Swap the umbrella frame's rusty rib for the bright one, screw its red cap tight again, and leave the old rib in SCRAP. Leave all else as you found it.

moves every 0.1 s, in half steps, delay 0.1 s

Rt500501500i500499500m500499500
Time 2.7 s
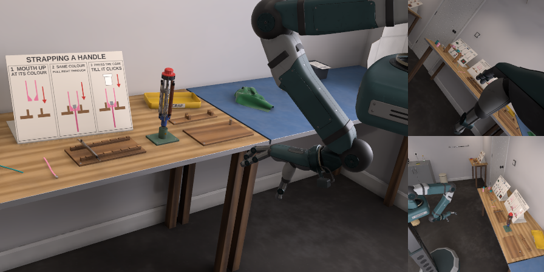C525 R555650529457588519424453545096t515488623i521606624m504606625e546554539

R491502499499498498500t500512501i500488501m500488500
R475506498498494494500t500511501i500486501
R446502497496490491500t500514501i500487500m500488500
R415494495496484491500t500505500i500501500m500499500
R394482486496480491500t500514501i500493501m500495500
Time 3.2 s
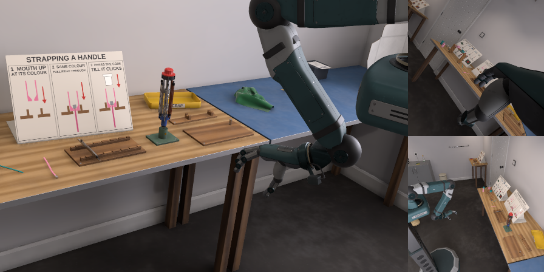C525 R547651528460590515419457541075t515502625i521590625m504593625e544548536

R386472477498478490500t500504500i500495500m500495500
R387462465497478488500i500497500m500495500
R392454457497478488500t500500499m500499500
R400446449498478490500t501518498i500490499m500494499
R408440441498480490500t500500499i500501500m500499500
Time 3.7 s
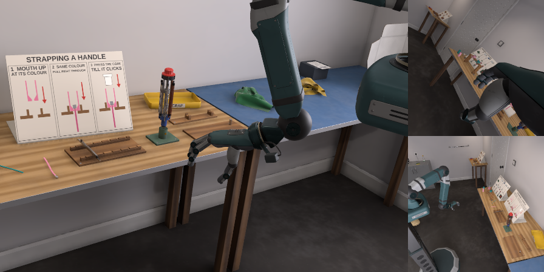C525 R517642520467594506409466524065t515509624i521588626m504589625e539520521

R416436436498480490500t500495500i500501500m500499500
R423430431498480490500
R434424426501480491500
R443420422501480491500
R455418419501480491500
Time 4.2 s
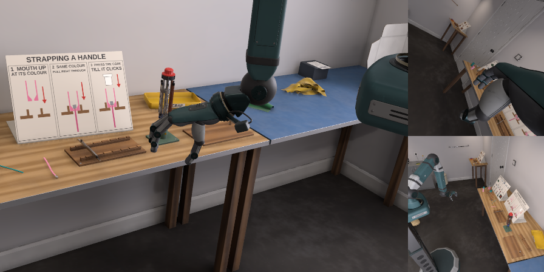C525 R497624501475597500403475506065t515507624i521587626m504587625e545494505

R463414418501482491500
R472412418501482491500
R482410416501482491500
R490406415501482491500
R499406416501482491500
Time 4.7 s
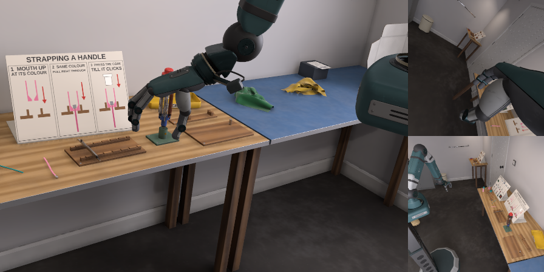C525 R490600480484599497402483489065t515507624i521587626m504587625e561474493

R509406418501482491500
R517406423501482493500
R524404424501482493500
R532404428502484490500
R542404430502484490500
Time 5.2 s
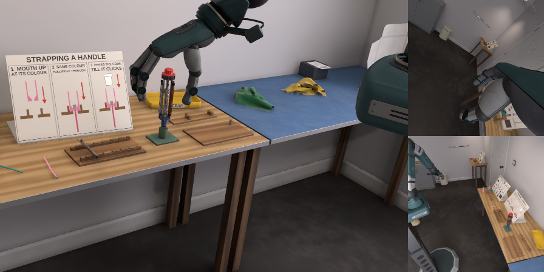C525 R494574459491600497404491473065t515507624i521587626m504587625e580461489

R549406436503484492500
R554408442503484492500
R556414448503484492500
R550430459502488495500
R536452472500492496500
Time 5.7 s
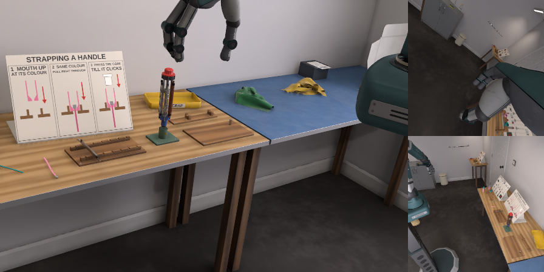C525 R508550445498600500409498458065t515507624i521587626m504587625e601453491

R521474482
R508490492501498497500
hold
R501502497500500500500
hold
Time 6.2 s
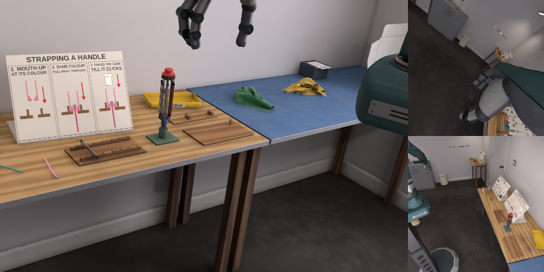C525 R512545442500600500410500456065t515507624i521587626m504587625e606451493

R500500500
R500502500
R500508500e500508500
R500516500e500518500
R500524500e500526500
R500530500e500532500
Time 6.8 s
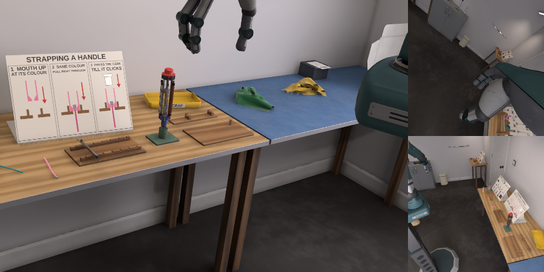C525 R512547442500600500410500456065t515507624i521587626m504587625e606453493

R500538500e500538500
R501544502e498542501
R501550502e497542497
R500548500e495540498
R500544500e497540499
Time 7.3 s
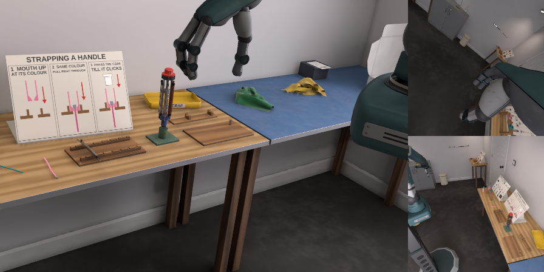C525 R512558442500600500410500456065t515507624i521587626m504587625e606463493

R500540500e500540500
R500540500e500540500
R500538500e501540502
R500538500e501540502
R501538502e503540501
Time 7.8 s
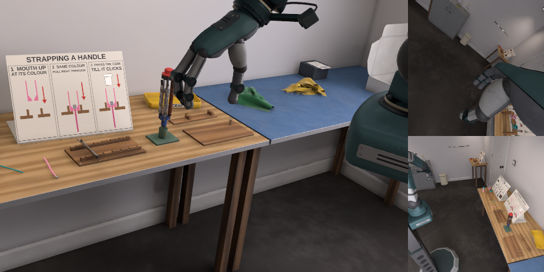C525 R512569442500600500410500456065t515507624i521587626m504587625e605474492

R501540502e500540500
R500540500e500540500
R500540500e500540500
R500538500e500540500
R500538500e500540500
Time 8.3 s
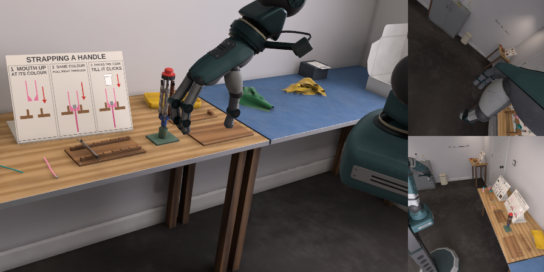C525 R512580442500600500410500456065t515507624i521587626m504587625e605485493

R500540500e500540500
R500540500e500540500
R500540500e500540500
R500542500e500540500
R501540502e500540500
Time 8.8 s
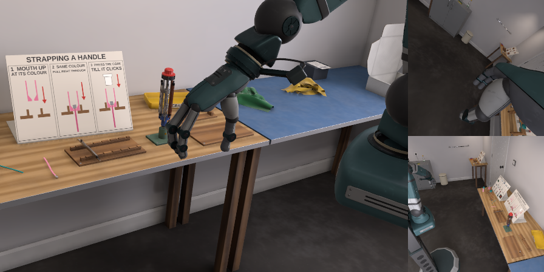C525 R512591442500600500410500456065t515507624i521587626m504587625e605496493

R501536502e503540501
R500538500e503540501
R500540500e500542500
R500544500e500542500
R500542500e500542500
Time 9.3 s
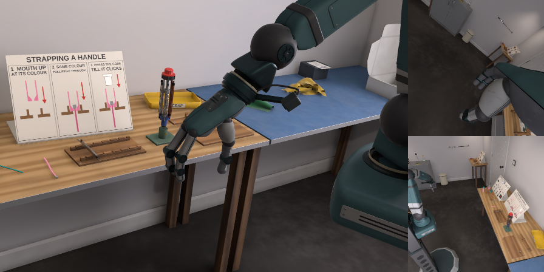C525 R512602442500600500410500456065t515507624i521587626m504587625e606507493

R500540500e500542500
R500542500e500542500
R500542500e500542500
R500540500e500542500
R500538500e503540501
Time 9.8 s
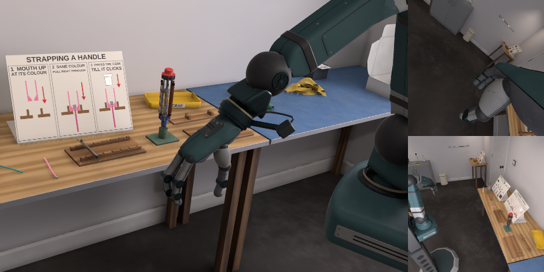C525 R512614442500600500410500456065t515507624i521587626m504587625e605519493

R500536500e503540501
R500528500e505538502
R500520500e505528502
R501512502e503514501
hold
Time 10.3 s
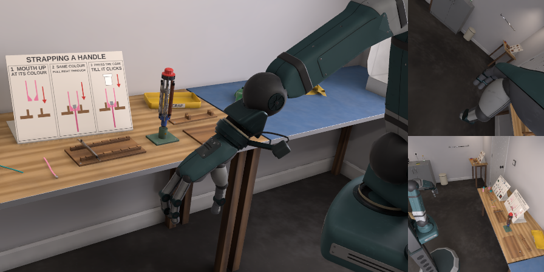C525 R512622442500600500410500456065t515507624i521587626m504587625e606529493

hold
hold
B502500497
B505500491
R500500500 B510500482
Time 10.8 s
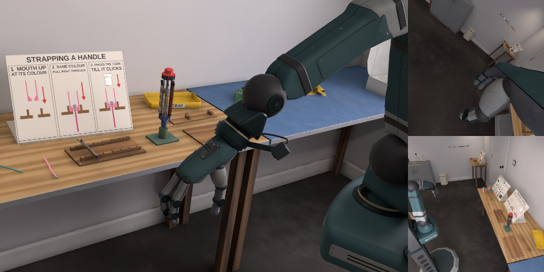C525 R511623443500600500410500456065t515507624i521587626m504587625e606529493

B515500473
R498500501 B520499465
B524499457
R499502503 B529499452
B533498445
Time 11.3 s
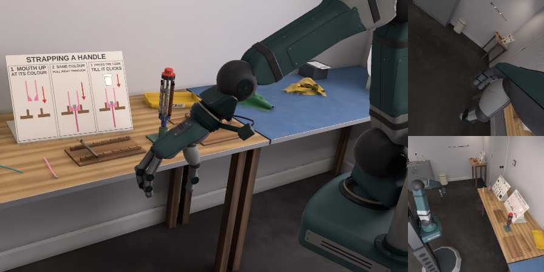C525 R497623464500600500405500468065t515507624i521587626m504587625e599529501

B536498438
R499500503 B538498433
B541497429
B544497424
B546497422
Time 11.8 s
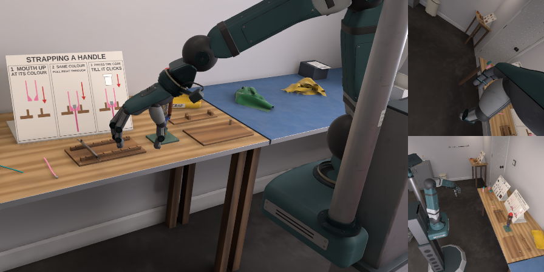C525 R478623511500600500400500493065t515507624i521587626m504587625e586529521

B547496419
B548496417
B548496419
B547496420
B546496421
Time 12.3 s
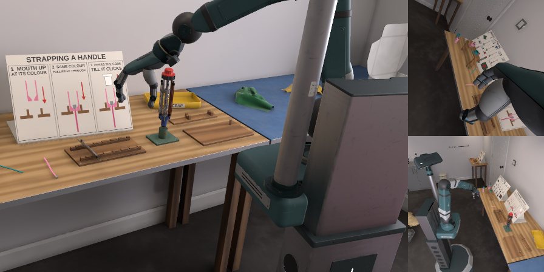C525 R471623574500600500403500523065t515507624i521587626m504587625e577529549

B545496424
B543497428
B541497431
B538497434
B534497441
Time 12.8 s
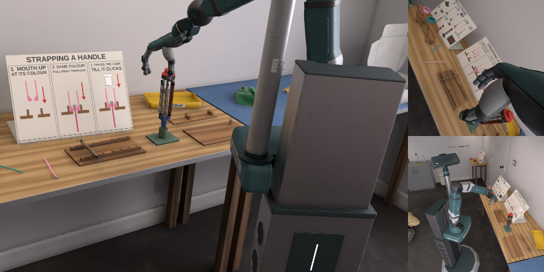C525 R482623631500600500413500550065t515507624i521587626m504587625e577529578

B531498448
B527498455
B523498461
B519499469
B514499478
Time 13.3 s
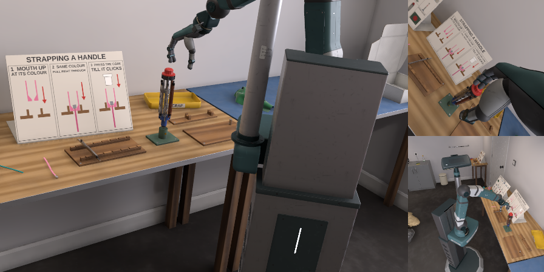C525 R497623665500600500424500565065t515507624i521587626m504587625e581529597

R499500498 B509499485
R498500496 B504499491
hold
hold
R489504509496510506500t500506500i500492500m500495500 B500500500
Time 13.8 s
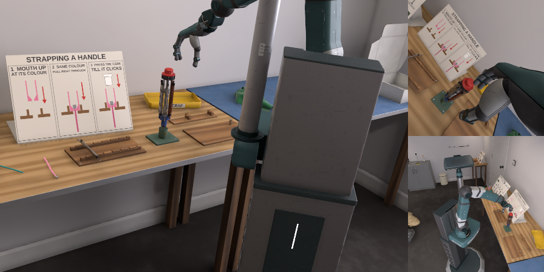C525 R501623671500600500426500567065t515507624i521587626m504587625e583530602

R475512524490522513500i500491500
R459522537484534520500i500496500m500495500
R450532545482540525500t500504500i500497500m500495500
R458542539485534521500t500503500i500497500m500499500
R474546526489524515500t501517498i500487498m500495499
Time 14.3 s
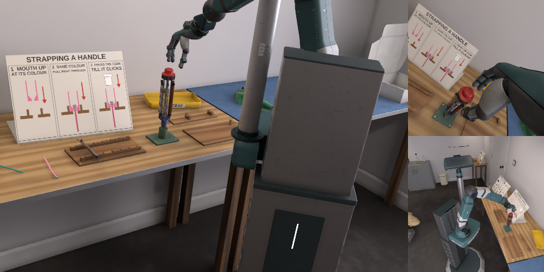C525 R491629678483598490446500584051t515513624i521579626m504580625e575532609

R488536514495514509500t500505500i500496500m500498500
R497526503t500498500i500503500
Rt499493501
R502506499i500505500
hold
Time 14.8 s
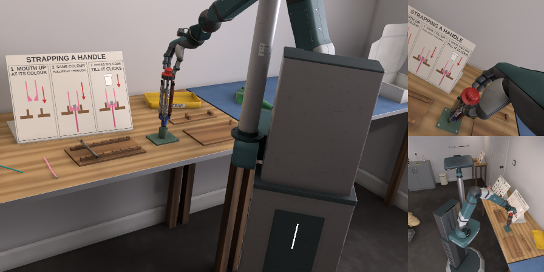C525 R488636681477597488453500588046t515517624i521577625m504578625e569535614

Ri500501500
Rt500506500i500495500m500495500
R500500504t500506500
R501500508i500495500m500495500
Rt500505500i499500500m500495500
Rt500504500i500501500m500495500
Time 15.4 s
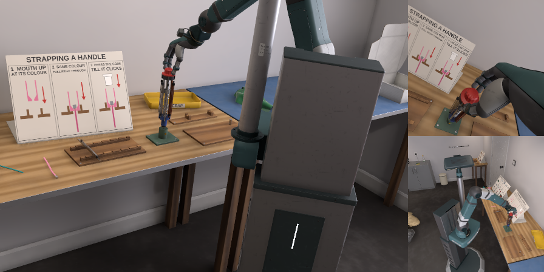C525 R488636682477597488453500588037t515521625i521574625m504573625e569535615

Rt500504500m500495500
Rt500505500m500495500
Rt500505500m499500500
Rt500505500m500501500
R500500500t500505500
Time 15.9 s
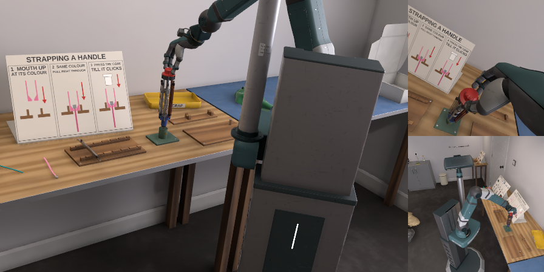C525 R488636682477597488453500588029t515528625i521575625m504568626e569535615

Rt500504500
Rt500500499i500499500m500499500
Rt501514495i500490498m500494498
R502510499t502524490i499483496m500491496
R501518497502498499500t502521493i499487497m500492497
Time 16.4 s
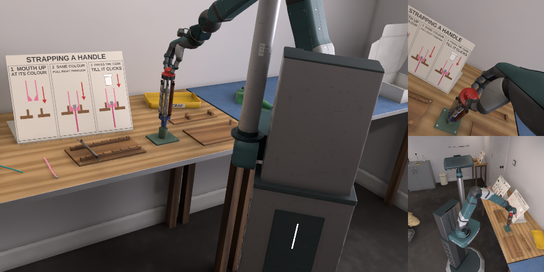C525 R488636682477597488453500588023t515532624i521572625m504568625e569535615

R498522496506484489500t502524491i499485497m500492498
R496526495510470478500t503527488i499482495m501490497
R495526493513464475500t503531486i499479494m501489497
R494524492516462476500t504534483i499477493m501488496
R492522491517460478500t503537481i499474492m501487496
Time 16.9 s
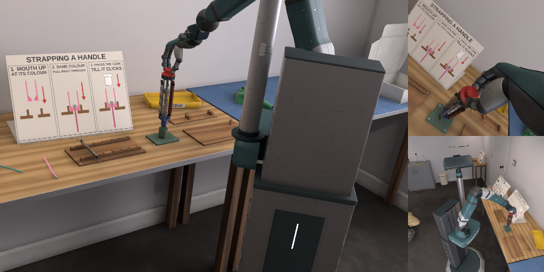C525 R488637682491600495435498576020t518534623i521572625m504566624e568536616

R492522491517460478500
R491522489519460479500
R492522486520460481500
R492524486523458482500
R492524486525458483500
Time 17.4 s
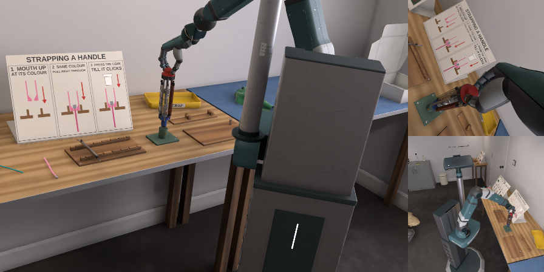C525 R489637682506599515413498549017t524537622i517574625m503564625e567536615

R491526484528458484500
R491526484531458485500
R490528482534458488500t495530485i504470491
R489528483535462490500
R489528483523474492500
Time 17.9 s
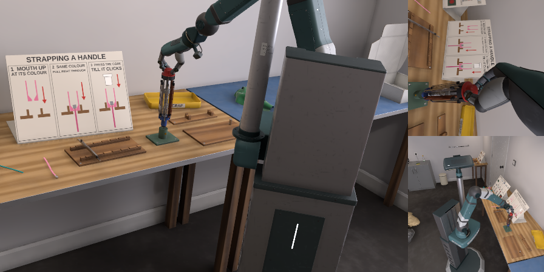C525 R489637682506590543401499517015t528542619i518576626m502567627e568535613

R493530490509488496500
R494530492503494497500
R494530492
R494528492t497522490i499479494m502491496
R493518494t499508497i499494499m501496499
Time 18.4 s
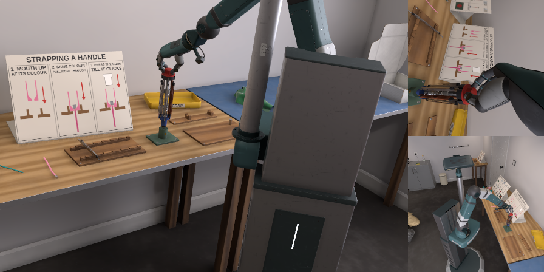C525 R488636681503586550400498510014t526540621i522572625m502566626e568535612

R491506495t501499500i500503500m500501500
R491500495t501498500i500505500m500503500
R494496496t501497499i500507500m500506500
R497494499t496488501m501510499
R498496501496504502500t491483503i500499500m502507500
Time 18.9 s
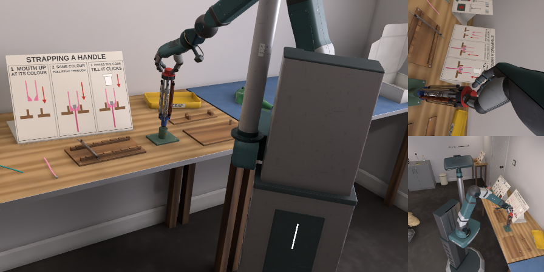C525 R487636681504586550400500508024t526535621i521578625m501570626e569535612

R499496507475526506500t490485503i500496500m502503500
R499496509455550511500t494493501m502499500
R498498510448562516500t497499500
R501498508452566520500i500499500
R504498509459566526500
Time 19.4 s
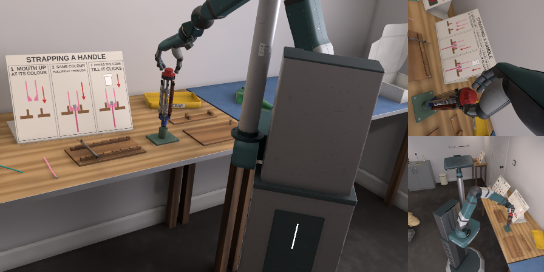C525 R487635681508598517411499545040t516520624i521575625m504574625e567536614

R508500508463568531500
R509502505467566536500
R509502505472562536500
R506500504484538524500
hold
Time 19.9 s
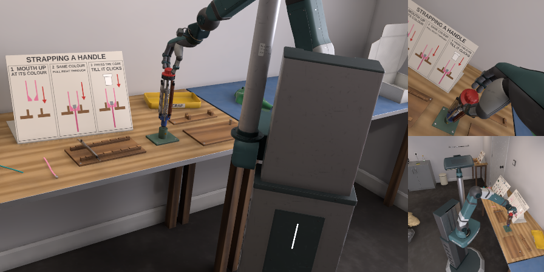C525 R487635682479597488451500587039t516520624i521574625m504574625e569535615

hold
R503504501500500500500t499504500i500495500m500495500
R505508502500502500500
R505506502i500495500m500495500
Rt500503501i500501500m500495500
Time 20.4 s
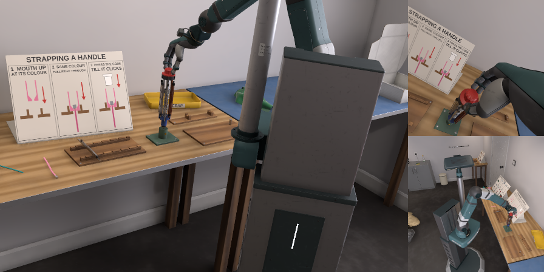C525 R488636682477597488453500589033t515523624i521572626m504570625e569535615

Rt500503501m500495500
Rt500504500m500495500
Rt500506500i500499500m500501500
R502502499t500506500m500501500
R501512497
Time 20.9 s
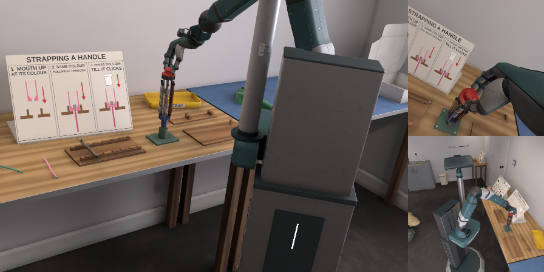C525 R488636682477597488453500589026t515529625i521573626m504567626e569535615

R500520496499498498500t500500499i500498500m500499500
R499524494506484489500t501508497i499492498m500496499
R496528491510470478500t502517494i499487497m500493499
R495526487513464475500t502523492i499484496m500492499
R493524488513460475500
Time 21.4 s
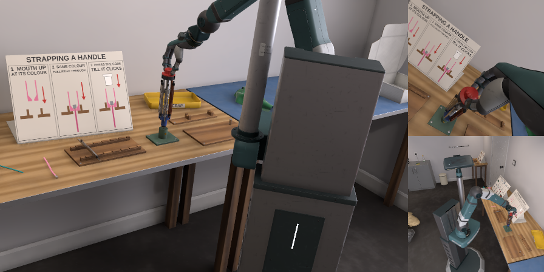C525 R488637682487599493441498581023t518531624i521571625m504566623e568536616

R492524486516460476500t500520493
R491524484517460480500
R492524482519460479500
R492526482520458481500
R492528482523458482500
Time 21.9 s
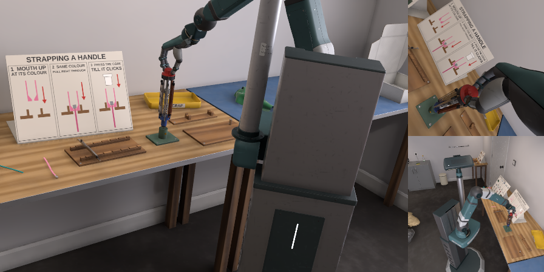C525 R488637682504599510417497555019t523535623i518573625m503565625e567536616

R493528479524458481500
R493530479527458482500
R493532479531458485500
R493532479533458486500
R497534482534462488500
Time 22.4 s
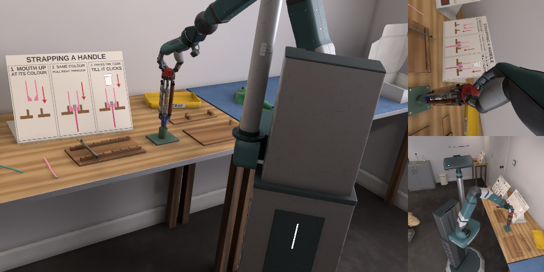C525 R488637681507592537403497523018t524538621i518574626m502569627e568535614

R499534487522474491500
hold
hold
R496518500t498510497i501487497m502490496
R494504502t499504499i501496499m501497499
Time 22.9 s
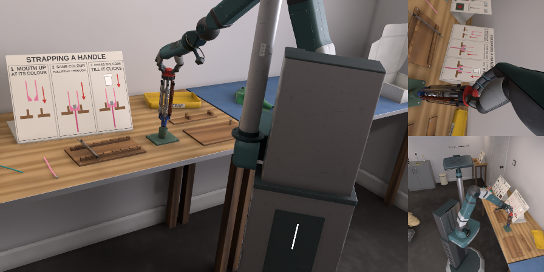C525 R488637680503586550400498510019t521538621i518572625m502572627e568535612

R494498502t500499500i500502500m500501500
R496494502t499498500i499504500m500504500
R496494500t499496500i499506500m500506500
R496494500496504502500t496489501i501506500m501505499
R498496505476526506500t493486501i502500500m501501498
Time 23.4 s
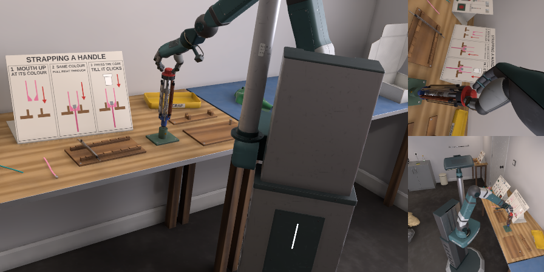C525 R487636681505587549400500509029t522532622i518576625m503576627e569535612

R498496510455550511500t493487501i502497500m501498498
R498498512449562517500t497494501
R502498510453566522500i501498500
R506498508459566526500
R507500506462566529500
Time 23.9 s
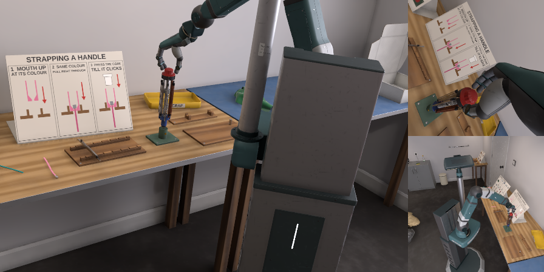C525 R487635682505600508417499556040t515519624i521574625m504575625e567536615

R507502506467568536500m500499500
R509502505473562538500
R508500503484538524500
R503500501
hold
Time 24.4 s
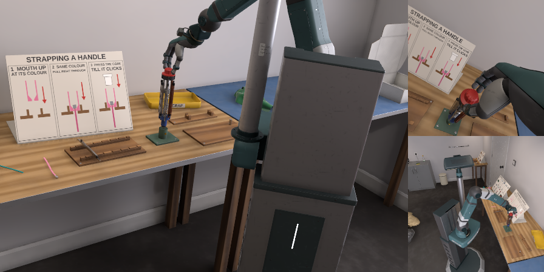C525 R488635682477597488453500588039t515520624i521574625m504574625e569535615

R500502500500500500500
hold
Rt500504500i500496500m500495500
R503502503
R505504502i500496500m500495500
R505504502t500503500i500501500m500495500
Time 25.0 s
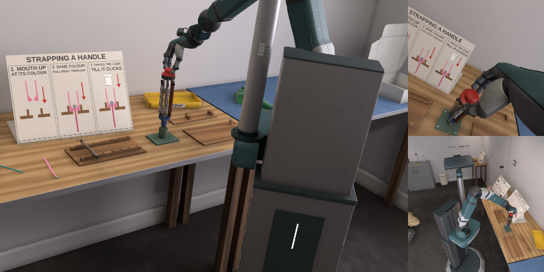C525 R488636682477597488453500588034t516522624i521572625m504570625e569535615

Rt500503500m500495500
Rm500495500
Rt499503500m501500500
Rt499503500
R501502497t500503500m500501499
R501510497t500503501
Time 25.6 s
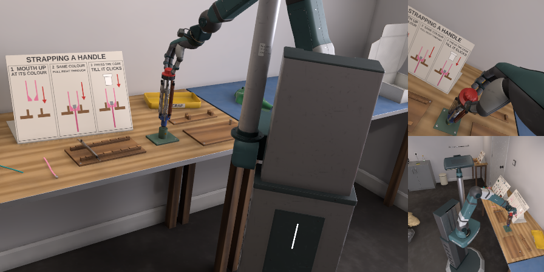C525 R488636682477597488453500588028t515527624i521573625m504567626e569535615

R499520498501498497500t500503500
R498524496506484489500t500504500m500501501
R496526495510470478500t501506498i500496499m500501501
R493524494513464475500t502522492i500485496m500496500
R492522492514462477500t503536483i499476492m500491498
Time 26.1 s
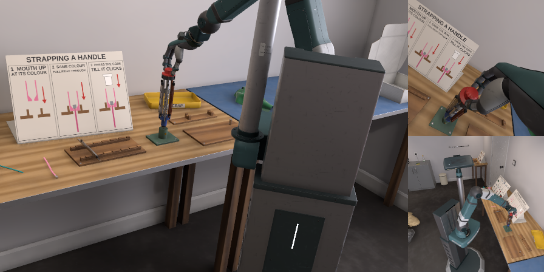C525 R488637682485599492443498582024t517530624i521573625m505566622e568536616

R492522491515462479500t502540479i499472491m500490497
R491522489517460478500t501539480
R491522489519458479500i500473492
R493522488522458480500
R492524486523458482500
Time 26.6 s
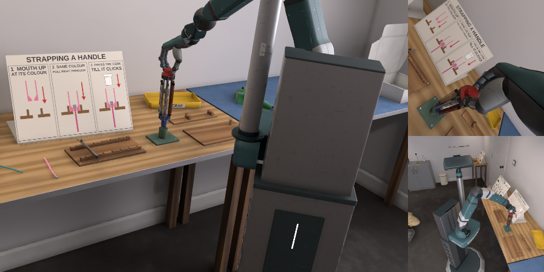C525 R488637682503600508419498558021t523532624i518572624m503563623e567536616

R492524486524458481500
R492526486527458482500
R491526484531458485500
R494528485534458488500
R496528484534462488500
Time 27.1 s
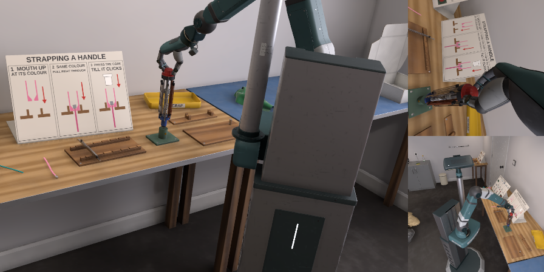C525 R488637682507594534404498527021t525533623i518573625m502566625e567536614

R495528489522474491500
hold
R498526494
hold
R498524494t499530487i502480495m502490496
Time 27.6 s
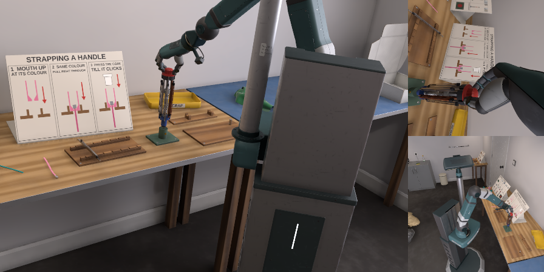C525 R488637681503586550400498510023t522532624i517571624m502568626e568535613

R495514493t499511497i501493499m501496499
R495502493t500499500i500501500m500501500
R496496495t500497500i500504500m500503500
R498492494t500495500i500505500m500505500
R498490496t497487500i501508500m501507499
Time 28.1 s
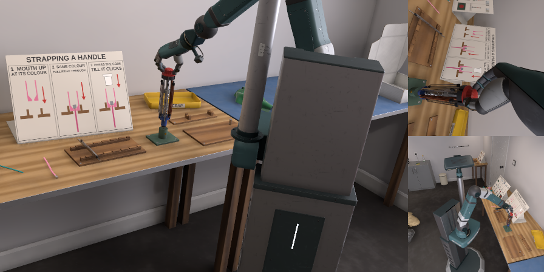C525 R487636681505587550400500509027t521530624i517573625m502571626e568535612

R500494500496504502500t495490500i503504500m501504499
R498496505476526506500i503499501m501501500
R498498510455548511500t497499500i502495501
R498498512448562516500t498500500
R502498510452566520500i501498500
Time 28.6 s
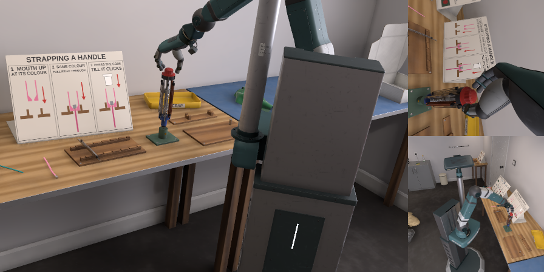C525 R487635681509596527405500533041t517519624i520575626m504575626e568535613

R504498509459566526500
R505500507463566531500
R509500505467566536500
R510502504471566538500
R510502502476562545500
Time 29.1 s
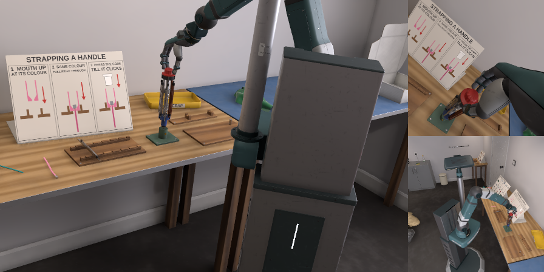C525 R487635682486599491443500582040t516519624i521574625m504575626e568536615

R510502502481556547500
R509502501487536531500
hold
hold
hold
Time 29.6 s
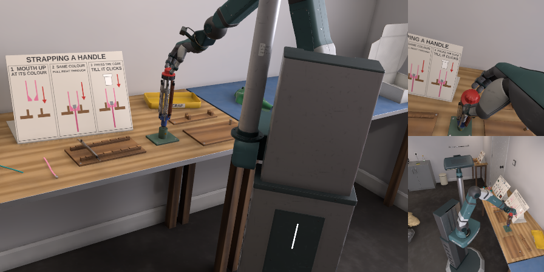C525 R488635682457589488474500596040t516519624i521574625m504575626e571534614

R503504503t500504501i500495500m500494500
R503506503
R503504503t499504500i500495500m500497500
R502504499500500500500t499505500i500495500m500500499
Rt500506500i500500499
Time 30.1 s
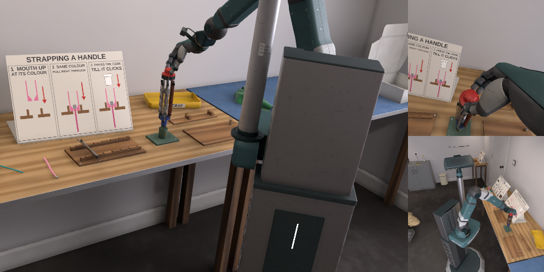C525 R488636682457589489474500596032t515523625i521570626m504571626e571535614

Rt500505500i500500499
Rt500505500
R501502497t500505499i500501500
R502512499t500501499
R499520498501498497500t501513496i499492499m500495499
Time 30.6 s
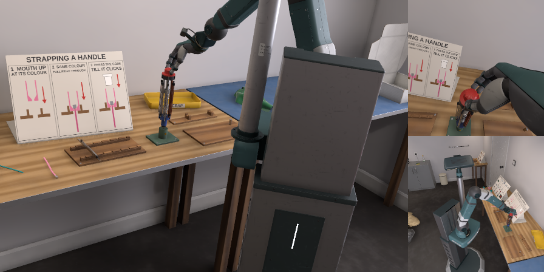C525 R488636682457589489474499596028t515530625i521572625m504573625e571535614

R495522498503486488500t500509497i499494499m500496499
R492520497507474475500t500506499i500497500m500497500
R490520498509466470500t499507498i500496499m500496500
R490520496511464469500t498509498
R488520492512462471500i500495500
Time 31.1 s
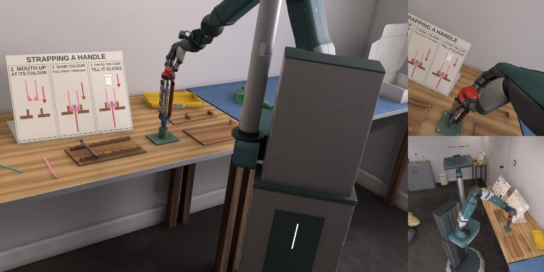C525 R489638683474596489456498590027t520529624i521570624m504572625e569536616

R488520492512462473500t497511497m501497499
R490520491513462475500t496512496i500494499
R491520489516462476500t497513496i501493499m501496499
R491522489517460478500t497514496
R493522490517460480500t498515496i500491499
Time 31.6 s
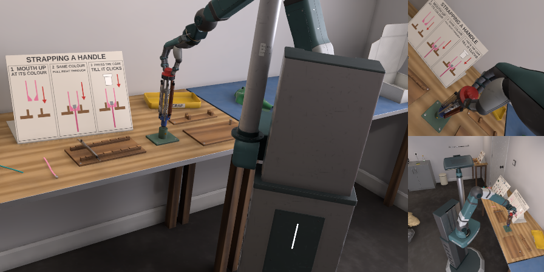C525 R488637682497600500428498569027t518529624i520571624m504573625e567536616

R493522490517462480500
R496524491520462481500t501517495i500491499m500494498
R499524492523460482500
R501524491523462482500t502519494i501489498m500497499
R501526491525462483500t503520493
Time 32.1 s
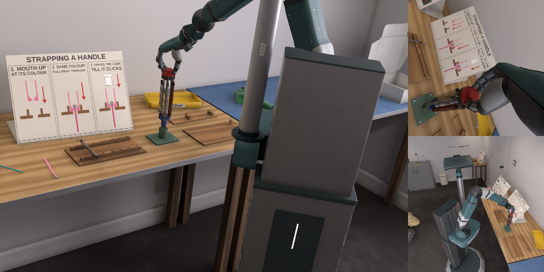C525 R487637682506597523409497540024t514529624i520569624m504569624e566536615

R503526492528462484500t503522493i501488498m500496499
R504526494529464486500
R504528494529468486500t504524492i501487498
R505526496518480490500
R504526498505492491500t504526490i501487497m501495498
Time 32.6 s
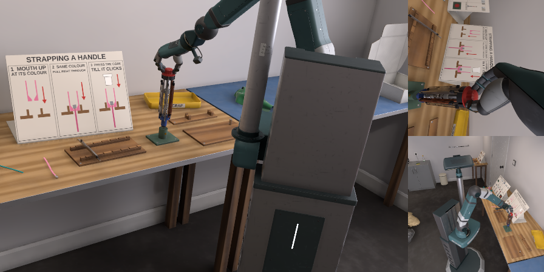C525 R487637681502587550401497510024t514529624i519568624m504568624e568535613

hold
Rt504528490i502485497
Rt503522493i501489498m500496499
R503512501t501508498i501496499m500499499
R503502501t500499500i500501500m500501500
R503494503t501497500i500504500m500503500
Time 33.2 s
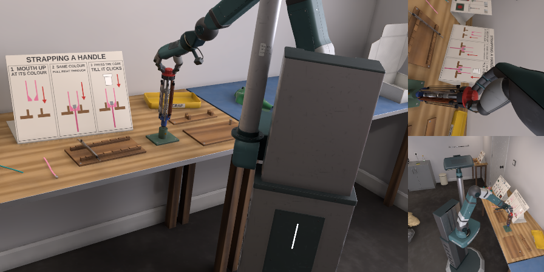C525 R487637681503586551400498509025t513528625i518568624m504569624e568535612

R503490501t501495499i500506500m500505500
R501490502t501491500i501509501m500507501
R502496504496504500500t501493500i502504501m500503500
R501498506474526505500t501496500i502499501
R499496509455548511500i502497500m500499500
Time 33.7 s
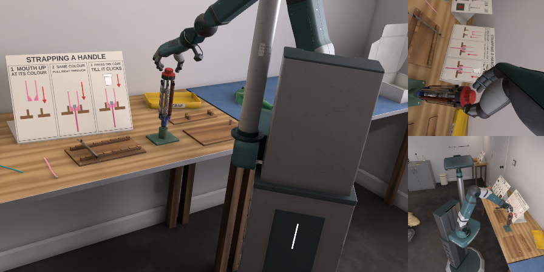C525 R487636681506588546401500512041t514520624i519576625m504575625e569535612

R498496512451560517500i501498500
R502498510453566522500
R504498509459566526500
R505500507462566529500
R509502505467566534500
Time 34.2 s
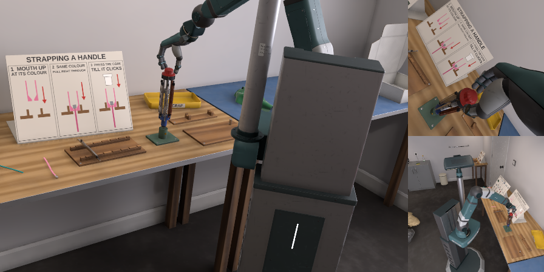C525 R487635682500600502424499565040t515519624i521574625m504574625e567536615

R510502504471566540500
R510502504476564547500
R512504502479558548500
R509502501486534530500
R503500501496512510500
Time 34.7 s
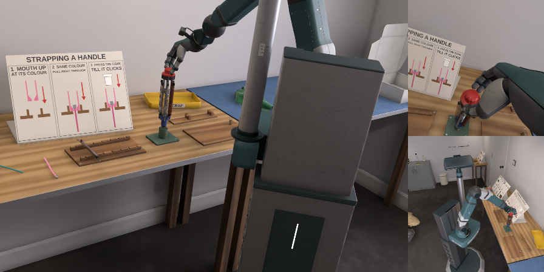C525 R488636682458590488472500596040t515519624i521574625m504574625e570535614

hold
hold
R504504500t500504500i500496500m500495500
R506506499
Rt500504500m500495500
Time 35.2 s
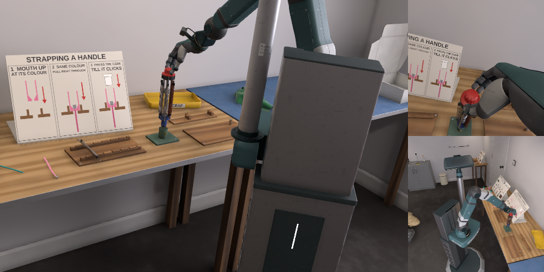C525 R488636682456589488474500596036t515521624i521572625m504573625e571535614

Rt500504500i500502500m500501500
R501504497499500498500
Rt500504500
Rt500504500
Ri500501500
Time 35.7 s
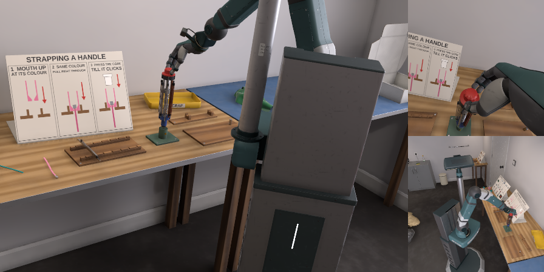C525 R489636682457589488474500596032t515526624i521573625m504574625e571535614

R499508498t500503500
R499514498501496497500t500503500
R497514497505484485500t500503500
R494512496508472473500t500503500m500499500
R493510494511464469500t499504499i500496500m500497500
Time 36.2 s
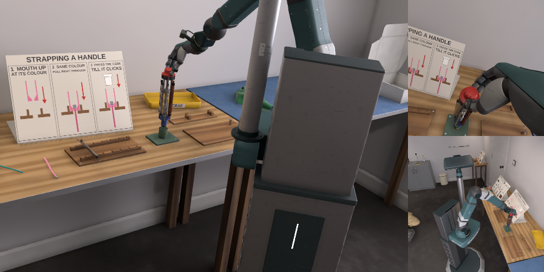C525 R489638682464593488466499594029t517530624i521574625m504576625e570535615

R491510495514462470500t497503499m501496499
R491510495514460472500t497504498
R493510494515460474500t498505498i500494499
R493510494518460475500
R495510493518460477500
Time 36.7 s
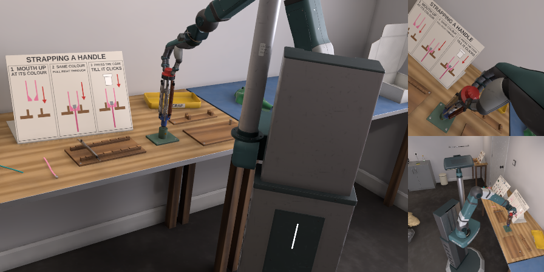C525 R488637682492600494435499576029t517531623i521574625m504576625e568536616

R497510493519460479500
R497512493520460481500t500507498i500493499m500495499
R499512492523460482500t500509498
R501512491524458481500
R501514493525460483500t501511497i500492499m500495499
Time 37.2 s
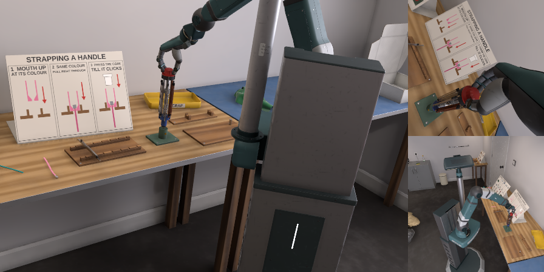C525 R488637682506599516412498547028t515531623i521574625m504574625e567536615

R501514493526460485500
R503514492529462486500t501513496i500490498m500498499
R504516494529464488500i501489498
R505514496520476491500t502515495i501489498m500497499
R504514498t502516495i501488498
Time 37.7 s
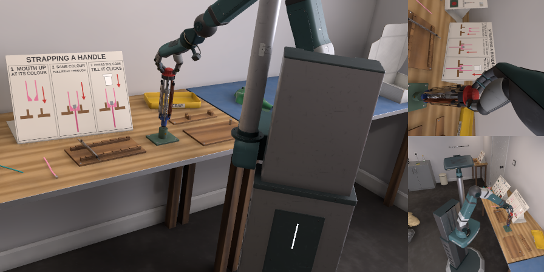C525 R488637681506590544401499516026t515531624i520574625m504571624e568535613

hold
Rt502518494i501487498m500496499
hold
Rt502509497i501493499m500501500
Rt501491501i501504501m501509501
Rt501478501i501511501m501514501
Rt501476501i502513501
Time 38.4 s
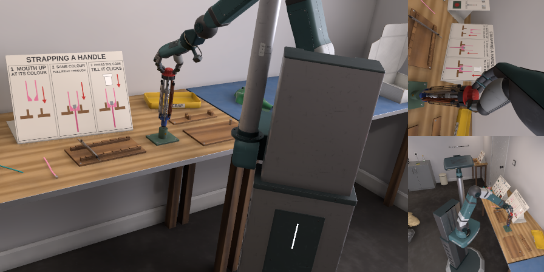C525 R487637681505589546401499514032t515528624i519573625m504576625e568535613

Rt500483500i502515501m500507500
Rt500494499i503516500
Ri503517500
Ri504518500
Ri501504500
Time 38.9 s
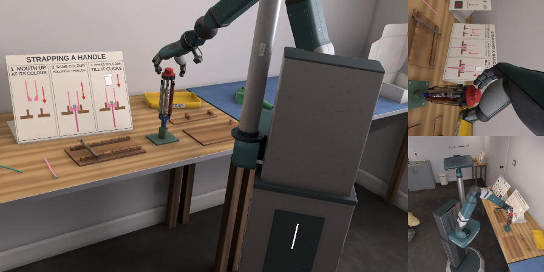C525 R488639681506589545401500514065t515508624i521590625m504586625e568535613

Ri500495500
R502494499i499493501
R498490501i499495500
R496476502497502499500
R497464503493506499500
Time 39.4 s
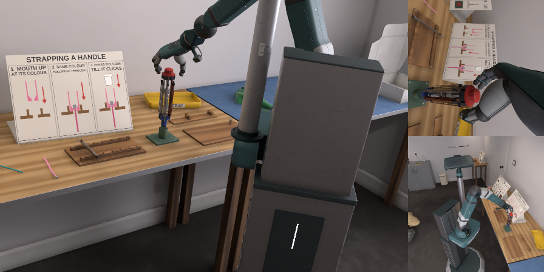C525 R488637681507589545401501514063t515508624i521586625m504586625e568535613

R494464507483514496500
R493470509473520494500
R496482510468528492500
R498492512463534490500
R502492510463536490500
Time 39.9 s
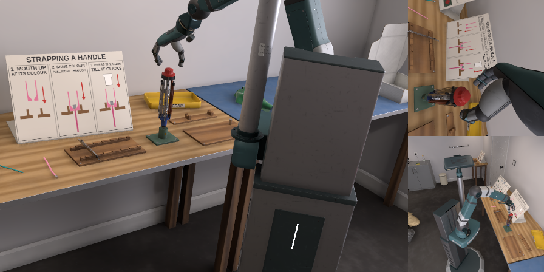C525 R487630682518596522405511530063t515508624i521586625m504586625e567536614

R503490507465538489500
R504486505469536487500
R506484504472534486500
R506488504478526490500
R505492502486518493500
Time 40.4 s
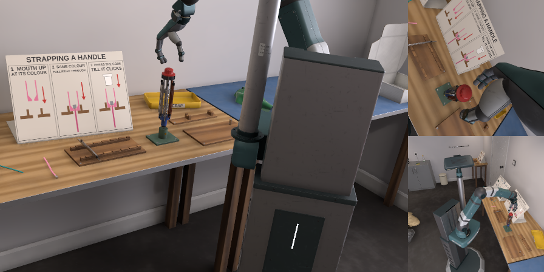C525 R488627682530594485422533553063t515508624i521586625m504586625e561541621

hold
R503498501497502499500
hold
hold
hold
Rt515508501i501510499m500504501
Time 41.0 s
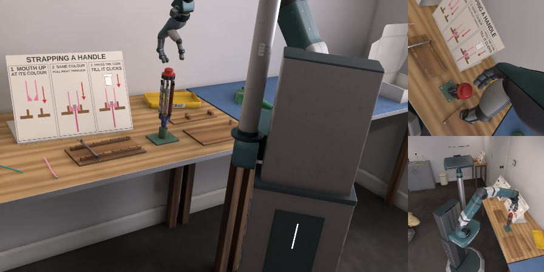C525 R489626682532592479426538556063t515508624i521586625m504586625e559542623

Rt543532494i502526494m500517501
Rt554555478i504544483m500540496
Rt537571460i504545475m500556481
Rt499569455i503527483m500547476
Rt486544469i502511491
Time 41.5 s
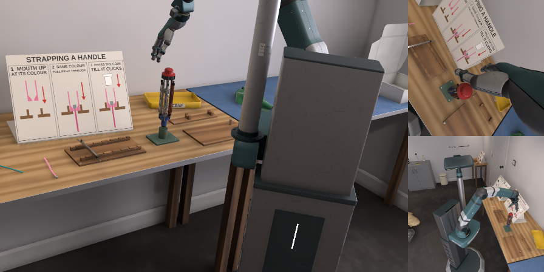C525 R489626682532593479426538556050t575571597i525635606m504636617e559542623

Rt484521485i501504496m500505495
Rt493506496i500494503m500495504
Rt500499501i498472512m500477514
Rt504496503i497451509m501455513
Rt506493505i498453500m501446502
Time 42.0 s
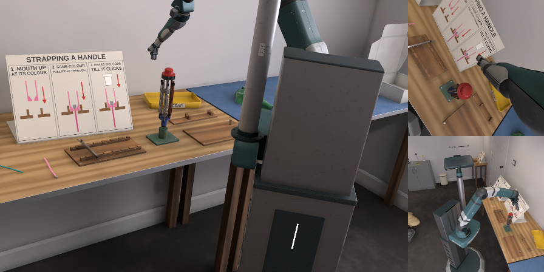C525 R489626682532593479426538556011t559602575i525621611m504635615e559542623

Rt505495503i499469492m500458493
hold
Rt501499501
hold
R500500500498506501500i500494496m500493495
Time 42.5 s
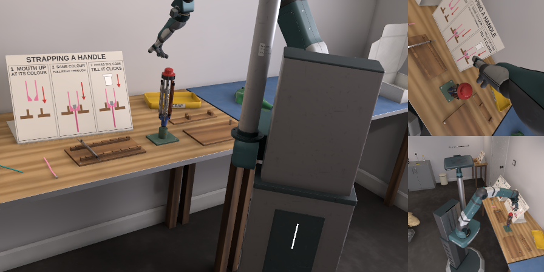C525 R489626682532593479426538556000t564596579i523580605m504584612e559542623

R500500500487538499500i500493495m500492494
R503500501477574497500t498501500i499493496m500492495
R503502503474590496500t497501500i499494497m500493497
R504502500475592493500t500499500i500498501m500499501
R504500498478592490500i500500501
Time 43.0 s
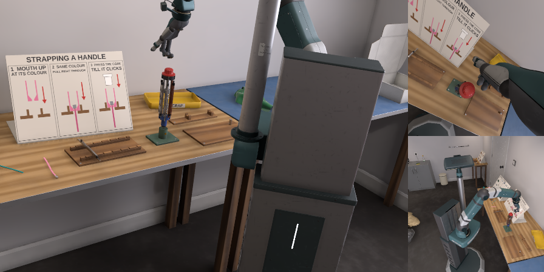C525 R489626681514586452465550579000t562597579i522571599m504573605e558544626

R504500498482584488500t502499500
R502500499490552491500
R502500499496518495500
hold
R500500500500500500500
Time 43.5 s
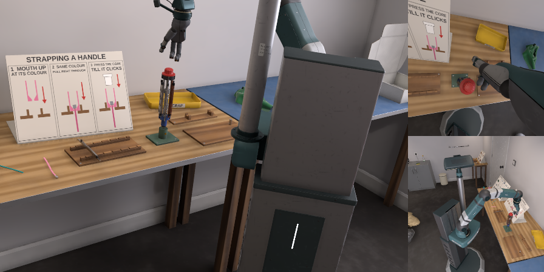C525 R488626680493580440510560579000t564595580i523572601m504575607e556547628

hold
Rt505493503m499493503
Rt502493504m500493503
Rt503492503m500490494
Rt520479506m501489494
Rt523476505m501490493
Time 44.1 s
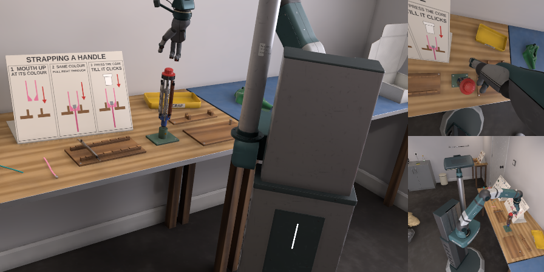C525 R488626681493580440510560579000t568588583i523572601m504566605e556547628

Rt520474505m501491493
Rt512476505m500492492
Rt510477502m500492492
Rt508476502m500493492
Rt504474504m500494491
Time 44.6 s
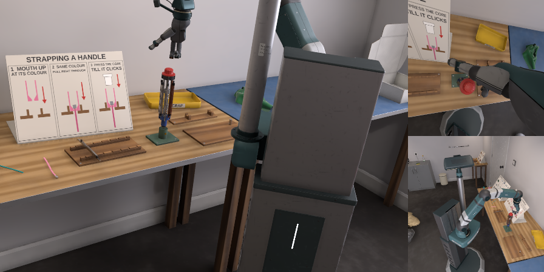C525 R488626681493580440509560579000t595550591i523572601m505551594e556547628

Rt502475503m500495491
Rt499477503m500495492
Rt496477503m500495493
R500500500500506500500t497477501m500495494
R502500499500538500500t497477499m500495494
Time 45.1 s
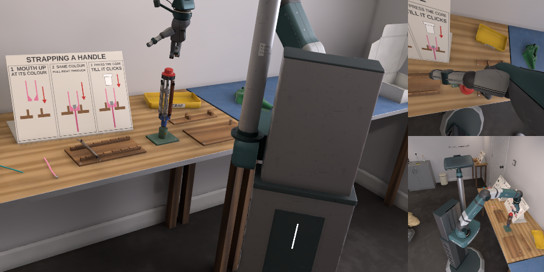C525 R488626681493580440510560579029t596513596i523572601m505543581e556547628

R503500497500570500500t496484500m500495495
R504500494500584500500t491489505m500495494
R503500492500588500500t490494507
R501500493500588500500t489496508
R499498494500586500500t488497508
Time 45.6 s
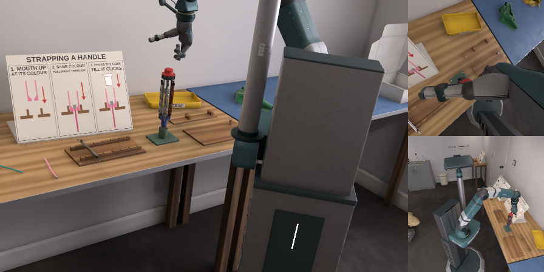C525 R487626680456580458558560555047t585492601i523572601m505536573e558544625

R498498494500584500500t488497507
R498500494500584500500t488497507
R498500496500584500500t486498507
R498500496500584500500t485498507
R496500495500584500500t486499506
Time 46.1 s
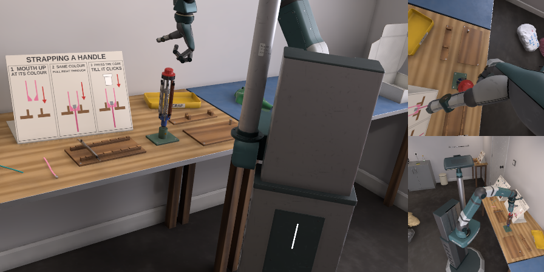C525 R486626680439580502580561497051t565487613i523572601m505536572e560541621

R495504498499578498500t486499505
R497518499499550498500t487499504
R500534500t486499503
R500538500500502500500t486500503
R500536500t485500503
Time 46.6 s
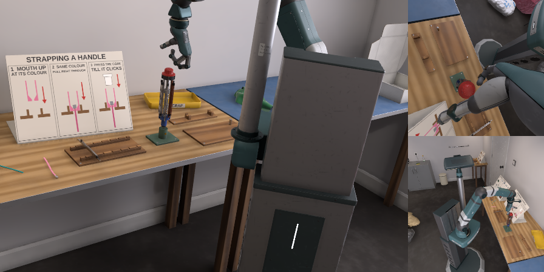C525 R486631681447580529570560462053t543486620i523572601m505536572e557542621

R500530500t482501502
R502522499t484501501
R502514499t485501501
R500508500
hold
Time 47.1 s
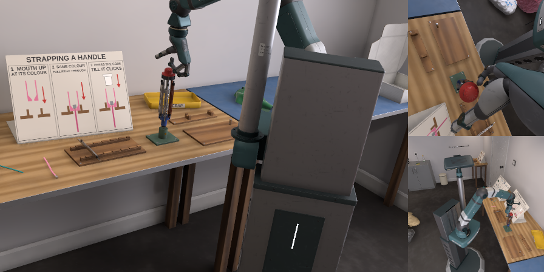C525 R486637681447580528570560462052t518487623i523572601m505536572e556544622

hold
hold
R492502508
R483502516
R486502513
hold
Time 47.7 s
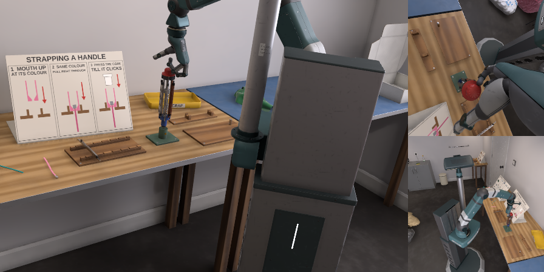C525 R484638682447580528571560462051t516488623i523572600m505536572e554545624

hold
hold
Rt498512502
Rt498523503
Rt497529504
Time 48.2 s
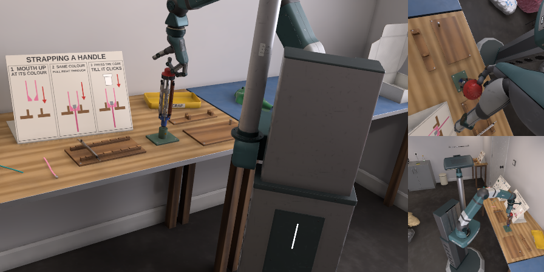C525 R484637683447580528570560462046t514494624i523574600m505536572e554546624

Rt499528502
Rt501528499
Rt504529496
Rt504523496
Rt502513498
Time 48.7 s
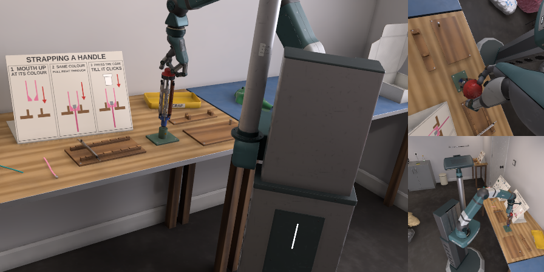C525 R484637683447580528570560462005t515535625i523574600m505538572e554546624

Rt500509498
Rt502510498
Rt502512497
Rt503514496
R498504501500494500500t503516495
R500504500500456500500t503519494
R502504499500416500500
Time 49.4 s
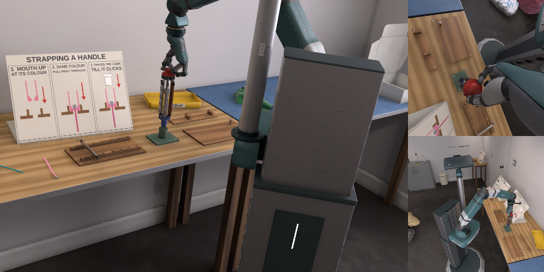C525 R483637683446580525573560466002t517539625i523575600m505538572e554546624

R502504499500396500500
R502504499500392500500
R504504498501390502500
R504504498501390502500
R504504500500390500500
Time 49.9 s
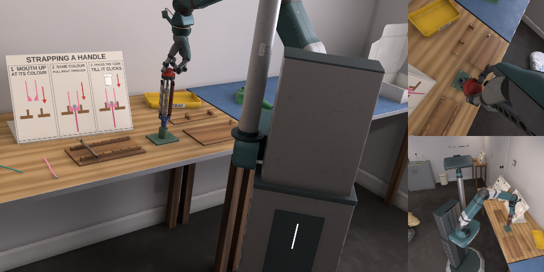C525 R485637680448580470569560540002t517540625i523576600m505538572e556545626

R503504501500390500500
R503504501500390500500
R503504503500388500500
R503506503500386500500
R503506503500386500500
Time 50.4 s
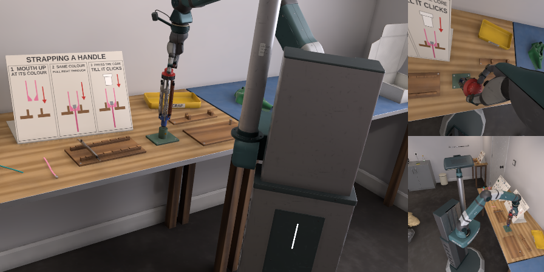C525 R488637680499580440501560580001t517541625i523576600m505538572e553549630

R502506504500384500500
R502506504499382498500
R501506502499382498500
R499506503499380498500
R499504503499382498500
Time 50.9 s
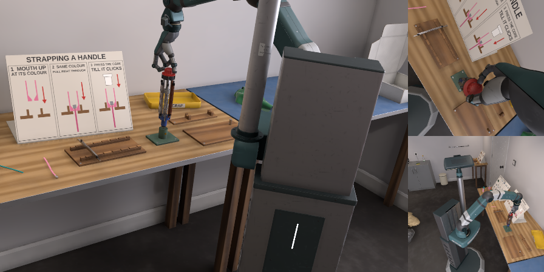C525 R490637682553580472429560538002t517541625i523576600m505538572e549554632

R498504501499382498500
R498506501500380500500
R498506501500380500500
R499506498499380498500
R499506498499380498500
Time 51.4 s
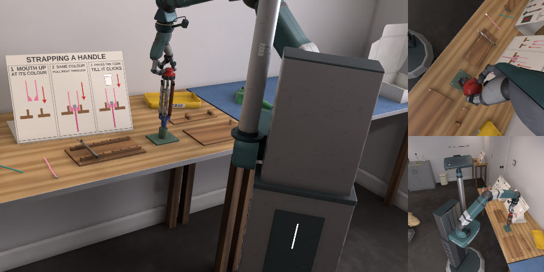C525 R488637685549580535434560454001t517541625i523576600m505538572e546554630

R499506498499382498500
R499506498499384498500
R499506498499386498500
R501506497500386500500
R501504497500386500500
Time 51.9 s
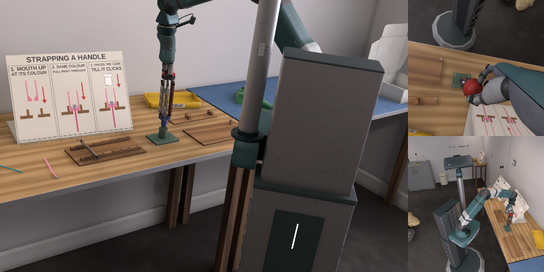C525 R485637685492580560510560421001t517541625i523576600m505538572e549550626

R501506497500396500500
R500506500500434500500
hold
R501506502
R501506502500498500500
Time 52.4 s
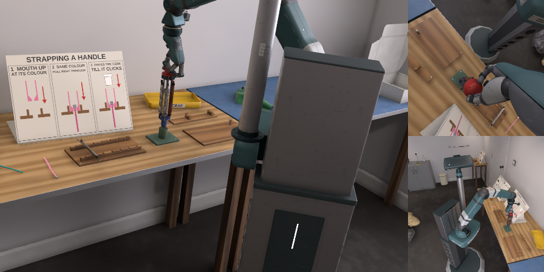C525 R484637684460580545553560441001t517541625i523576600m505538572e552547624

hold
hold
Rt504493502i500499500
Rt509476502
Rt511475501m501498500
Rt509470499
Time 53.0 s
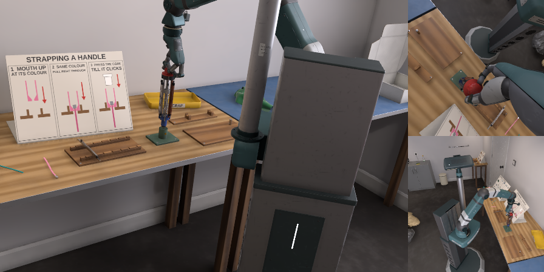C525 R484637684459580544554560441008t521533627i523575600m505536572e552547624

Rt500467496i500500501
Rt493468494
Rt491475493
hold
Rt497493497
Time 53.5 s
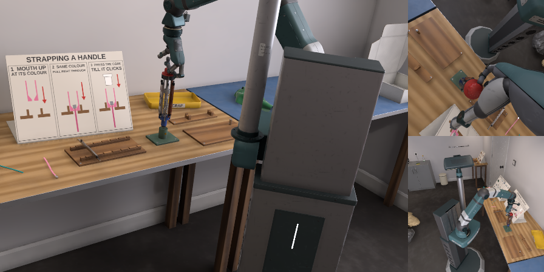C525 R484638684459580544554560441054t522486623i523575600m506536572e552547624

Rt499496498
hold
hold
R505500496500514500500t500501500
R509500490500534500500
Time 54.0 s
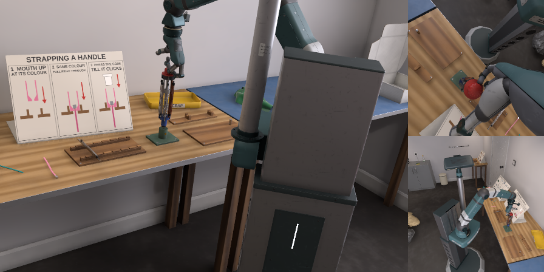C525 R484638684459580544554560441062t519479619i523575600m506536572e552547624

R505498491500564500500t499500500
R497498497500590500500t498503502
R493500503500602500500t497504502
R493502505500606500500t498505502
R496500506500608500500
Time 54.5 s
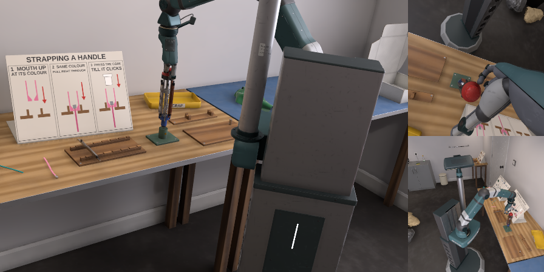C525 R485637683495580560507560420059t517481620i523575600m506536572e550549625

R498500505500610500500t499502501
R499500507500610500500
R501500508500610500500
R501500508500612500500
R503500507500612500500
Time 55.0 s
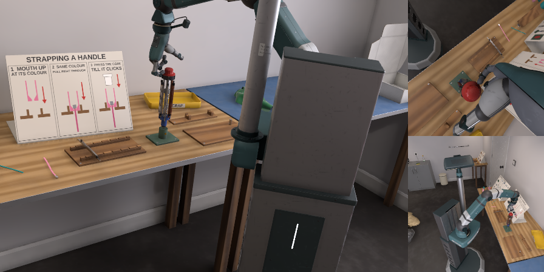C525 R487637684549580535436560453056t515485622i523575600m506536572e545555630

R505500507500612500500
R506500504500614500500
R508500503501614502500
R508500503501612502500
R507500501500614500500
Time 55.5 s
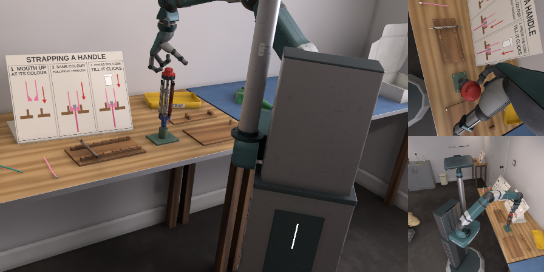C525 R488637683555580474428560534056t515485622i523575600m506536572e547556633

R506500499500612500500
R507500497500610500500
R507498497501610502500
R507498495501608502500
R504500494500606500500
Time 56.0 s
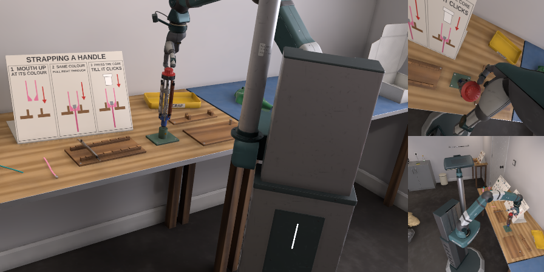C525 R488638682504580440494560580056t515485622i523575600m506536572e552551632

R504500494500606500500
R501500493500604500500
R501500493500602500500
R499500494500602500500
R498500494500602500500
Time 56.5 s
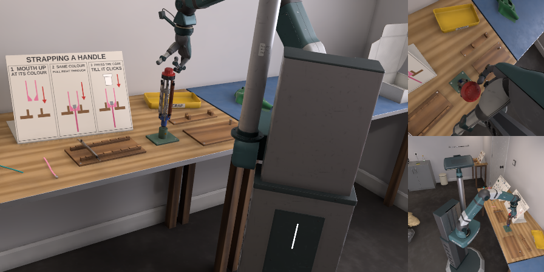C525 R487637681452580464563560549056t515485622i523575600m506536572e556546627

R497498493500600500500
R498500494500600500500
R494500496499596498500
R487500501499574498500
R483500507500546500500
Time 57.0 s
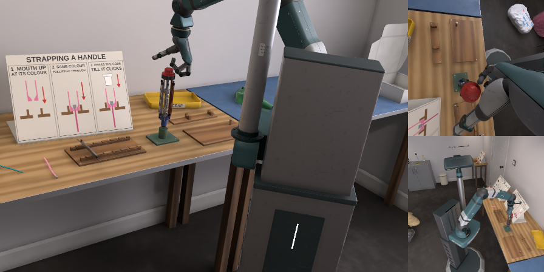C525 R485637682442580517576560478056t515485622i523575600m506536572e556544623

R488500507500522500500
hold
hold
hold
Rt499514503
Rt498525504
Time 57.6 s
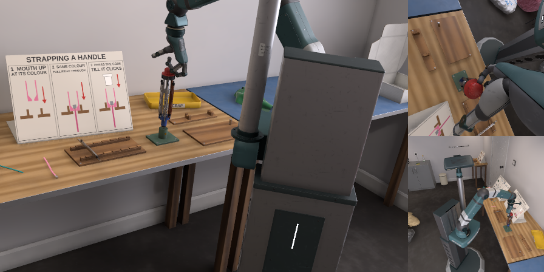C525 R483637683447580529570560462056t515485622i523576600m506536572e553546624

Rt496529505
Rt499529502
Rt502529499
Rt504530497
Rt503520497
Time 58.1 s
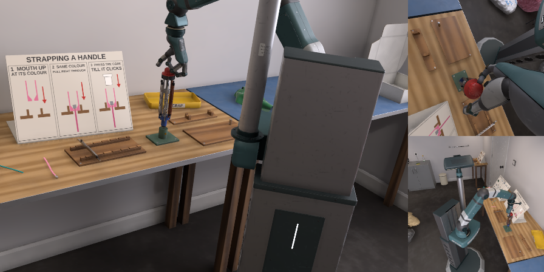C525 R483637683447580529570560462018t513523627i523576600m506536572e554546624

Rt502515497
hold
Rt500506499
Rt498504499
Rt501503499
R500502500500492500500
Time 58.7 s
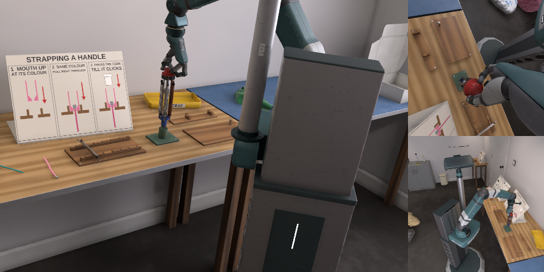C525 R483637683447580529570560462003t516540625i523577600m506538572e554546624

R501502497500454500500t502507498
R501502497500414500500t502511497
R504500498500396500500t502514496
R504500498500394500500
R504502498500394500500t497508498
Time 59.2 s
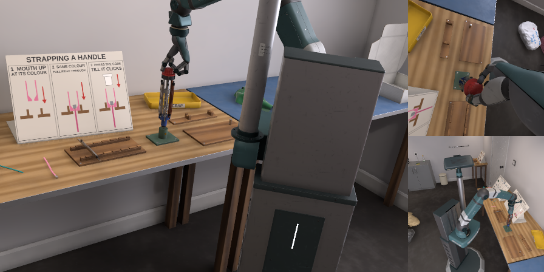C525 R484637681440580492579560511002t519541625i523577600m506538572e555545625

R504502500500392500500t500507498
R505502502500390500500t501506498
R505502502500390500500t501507498
R505502502500390500500t502510497
R503502503500390500500t502513496
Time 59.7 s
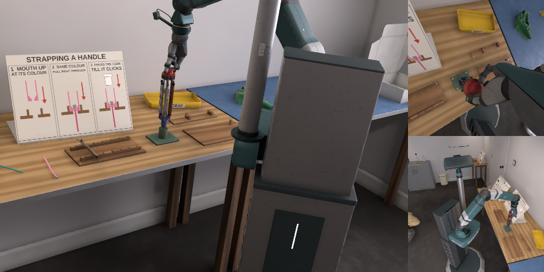C525 R486637679476580445533560573002t519540625i523577600m506538572e554547628

R503502503500388500500
R502502504500386500500
R502502506500384500500
R500502504500384500500t496507497
R498502505500384500500t498506498
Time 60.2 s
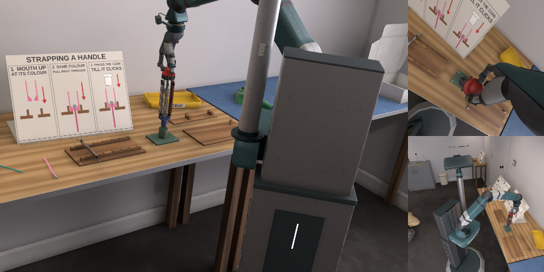C525 R490637681536580452452560564001t520541625i523577600m506538572e551552632

R498502505500384500500t501506498
R497502503500382500500t502510497
R497502503499382498500t502513496
R496502502499382498500t502514496
R496502500499382498500
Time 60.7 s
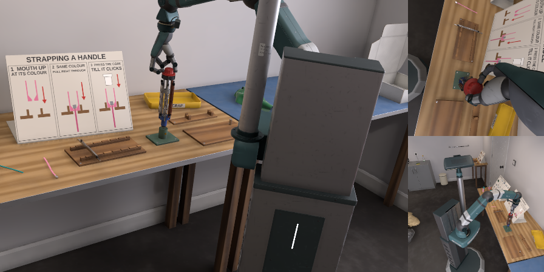C525 R489637685559580511421560486001t520541625i523577600m506538572e547555632

R496502500500382500500
R497502497500382500500
R497502497499384498500
R498504496499384498500
R498504494500386500500t495509496
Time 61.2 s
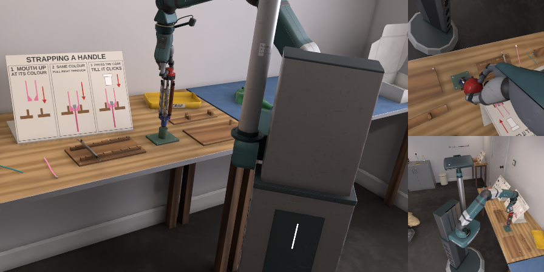C525 R486637686517580558477560424001t521542625i523578600m506538572e547552628

R499504494500386500500t497508496
R500504496499388498500t500506497
R500502496500396500500t501504498
R501500497500434500500t501506499
Rt502509497
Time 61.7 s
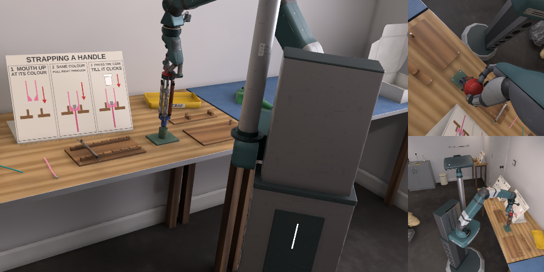C525 R484637684461580546551560439001t519540624i523577600m505537572e552547624

R500502500
R500502500500500500500
Rt503494502i500499500
Rt509476502
Rt511476502
Rt508469500i500501500
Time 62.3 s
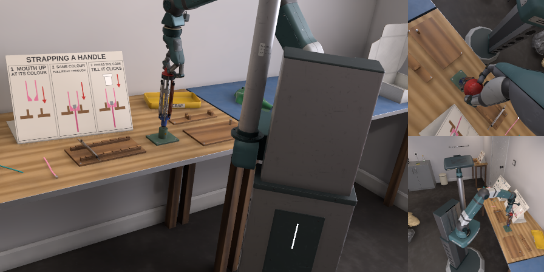C525 R484638684460580544554560441008t523534626i523576600m506536572e552547624

Rt498467497
Rt492468495
Rt491475494
Rt495485495
Rt498492496
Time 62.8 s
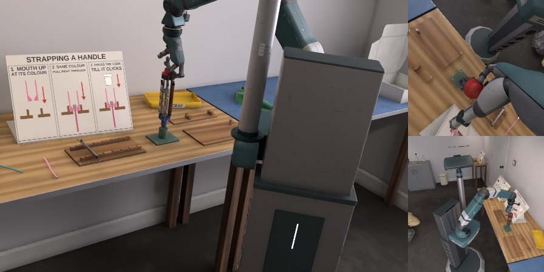C525 R484638684460580544554560441055t523486623i523577599m506536572e552547624

Rt499495498
Rt499497498
hold
hold
R506498493500514500500
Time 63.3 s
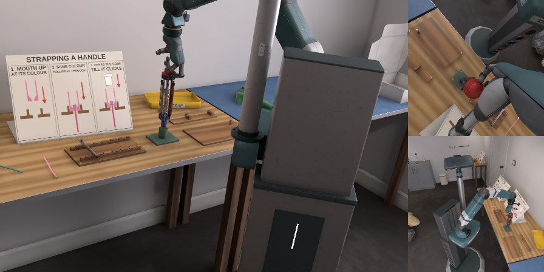C525 R484638684460580544554560441064t520477619i523577599m506536572e552547624

R508498488500534500500
R505498491500564500500t498501501
R497500499500590500500t497504502
R493502503500602500500t497506503
R493500505500606500500t498506502
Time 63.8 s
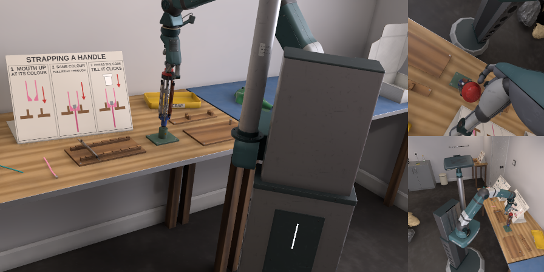C525 R485637683483580558523560423063t518478619i523577600m506536572e551548624

R496498506500608500500t498504502
R499500507500610500500
R499502507500610500500t499501501
R499500507500610500500
R501500506500612500500
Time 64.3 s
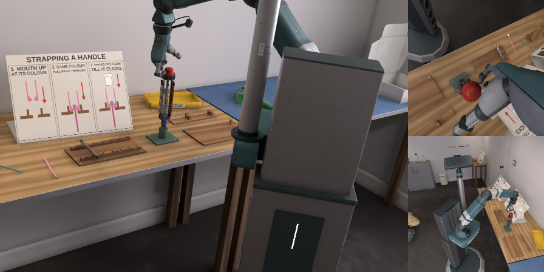C525 R486637684541580545447560440057t515484622i523577600m506536572e546554629

R503500507501614502500
R505500507501614502500
R506500504500614500500
R508500503500612500500
R508500503500614500500
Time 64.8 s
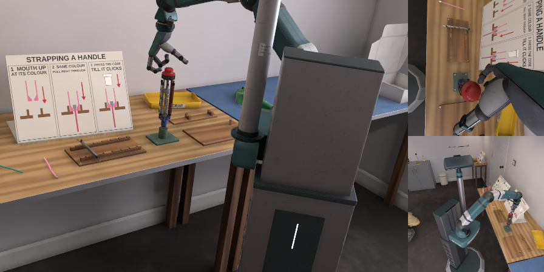C525 R488637684559580486422560518056t515485622i523577600m506536572e546557633

R507498501500612500500
R507498501501612502500
R507500497501610502500
R507500495500610500500
R507500495500610500500
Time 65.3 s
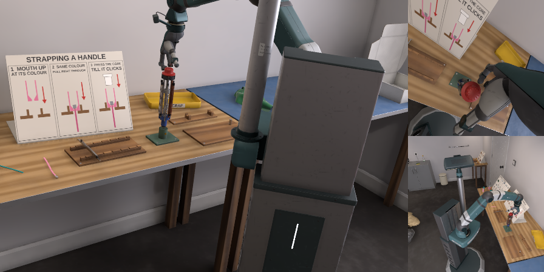C525 R488637682517580442477560577057t515485622i523577600m506536572e551552633

R505500496500608500500
R504498494500606500500
R501498493500604500500
R501500493500602500500
R499500494500602500500
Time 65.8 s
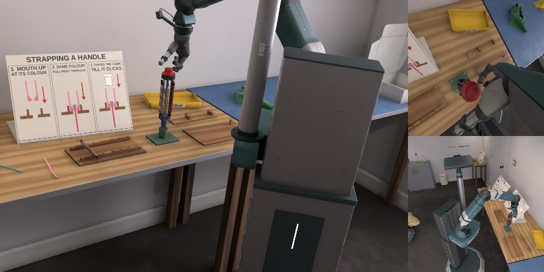C525 R487637681460580455553560560057t515485622i523577600m506536572e556546628

R498500494500600500500
R497500493500600500500
R498500494500600500500
R494500496500596500500
R487500501499572498500
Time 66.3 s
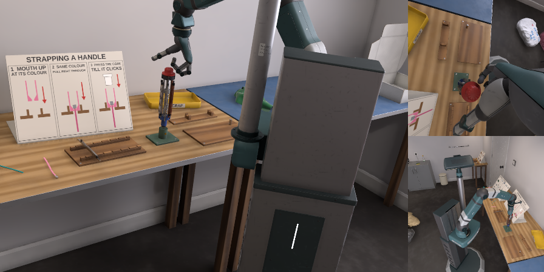C525 R486637681440580507579561492057t515485622i523577600m506536572e556544624

R483500507499546498500
R488500507500522500500
hold
hold
Ri500499500
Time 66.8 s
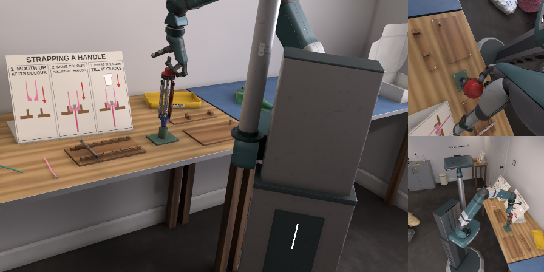C525 R483637683447580529570560462057t515485622i523578600m506536572e553546624

Rt500513503
Rt498518503
Rt498529504
Rt497527503
Rt500528501
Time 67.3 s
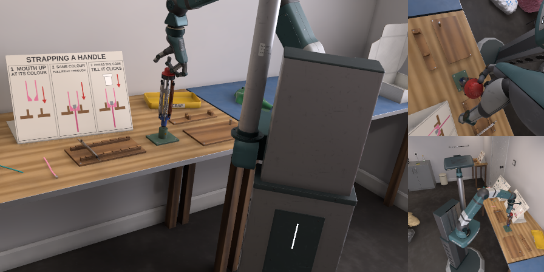C525 R483637683447580529570560462034t513508626i523577600m506536572e553546624

Rt503529498
Rt504527496
Rt503516497
Rt501511497
Rt500508498
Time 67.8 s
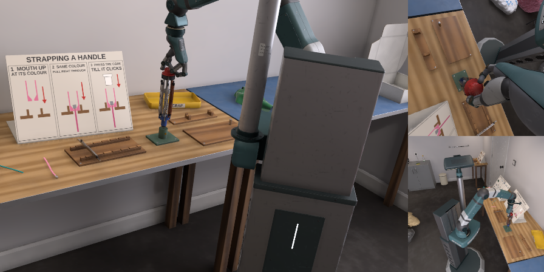C525 R483637683447580529570560462004t516539625i523577600m506539572e554546624

Rt500506499
hold
Rt501505499
R500502500500494500500
R502502499500456500500t501506498
R503500497500416500500t501508498
R505500496500396500500t502509497
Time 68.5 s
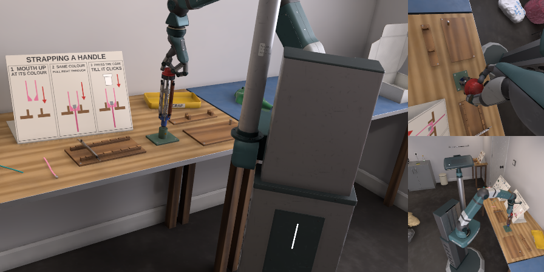C525 R483637682442580516577560479002t518541625i523577599m506538572e554546624

R506500498500392500500
R506500498500394500500
R506500499500392500500t497509497
R507500501500392500500t500509497
R507500501500390500500t502511497
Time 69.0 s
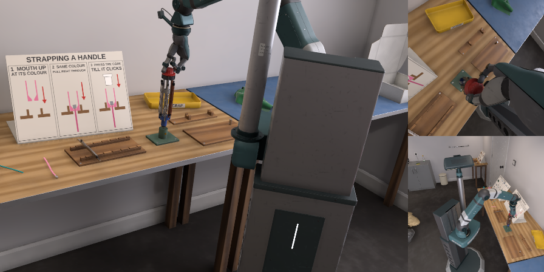C525 R485637680456580459559560554001t519542624i523578599m506538572e555546626

R507500501500390500500t502513496
R506500504500390500500t502515495
R504502505500388500500t502514495
R502502506500386500500
R501502506500386500500
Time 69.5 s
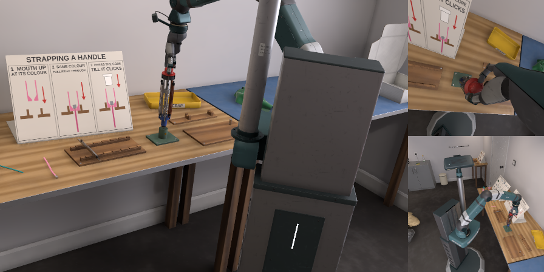C525 R489637680513580441483560578000t522543624i523578599m506538572e552550631

R501502506500386500500
R499502507500384500500
R496502506500382500500
R495502504500382500500
R495502504500382500500
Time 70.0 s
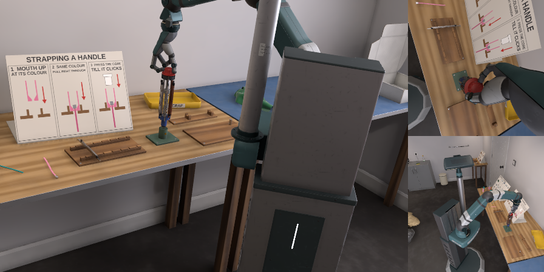C525 R490637683558580484423560521000t523543624i523579599m506538572e548554632

R494502502499382498500
R494502501499382498500t493509496
R493502499499382498500t492504499
R495502498500382500500t494501500
R495502498500384500500t500501500
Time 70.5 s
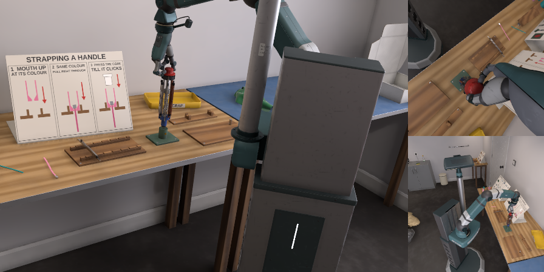C525 R488637686540580545447560441001t518542625i523578599m505538572e546554630

R494500496500384500500t501501499
R496500495500386500500t501503499
R498500494500386500500
R498500494500388500500
R498500496500398500500
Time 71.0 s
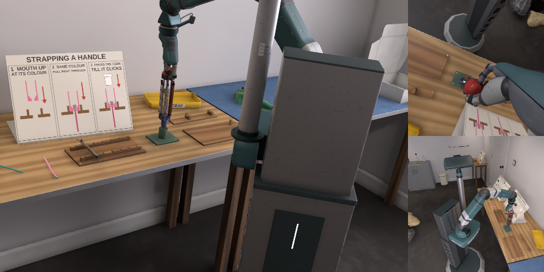C525 R485637685479580557527560425002t520540625i523577599m505537572e550549625

R498500496500436500500
R499500498500476500500
R500500500
hold
Rt501494501
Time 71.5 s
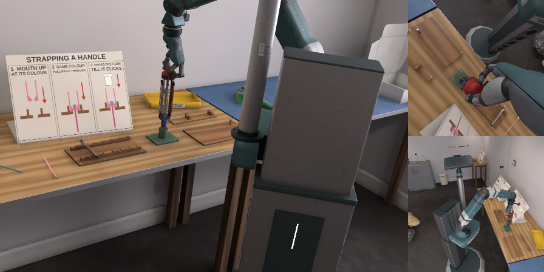C525 R483637684459580545554560441002t520540625i523577599m505537572e552547624

Rt506478502
Rt510476502
Rt504469500
Rt499467496
Rt493468494
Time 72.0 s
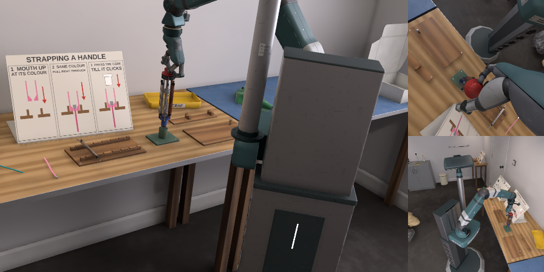C525 R483637684459580545554560441031t527510627i523577600m506536572e552547624

Rt493473492
Rt495483494
Rt498490496
hold
Rt500498499
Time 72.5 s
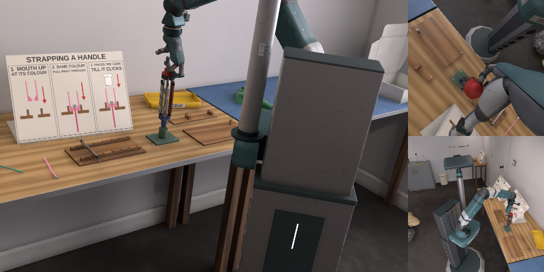C525 R483637684459580545554560441065t519477619i523577600m506536572e552547624

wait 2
R506496493
R512490486
R511478489t498501500
R505466496t497505502i500501500
R500460500t497507503
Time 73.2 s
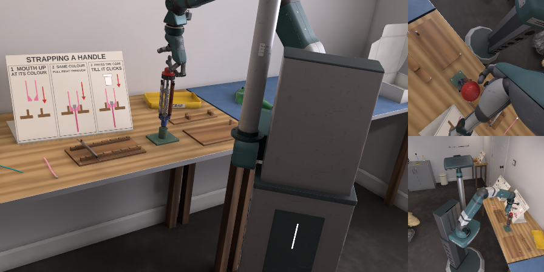C525 R485635682459579545554561441065t519476618i523577600m506536572e554545622

R498458501t498506503
R500466500t499504502
R500480500t499503501
R501490502
hold
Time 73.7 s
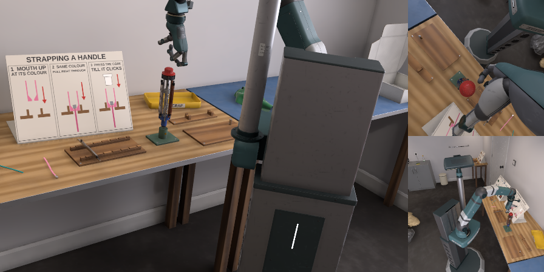C525 R485626682459580545554561441058t516484622i523578600m506536572e556543621

R500500500
hold
hold
Ri500502508m500500505
Rt500501501i499510520m499505522
Rt500502501i499521523m499528544
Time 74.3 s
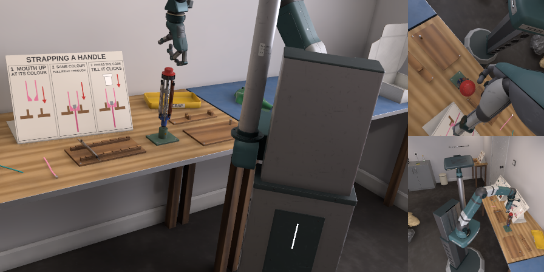C525 R485625682459580545554561441057t515485622i523579605m506536575e556543621

Ri499526513m499558546
Rt500502501i499513506m499563529
hold
Ri500501500m500520499
Ri500502500m500507499
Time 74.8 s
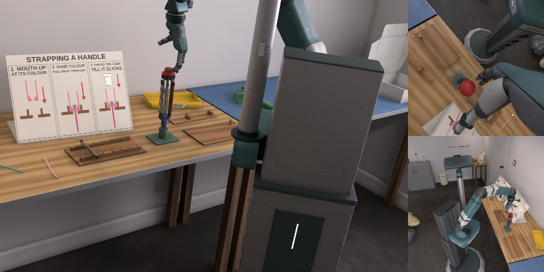C525 R485625682459580545554561441096t515488623i521604625m504602626e556543621

R502500499500506500500t500505501i500494501m500495499
R507500495505542507500t500516501i500484501m500488500
R509500490509580516500m500488500
R504498490507596521500t500512500i500489500m500487500
R495500493503598523500t500512500i500488500m500488500
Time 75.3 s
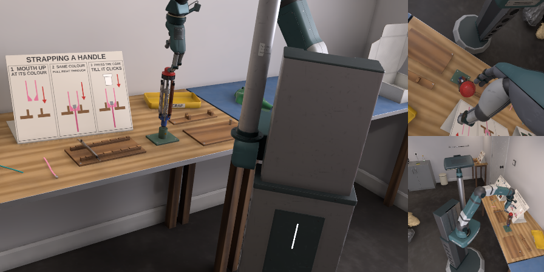C525 R487625682475575561522566428074t515503624i521590625m504594625e558541619

R490502498500600526500t500512500i500489500m500488500
R491500499496602528500t500506500i500495500m500494500
R494496501494602531500t500504500i500497500m500495500
R493496503491602534500t500501500i500498500m500499500
R493498503487602536500t501511499i500491499m500496499
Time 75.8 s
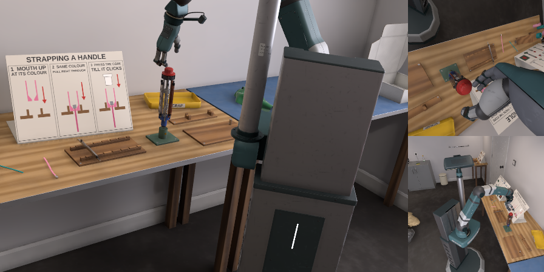C525 R487625682518576562439558446051t515514624i521579625m504580625e559540617

R495496504484602539500t500504500i500497500m500498500
R498496505483602542500t501515498i500491499m500494499
R501496506479600544500t499496500i500504500m500500501
R503496507476598547500
R505496507475598550500
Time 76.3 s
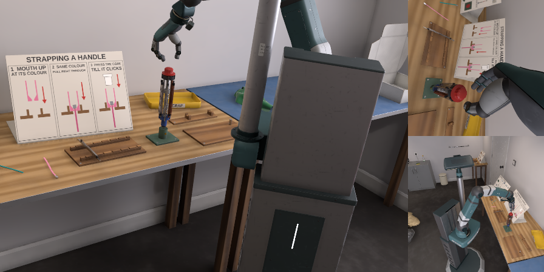C525 R486625682527594522405523520038t515522624i521573625m504577625e564538616

R509498507474596552500
R511500506471592556500
R510500504470590558500
R512504503470580556500
R510518502481550536500
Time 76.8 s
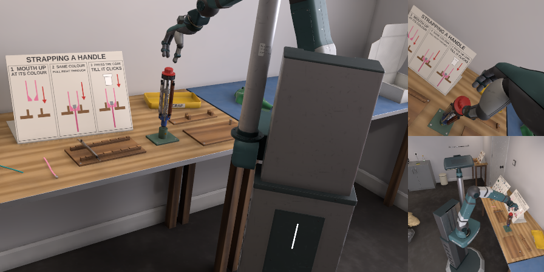C525 R487625683479597489450499587046t515516624i521577625m504578626e572534612

R505530502
R501536502
R501536502
R500528500500500500500
R500520500
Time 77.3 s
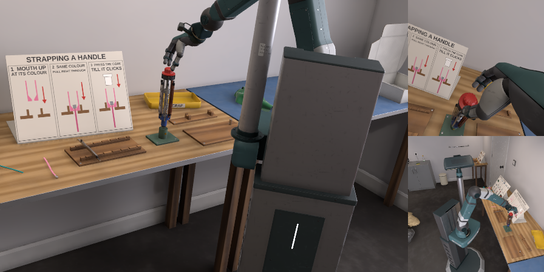C525 R487633683467594487463500593046t515516624i521577625m504578626e571534614

R502512499
R502506499
hold
hold
hold
R500504500t500505501i500496501m500494500
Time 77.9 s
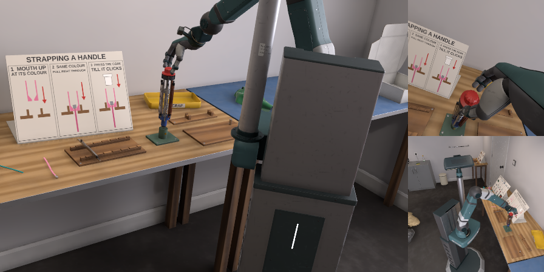C525 R487635683467594487463500593046t515516624i521577625m504578626e570535615

R498506501
Rt500505500i500495500m500494499
Rt500505500i500494500m500494500
Rt500505500i500494500m500495500
Rt500504500i500494500m499500500
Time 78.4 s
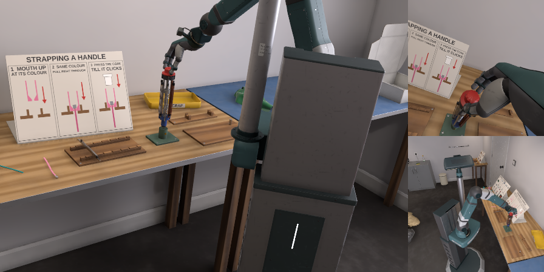C525 R487636683467594487463500593033t515523625i521571626m504571626e569535615

Rt500505500i500494500
Rt500500499i500494500
Rt500502500i500498500m500498500
R500500500501498497500t501507498i500496498m501496499
R497500499505484487500t501514497i499493497m501495499
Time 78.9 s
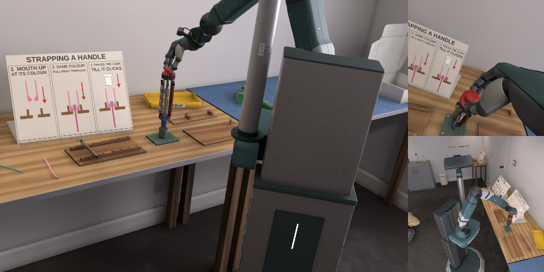C525 R487636683467594487463500593029t515524625i521565626m504570625e569535615

R495500498510470476500t501516496i499491497
R495500498514462472500m500494498
R495500498517458473500
R496500495520458474500
R496500495519460479500i500490497m500498500
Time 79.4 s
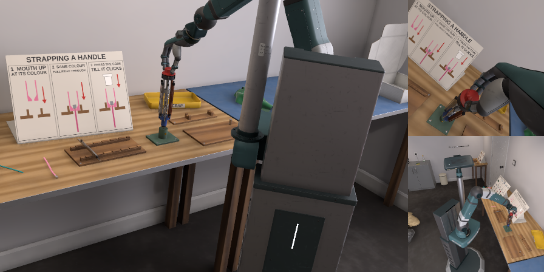C525 R487636683492599493436500577024t515527624i521566625m504566624e567536616

R497498497512474486500
R500496500
R501494502
R503488501
R502484499
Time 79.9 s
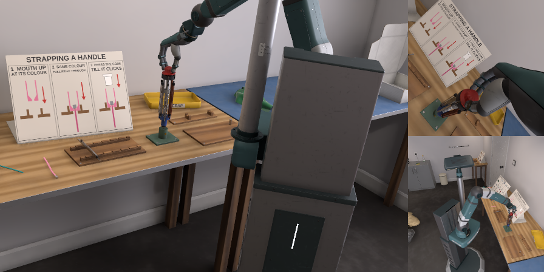C525 R486635682501600500425500566023t515528624i522566625m504566625e567537616

R500482500
R500478500
R500476500
Rt503512497m500498499
hold
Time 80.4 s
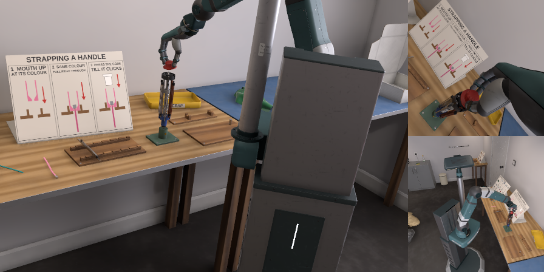C525 R486630682500600500425500566023t514528624i522566625m504566625e568535614

R501500502
hold
R500498500
hold
hold
hold
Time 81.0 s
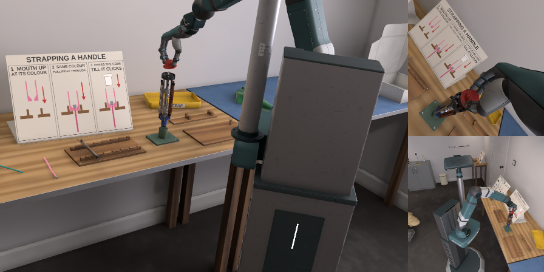C525 R486630682500600500425500566023t515527624i522566625m504566624e569535614

hold
R516498506500504500500
R537498515500508500500
R561510526501514502500
R580530535500522504500
R585556538499528507500
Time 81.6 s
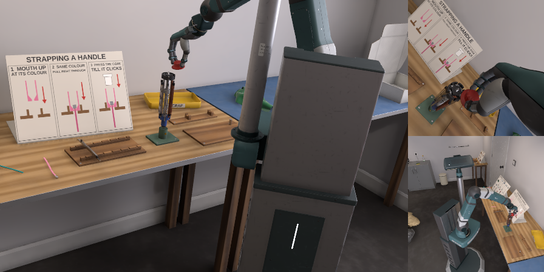C525 R496631687499600500431499572023t515527624i522566625m504566624e572534614

R585576538498532510500
R586586533498532512500
R583590528500530511500
R568598523501524508500
R552606521501518506500
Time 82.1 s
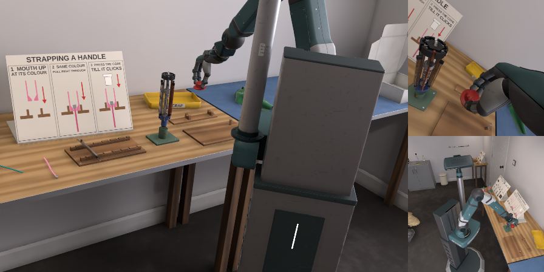C525 R517653695489599500454495589023t515527624i522566625m504566624e573536621

R538616519501512502500
R530620514502506499500
R527616508502504499500
R525604502500504500500
R519582498500504500500
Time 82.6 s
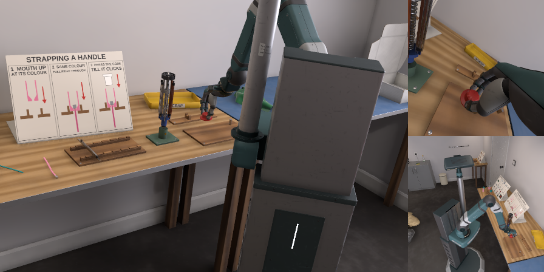C525 R525684698488599501462494592023t515527624i522566625m504566624e565551641

R514562496
R507542497
R504528498
R503518501
R500512500
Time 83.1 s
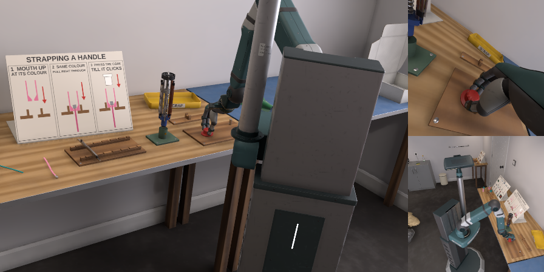C525 R528697698488599501463494593023t515527624i522566625m504566624e561562651

hold
R500502500
Rt504512497i498489497
hold
Rt503509498i499492498
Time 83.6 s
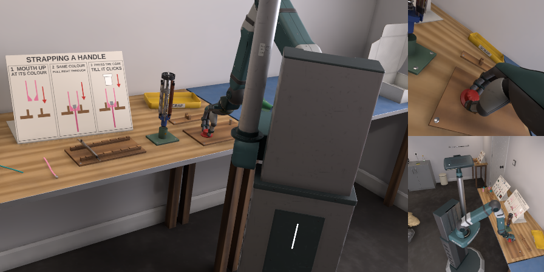C525 R528698698487599501463494593023t515527624i521566625m504566624e560563651

R502500499t500503500i501497500m500499500
Rt499499500i501501500m500501500
R500498500t499497500i501503500m500504500
R500496500t499495500i500505500m500506500
R500496500t500491500i500510500m500509501
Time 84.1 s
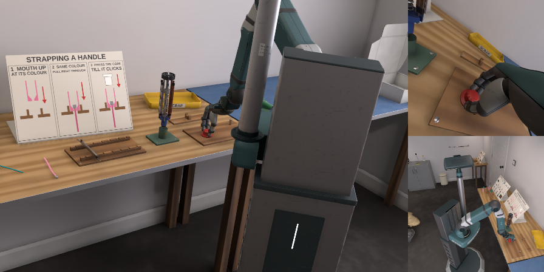C525 R528698698488599501463494593028t515525624i522568626m504569624e560563651

R500494500t500493500i499507500m500506501
R500492500
R500488500
R500480500m500501500
R500474500
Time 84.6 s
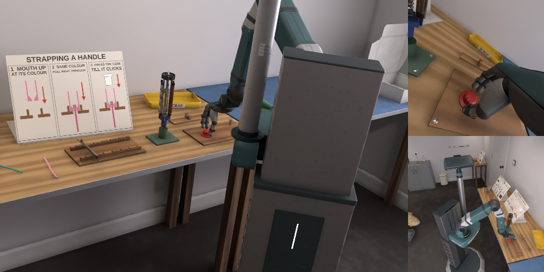C525 R528695698488599501463494593043t515517624i521576626m504575625e561561650

R500470500
R502472499
R500478500
R500486500
hold
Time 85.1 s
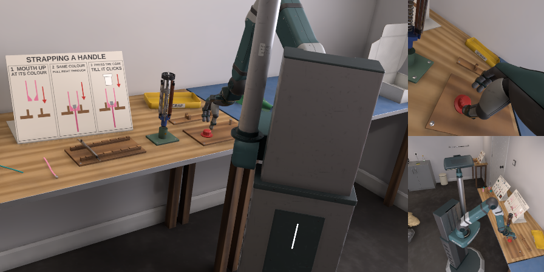C525 R528689698487599501463494593044t515517624i521576626m504576625e563556646

hold
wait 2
Rt500501500i500496500m500497500
Ri502497501m499497501
Ri501494499m500495499
Ri501494499m500495499
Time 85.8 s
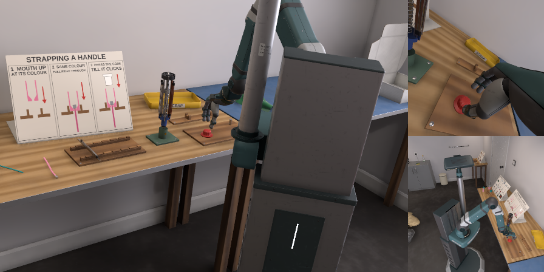C525 R528688698488599501463494593041t515518624i522573626m503574626e563555646

Ri500494499m500494498
Ri500494499
Ri500494498m500496499
Ri500494498m500496499
Ri500495499m500496500
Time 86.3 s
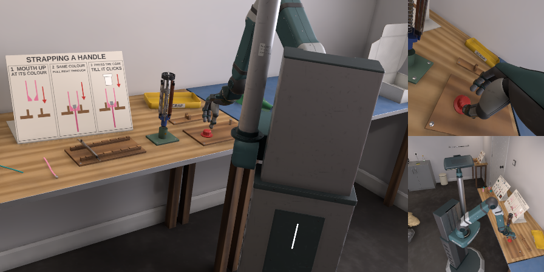C525 R528688698488599501463494593032t515518624i522563624m503567624e563555646

Rm500496500
Ri499496499m501496499
Ri499496499m501496499
R500498500501502502500i499496499m500496499
R500490500503506507500i500496499m500496499
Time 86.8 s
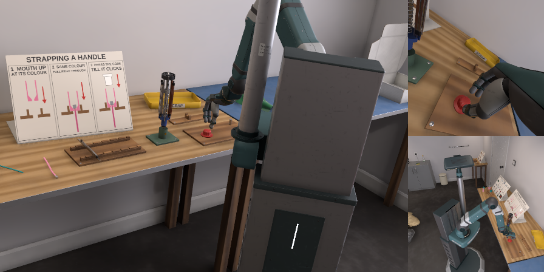C525 R528688698487599501463494593025t515518624i521557622m504560623e563555646

R502480499505510513500i500496499m500496499
R505464496512516523500i500496499m500496499
R506450493517522534500i500496499m500496499
R504442490516526543500i499496499m500496499
R497442488514526548500i499496498m500496498
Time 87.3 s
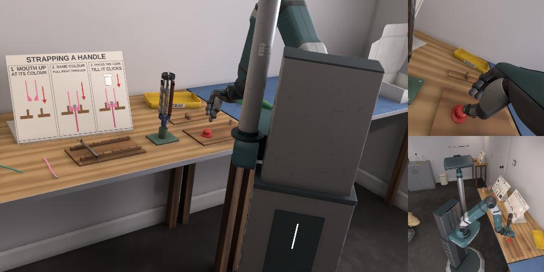C525 R528679697468594514480479596019t515518624i521551621m504554621e565552643

R479450485511522556500i499496498m500496498
R458462483507518562500i500496498m501496498
R445474478500514567500i500497499m501496499
R440480471495508570500i500497499m500496499
R443480463492504573500m500498499
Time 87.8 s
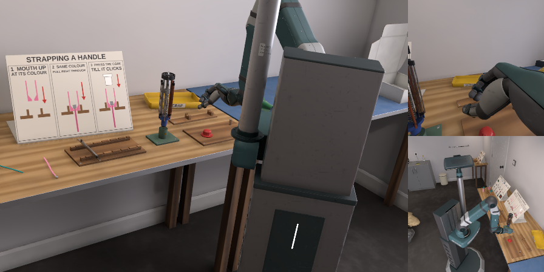C525 R517667693427563527512473596013t515518624i520545618m505548619e561555644

R449476456490500574500t500499500
R458476453489496572500
R466478451487494566500
R477484460489492550500
R486490471493494534500
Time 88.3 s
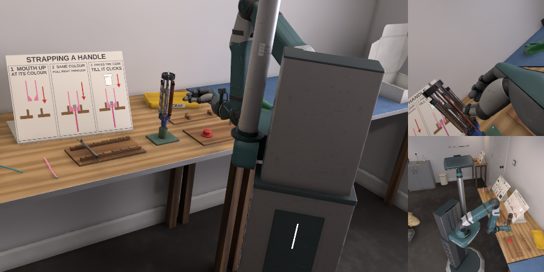C525 R506659681403511521521495598012t515517624i520544618m505546618e548568647

R494494485497496519500
R498498494499498507500
hold
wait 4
R502502499
hold
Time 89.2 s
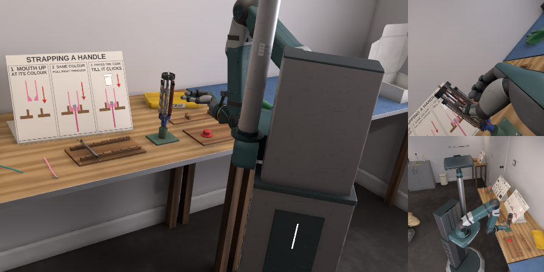C525 R504657678402500519519500598012t515517624i520544618m505546618e544572647

hold
hold
R492500506
R482500510500498500500
R471498512
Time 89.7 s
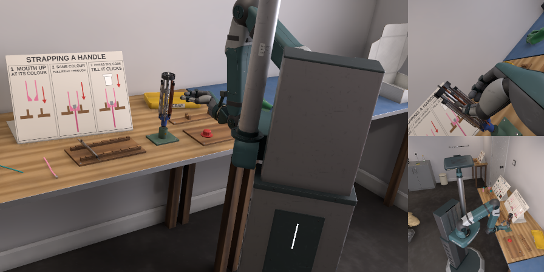C525 R503657679402500519519500598012t515517624i520544618m505546618e544572647

R465498515500496500500
R469498515
R475500513500498500500
R480500509500498500500
R483500505500498500500
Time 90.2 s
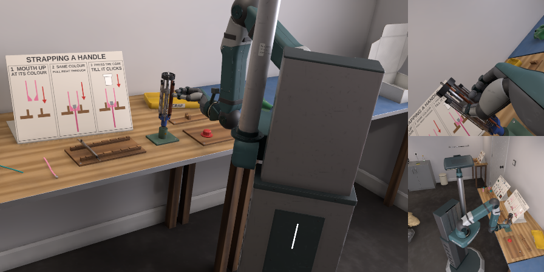C525 R495657682401500516516500599012t515517624i520544618m505546618e543572645

R487498501
R493500499
R497500499500500500500
hold
hold
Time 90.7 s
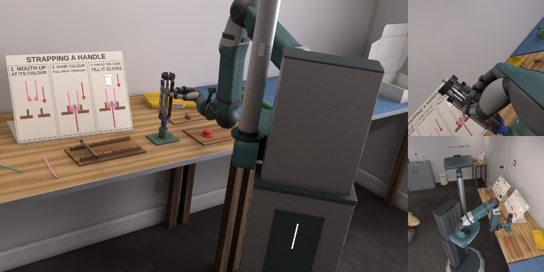C525 R493657683401500515515500599012t515517624i520544618m505546618e542572645

Rt497502501
hold
hold
Rt499505500
Rt500506500
Rt501506500
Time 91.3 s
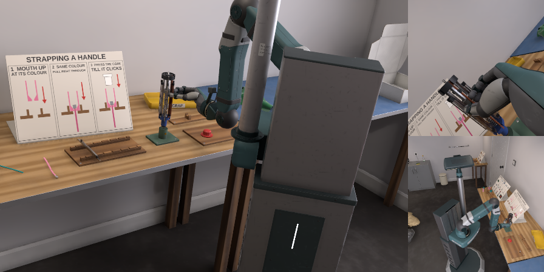C525 R493657683401500515515500599010t512520625i520544618m505546618e542572645

Rt501506500
Rt501506500
Rt501506500
Rt501506500i500499500
Rt501507499
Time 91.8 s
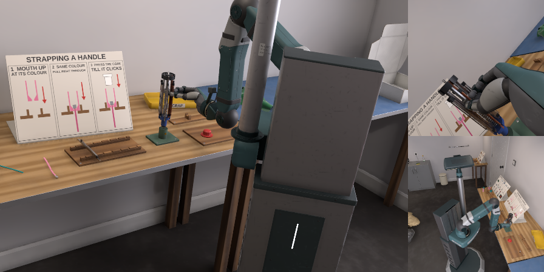C525 R493657683401500515515500599002t513528625i520544618m505546618e542572645

Rt502509498i500497499
Rt502511497i500496498
Rt503512497i499495497
Ri499495497
R500496500
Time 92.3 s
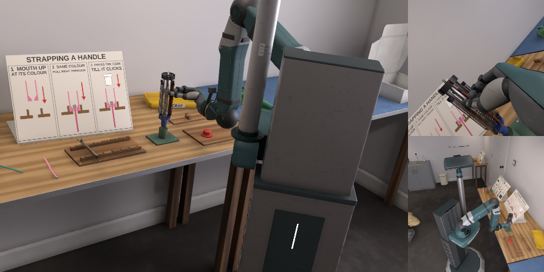C525 R493657682401500515515500599000t514532625i521545619m505547618e542572645

R500494500
R500492500
R500492500
R500494500
R502494499
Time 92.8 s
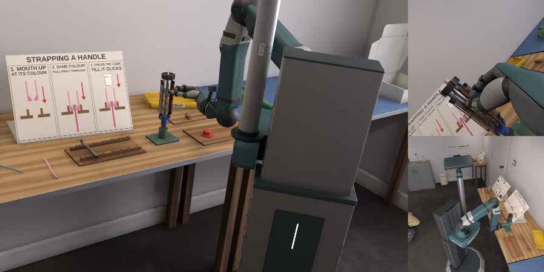C525 R493656682401500515515500599000t514532625i520545619m505547618e542571644

R506496498
R509498496
R515498494
R518498492500502500500
R524498490
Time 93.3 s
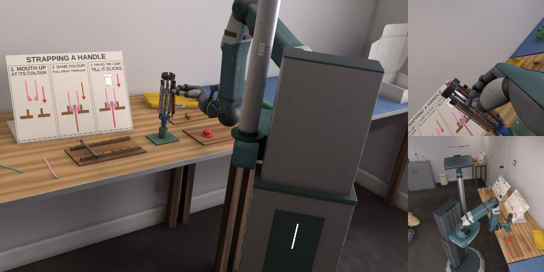C525 R495655682401500515515500599000t514532625i520545619m505547618e543570644

R529496486500502500500
R536496483500504500500
R536496483
R524498490500502500500
hold
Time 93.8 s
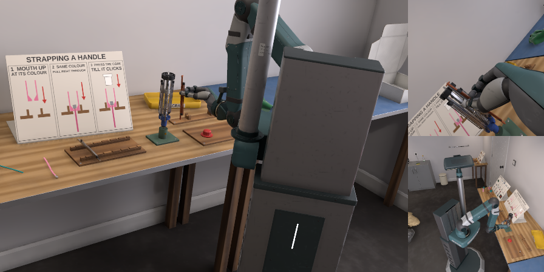C525 R503654678402500518518500598000t514532625i520545619m505547618e545569645

R500500500
hold
R499500498
R493498494497498497500
R486498487492496491500
R477496471486492482500
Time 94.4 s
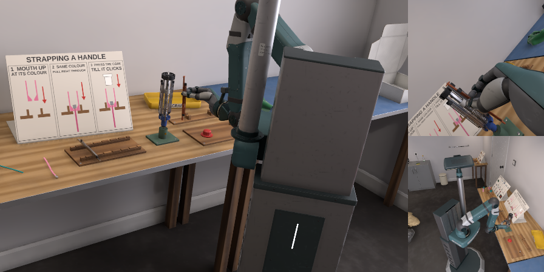C525 R503654677402501518518501598000t514532625i520545619m505547618e545568644

R470496460483488475500
R468496461485486469500
R469498468490486465500
R470496480493486464500
R469494489498486464500i500496498m500498500
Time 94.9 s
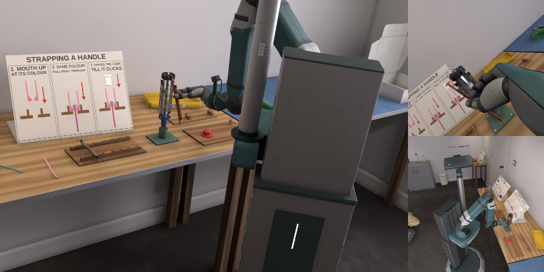C525 R496654668404526506509510599000t514532625i520545619m505548618e549553632

R474490489500486465500t502511497m500497499
R477488488500484463500
R481482486500482463500m500496498
R486478482500482465500
R492476477500480465500t501511497i499497498m500496497
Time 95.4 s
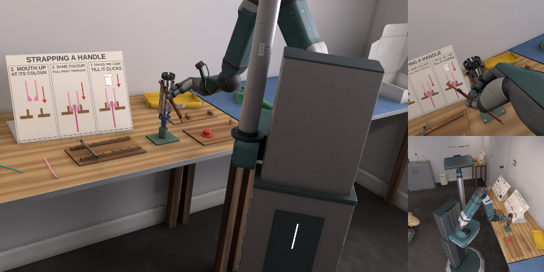C525 R490653664418556493498509600000t514532625i521545619m505547619e559541620

R496474476501480467500
R500472478499480468500
R498470481497480468500
R495470489497480468500
R493470499496482469500
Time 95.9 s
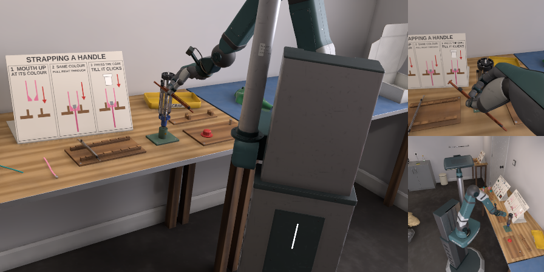C525 R490647658441578480483512598000t514532625i520546619m504546618e570533609

R492468508494484470500
R493466509492484471500
R497460508492484471500
R502454504493484473500
R509452505491484473500
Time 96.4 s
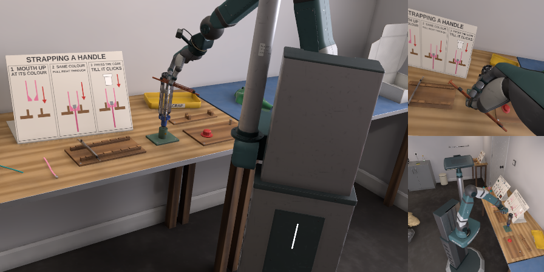C525 R489638659469590469472523593000t514532625i520546619m504546618e573532607

R517452508491484473500
R532462525491484473500
R552474545491486473500
R569490566492490475500
R584502580490492476500
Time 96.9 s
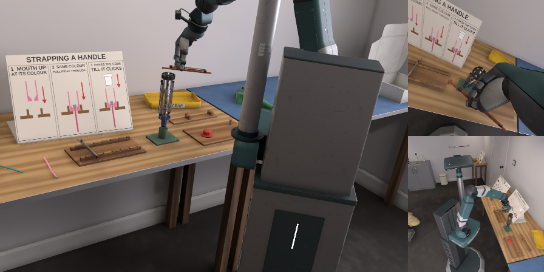C525 R498627664497591459467538587000t514532625i520546619m504546618e574532609

R595506581488492477500
R602504576485490480500
R602502567484490483500
R596500557486492487500
R574500542488494492500
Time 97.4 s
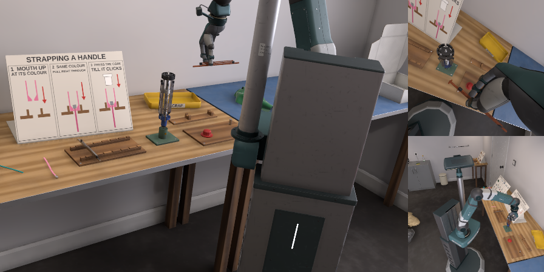C525 R523627684518584449469554578000t514532625i520546619m504546618e574536621

R550500526491496495500
R524500511
R508502503
hold
R500500500
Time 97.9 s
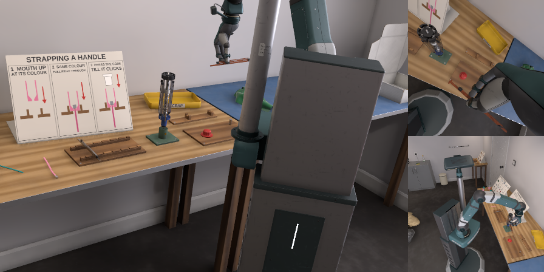C525 R535627690523580445469560574000t514532625i520546619m504546618e575538626

B501500501
B509500510
B522500525
B530501534
R498502505 B527501530
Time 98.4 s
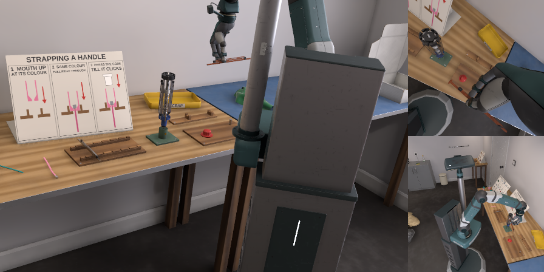C525 R530626693526580446466560572000t514532625i520546619m504546618e574538629

B513500514
R502498495500500500500
hold
hold
R499500503
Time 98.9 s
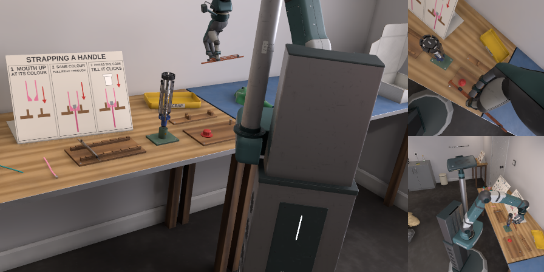C525 R526627696528580447463560571000t514532625i520546619m504546618e572538635

hold
hold
hold
hold
R491500515503500503500
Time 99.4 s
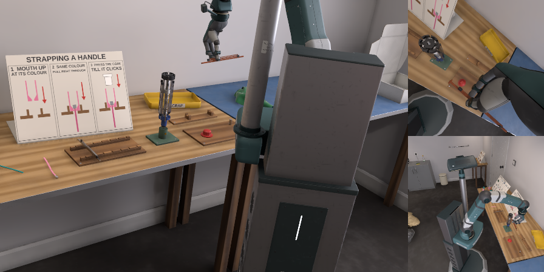C525 R526627696528580447463560571000t514532625i520546619m504546618e572538635

R481502536509502505500
R466504564513504510500
R453506585518504512500
R446506599521506515500
R444506604524506516500
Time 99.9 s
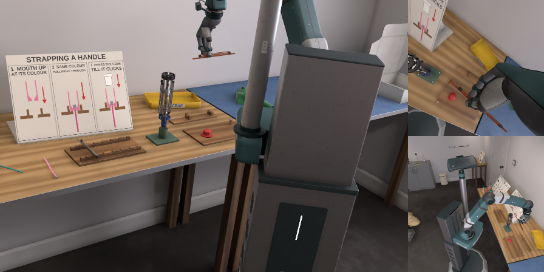C525 R517628712520587455461549578000t514532625i520546619m504546618e569542641

R445506606525506518500
R446506608527506517500
R447504610528506519500
R449504611528506521500
R451502610530506520500
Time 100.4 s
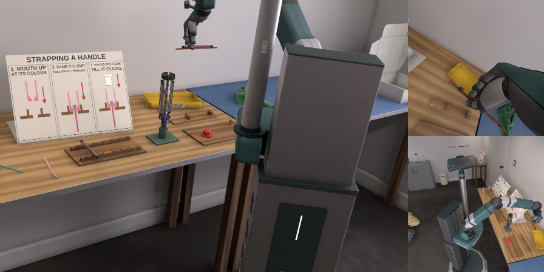C525 R501629741504597475460524588000t514532625i520546619m504546618e561554655

R452502612531508522500
R457506608531508522500
R463516598530506520500
R473542574524504516500
R482572549516504513500
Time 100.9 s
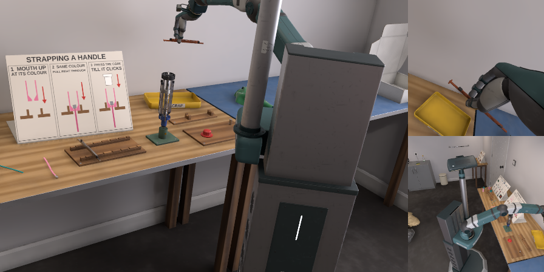C525 R489632770486599501463494593000t514532625i520546619m504546618e556573667

R490598524509502507500
R497618508
R501626502
R500626500
R500618500
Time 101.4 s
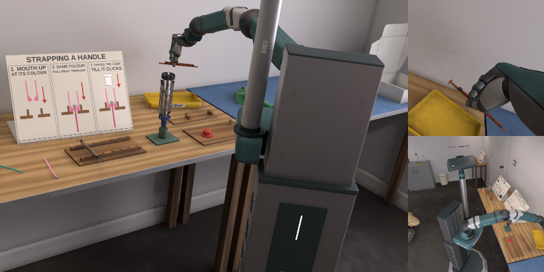C525 R487661775482598506465488593000t514532625i520546619m504546618e553587673

R502608499
R501584497
R501556497
R502524499
R502508499
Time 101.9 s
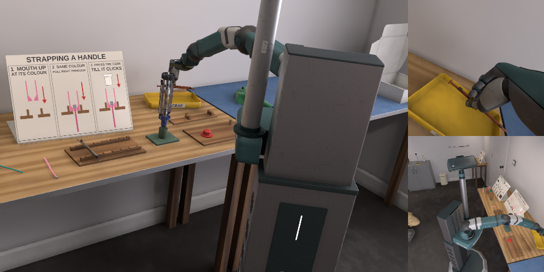C525 R487684774482598506465488593000t514532625i520546619m504546618e551601676

hold
hold
R501510502
R503524501
R504538500
R504542500
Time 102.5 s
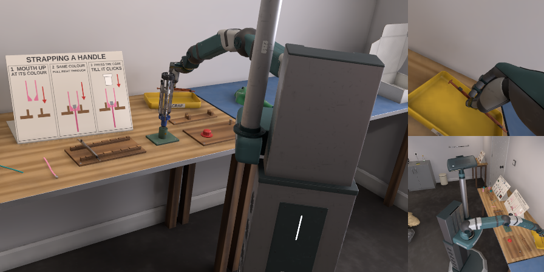C525 R487687774482598506465488593000t514532625i520546619m504546618e551604676

R504540500501502502500
R503532501
R500524500
R500520500
R500516500
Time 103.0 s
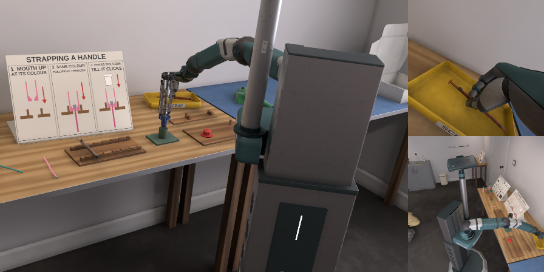C525 R488696774481598506466487593000t514532625i520546619m504546618e551611677

R500508500
R502504499
hold
hold
hold
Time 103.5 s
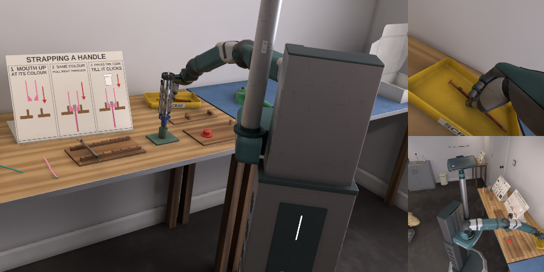C525 R488699774481598507466487593000t514532625i520546619m504546618e551614677

Rt502495500i500498499m500501501
Rt504495500
Rt506495500m500502501
Rt505494500m500501500
Rt500493500m501500500
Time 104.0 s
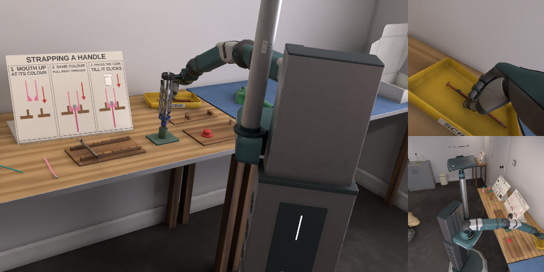C525 R488699774481598507466487593004t519527625i520544618m504547619e551614677

Rt496493500
Rt495494500
Rt497497500
Rt498499500
hold
hold
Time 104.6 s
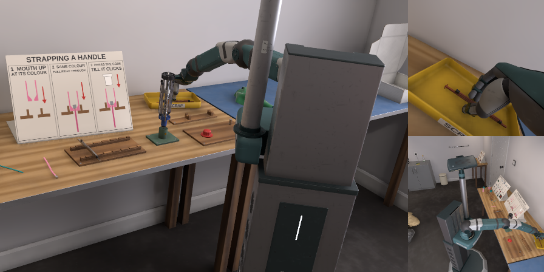C525 R488699774481598507466487593012t515519625i520544618m505547618e551614677

R500494500
R499486503
R499462503
R499436503t500501500
R499406503
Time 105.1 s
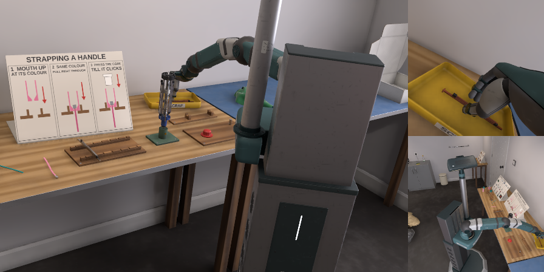C525 R488693775481598507466487593012t515519625i520544618m505547618e551611676

R500390500
R501382497
R501382497
R499380498
R500380500
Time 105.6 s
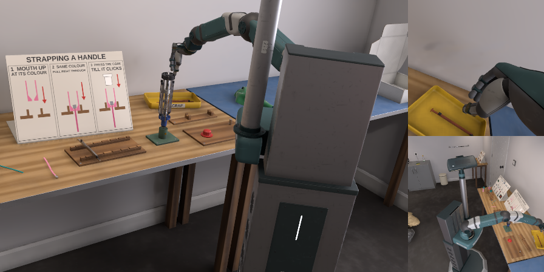C525 R488663775481598507466487593011t515519625i520544618m505547618e553590674

R500380500
R497384497
R485402485494502502500
R470428469489504505500
R448458450484508509500
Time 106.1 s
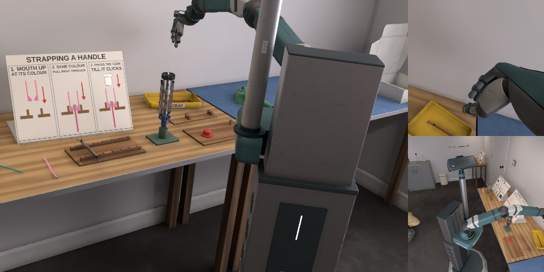C525 R486634772480598504467489594011t515519625i520544618m505547618e555577669

R432484433477512512500
R423498422474514511500
R421504416472514512500
R424504413472516510500
R426504408472518510500
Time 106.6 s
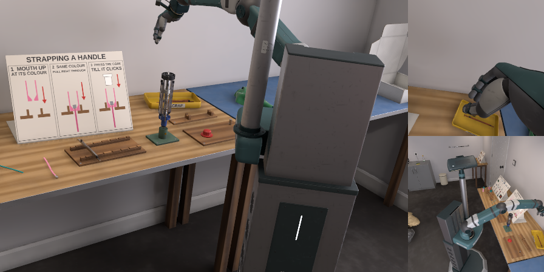C525 R467630752469594486479508597011t515519625i520544618m505547618e548575663

R428504407473518507500
R431504403472518505500
R434504402474520505500
R439502398473522503500
R442500394472522501500
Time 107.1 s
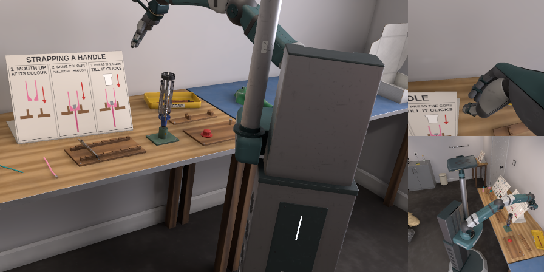C525 R448631726460586469495532595011t515519625i520544618m505547618e540573655

R447502394473522498500
R450502393475524498500
R453502390476526495500
R461500386475526493500
R464502385477526492500
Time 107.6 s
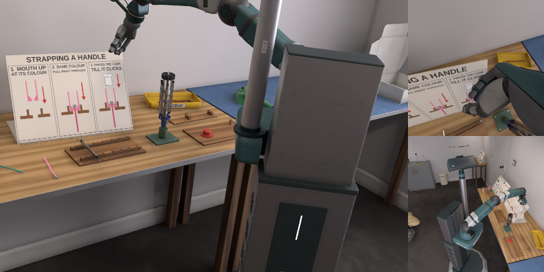C525 R434632696453579460517553583011t515519625i520544618m505547618e532572645

R470500382478528490500
R473500381480528489500
R480500380483530485500
R486500380485530485500
R494500383487530484500
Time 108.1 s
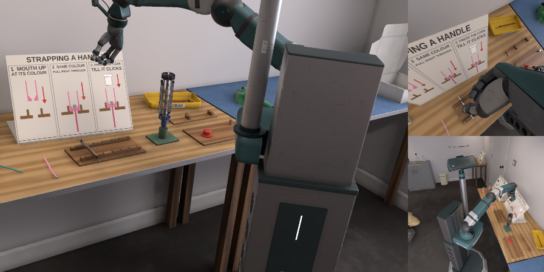C525 R428632664450576459544563564011t515519625i520544618m505547618e527570632

R499508390490530482500
R500530413494524485500
R498558440495516489500
R498586470498508494500
R501606491
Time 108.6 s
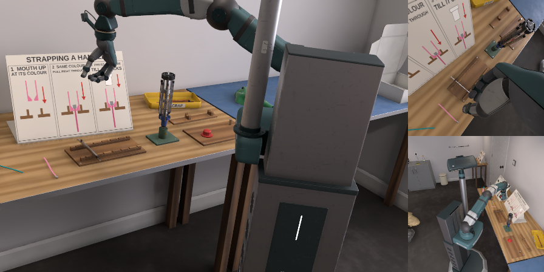C525 R427641641451580465564561547011t515519625i520544618m505547618e523571621

R504616498
R506618499500500500500
R507612501
R505602502
R505578502
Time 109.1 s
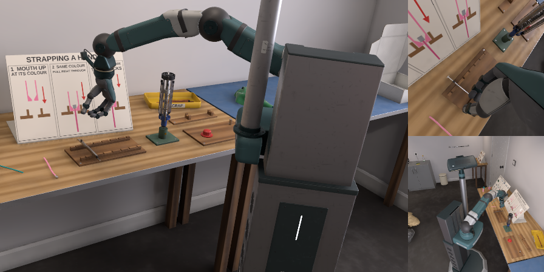C525 R428672641451580465565560547011t515519625i520544618m505547618e518580622

R504552500
R502524499
hold
hold
hold
hold
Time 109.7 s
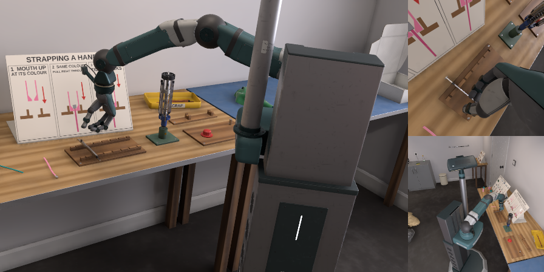C525 R428682641451580465565560547011t515519625i520544618m505547618e516585623

R501512502
R501528502500498500500
R499544503
R499554503500498500500
R500552500500498500500
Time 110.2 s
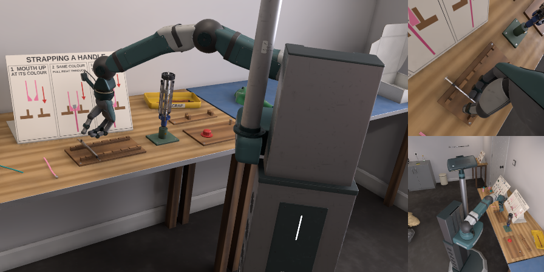C525 R428689641452580464564560548011t515519625i520544618m505547618e515589623

R502544499500498500500
R502532499
R500522500
R497514499
R497506497
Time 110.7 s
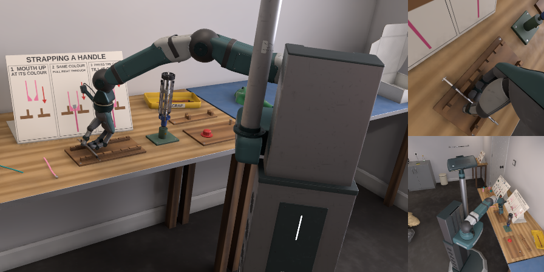C525 R428698641452580464564560548011t515519625i520544618m505547618e513597624

hold
hold
R500500500
hold
hold
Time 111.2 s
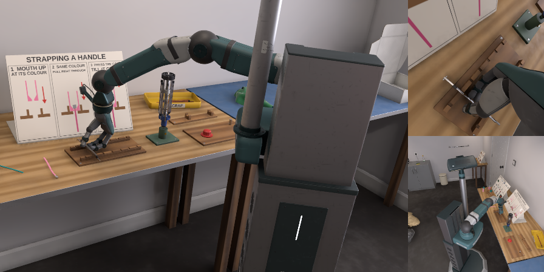C525 R428699641452580464564560548011t515519625i520544618m505547618e513598623

hold
Rt500508500
Rt498505501
Rt498505500
Rt499506500
Rt501508499
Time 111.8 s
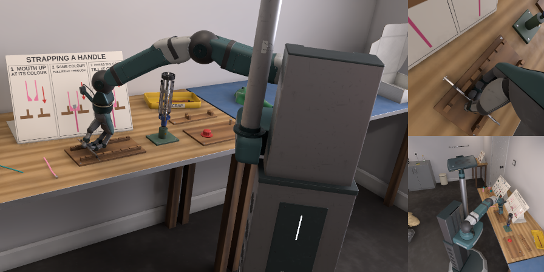C525 R428699641452580464564560548006t513525626i520544618m505547618e513598623

hold
Rt501508499i500499500
Rt501509498i500498499
Rt501509498
Rt501510498
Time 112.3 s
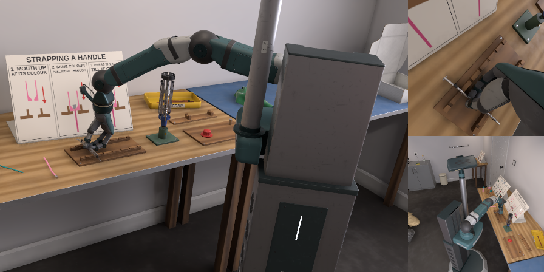C525 R428699641452580464564560548000t514531625i520545619m505547618e513598624

hold
hold
R500498500
R500494500
R500484500500502500500
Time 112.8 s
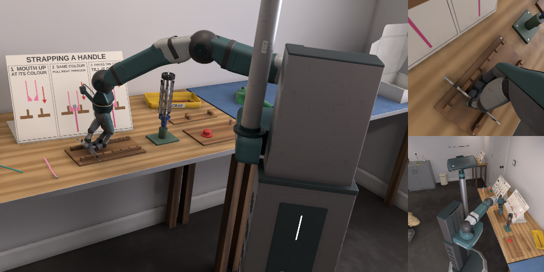C525 R428698641452580464564560548000t514532625i521546619m505547619e513597623

R499472498
R499460498
R500452500m500497498
R500458500m500496497
R502470499t502508498m500495496
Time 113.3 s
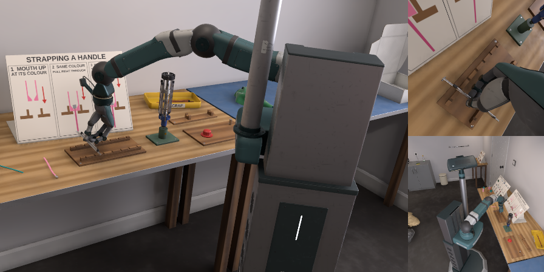C525 R428690641452580464564560548000t514533625i521546619m505548619e514592623

hold
R500496500
Rm500496498
hold
R502498499
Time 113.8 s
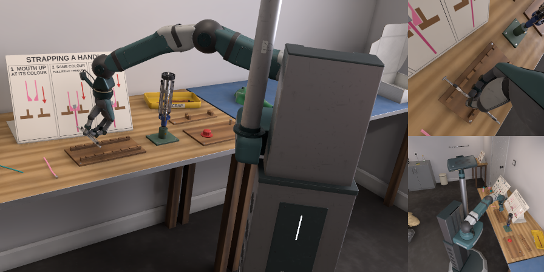C525 R428686641452580464564560548000t514532625i521546619m506547618e515589623

R500482500
R498460501
R498432501
R503410503
R516398513500496500500
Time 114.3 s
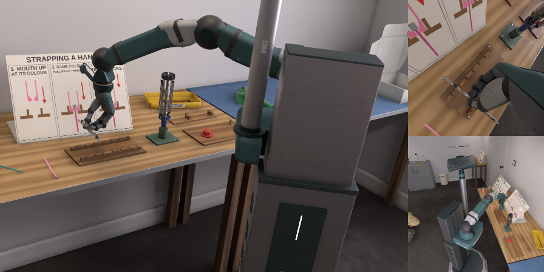C525 R427678641452580464564560548000t515532625i521546619m506547618e516585622

R534400523500490500500
R551408533500484500500
R567418539499480498500
R578426541499478498500
R585430538499476498500
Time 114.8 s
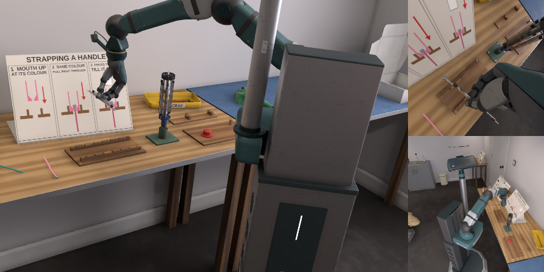C525 R438653647455580459559560554000t515532625i521546619m506547618e527565624

R592436533499476498500
R596440527500478500500
R600444521500478500500
R601448514499476498500
R599456508499478498500
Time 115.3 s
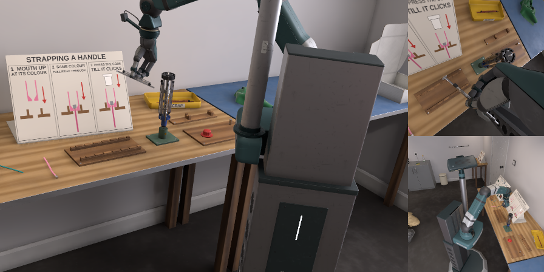C525 R463635655464580451546560565000t515532625i521546619m506547618e547545624

R593464504499480498500
R574474501499484498500
R548484499499488498500
R522494500
hold
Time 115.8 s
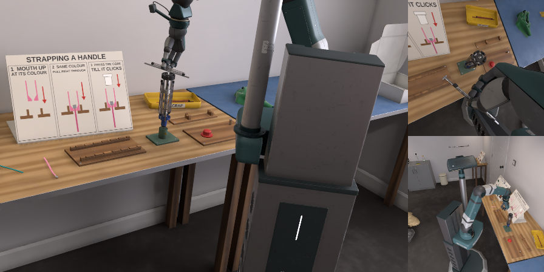C525 R485627656473580446535560572000t515532625i521546619m506547618e564535620

hold
R500500500
B499500499
B495500489
B487500471
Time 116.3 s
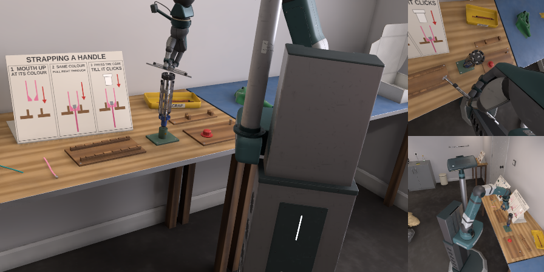C525 R486627656474580446535560572000t515532625i521546619m506547618e565535620

B480501454
R502498499 B477501446
B479501451
B485501465
B494500484
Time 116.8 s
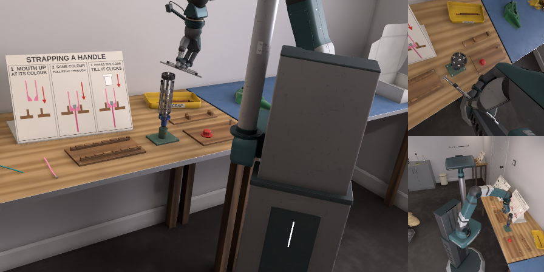C525 R497626662466580451545560566000t515532625i521546619m506547618e568535614

R500500500
hold
R499500498
R499500498
hold
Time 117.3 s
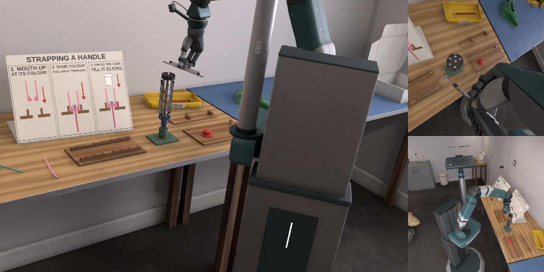C525 R498626663465580451546560565000t515532625i521546619m506547618e569535613

hold
hold
R503504501503500503500
R503512503508500508500
R507520501513502514500
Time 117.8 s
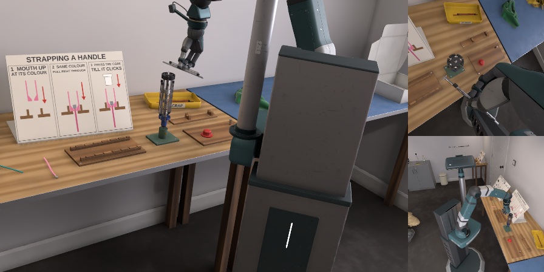C525 R498627663464580452545560566000t515532625i521546619m506547618e569535613

R510524502518504521500
R512526502521504524500
R514528503521502524500
R515528505521502524500
R513528505521504524500
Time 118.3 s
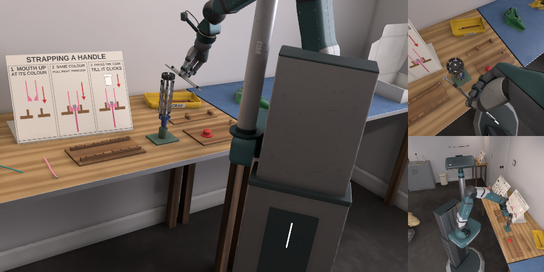C525 R500634664447578467535556575000t515532625i521546619m506547618e576532608

R511528506521504524500
R509526507521504524500
R509524507520502522500
R509524507520502522500
R506524508520504522500
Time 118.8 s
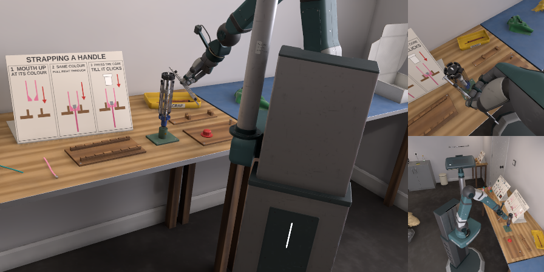C525 R502641666431570483526547584000t515532625i521546619m506547618e579531606

R505524511519504520500
R505524511519502520500
R506522508519502520500
R506518508517504519500
R506516508517504519500
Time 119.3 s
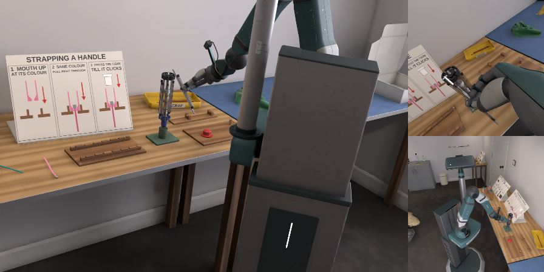C525 R502647669418557496520536591000t515532625i521546619m506547618e574533611

R503518512519502520500
R501518513519502520500
R501518513519502520500
R503518512519502520500
R503518512519502520500
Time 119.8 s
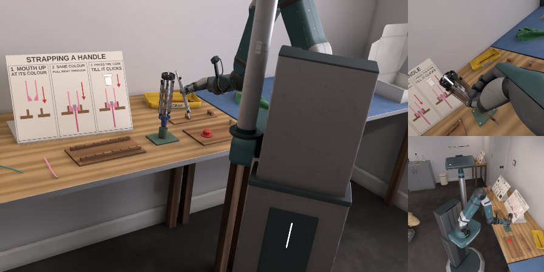C525 R502651672409541506517523596000t515532625i521546619m506547618e565540622

R503516512519502520500
R502514514520504522500
R499516518523504523500
R499518518524502525500
R500518515523502523500
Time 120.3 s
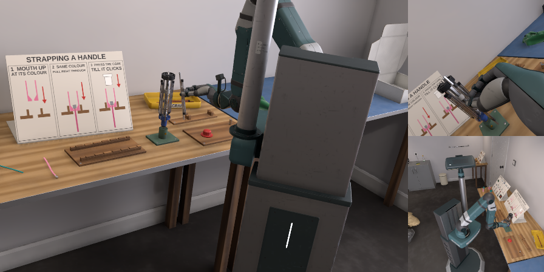C525 R502655676403521515517507598000t515532625i521546619m506547618e553554636

R497516514519502520500
R494516511515500515500
R492512508508500509500
R492508506
hold
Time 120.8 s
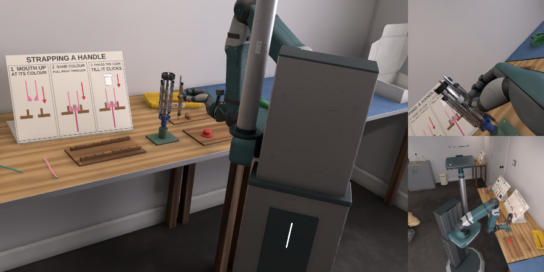C525 R501658679402505517517496598000t515532625i521546619m506547618e545570645

hold
hold
R496496500499500494500
R490494498500498489500
R491496499501498491500
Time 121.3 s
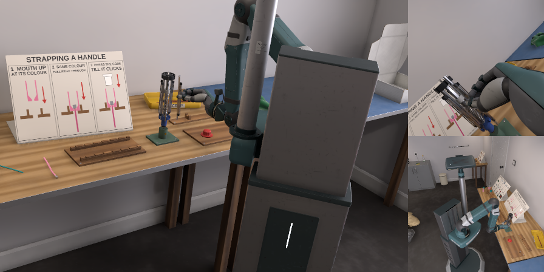C525 R500658680402508517516496599000t515532625i521546619m506547618e545570645

R493498503
hold
R498500501498500501500
hold
hold
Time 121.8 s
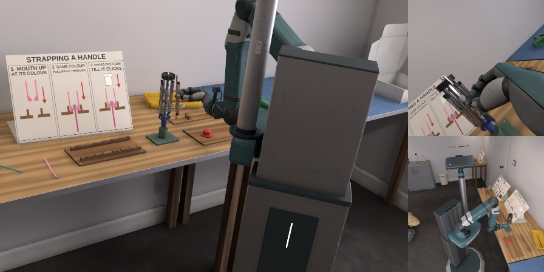C525 R498658680402511516516496599000t515532625i521546619m506547618e545568643

R498502501
R494502502498500501500
R495502504
R495500504
R497500503498500501500
R494500502
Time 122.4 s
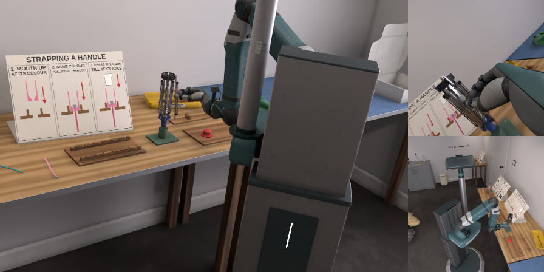C525 R497658681402510516516497599000t515532625i521546619m506547618e545568643

R494500502
R495500504
R495500504
R494500502
R493498503500500500500
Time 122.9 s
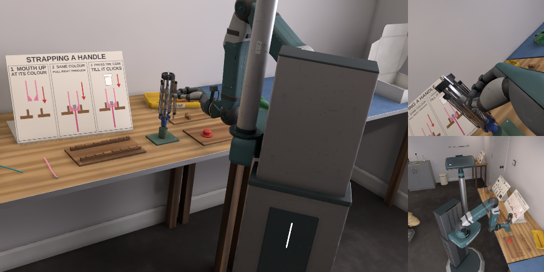C525 R496658681402510515515498599000t515532625i521546619m506547618e545568643

R491498504
R491500504500500500500
R493502503
R496502502500500500500
R500506500
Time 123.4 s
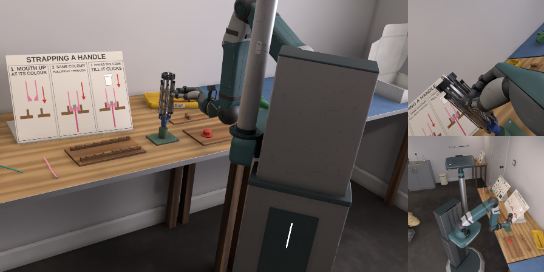C525 R493658682402510515515498599000t515532625i521546619m506547618e544568643

R502508499
R502506499
R502504499
R502506499
hold
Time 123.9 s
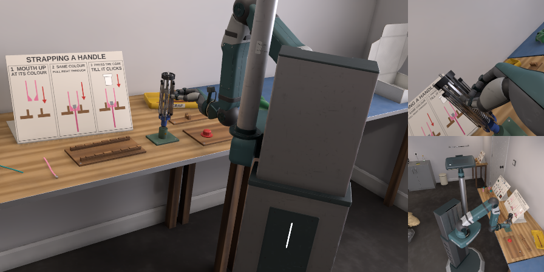C525 R494660682402510515515498599000t515532625i521546619m506547618e544570644

hold
hold
Rt502496500i500499500m500499500
Rt504497500i500499500
Rt505498499i500500499
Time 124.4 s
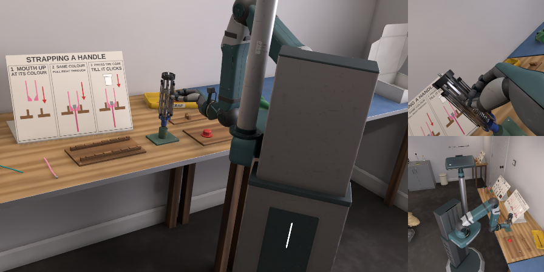C525 R494660682402510515515498599001t516530625i521546619m506546618e543570644

Rt504498499i500501500
Rt502497499
Rt498494500
Rt496492500
Rt495491500
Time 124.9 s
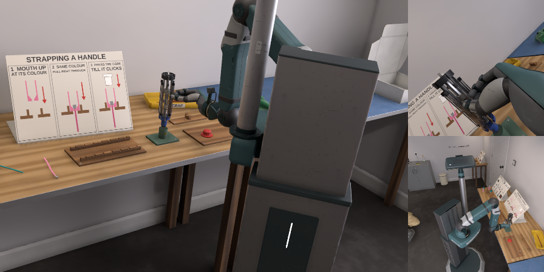C525 R494660682402510515515498599006t519525625i521546619m506546618e543570644

Rt497495500
hold
Rt499500500
Rt500501500
hold
R501500502
R502500504
R503500503
R507500501500502500500
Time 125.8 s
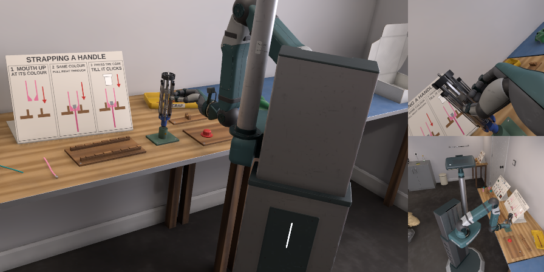C525 R494660683402510515515498599012t515519625i521546619m506546618e544570644

R514498496
R520498491500502500500
R526500489500502500500
R529500488500502500500
R529500486500502500500
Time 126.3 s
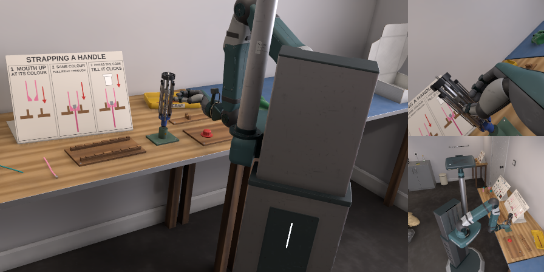C525 R498660681402510517516498599012t515519625i521546619m506546618e545570645

R525500487500502500500
R515500494
R506500498
hold
hold
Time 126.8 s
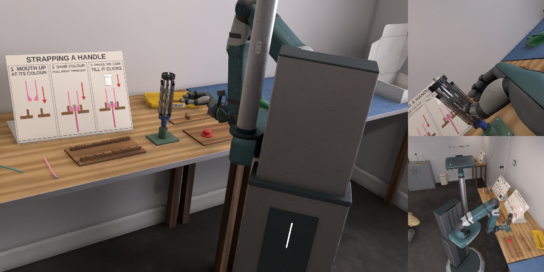C525 R503660679402511518518498598012t515519625i521546619m506546618e545570646

R510500513502504495500t500505500i501518506m499518506
R522498527503508486500t500493500i501534506m499534507
R534500544502510473500i500531505m500530506
R542502554503512462500m498519502
R541508550502508454500
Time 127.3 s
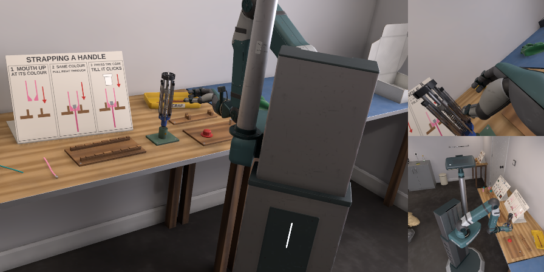C525 R509661686406524524523493597048t515514625i521578626m506577625e550566646

R535514542500502450500
R532514534499498446500
R533512527497494447500
R537510521495492448500
R539508514494490450500
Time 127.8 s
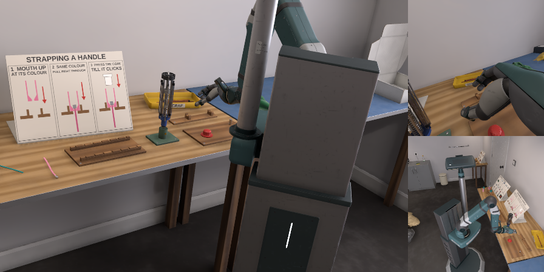C525 R518666696427564523516483597054t515512625i521581626m504581626e562554643

R525504509496492469500
hold
hold
hold
R502500499500500500500
hold
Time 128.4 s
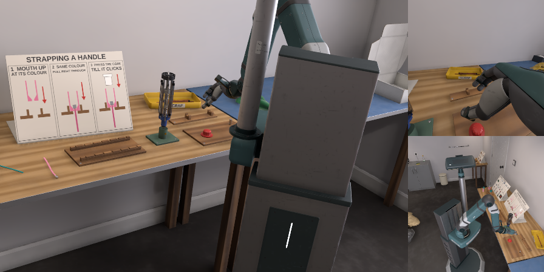C525 R523668697439577519509483598054t515512625i521581626m504581626e567549640

hold
R502500499
hold
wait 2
R514506503497490477500
R526516504496480454500
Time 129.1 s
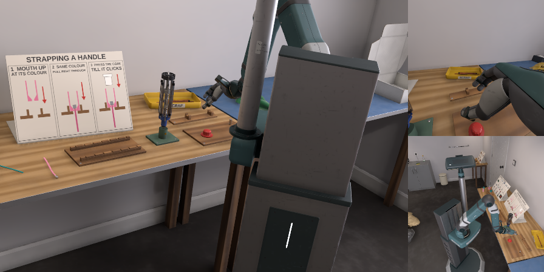C525 R523668697439577519509483598054t515512625i521581626m504581626e567549640

R521534504496468445500
R508552503495460443500
R499560503495452443500
R496560502497450447500
R497546499497460462500
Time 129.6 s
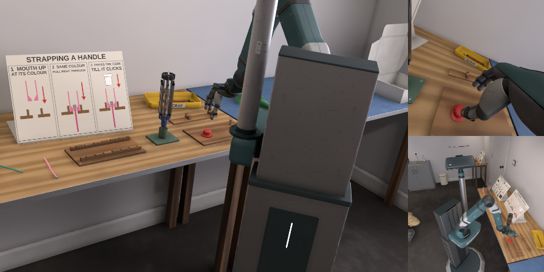C525 R528679697480598504471490595054t515512625i521581626m504581626e567550641

R497530499498474475500
R500514500499486487500
hold
R500498500
hold
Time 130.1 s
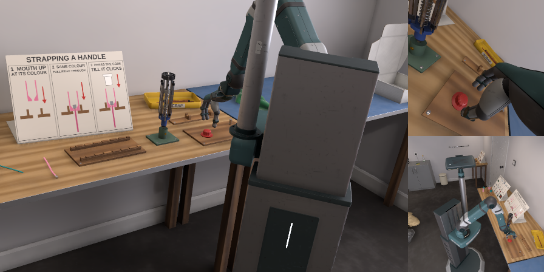C525 R529687697500600500449500586054t515512625i521581626m504581626e564554644

hold
R500500500
hold
R498500501
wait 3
R500508500
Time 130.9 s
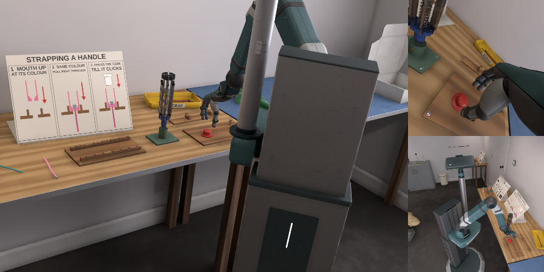C525 R528687697500600500449500586054t515512625i521581626m504581626e564554644

R499518503
R499530503
R499538503
R499536503
R498532501
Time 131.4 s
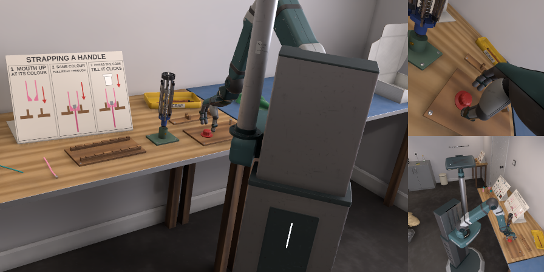C525 R528693698500600500449500586054t515512625i521581626m504581626e562558647

R499522498
R500512500
hold
hold
R500500500
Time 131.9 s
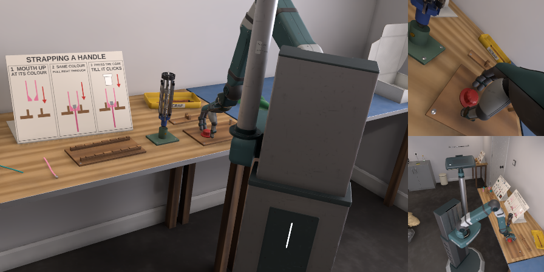C525 R528698698500600500449500586054t515512625i521581626m504581626e560562650

hold
Rt500507500i500495500m500495500
hold
Rt500506500i500494500m500495500
Rt500505500i500493500m500495500
Rt500504500i500493500m500495500
Rt500504500i500493500m500495500
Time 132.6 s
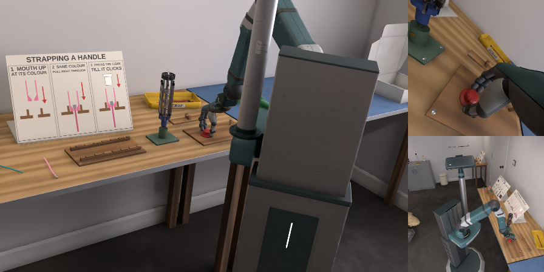C525 R528698698500600500449500586038t515520625i521573626m504574626e560562650

Rt500505500i500493500m500495500
Rt500505500i500493500m500495500
Rt500505500i500493500m500494500
Rt500500499i500498499m500494500
Rm500494500
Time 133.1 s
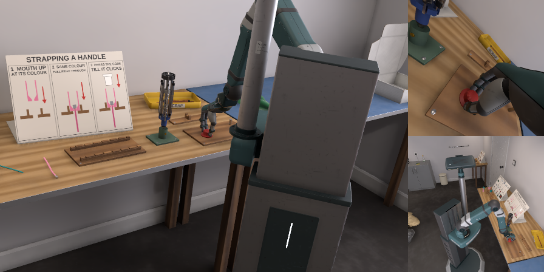C525 R528698698500600500449500586026t515524625i521565627m504566626e560562650

Rm500494500
Rt500503500i500497500m500499500
Rt500509499i500494499m500499499
Rt501515497i500491498m500498498
Rt501517496i499490497m500496498
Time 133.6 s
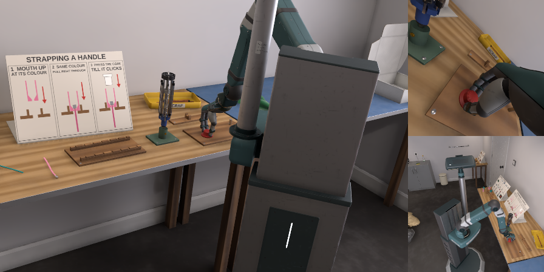C525 R528698698500600500449500586024t515524625i521564626m504562626e560562650

hold
Ri499488496m500494498
hold
Rm501495498
hold
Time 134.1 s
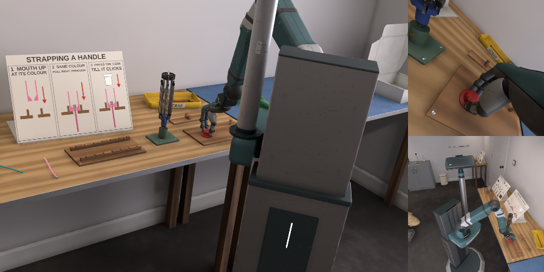C525 R528698698500600500449500586023t515525624i521563626m504562625e560562650

hold
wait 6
R500496500
R500488500
R498476501
R492454501500498500500
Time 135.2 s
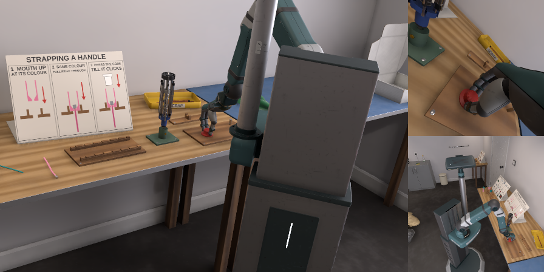C525 R528696698500600500449500586023t515524624i521563626m504562625e561561650

R486430504
R481406502500496500500
R478392499500496500500
R478386494500496500500
R480386489500494500500
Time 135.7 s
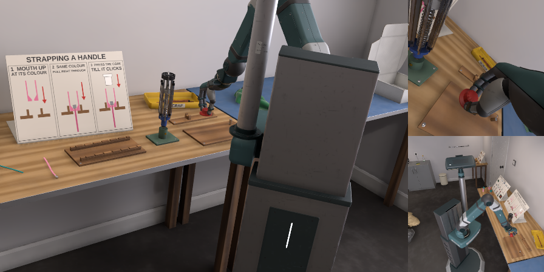C525 R523673698500600500447499585023t515524624i521563626m504562625e566548638

R473390483499492498500
R462396481497490499500
R446404480498488501500
R433412476500486500500
R427416472500484500500
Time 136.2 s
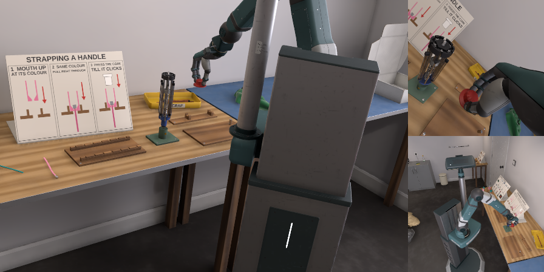C525 R513645694500600500439500580023t515524624i521563626m504562625e574536620

R426420468500484500500
R429436467498486501500
R434460467498486501500
R437484470500488500500
R443502474500488500500
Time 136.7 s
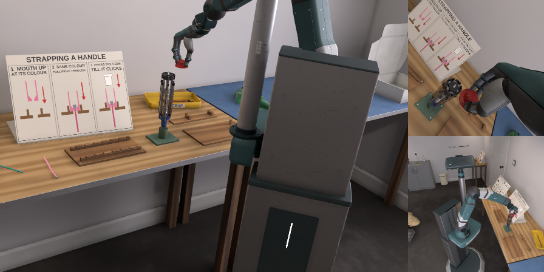C525 R495629686500600500429500570023t515524624i521563626m504562625e573534613

R457508481501492502500
R470506486501496502500t502516496i499489497
hold
R494502496
R499500498500500500500
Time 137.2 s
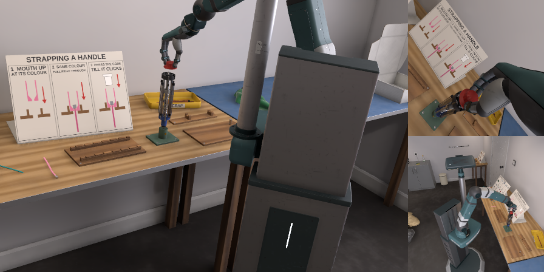C525 R487630682500600500425500566023t515525624i521563626m504562625e569535614

hold
R500500500
R497504503
R496506506
R497510503
R500512500
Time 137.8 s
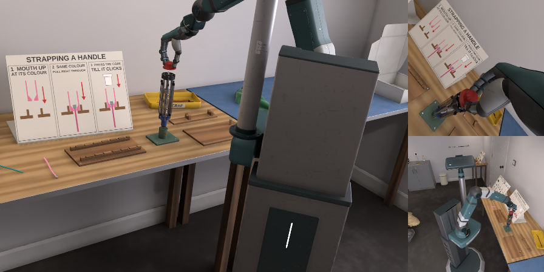C525 R486631683500600500425500566023t515525624i521563626m504562625e568536615

R502510499
R500508500
R500508500
R500506500
R500506500
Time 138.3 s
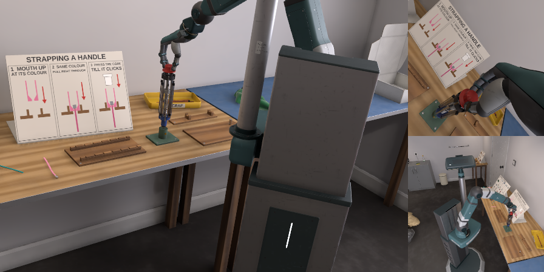C525 R486634683500600500425500566023t515525624i521563626m504562625e567537616

R500506500
R500506500
R502506499
R502504499
R500504500
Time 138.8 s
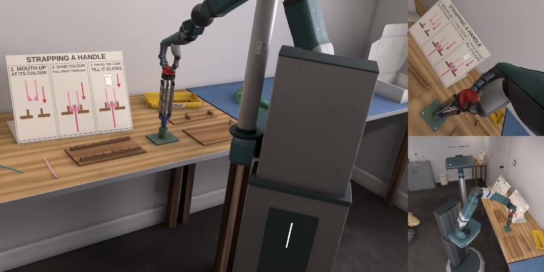C525 R486635683500600500425500566023t515525624i521563626m504562625e567537616

R500502500
hold
hold
hold
R503500501492516508500
R506500504483534516500
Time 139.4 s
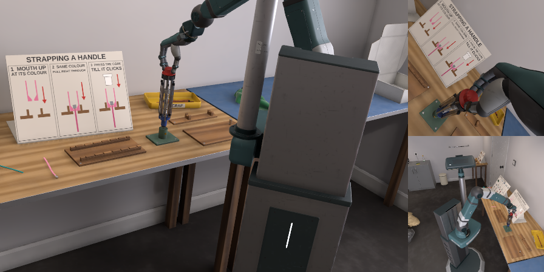C525 R486636683499600499426500567023t515525624i521563626m504562625e567537616

R508500503481540521500
R507500501484540524500
R507500501485538526500
R509500501486538528500
R509502501486536530500
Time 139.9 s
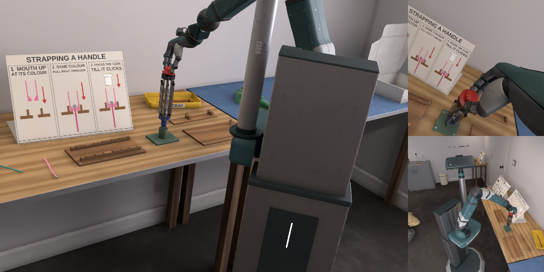C525 R487636683475596488455500589023t515525624i521564626m504562625e569536616

R508504499489534531500
R504504498493520520500
hold
hold
R499502498500500500500t501512497i500491497m500497499
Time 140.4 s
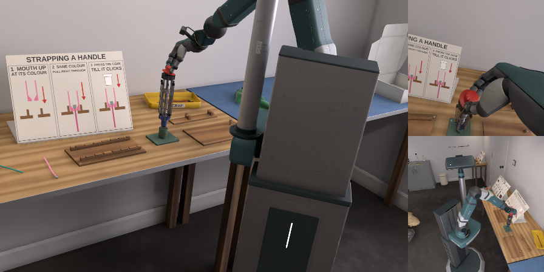C525 R488635684457589488474500596023t515525624i521564626m504562625e571535615

Rt500504499i500497499m500499500
Rt500499500i500501500m500501500
Rt500497500i500503500m500503500
Rt500495500i500505500m500505500
R497502499t501484500i500520499m500516501
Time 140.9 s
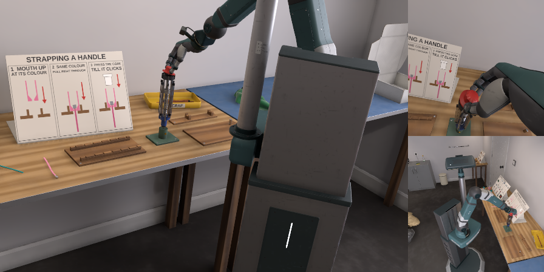C525 R488636683457589488474500596028t515522624i521566626m504564624e571535615

Rt501482500i500522499m500525500
R500500500t500488500i500515499m500523499
Rt500497500i500504500m500509500
Ri500499500m500500501
Rt500502500m500496501
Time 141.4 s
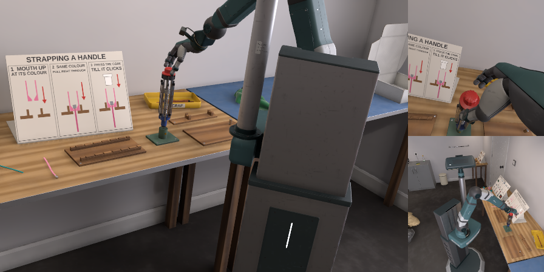C525 R488636683457589488474500596066t515507624i521587625m504589625e571535615

R500496500
R500492500
R497482499500496496500
R494476501499492487500
R490478502498484479500
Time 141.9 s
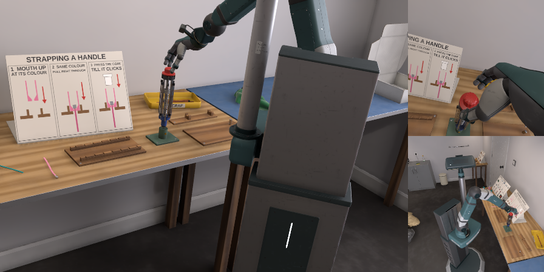C525 R487633683459590487472501596062t515508624i521586625m504585625e571535614

R489484505496478471500
R492490506494474466500
R493494503493470464500
R496494502491466465500
R498490501492466466500
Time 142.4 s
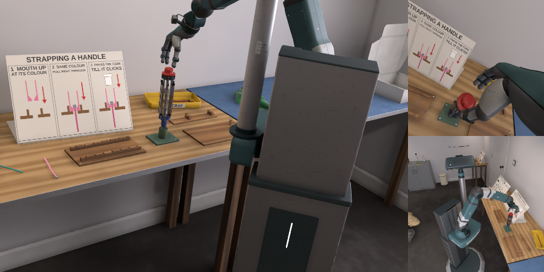C525 R486630684491597477452516586062t515508624i521586625m504585625e567537617

R501486497491466469500
R504484494490468472500
R504486494491476480500
R503490497495486487500
R502494499497492493500
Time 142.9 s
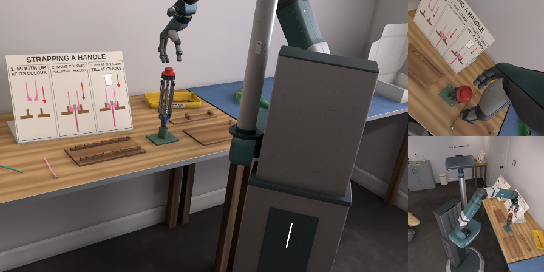C525 R488627683522593472437536569062t515508624i521586625m504585625e561542623

hold
hold
hold
Rt516506501i501510499m500504501
Rt543531494i502528494m500516501
Rt554555478i504545482m500540496
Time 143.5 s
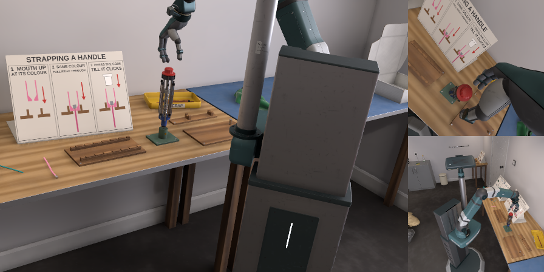C525 R488626683524593471436538567063t518509625i521588625m504586626e560543623

Rt537572460i504541478m500556481
Rt502569454i503526482m500548476
Rt484546468
Rt487518488i501507493m500507494
Rt493504499i500496502m500496503
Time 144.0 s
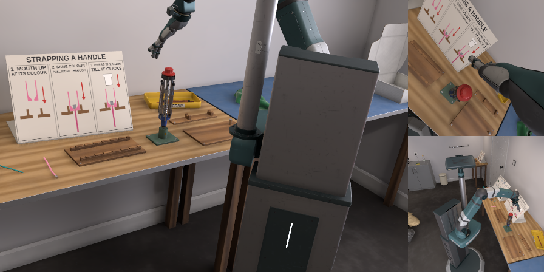C525 R488626683524593471436538567032t566597577i526638602m504650605e560543623

Rt500499502i499473512m501478513
Rt503497503i497451510m501454514
Rt503496503i498452501m501445503
Rt501497502i499468492m500458493
Rt501498501m500479492
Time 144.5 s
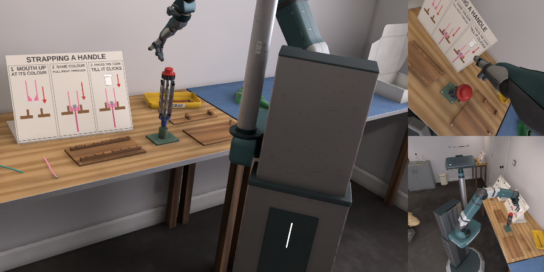C525 R488626683524593471436538567000t562598578i523594611m505605619e560543623

Rt502498501
hold
R500500500499494498500i499494496m500493495
R496500500499462487500m500493495
R493502499499426477500t499501499i500494496m500493495
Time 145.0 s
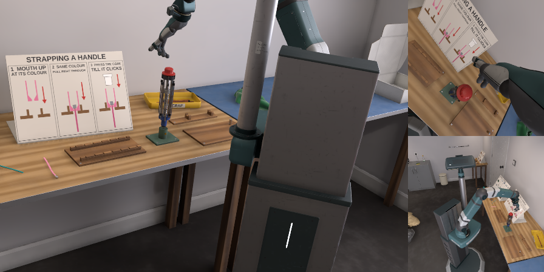C525 R488626683525592472435538566000t564596580i523579604m505583610e560543624

R491502499497410473500t497502499i500494497m500493497
R493500499494406475500t501500500i500498500m500498501
R495500498492404477500
R495502498490412481500
R497502499493446488500
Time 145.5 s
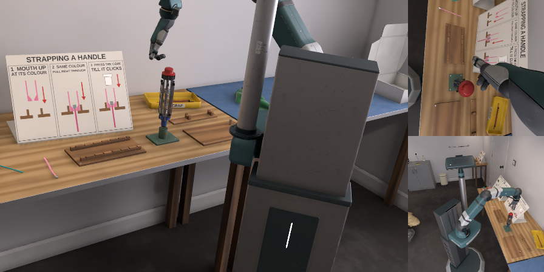C525 R488626684556583504417556502000t564596580i523572600m505575607e550552629

R500500500496480495500
hold
hold
Rt517483505m499493503
Rt516482507
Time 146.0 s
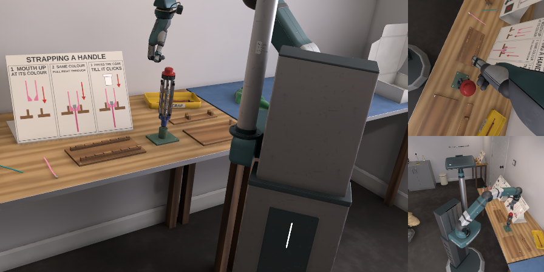C525 R487626684558580515423560479000t565596580i523572601m505575607e547555630

Rt515481507m500489494
Rt511481506m501489494
Rt509481506m501490493
Rt509481505m500491493
Rt508480503m500491492
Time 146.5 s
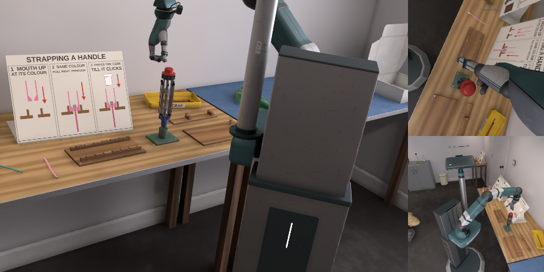C525 R487626684559580515423560480000t586568590i523572601m505560603e547555630

Rt505480504m500492492
Rt502482505m500493492
Rt503484502m500494491
Rt503484502m500495491
Rt501481502m500495491
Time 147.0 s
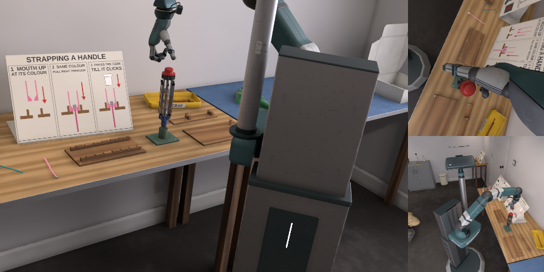C525 R487626684559580515423560480005t593540597i523572601m505548590e547555630

R499500498500494500500t499480502m500495493
R498500496500460500500t496480504m501495494
R499500494500426500500t496479502m501495494
R501498493500410500500t496478500m500495494
R501498493500408500500t492480502m500496494
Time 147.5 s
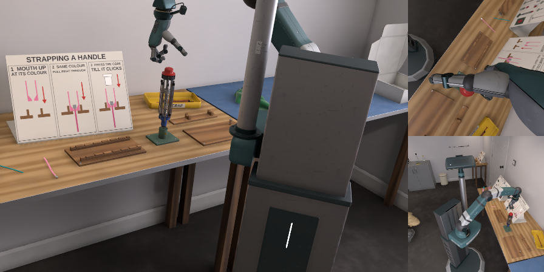C525 R487626684552580531432560458030t592511601i523572601m506540578e547554629

R502500495500408500500t490486504m500497496
R502500495500408500500t489492506
R504500494500408500500t488495507
R505500496500408500500t486497507
R505498496500412500500t487498507
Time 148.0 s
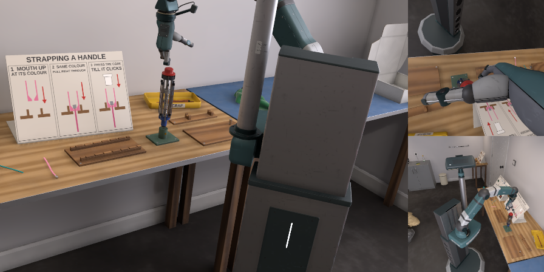C525 R486626684509580560488560421049t578490606i523572601m506536572e551548624

R506500498500414500500t487498506
R506500498500412500500t486498506
R506502498500418500500t486499505
R504514498500450500500t486499505
R502530499500484500500t485500504
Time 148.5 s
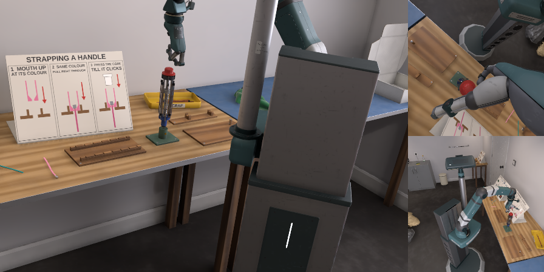C525 R485626682463580547549560437052t556486617i523572601m506536572e556544621

R501536502t483500504
R501536502t484500503
R500530500t483500502
R500522500t485501501
R500514500t485501501
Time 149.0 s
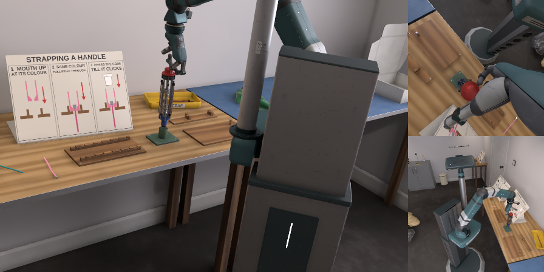C525 R485635682459580545554560441053t531486622i523572601m506536572e554545623

R502508499t490501500
hold
hold
R500500500
hold
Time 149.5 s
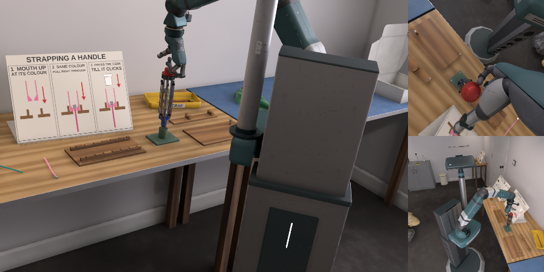C525 R485637682459580545553560441051t516488623i523572601m506536572e554546623

R498500501
R494500507
R490500513
R493500509
Ri500499501
hold
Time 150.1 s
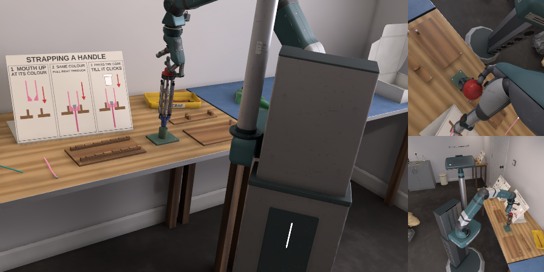C525 R484637684460580545554560441052t516488623i523574600m506536572e553547624

R497500503
Rt499511502
Rt498518503
Rt498529504
Rt498527503
Rt500529500
Rt503530497
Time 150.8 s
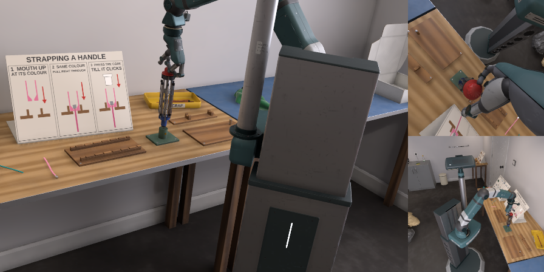C525 R484637684460580545554560441022t513518627i523574600m506536572e553547624

Rt504524496
Rt502514498
Rt500509498
Rt502509498
Rt502510497
Rt502513496
Rt503515495
R497502503500506500500t503517494
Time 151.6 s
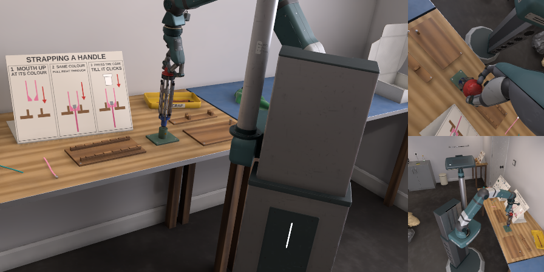C525 R484637684460580545554560441002t517539626i523575600m505538572e553547624

R498502505500546500500t503515496
R499502507500588500500
R501502508500608500500
R501502508500612500500
R503504507500614500500
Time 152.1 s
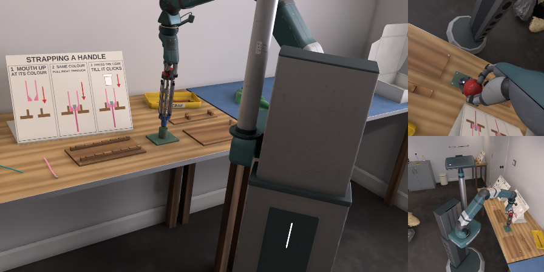C525 R485637685489580559516560422002t517540626i523576601m505538572e550550625

R507504506500616500500
R507504506500618500500
R509504505500618500500
R510502502501618502500
R511504500501620502500
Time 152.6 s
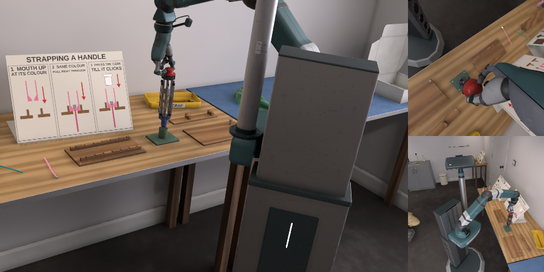C525 R488637685547580538439560449002t517540626i523576601m505538572e546555630

R510504498500620500500
R509502496500618500500
R508502494500618500500
R508502492500618500500
R506504493500618500500
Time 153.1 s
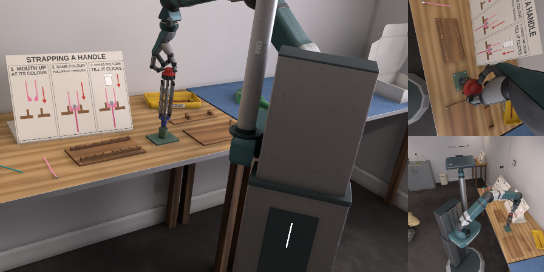C525 R490637683555580475427560533002t517540626i523576601m505538572e548555632

R505502491500618500500
R502502490500616500500
R501504491500614500500
R499504492500614500500
R497502493500612500500
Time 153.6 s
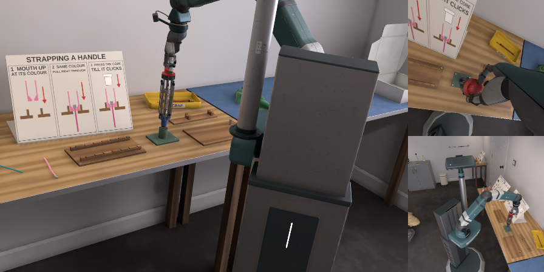C525 R488637680503580440495560580002t518540626i523576601m505538572e553550630

R495502493497612499500
R493502494499610498500
R494502496500610500500
R492502497500610500500
R491502499500608500500
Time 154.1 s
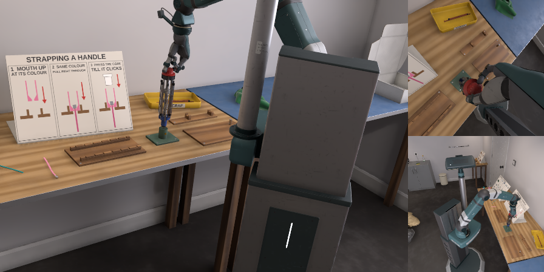C525 R485637680450580467566560545002t518540626i523576601m505538572e556546626

R492502501500606500500
R493502503500608500500
R493502505500602500500
R495502504500564500500
hold
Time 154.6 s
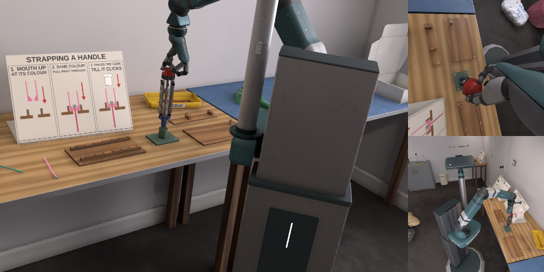C525 R483637682444580523574561469002t517540626i523576601m505538572e555546624

R498504501500504500500
hold
R498502501
Rt503485502i500499500
Rt505469502
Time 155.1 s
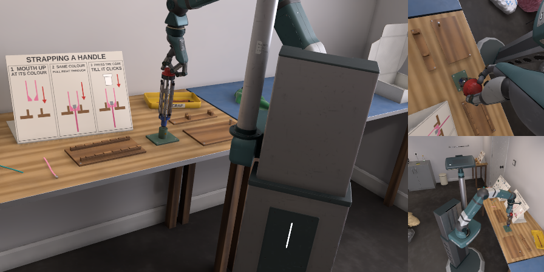C525 R483637683447580529570560462002t518540626i523576601m505538572e554546624

Rt509470501
Rt505471498i500500501
Rt499467493i500500501
Rt493469491
Rt492478493
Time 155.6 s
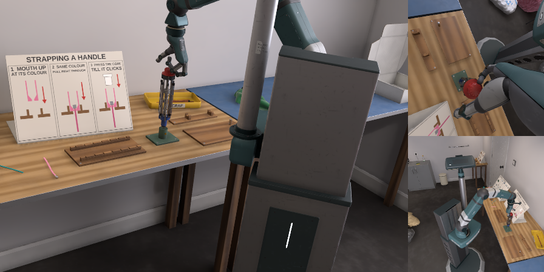C525 R483637683447580529570560462041t525500626i523576601m506536572e554546624

hold
Rt498497499
Rt499498499
Rt500498499
hold
Rt500499499
R500502500500498500500
R507502497500486500500
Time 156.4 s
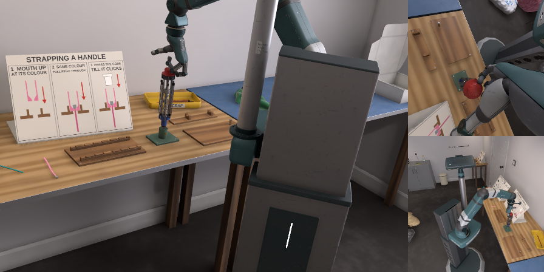C525 R483637683447580529570560462064t517477618i523576601m506536572e554546624

R515502494500468500500t500501501
R514500496500438500500t499502502
R510498502500412500500t499505503i500500499
R507500506500402500500t499505502
R502500506500400500500t499505502
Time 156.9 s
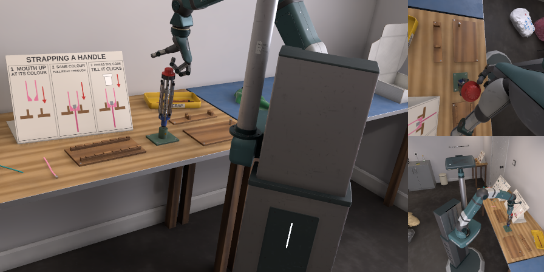C525 R486637681440580503580560496062t516479619i523575601m506536572e557545624

R502500506500400500500t499504502
R501500506500398500500
R501500506500396500500t500502501
R499500507500396500500
R499500507501396502500
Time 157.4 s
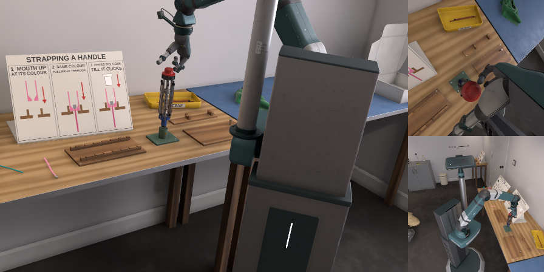C525 R487637681463580452550560563056t515484622i523575600m506536572e556547628

R496500506501394502500
R494500502500392500500
R494500502500390500500
R494500502500390500500
R494500501500388500500
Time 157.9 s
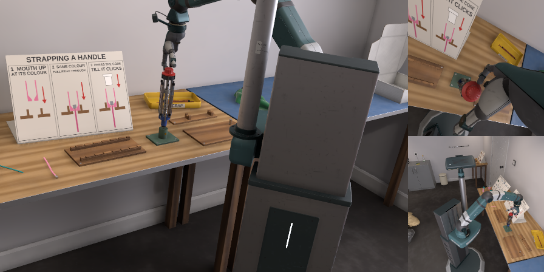C525 R488637682520580443474560575055t515485622i523575600m506536572e551553633

R493498499500388500500
R492500497500386500500
R494500496500386500500
R496500495500388500500
R497498493500388500500
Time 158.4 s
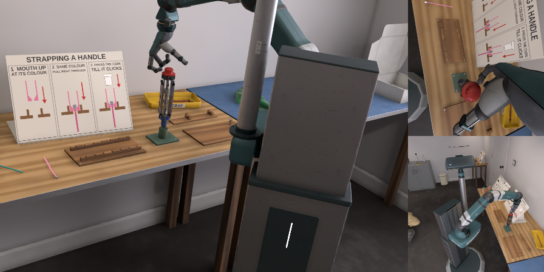C525 R488637684559580490421560513055t515485622i523576600m506536572e546557633

R499500492500386500500
R499500494500388500500
R499498494500388500500
R503500492499388498500
R504500494500390500500
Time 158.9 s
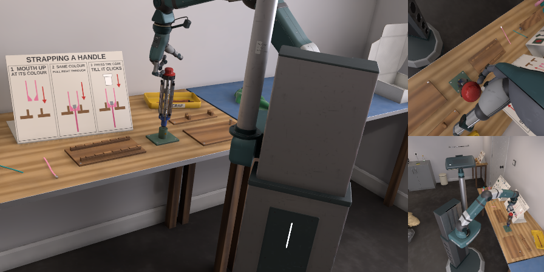C525 R486637684538580547450560438055t515485622i523576600m506536572e546554628

R504500494500392500500
R507498495500394500500
R507498497500394500500
R506500499500400500500
R498500505499426498500
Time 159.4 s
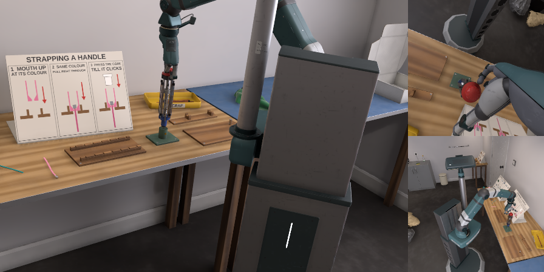C525 R485637683480580557526560425055t515485622i523576600m506536572e552548624

R491500510499454498500
R493500509500478500500
hold
hold
R498500501500500500500
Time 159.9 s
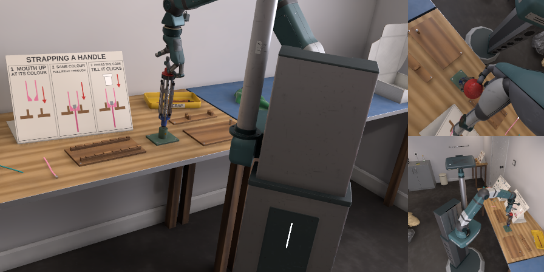C525 R484637684459580544554560441056t516485622i523576600m506536572e552547624

Rt499512502
R500500500t498518503
Rt497529504
Rt497526503
Rt500528501
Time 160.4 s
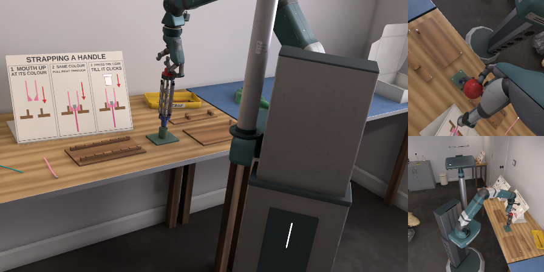C525 R484637684459580544554560441038t513503625i523576600m506536572e552547624

Rt503528498
Rt505528496
Rt503517498
Rt501512498
Rt500510497
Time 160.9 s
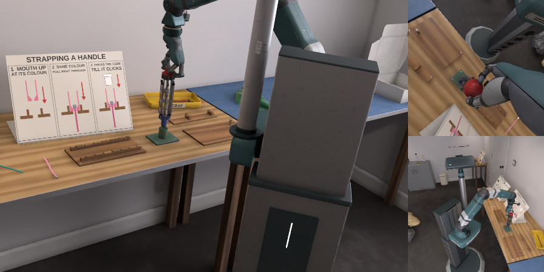C525 R484637684460580544554560441004t516539625i523576600m506538572e552547624

Rt502510497
Rt502512496
Rt503515495
R500500500500508500500t503516495
R502500504500546500500t502513496
R501502506500588500500
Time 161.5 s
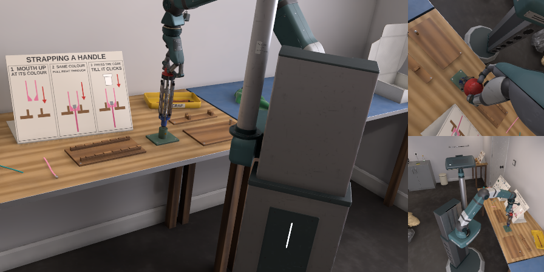C525 R484637684463580547550560437001t517542625i523577600m505538572e552547624

R502502506500608500500
R502502506500612500500
R504502505500614500500
R506502504500614500500
R505502502500616500500
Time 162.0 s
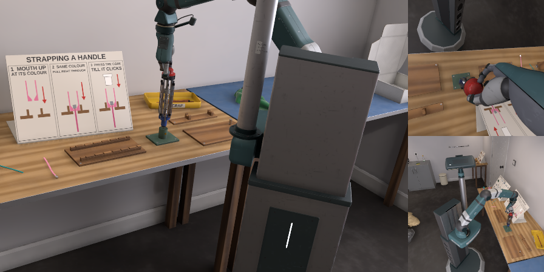C525 R486637686521580556473560425001t517542625i523578600m505538572e548552627

R507502501500616500500
R507502501501618502500
R506502499501618502500
R507500497500618500500
R506500498500618500500
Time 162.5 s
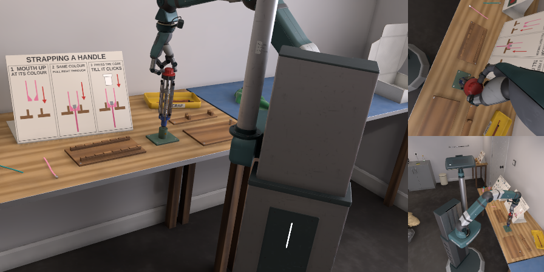C525 R490637684560580508421560490001t517542625i523577600m505538572e547556631

R505502496500618500500
R504502494500618500500
R502502495500616500500
R501500493500616500500
R499500494500616500500
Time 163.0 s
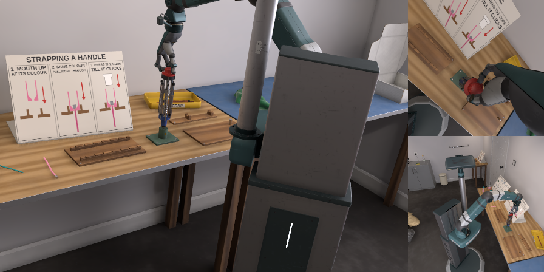C525 R489637681534580450455560566001t517542625i523577600m505538572e550554632

R498502494500614500500
R496502495500612500500
R496500495500612500500
R497500497500610500500
R495500498500608500500
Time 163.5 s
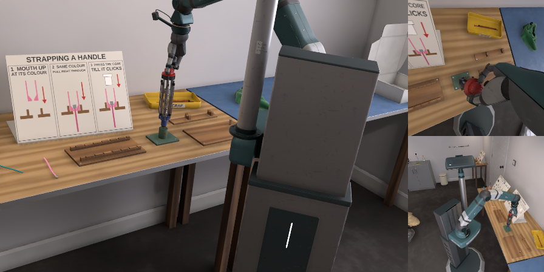C525 R486637679473580446536560571001t517542625i523577600m505538572e555548629

R495500498500608500500
R494500501500608500500
R494502502500608500500
R495502504500608500500
R497500503499608498500
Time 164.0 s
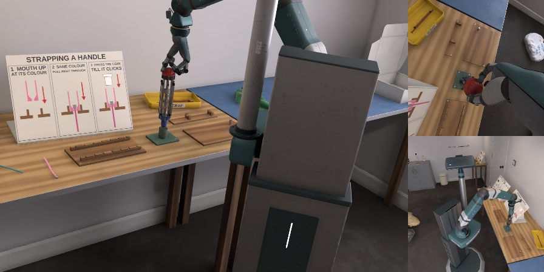C525 R483637681440580495579561507001t517542625i523578600m505538572e556545625

R497500503499600498500
R499502503500562500500
R501500502500522500500
hold
R500500500
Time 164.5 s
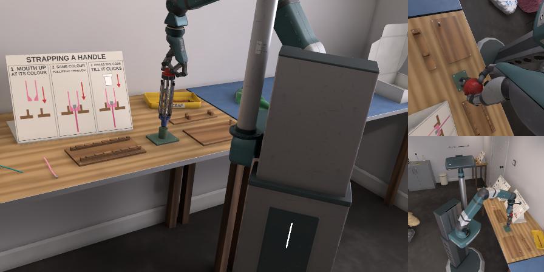C525 R483637683447580529570560462001t517542625i523577600m505538572e554546624

Rt504492502i500499500
Rt508469503
Rt509471502
Rt507472499i500501500
Rt500467495
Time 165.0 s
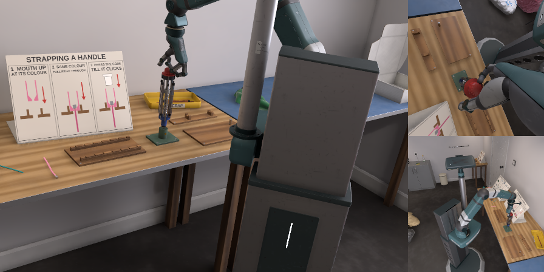C525 R483637683447580528570560462025t525516628i523577600m506536572e554546624

Rt493468493
Rt490474493
Rt492489496
Rt495499499
Rt498503501
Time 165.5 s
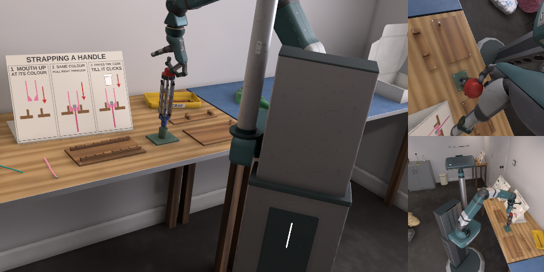C525 R483637683447580528570560462061t517481620i523578600m506536572e554546624

Rt499503501
Rt500502501
Rt500502501
R502500499500498500500
R509500496500486500500
R517500493500468500500
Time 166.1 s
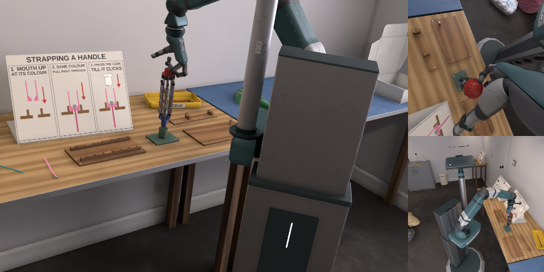C525 R483637683447580527571560463057t515485622i523578600m506536572e554546624

R516500496500440500500
R510500502500414500500
R505502507500402500500
R502500506500400500500
R502500506500400500500
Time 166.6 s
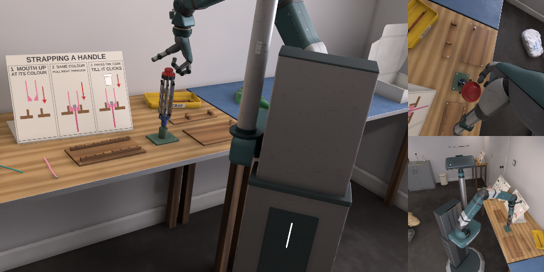C525 R486638681442580486578560518056t515485622i523578600m506536572e557545625

R502500506501398502500
R501500506501396502500
R499498507500396500500
R499500507500394500500
R496500506500394500500
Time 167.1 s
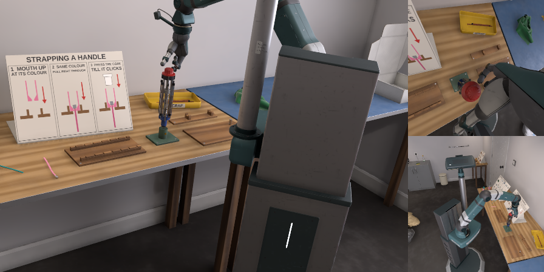C525 R487637681478580444529560574056t515485622i523578600m506536572e555548629

R495500504500392500500
R494500502501390502500
R494500501500390500500
R494500501500388500500
R493500499500388500500
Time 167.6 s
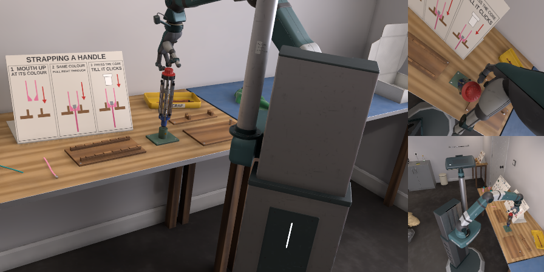C525 R488637683537580452452560564056t515485622i523578600m506536572e550555633

R494500496500388500500
R494498496500386500500
R496500495500386500500
R495500493500386500500
R498500494500386500500
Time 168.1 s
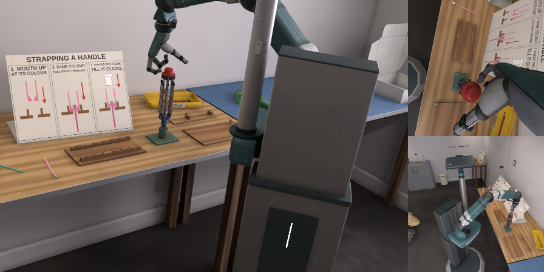C525 R487638684559580509421560488056t515485622i523578600m506536572e546557632

R501500493500388500500
R501498493500388500500
R503498492499390498500
R503500492499390498500
R504500494500392500500
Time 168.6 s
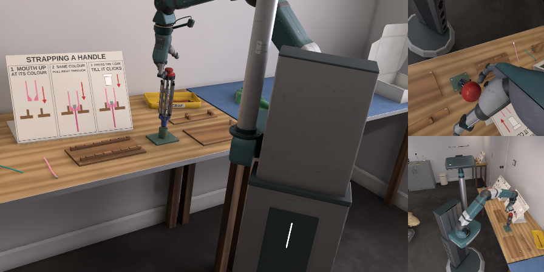C525 R486638684522580556471560426056t515485622i523578600m506536572e547553627

R505498496500392500500
R507500497500394500500
R506500499500402500500
R498500505500426500500
R491500510500452500500
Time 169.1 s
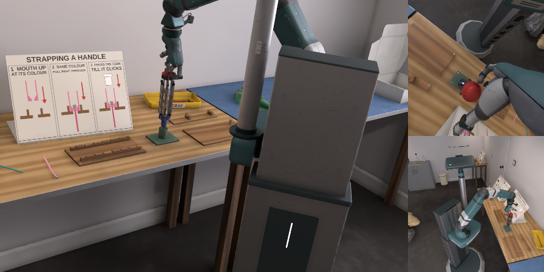C525 R485637683467580550544560434056t515485622i523578600m506536572e552547623

R493500509500476500500
hold
hold
hold
Rt499512502
R500500500t498517503
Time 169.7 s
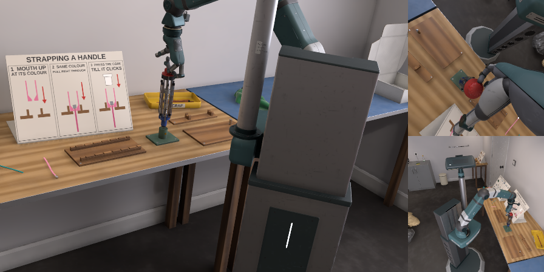C525 R483638684459580544554560441056t515485622i523578600m506536572e552547624

Rt497529504
Rt497526503
Rt500528501
Rt503529498
Rt505528496
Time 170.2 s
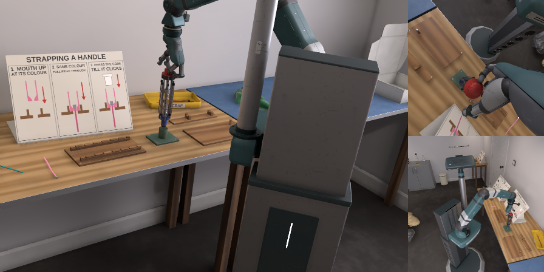C525 R483638684459580545554560441022t512519627i523578600m506536572e552547624

Rt503517497
Rt501512497
Rt500509498
Rt499505499
Rt501504499
R500500500500508500500t501503499i500499500
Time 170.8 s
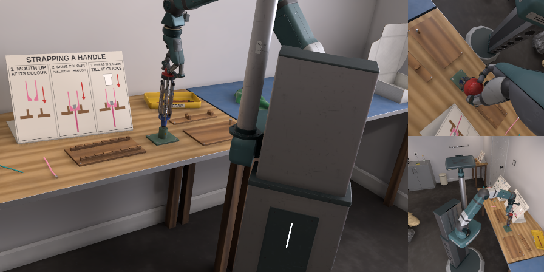C525 R483637684459580545554560441003t516540625i523578600m505539572e552547624

R501500502500546500500t501505499
R501500506500588500500t502509498
R501500506500608500500t502512496
R502500506500612500500t502514496
R504500505500614500500t502514495
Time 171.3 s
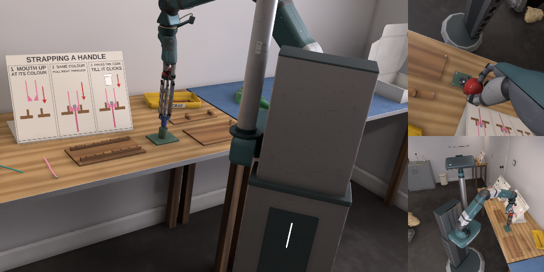C525 R485637686495580560507560420001t518542624i523578600m505538572e550550626

R506500504500614500500t502513496
R507500501500616500500t502511497
R506502499500618500500t501509497
R506500499500618500500t501508498
R506500498500618500500
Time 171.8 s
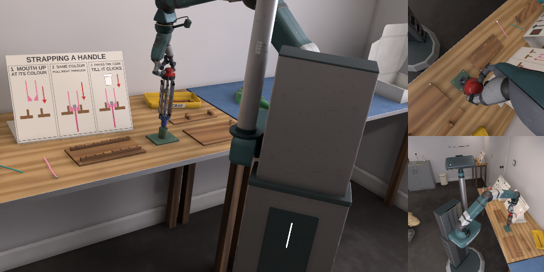C525 R489637685551580532433560457001t518542625i523579600m505538572e546555630

R506500498501618502500
R505500496501618502500
R504500494500618500500t499511495
R504502494500616500500t502511494
R502502495501616502500
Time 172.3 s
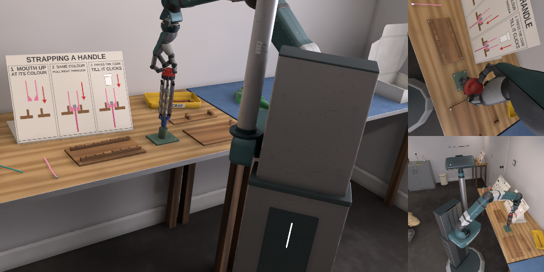C525 R490637682552580469432561541001t516543624i523578600m505538572e548555633

R499500494501616502500t502508497
R498498494500614500500t502509497
R498498494500614500500t502513496
R496498495500612500500
R497498497500612500500
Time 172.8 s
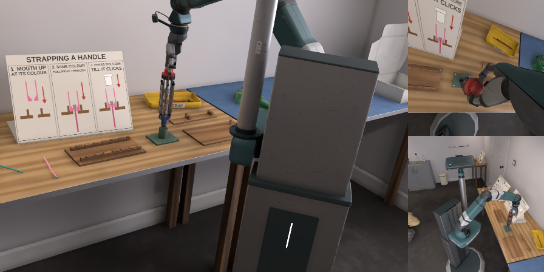C525 R488638679497580440504560580000t517543624i523579600m505538572e553550630

R495500498500612500500
R494500501500610500500
R494500501500608500500
R494500502499606498500
R496500502499608498500
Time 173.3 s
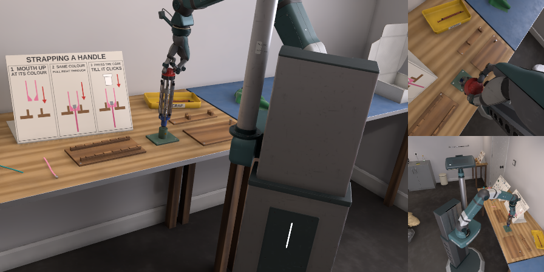C525 R484638680447580472570560538000t517543624i523579600m505538572e556546626

R497500503500608500500
R497500503500608500500
R498500505500600500500
R500500504500562500500
R501500502500522500500
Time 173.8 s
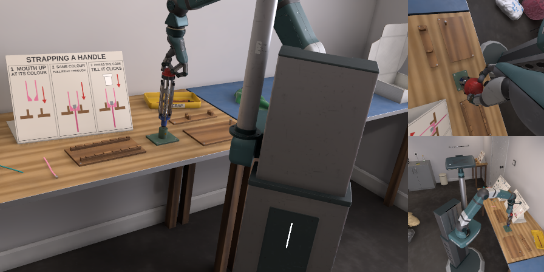C525 R483638683446580527572560465000t517543624i523579600m505538572e554546624

R502500499
hold
Rt505494502i500499500
Rt510476504i500501500
R502500499500500500500t510476503
Rt507472501i500501500
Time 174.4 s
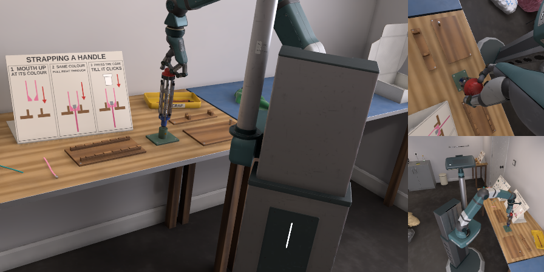C525 R483638683447580529570560462012t523530627i523579600m506536572e554546624

Rt496467497
Rt491469495
Rt490474494
Rt493487496
hold
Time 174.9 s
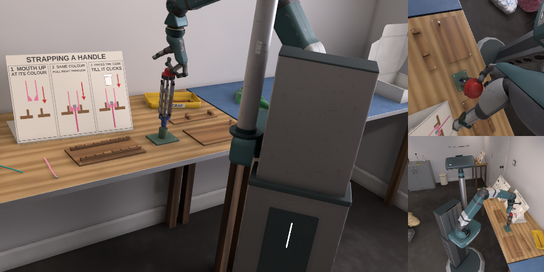C525 R483638683447580529570560462055t518487623i523579599m506536572e554546624

hold
R509496496t499500500
R514490492
R512478493
R506468498
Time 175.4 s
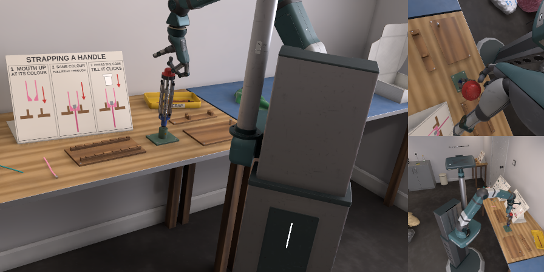C525 R485636682447580529570560462058t515485622i523579599m506536572e555545623

R501460502
R500458500
R500468500
R500478500
hold
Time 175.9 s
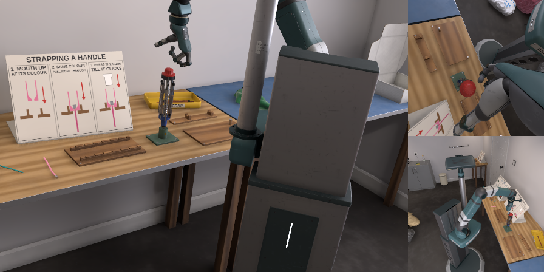C525 R485627682447580529570560462058t515485622i523579599m506536572e558543621

R500498500
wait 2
Ri500500503m500500501
Rt500501500i499505514m500502512
Rt500502501i499519522m499518537
Rt500502501i498523519m499544549
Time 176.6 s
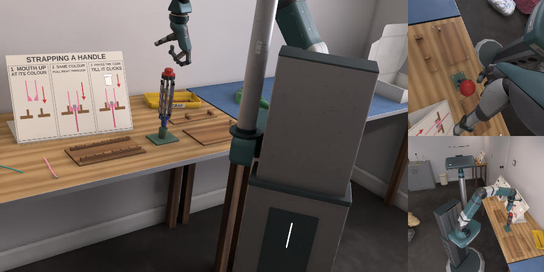C525 R485626682447580529570560462059t515485622i523583610m506536580e558543621

Rt500502501i498518509m499560538
Ri499505503
Rm500524502
Ri500501500m500515499
hold
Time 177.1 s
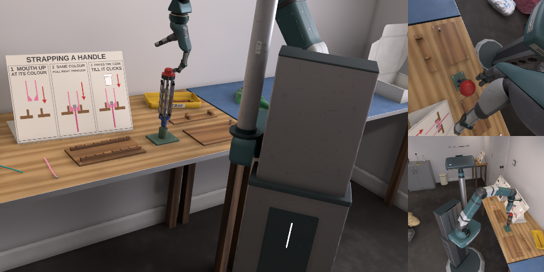C525 R485626682447580529570560462096t515488623i521604625m504598626e558543621

R505498502503482503500t500512502i500485501m500489500
R516496506510446509500i500488501m500489499
R521494508515420511500t500514501i500487500m500489500
R515496509519412509500t500510500i500490500m500488500
R503500507522410506500t500509499i500488500m500488500
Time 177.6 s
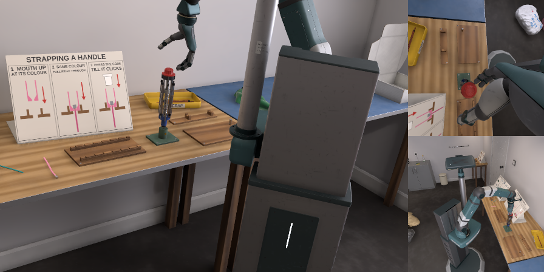C525 R488625682434575509575566499074t515502625i521591625m504592625e563540619

R499502509526410504500t500509500i500489500m500488500
R501500506529410501500t500510500i500496500m500495500
R501496506532410499500t500504500i500497500m500497500
R496496506533410497500t500503500
R495498504536410493500t500499500
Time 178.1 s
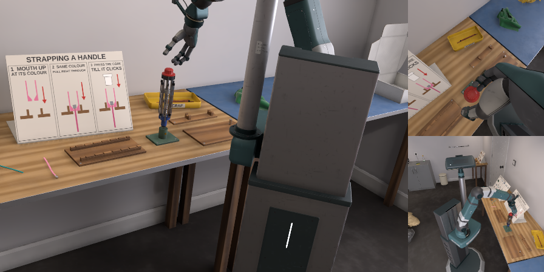C525 R487625683441576473543558570050t515514625i521579626m504579625e567537618

R494498502539410490500t500507499i500494499m500497499
R493496499541410489500t500502500i500499500m500499500
R492496497544410486500t501508499i500495499m500497499
R491496495548412484500t500499500i500503500m500501500
R492496492549412482500
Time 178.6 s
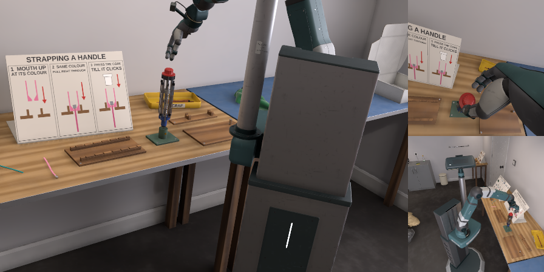C525 R487625683478593471472523593041t515519624i521574625m504576625e569536616

R493498490550412479500
R493498490553414477500
R495500487556416478500
R496502486557418476500
R499504487561420474500
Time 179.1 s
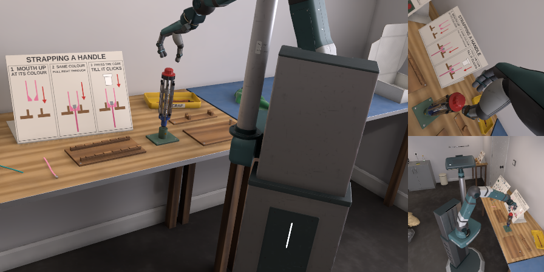C525 R486625682506599516412498548046t515517624i521578625m504577625e571535613

R500512489548440480500
R499528494524472490500
R499538498
R500540500
R500532500500500500500
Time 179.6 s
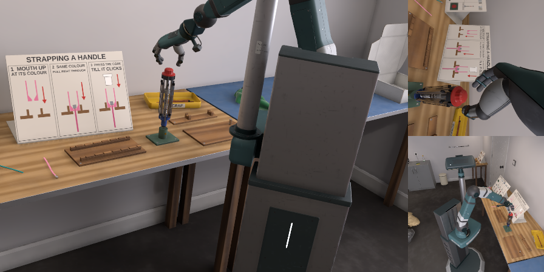C525 R486631682506589545401500514046t515516624i521578625m504577625e570534611

R499524498
R501516497
R500508500
R500502500
hold
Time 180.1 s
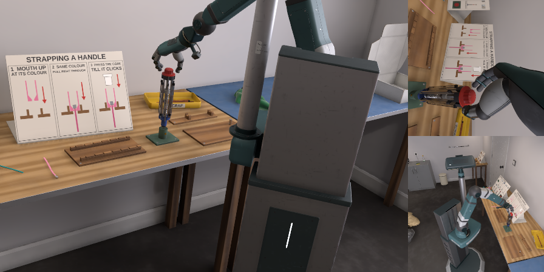C525 R486636682506589545401500514046t515516624i521578625m504577625e568535613

hold
R501502497t500505500i500495500m500496500
R502506495
Rt500505500m500496500
Rt500504500i500496500m500496500
Rt500504500i500496500m500496500
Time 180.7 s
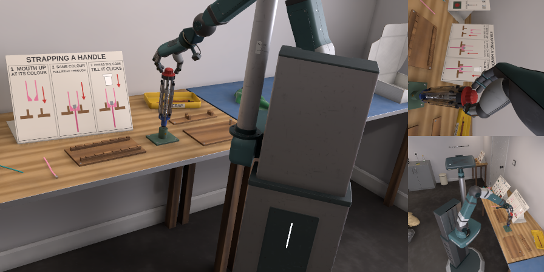C525 R487637681506589545401500514037t515521624i521573625m505573625e568536613

Rm500496500
Rt500504500i500496500m500496500
R500502500t500504500i500496500m500496500
R500510500t500504500i500501500m500496500
R502520499497502499500t499500500i499500500m500501500
R502524504486514502500t501506498i500496499m500499499
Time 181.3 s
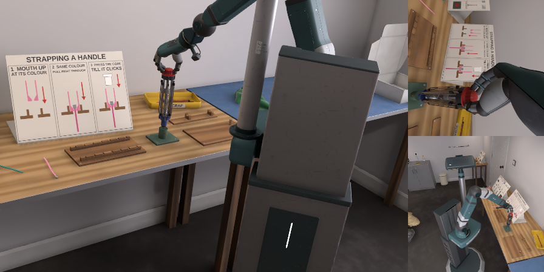C525 R486637681506589545401499514027t515526625i521569625m505567625e568536613

R501524508471530504500t501508498i501494499m500498499
R503524512466538506500t502509498
R505522511466540508500t503511498i501494500m500498500
R507522512469540509500t503512498m500498500
R509522511472540510500t504513497i500493499
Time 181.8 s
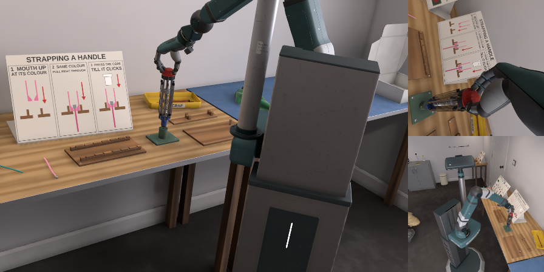C525 R486638682507597523408498539027t512525624i521568624m504566624e566537616

R508524509472540512500
R508524509473540514500t505514497i499492498m500497499
R509524507476540515500t505516497i499491498
R511524506477540518500
R510524504478542520500t506517496i499490497m500496500
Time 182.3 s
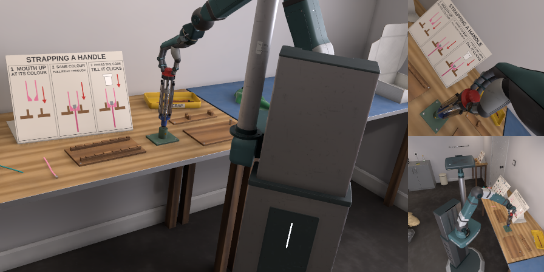C525 R486637682497600499428499569026t511526624i522568625m505566623e566537617

R510526502479542522500t506518495i499489497
R509526501480540526500
R509528501483540527500t506520494i499490497
R510530498482538529500
R509530496484536529500t507523494i499489497m499495501
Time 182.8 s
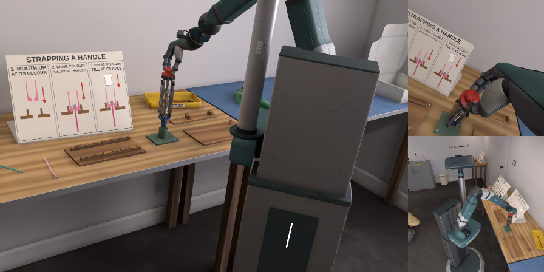C525 R487637683471595489457497590024t510526624i521565625m506566622e569536616

R507530497488524518500
Rt509525493i499488496m499493500
hold
Rt509526492i499486495
R501528497
R501518497t508519495i499492497m498496501
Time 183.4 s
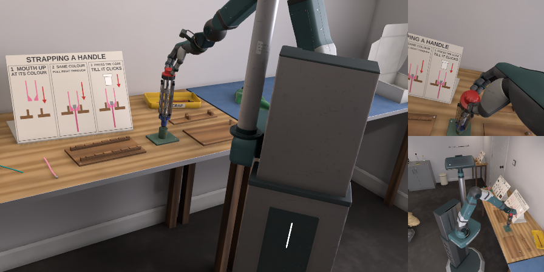C525 R487637683456589490472497596024t508526624i521565625m506567622e570536615

R499506498t508505499i500501499m498502502
R501500497t507494501i500508501m498507503
R501496497t507492501i500509501m499508503
R500496500t505492500i500508500m499508502
R499498503501498497500t501496500i500503500m499507502
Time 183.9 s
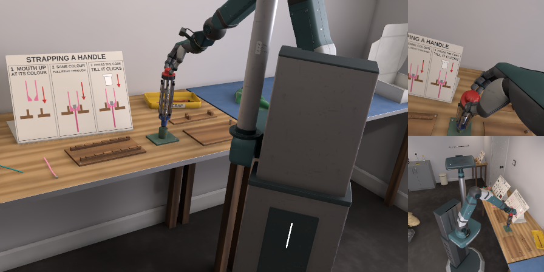C525 R487636682457589488473499596033t514523624i521572626m505570624e571535615

R496498500508478479500t500499500m499502500
R493498499516454461500i500499500m500499500
R491498499522442454500
R490498498526438459500
R493498494528438464500
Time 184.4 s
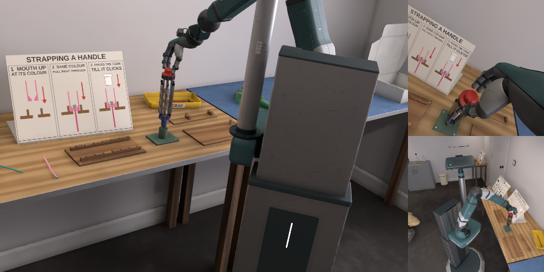C525 R487636683482598490447499585041t516519624i521574625m504575626e569536616

R494500492532438469500
R494500492537436474500
R496502491536442478500
R499500494522464486500
hold
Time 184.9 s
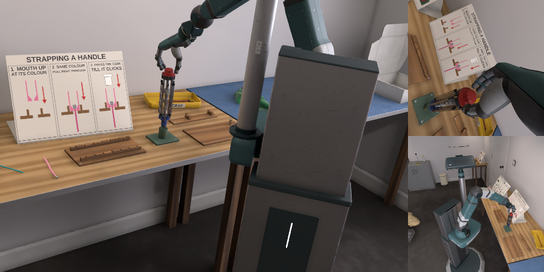C525 R487636682509598520409500541041t515519624i521574625m504575626e567536615

hold
R500502500500500500500
hold
hold
R498502496t500505500i500495500m500494500
R498504494
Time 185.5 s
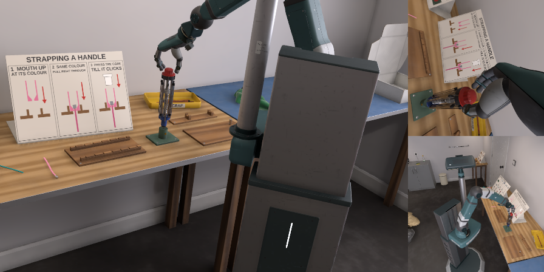C525 R487636682510597524407500536041t516519624i521574625m504575626e567536615

R498504496501500502500t500505500m500494500
R499502498t500504500i500495500m500494500
R500500500500500500500t499504500m500494500
R500500500t499504500i500495500m500497500
Rt499500500i500495500m500500499
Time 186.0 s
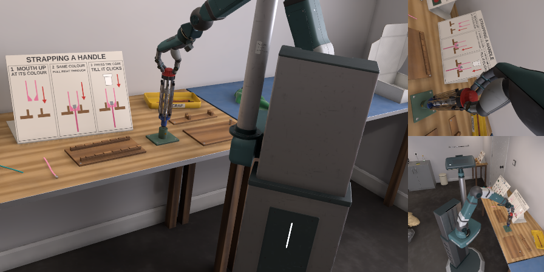C525 R486636681509597524407500536026t516525625i521567625m504566626e567536615

R502502499i500498500
R502512499t501517495i499491497m500492497
R502520499498502501500t503531489i499483494m500487496
R503526503489516505500t505543480i499474489m501483494
R505530507477530508500t506542480
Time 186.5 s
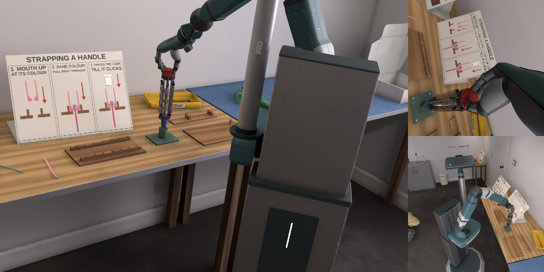C525 R486637681507597523407498538022t514527624i521563625m504565625e566537615

R506530508473538509500i499475489
R506528508472540512500t507541480
R508528509475540513500m500484493
R512528512477540516500
R514528512477542518500
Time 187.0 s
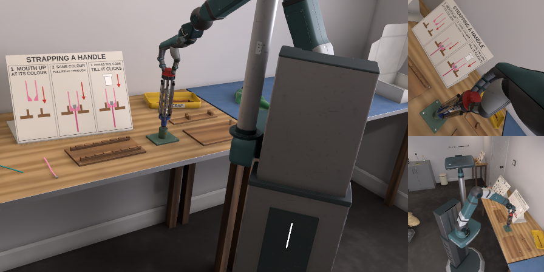C525 R485637681499600501425498567021t507527623i518562624m504565625e566537617

R515528511478542520500
R517528508481540521500
R518530507482540525500
R518530506483540527500
R519532505482540529500
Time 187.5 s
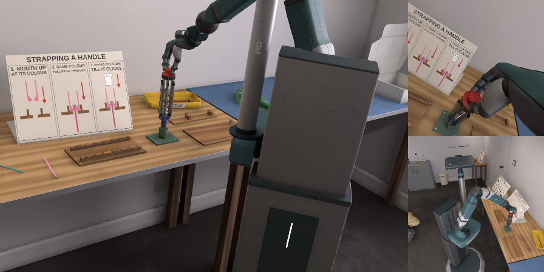C525 R486637682475596489453498588021t507528623i518564625m505565624e568537616

R516534502484540533500
R515536500485534532500
R513538501491522519500
R512538502494510507500t516538483
hold
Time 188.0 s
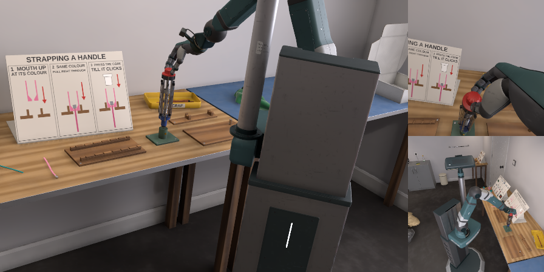C525 R486636682452587490477498597020t503530621i518565625m505566625e570535615

hold
R508524503t508520494i502486495m499491497
R508512503t501500500i500500501m500499500
R507506501t500498500i499502500m500502500
R507500501t500496500i499504500m500504500
Rt503491501i499509499m500509501
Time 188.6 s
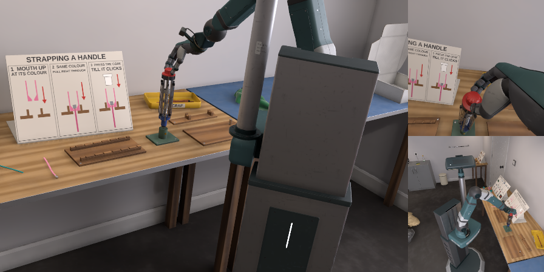C525 R487636683452587489477500597024t503528622i518567626m506567624e570535615

R504498500501498497500t508491502i501509499m499510501
R496498502508478477500t509494502i501505499m499506500
R490496502516454456500t508498502i502501500m499500500
R489496500523440451500t505500501i502499500m499497500
R490498498526436454500
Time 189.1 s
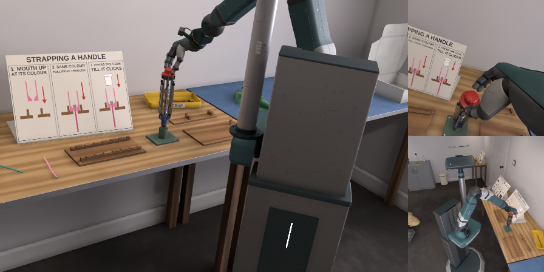C525 R487636683469594488461499592042t512519624i519575625m505576625e570536615

R491498495530434459500t502500500
R492500492533432466500t501500500
R494500492538434471500
R498500490539438475500
R499500492526460485500
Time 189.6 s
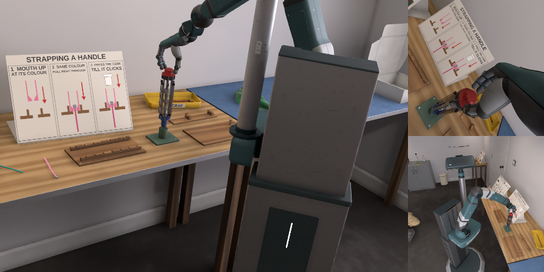C525 R486636683506599511415499552040t515519624i521574625m504574625e567537616

hold
hold
R500502500
hold
hold
R499504498t500505500i501496500m500495500
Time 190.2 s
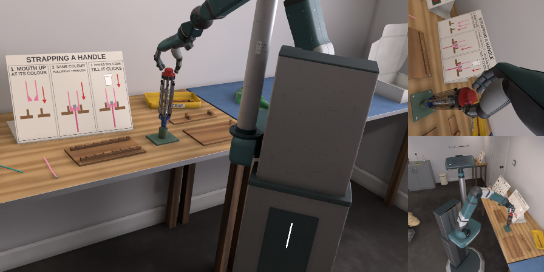C525 R486636682509597524407500536040t515519624i521574625m504574625e567536615

R498506496
R498504496500498500500i500496500m500495500
Rt500504500i500496500m500495500
Rt500504500i500496500m500495500
Rt500504500i500496500m500495500
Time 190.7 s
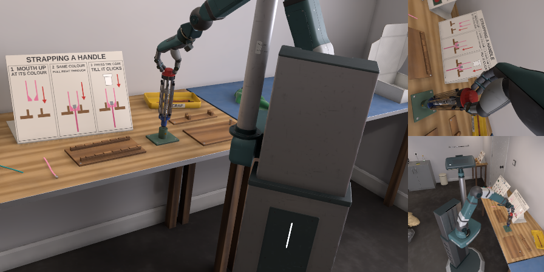C525 R486636681509597524406500535029t515524624i521569625m504568625e567537615

Rt500499500i500496500m501500500
R502502499i500496501m500501500
R502512499t500502499i500501500m500499499
R503522501498504501500t502518496i499491497m500493498
R504528505489516505500t504533488i499481492m500488495
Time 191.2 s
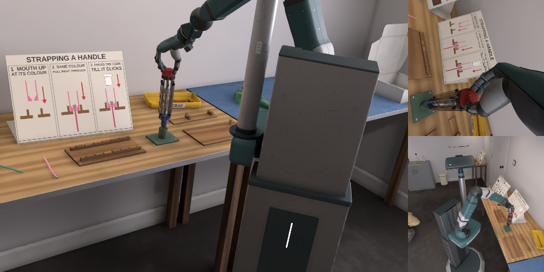C525 R486637681508597525407499536026t515525624i521565625m504566625e566537615

R506530508477530508500t506543480i499474489m501485494
R508530509473538509500
R507528512475540513500m501485494
R510528513476540515500t510541481
R514528513477542516500
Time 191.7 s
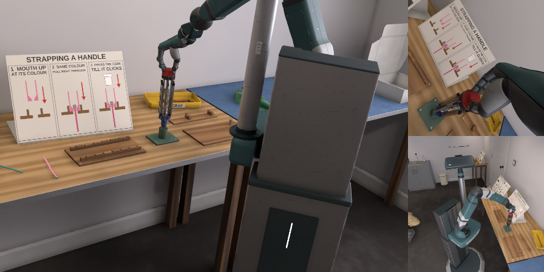C525 R485637681502600505421498561022t508527623i517563624m504565624e566537616

R514528513478542520500
R515528511479542522500
R517530510480542524500
R519530509480542526500
R518532507483540527500
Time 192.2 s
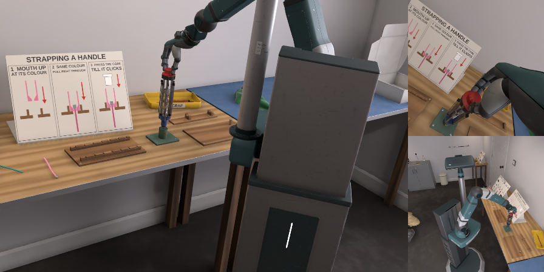C525 R485637682481598490447498585021t505528623i518563624m505566624e567537617

R519534505484538529500
R519536505484538533500
R519538505485536532500
R511538500490524522500
hold
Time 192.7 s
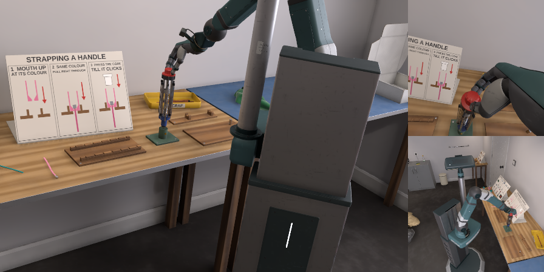C525 R487636683452587490476498597020t504530622i518565625m505565624e570535615

hold
R504526500t512529490i502480493m499488497
R503514501t504510498i501493498m500496499
R503506501t500499500i499501500m500501500
R505502502t500497500i499504500m500503500
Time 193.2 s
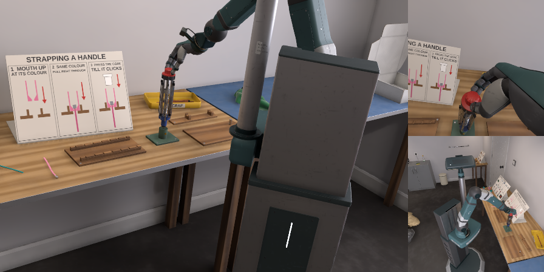C525 R487636683451587489478500597021t503530622i519566625m505565624e571535615

R504500500t500495500i499505500m500505500
R502500499501498497500t506490501i501509500m500510501
R496498500510476476500t509491502i501506500m499511501
R490498502516452456500t509495502i501503500m499505501
R489498500522440449500t506499501i502500500m499499500
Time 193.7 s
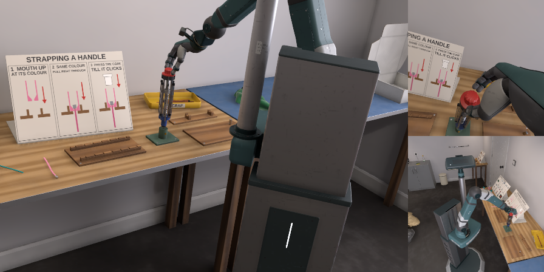C525 R487636683463592488466499594041t510519623i519575625m505577625e570535615

R490496498526436454500i502499500
R491496495529434462500
R492500492533434466500t501500500
R494502492538434471500
R498502490539438475500
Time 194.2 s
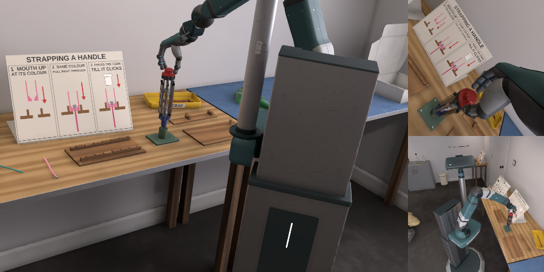C525 R486636683504600507418499557040t514519624i521574625m504575625e567537616

R499500494526460485500
hold
hold
hold
R498502494t501504500i500495500m500495500
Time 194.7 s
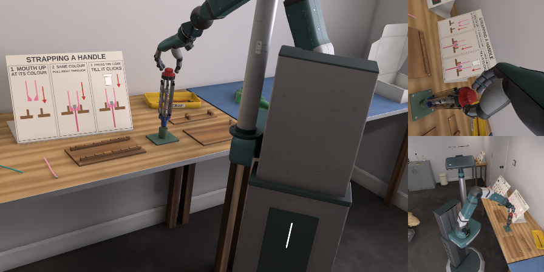C525 R487636682509597524407500536040t514519624i521574625m504575625e567536615

R497506493
Ri500495500m500495500
Rt500503500i500495500m500495500
Rt500503500i500495500m500495500
Rt500503500i500495500m500495500
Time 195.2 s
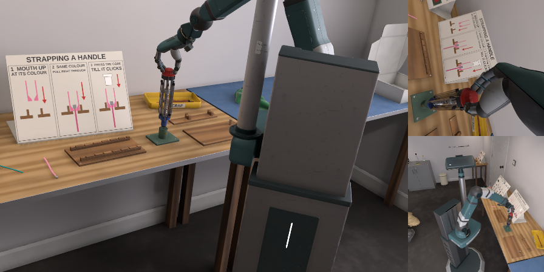C525 R486636681509597524407500536029t515524624i521567625m504568625e567537615

R502500499500500500500t500503500i501500500m500500499
R502502499t500500501i500498499m500499499
R502512499t501515496i500488496m500494497
R502520499498504501500t502524492i499482494m500490497
R503526503489516505500t502519494i499486496m500493498
R505530507477530508500t501513497i500490498m500496499
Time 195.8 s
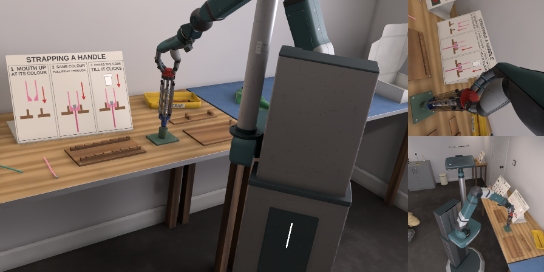C525 R486637681508597524407498537024t515526624i521565625m504565624e566537615

R508530508473538509500t503509498i500493498m501497499
R508528509472540512500t504510498i500493499
R511528511475540513500t505512497
R513526510476540515500t505514497i499493499m500496499
R515526509478538516500
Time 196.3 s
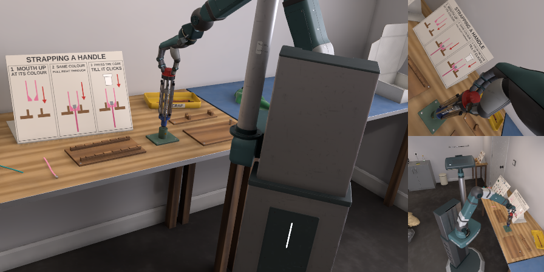C525 R485637682498600502424497565024t510525624i522561624m505565624e566537617

R515526509479540518500t507516497i499494498
R516528506478540520500
R518528506479540522500t510517496i499492497m499493500
R518530506480540526500t510518496
R519532503481540528500t511519496i499491497
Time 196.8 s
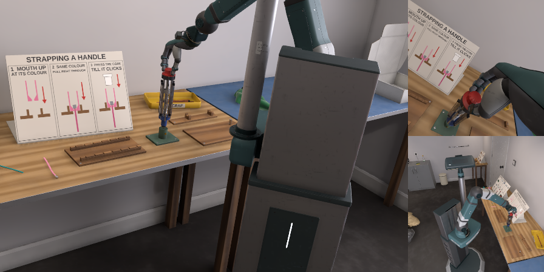C525 R485637682477597490450497587024t506525623i522561625m506567623e568537616

R519534503482538529500t511520495i499490496m498492499
R519536503484536529500
R516536502488524518500t512521495i498488496m497490499
R513536501t512522494i498487495m497490498
hold
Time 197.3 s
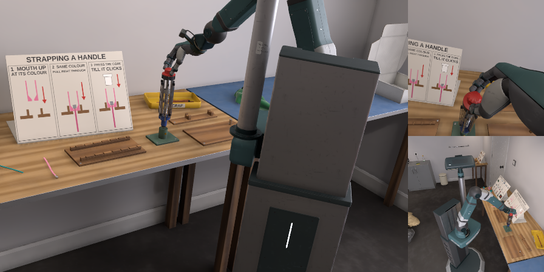C525 R486636682450586491477497597023t504527622i522562625m507568624e570536615

Rt513523494i498486495m497488498
R512534502t510518496i498489496m499491498
R510522504t503506499i499496499m499497500
R510510504t500499500i500501500m500501500
R510502502496504500500t500496500i500503500m500503500
R510498502t500494500i500505500m500506500
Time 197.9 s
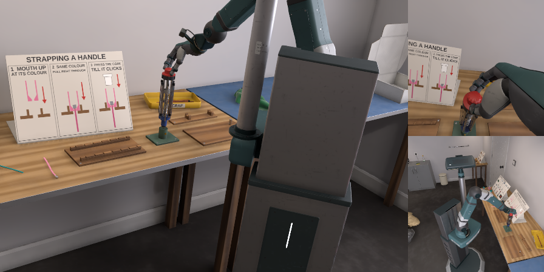C525 R486636682451586490478499597024t504527622i522564626m508569624e570535615

Rt506492502i499510500m499508501
R503496503500498496500t508495502i499510499m497507501
R494496502507476475500t508498502i499506500m497500501
R490496502515452454500t506500501i499501500
R491498499522440449500m499497500
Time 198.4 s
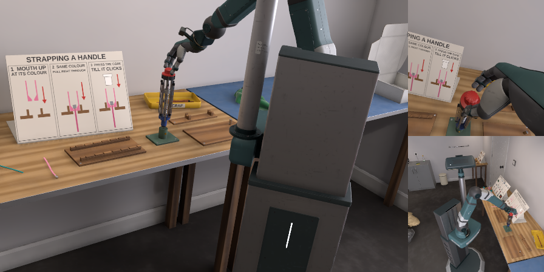C525 R487636683463592488467499594041t512519624i521576625m505576625e570535615

R490498498526436454500m499499500
R491498495531434461500t501500500
R492500492533434466500
R493500490538434471500t501500500
R498500490540438477500
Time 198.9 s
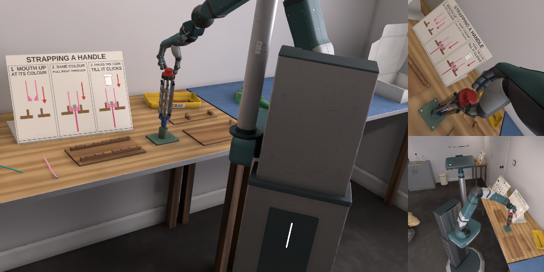C525 R486636682504600507418499558040t514520625i521574625m504574625e567537616

R499500494527460486500
hold
hold
hold
R498504496499498498500t500506500i500495500m500495500
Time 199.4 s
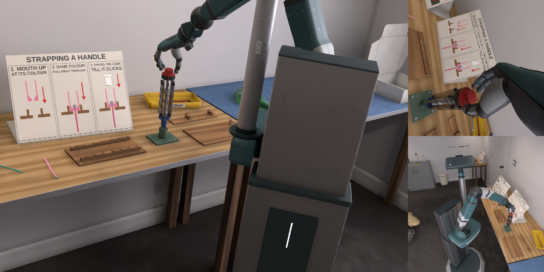C525 R486636682509597524407499536040t515520625i521574625m504574625e567536615

R498506494
R498504496i500495500m500495500
Rt500505500i500495500m500495500
Rt500505500i500495500m500495500
Rt500505500i500495500m500495500
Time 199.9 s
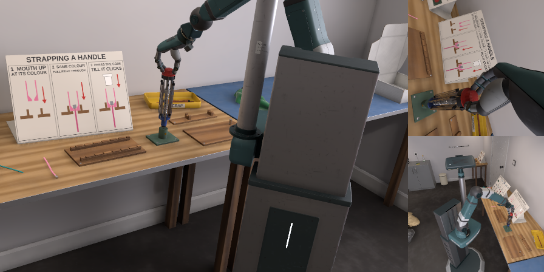C525 R486636681509597524407500536026t515526625i521567626m504567626e567537615

Rt500508498i500495499m500497499
R502502499t502524492i500485495m500493497
R502512499t504538483i499476490m500487494
R502522499498502501500t505542479i499472487m501485493
R503526503488516503500i499472488m501486494
R504530509476530506500
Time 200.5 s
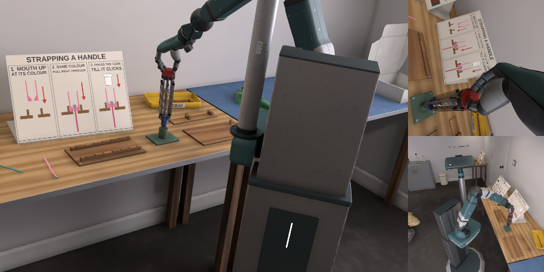C525 R486637681507597523407498538022t514529624i520566625m504566625e566537615

R504532509473536509500
R504530509474538511500i495480491
R505528511475540513500
R505528511477540516500
R507528510480540519500
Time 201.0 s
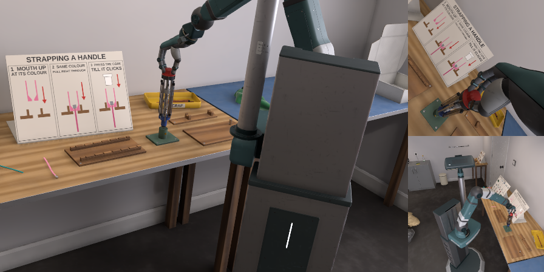C525 R486637681499600500426499567017t508531623i526558623m504568625e566537617

R509528511480540519500t512537482
R509530511479542522500
R511530511480542524500
R513532510481542528500
R513532510482542529500
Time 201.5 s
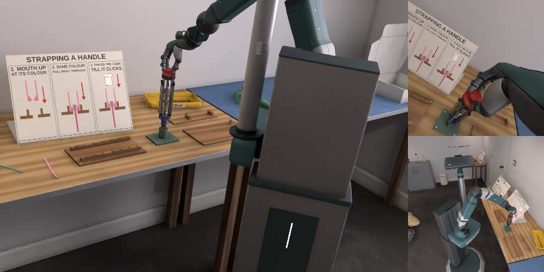C525 R486637681476597490452497588015t501534621i527558624m506570624e568536616

R515534509481540532500
R516536506483536531500
R514538507489524520500
R509538507
Rt519531486
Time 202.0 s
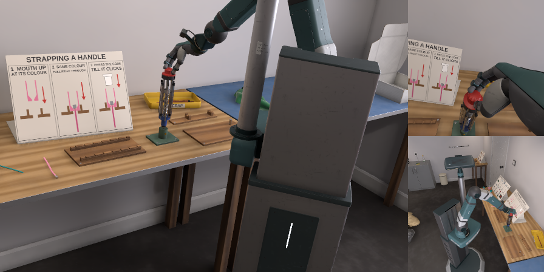C525 R487636682451586491477497597012t499537619i526556623m507571626e570535615

hold
R508536508t515524492i495487494m498485495
R508526508t505508499i498496499m499495499
R506514508t500499500i500501500m500501500
R506506508496504500500t500497500i501503500m500503500
R507502506t500496500i501505500m500505500
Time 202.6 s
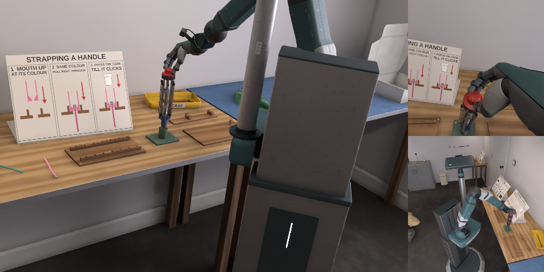C525 R487636682451587490477499597015t499535619i526557623m508571626e571535614

Rt508487503i500514501m499510500
R501500502500498496500t513485504i497516501m497507499
R494498501509476475500t513489504i493516502m497500500
R489496500516452456500t508496502i496505501m498495500
R488496498522440449500t504500501i497499500
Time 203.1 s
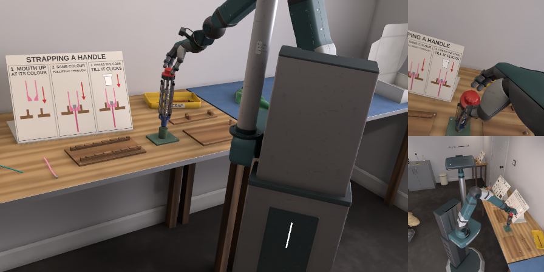C525 R487636683464592488466499594043t511519624i522577625m505578625e570535615

R490496498526436454500
R494498496531434461500t502500500
R495500493533434466500
R494500492538434471500
R496502491539438475500
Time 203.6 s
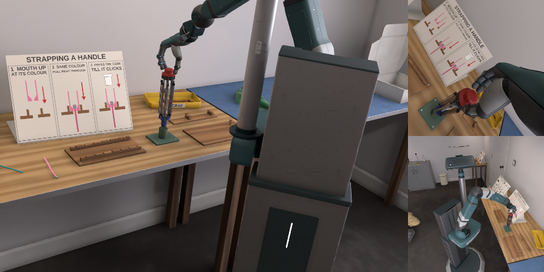C525 R487636682504600507418499557040t515520624i521574625m505574626e567537616

R499502494524460485500
R499500498508486494500
hold
hold
R499488498t500493501i500506501m500507500
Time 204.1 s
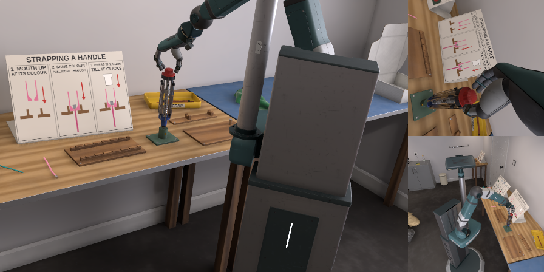C525 R486636682510597524407501536040t515519624i521574625m505574626e567536615

R501472497t500481501i500518501m500518500
R513452490497506503500t500482500i500518500m500518500
R530438479494514507500
R552434463489522511500
R568440450485530515500
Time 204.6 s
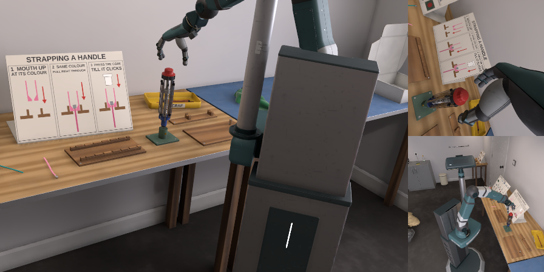C525 R491624679507598520409498542077t515501625i521593625m504593626e573533610

R575450442481532517500
R576462439481532517500
R560476453486526513500
R540486470490518507500
R519496488
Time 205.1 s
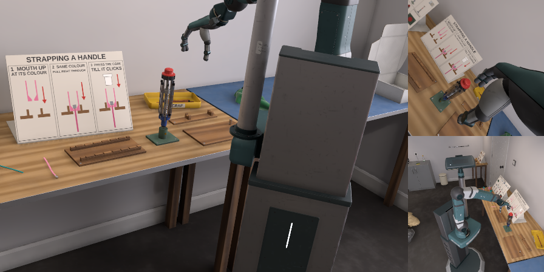C525 R508614664496600505424494565078t515500624i521593625m504594626e594528592

R505500496497502499500
hold
hold
hold
hold
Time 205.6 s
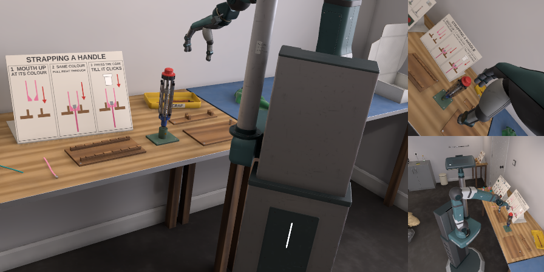C525 R509613663496600503426495567078t515500624i521593625m504594626e596528590

hold
hold
hold
hold
hold
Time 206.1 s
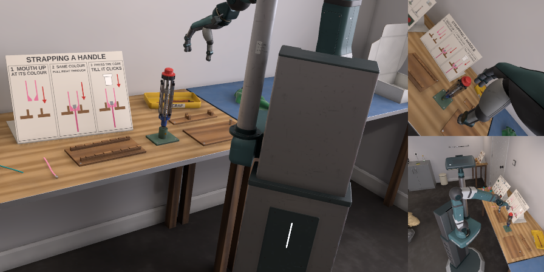C525 R509613663496600503426495567078t515500624i521593625m504594626e596528590

done
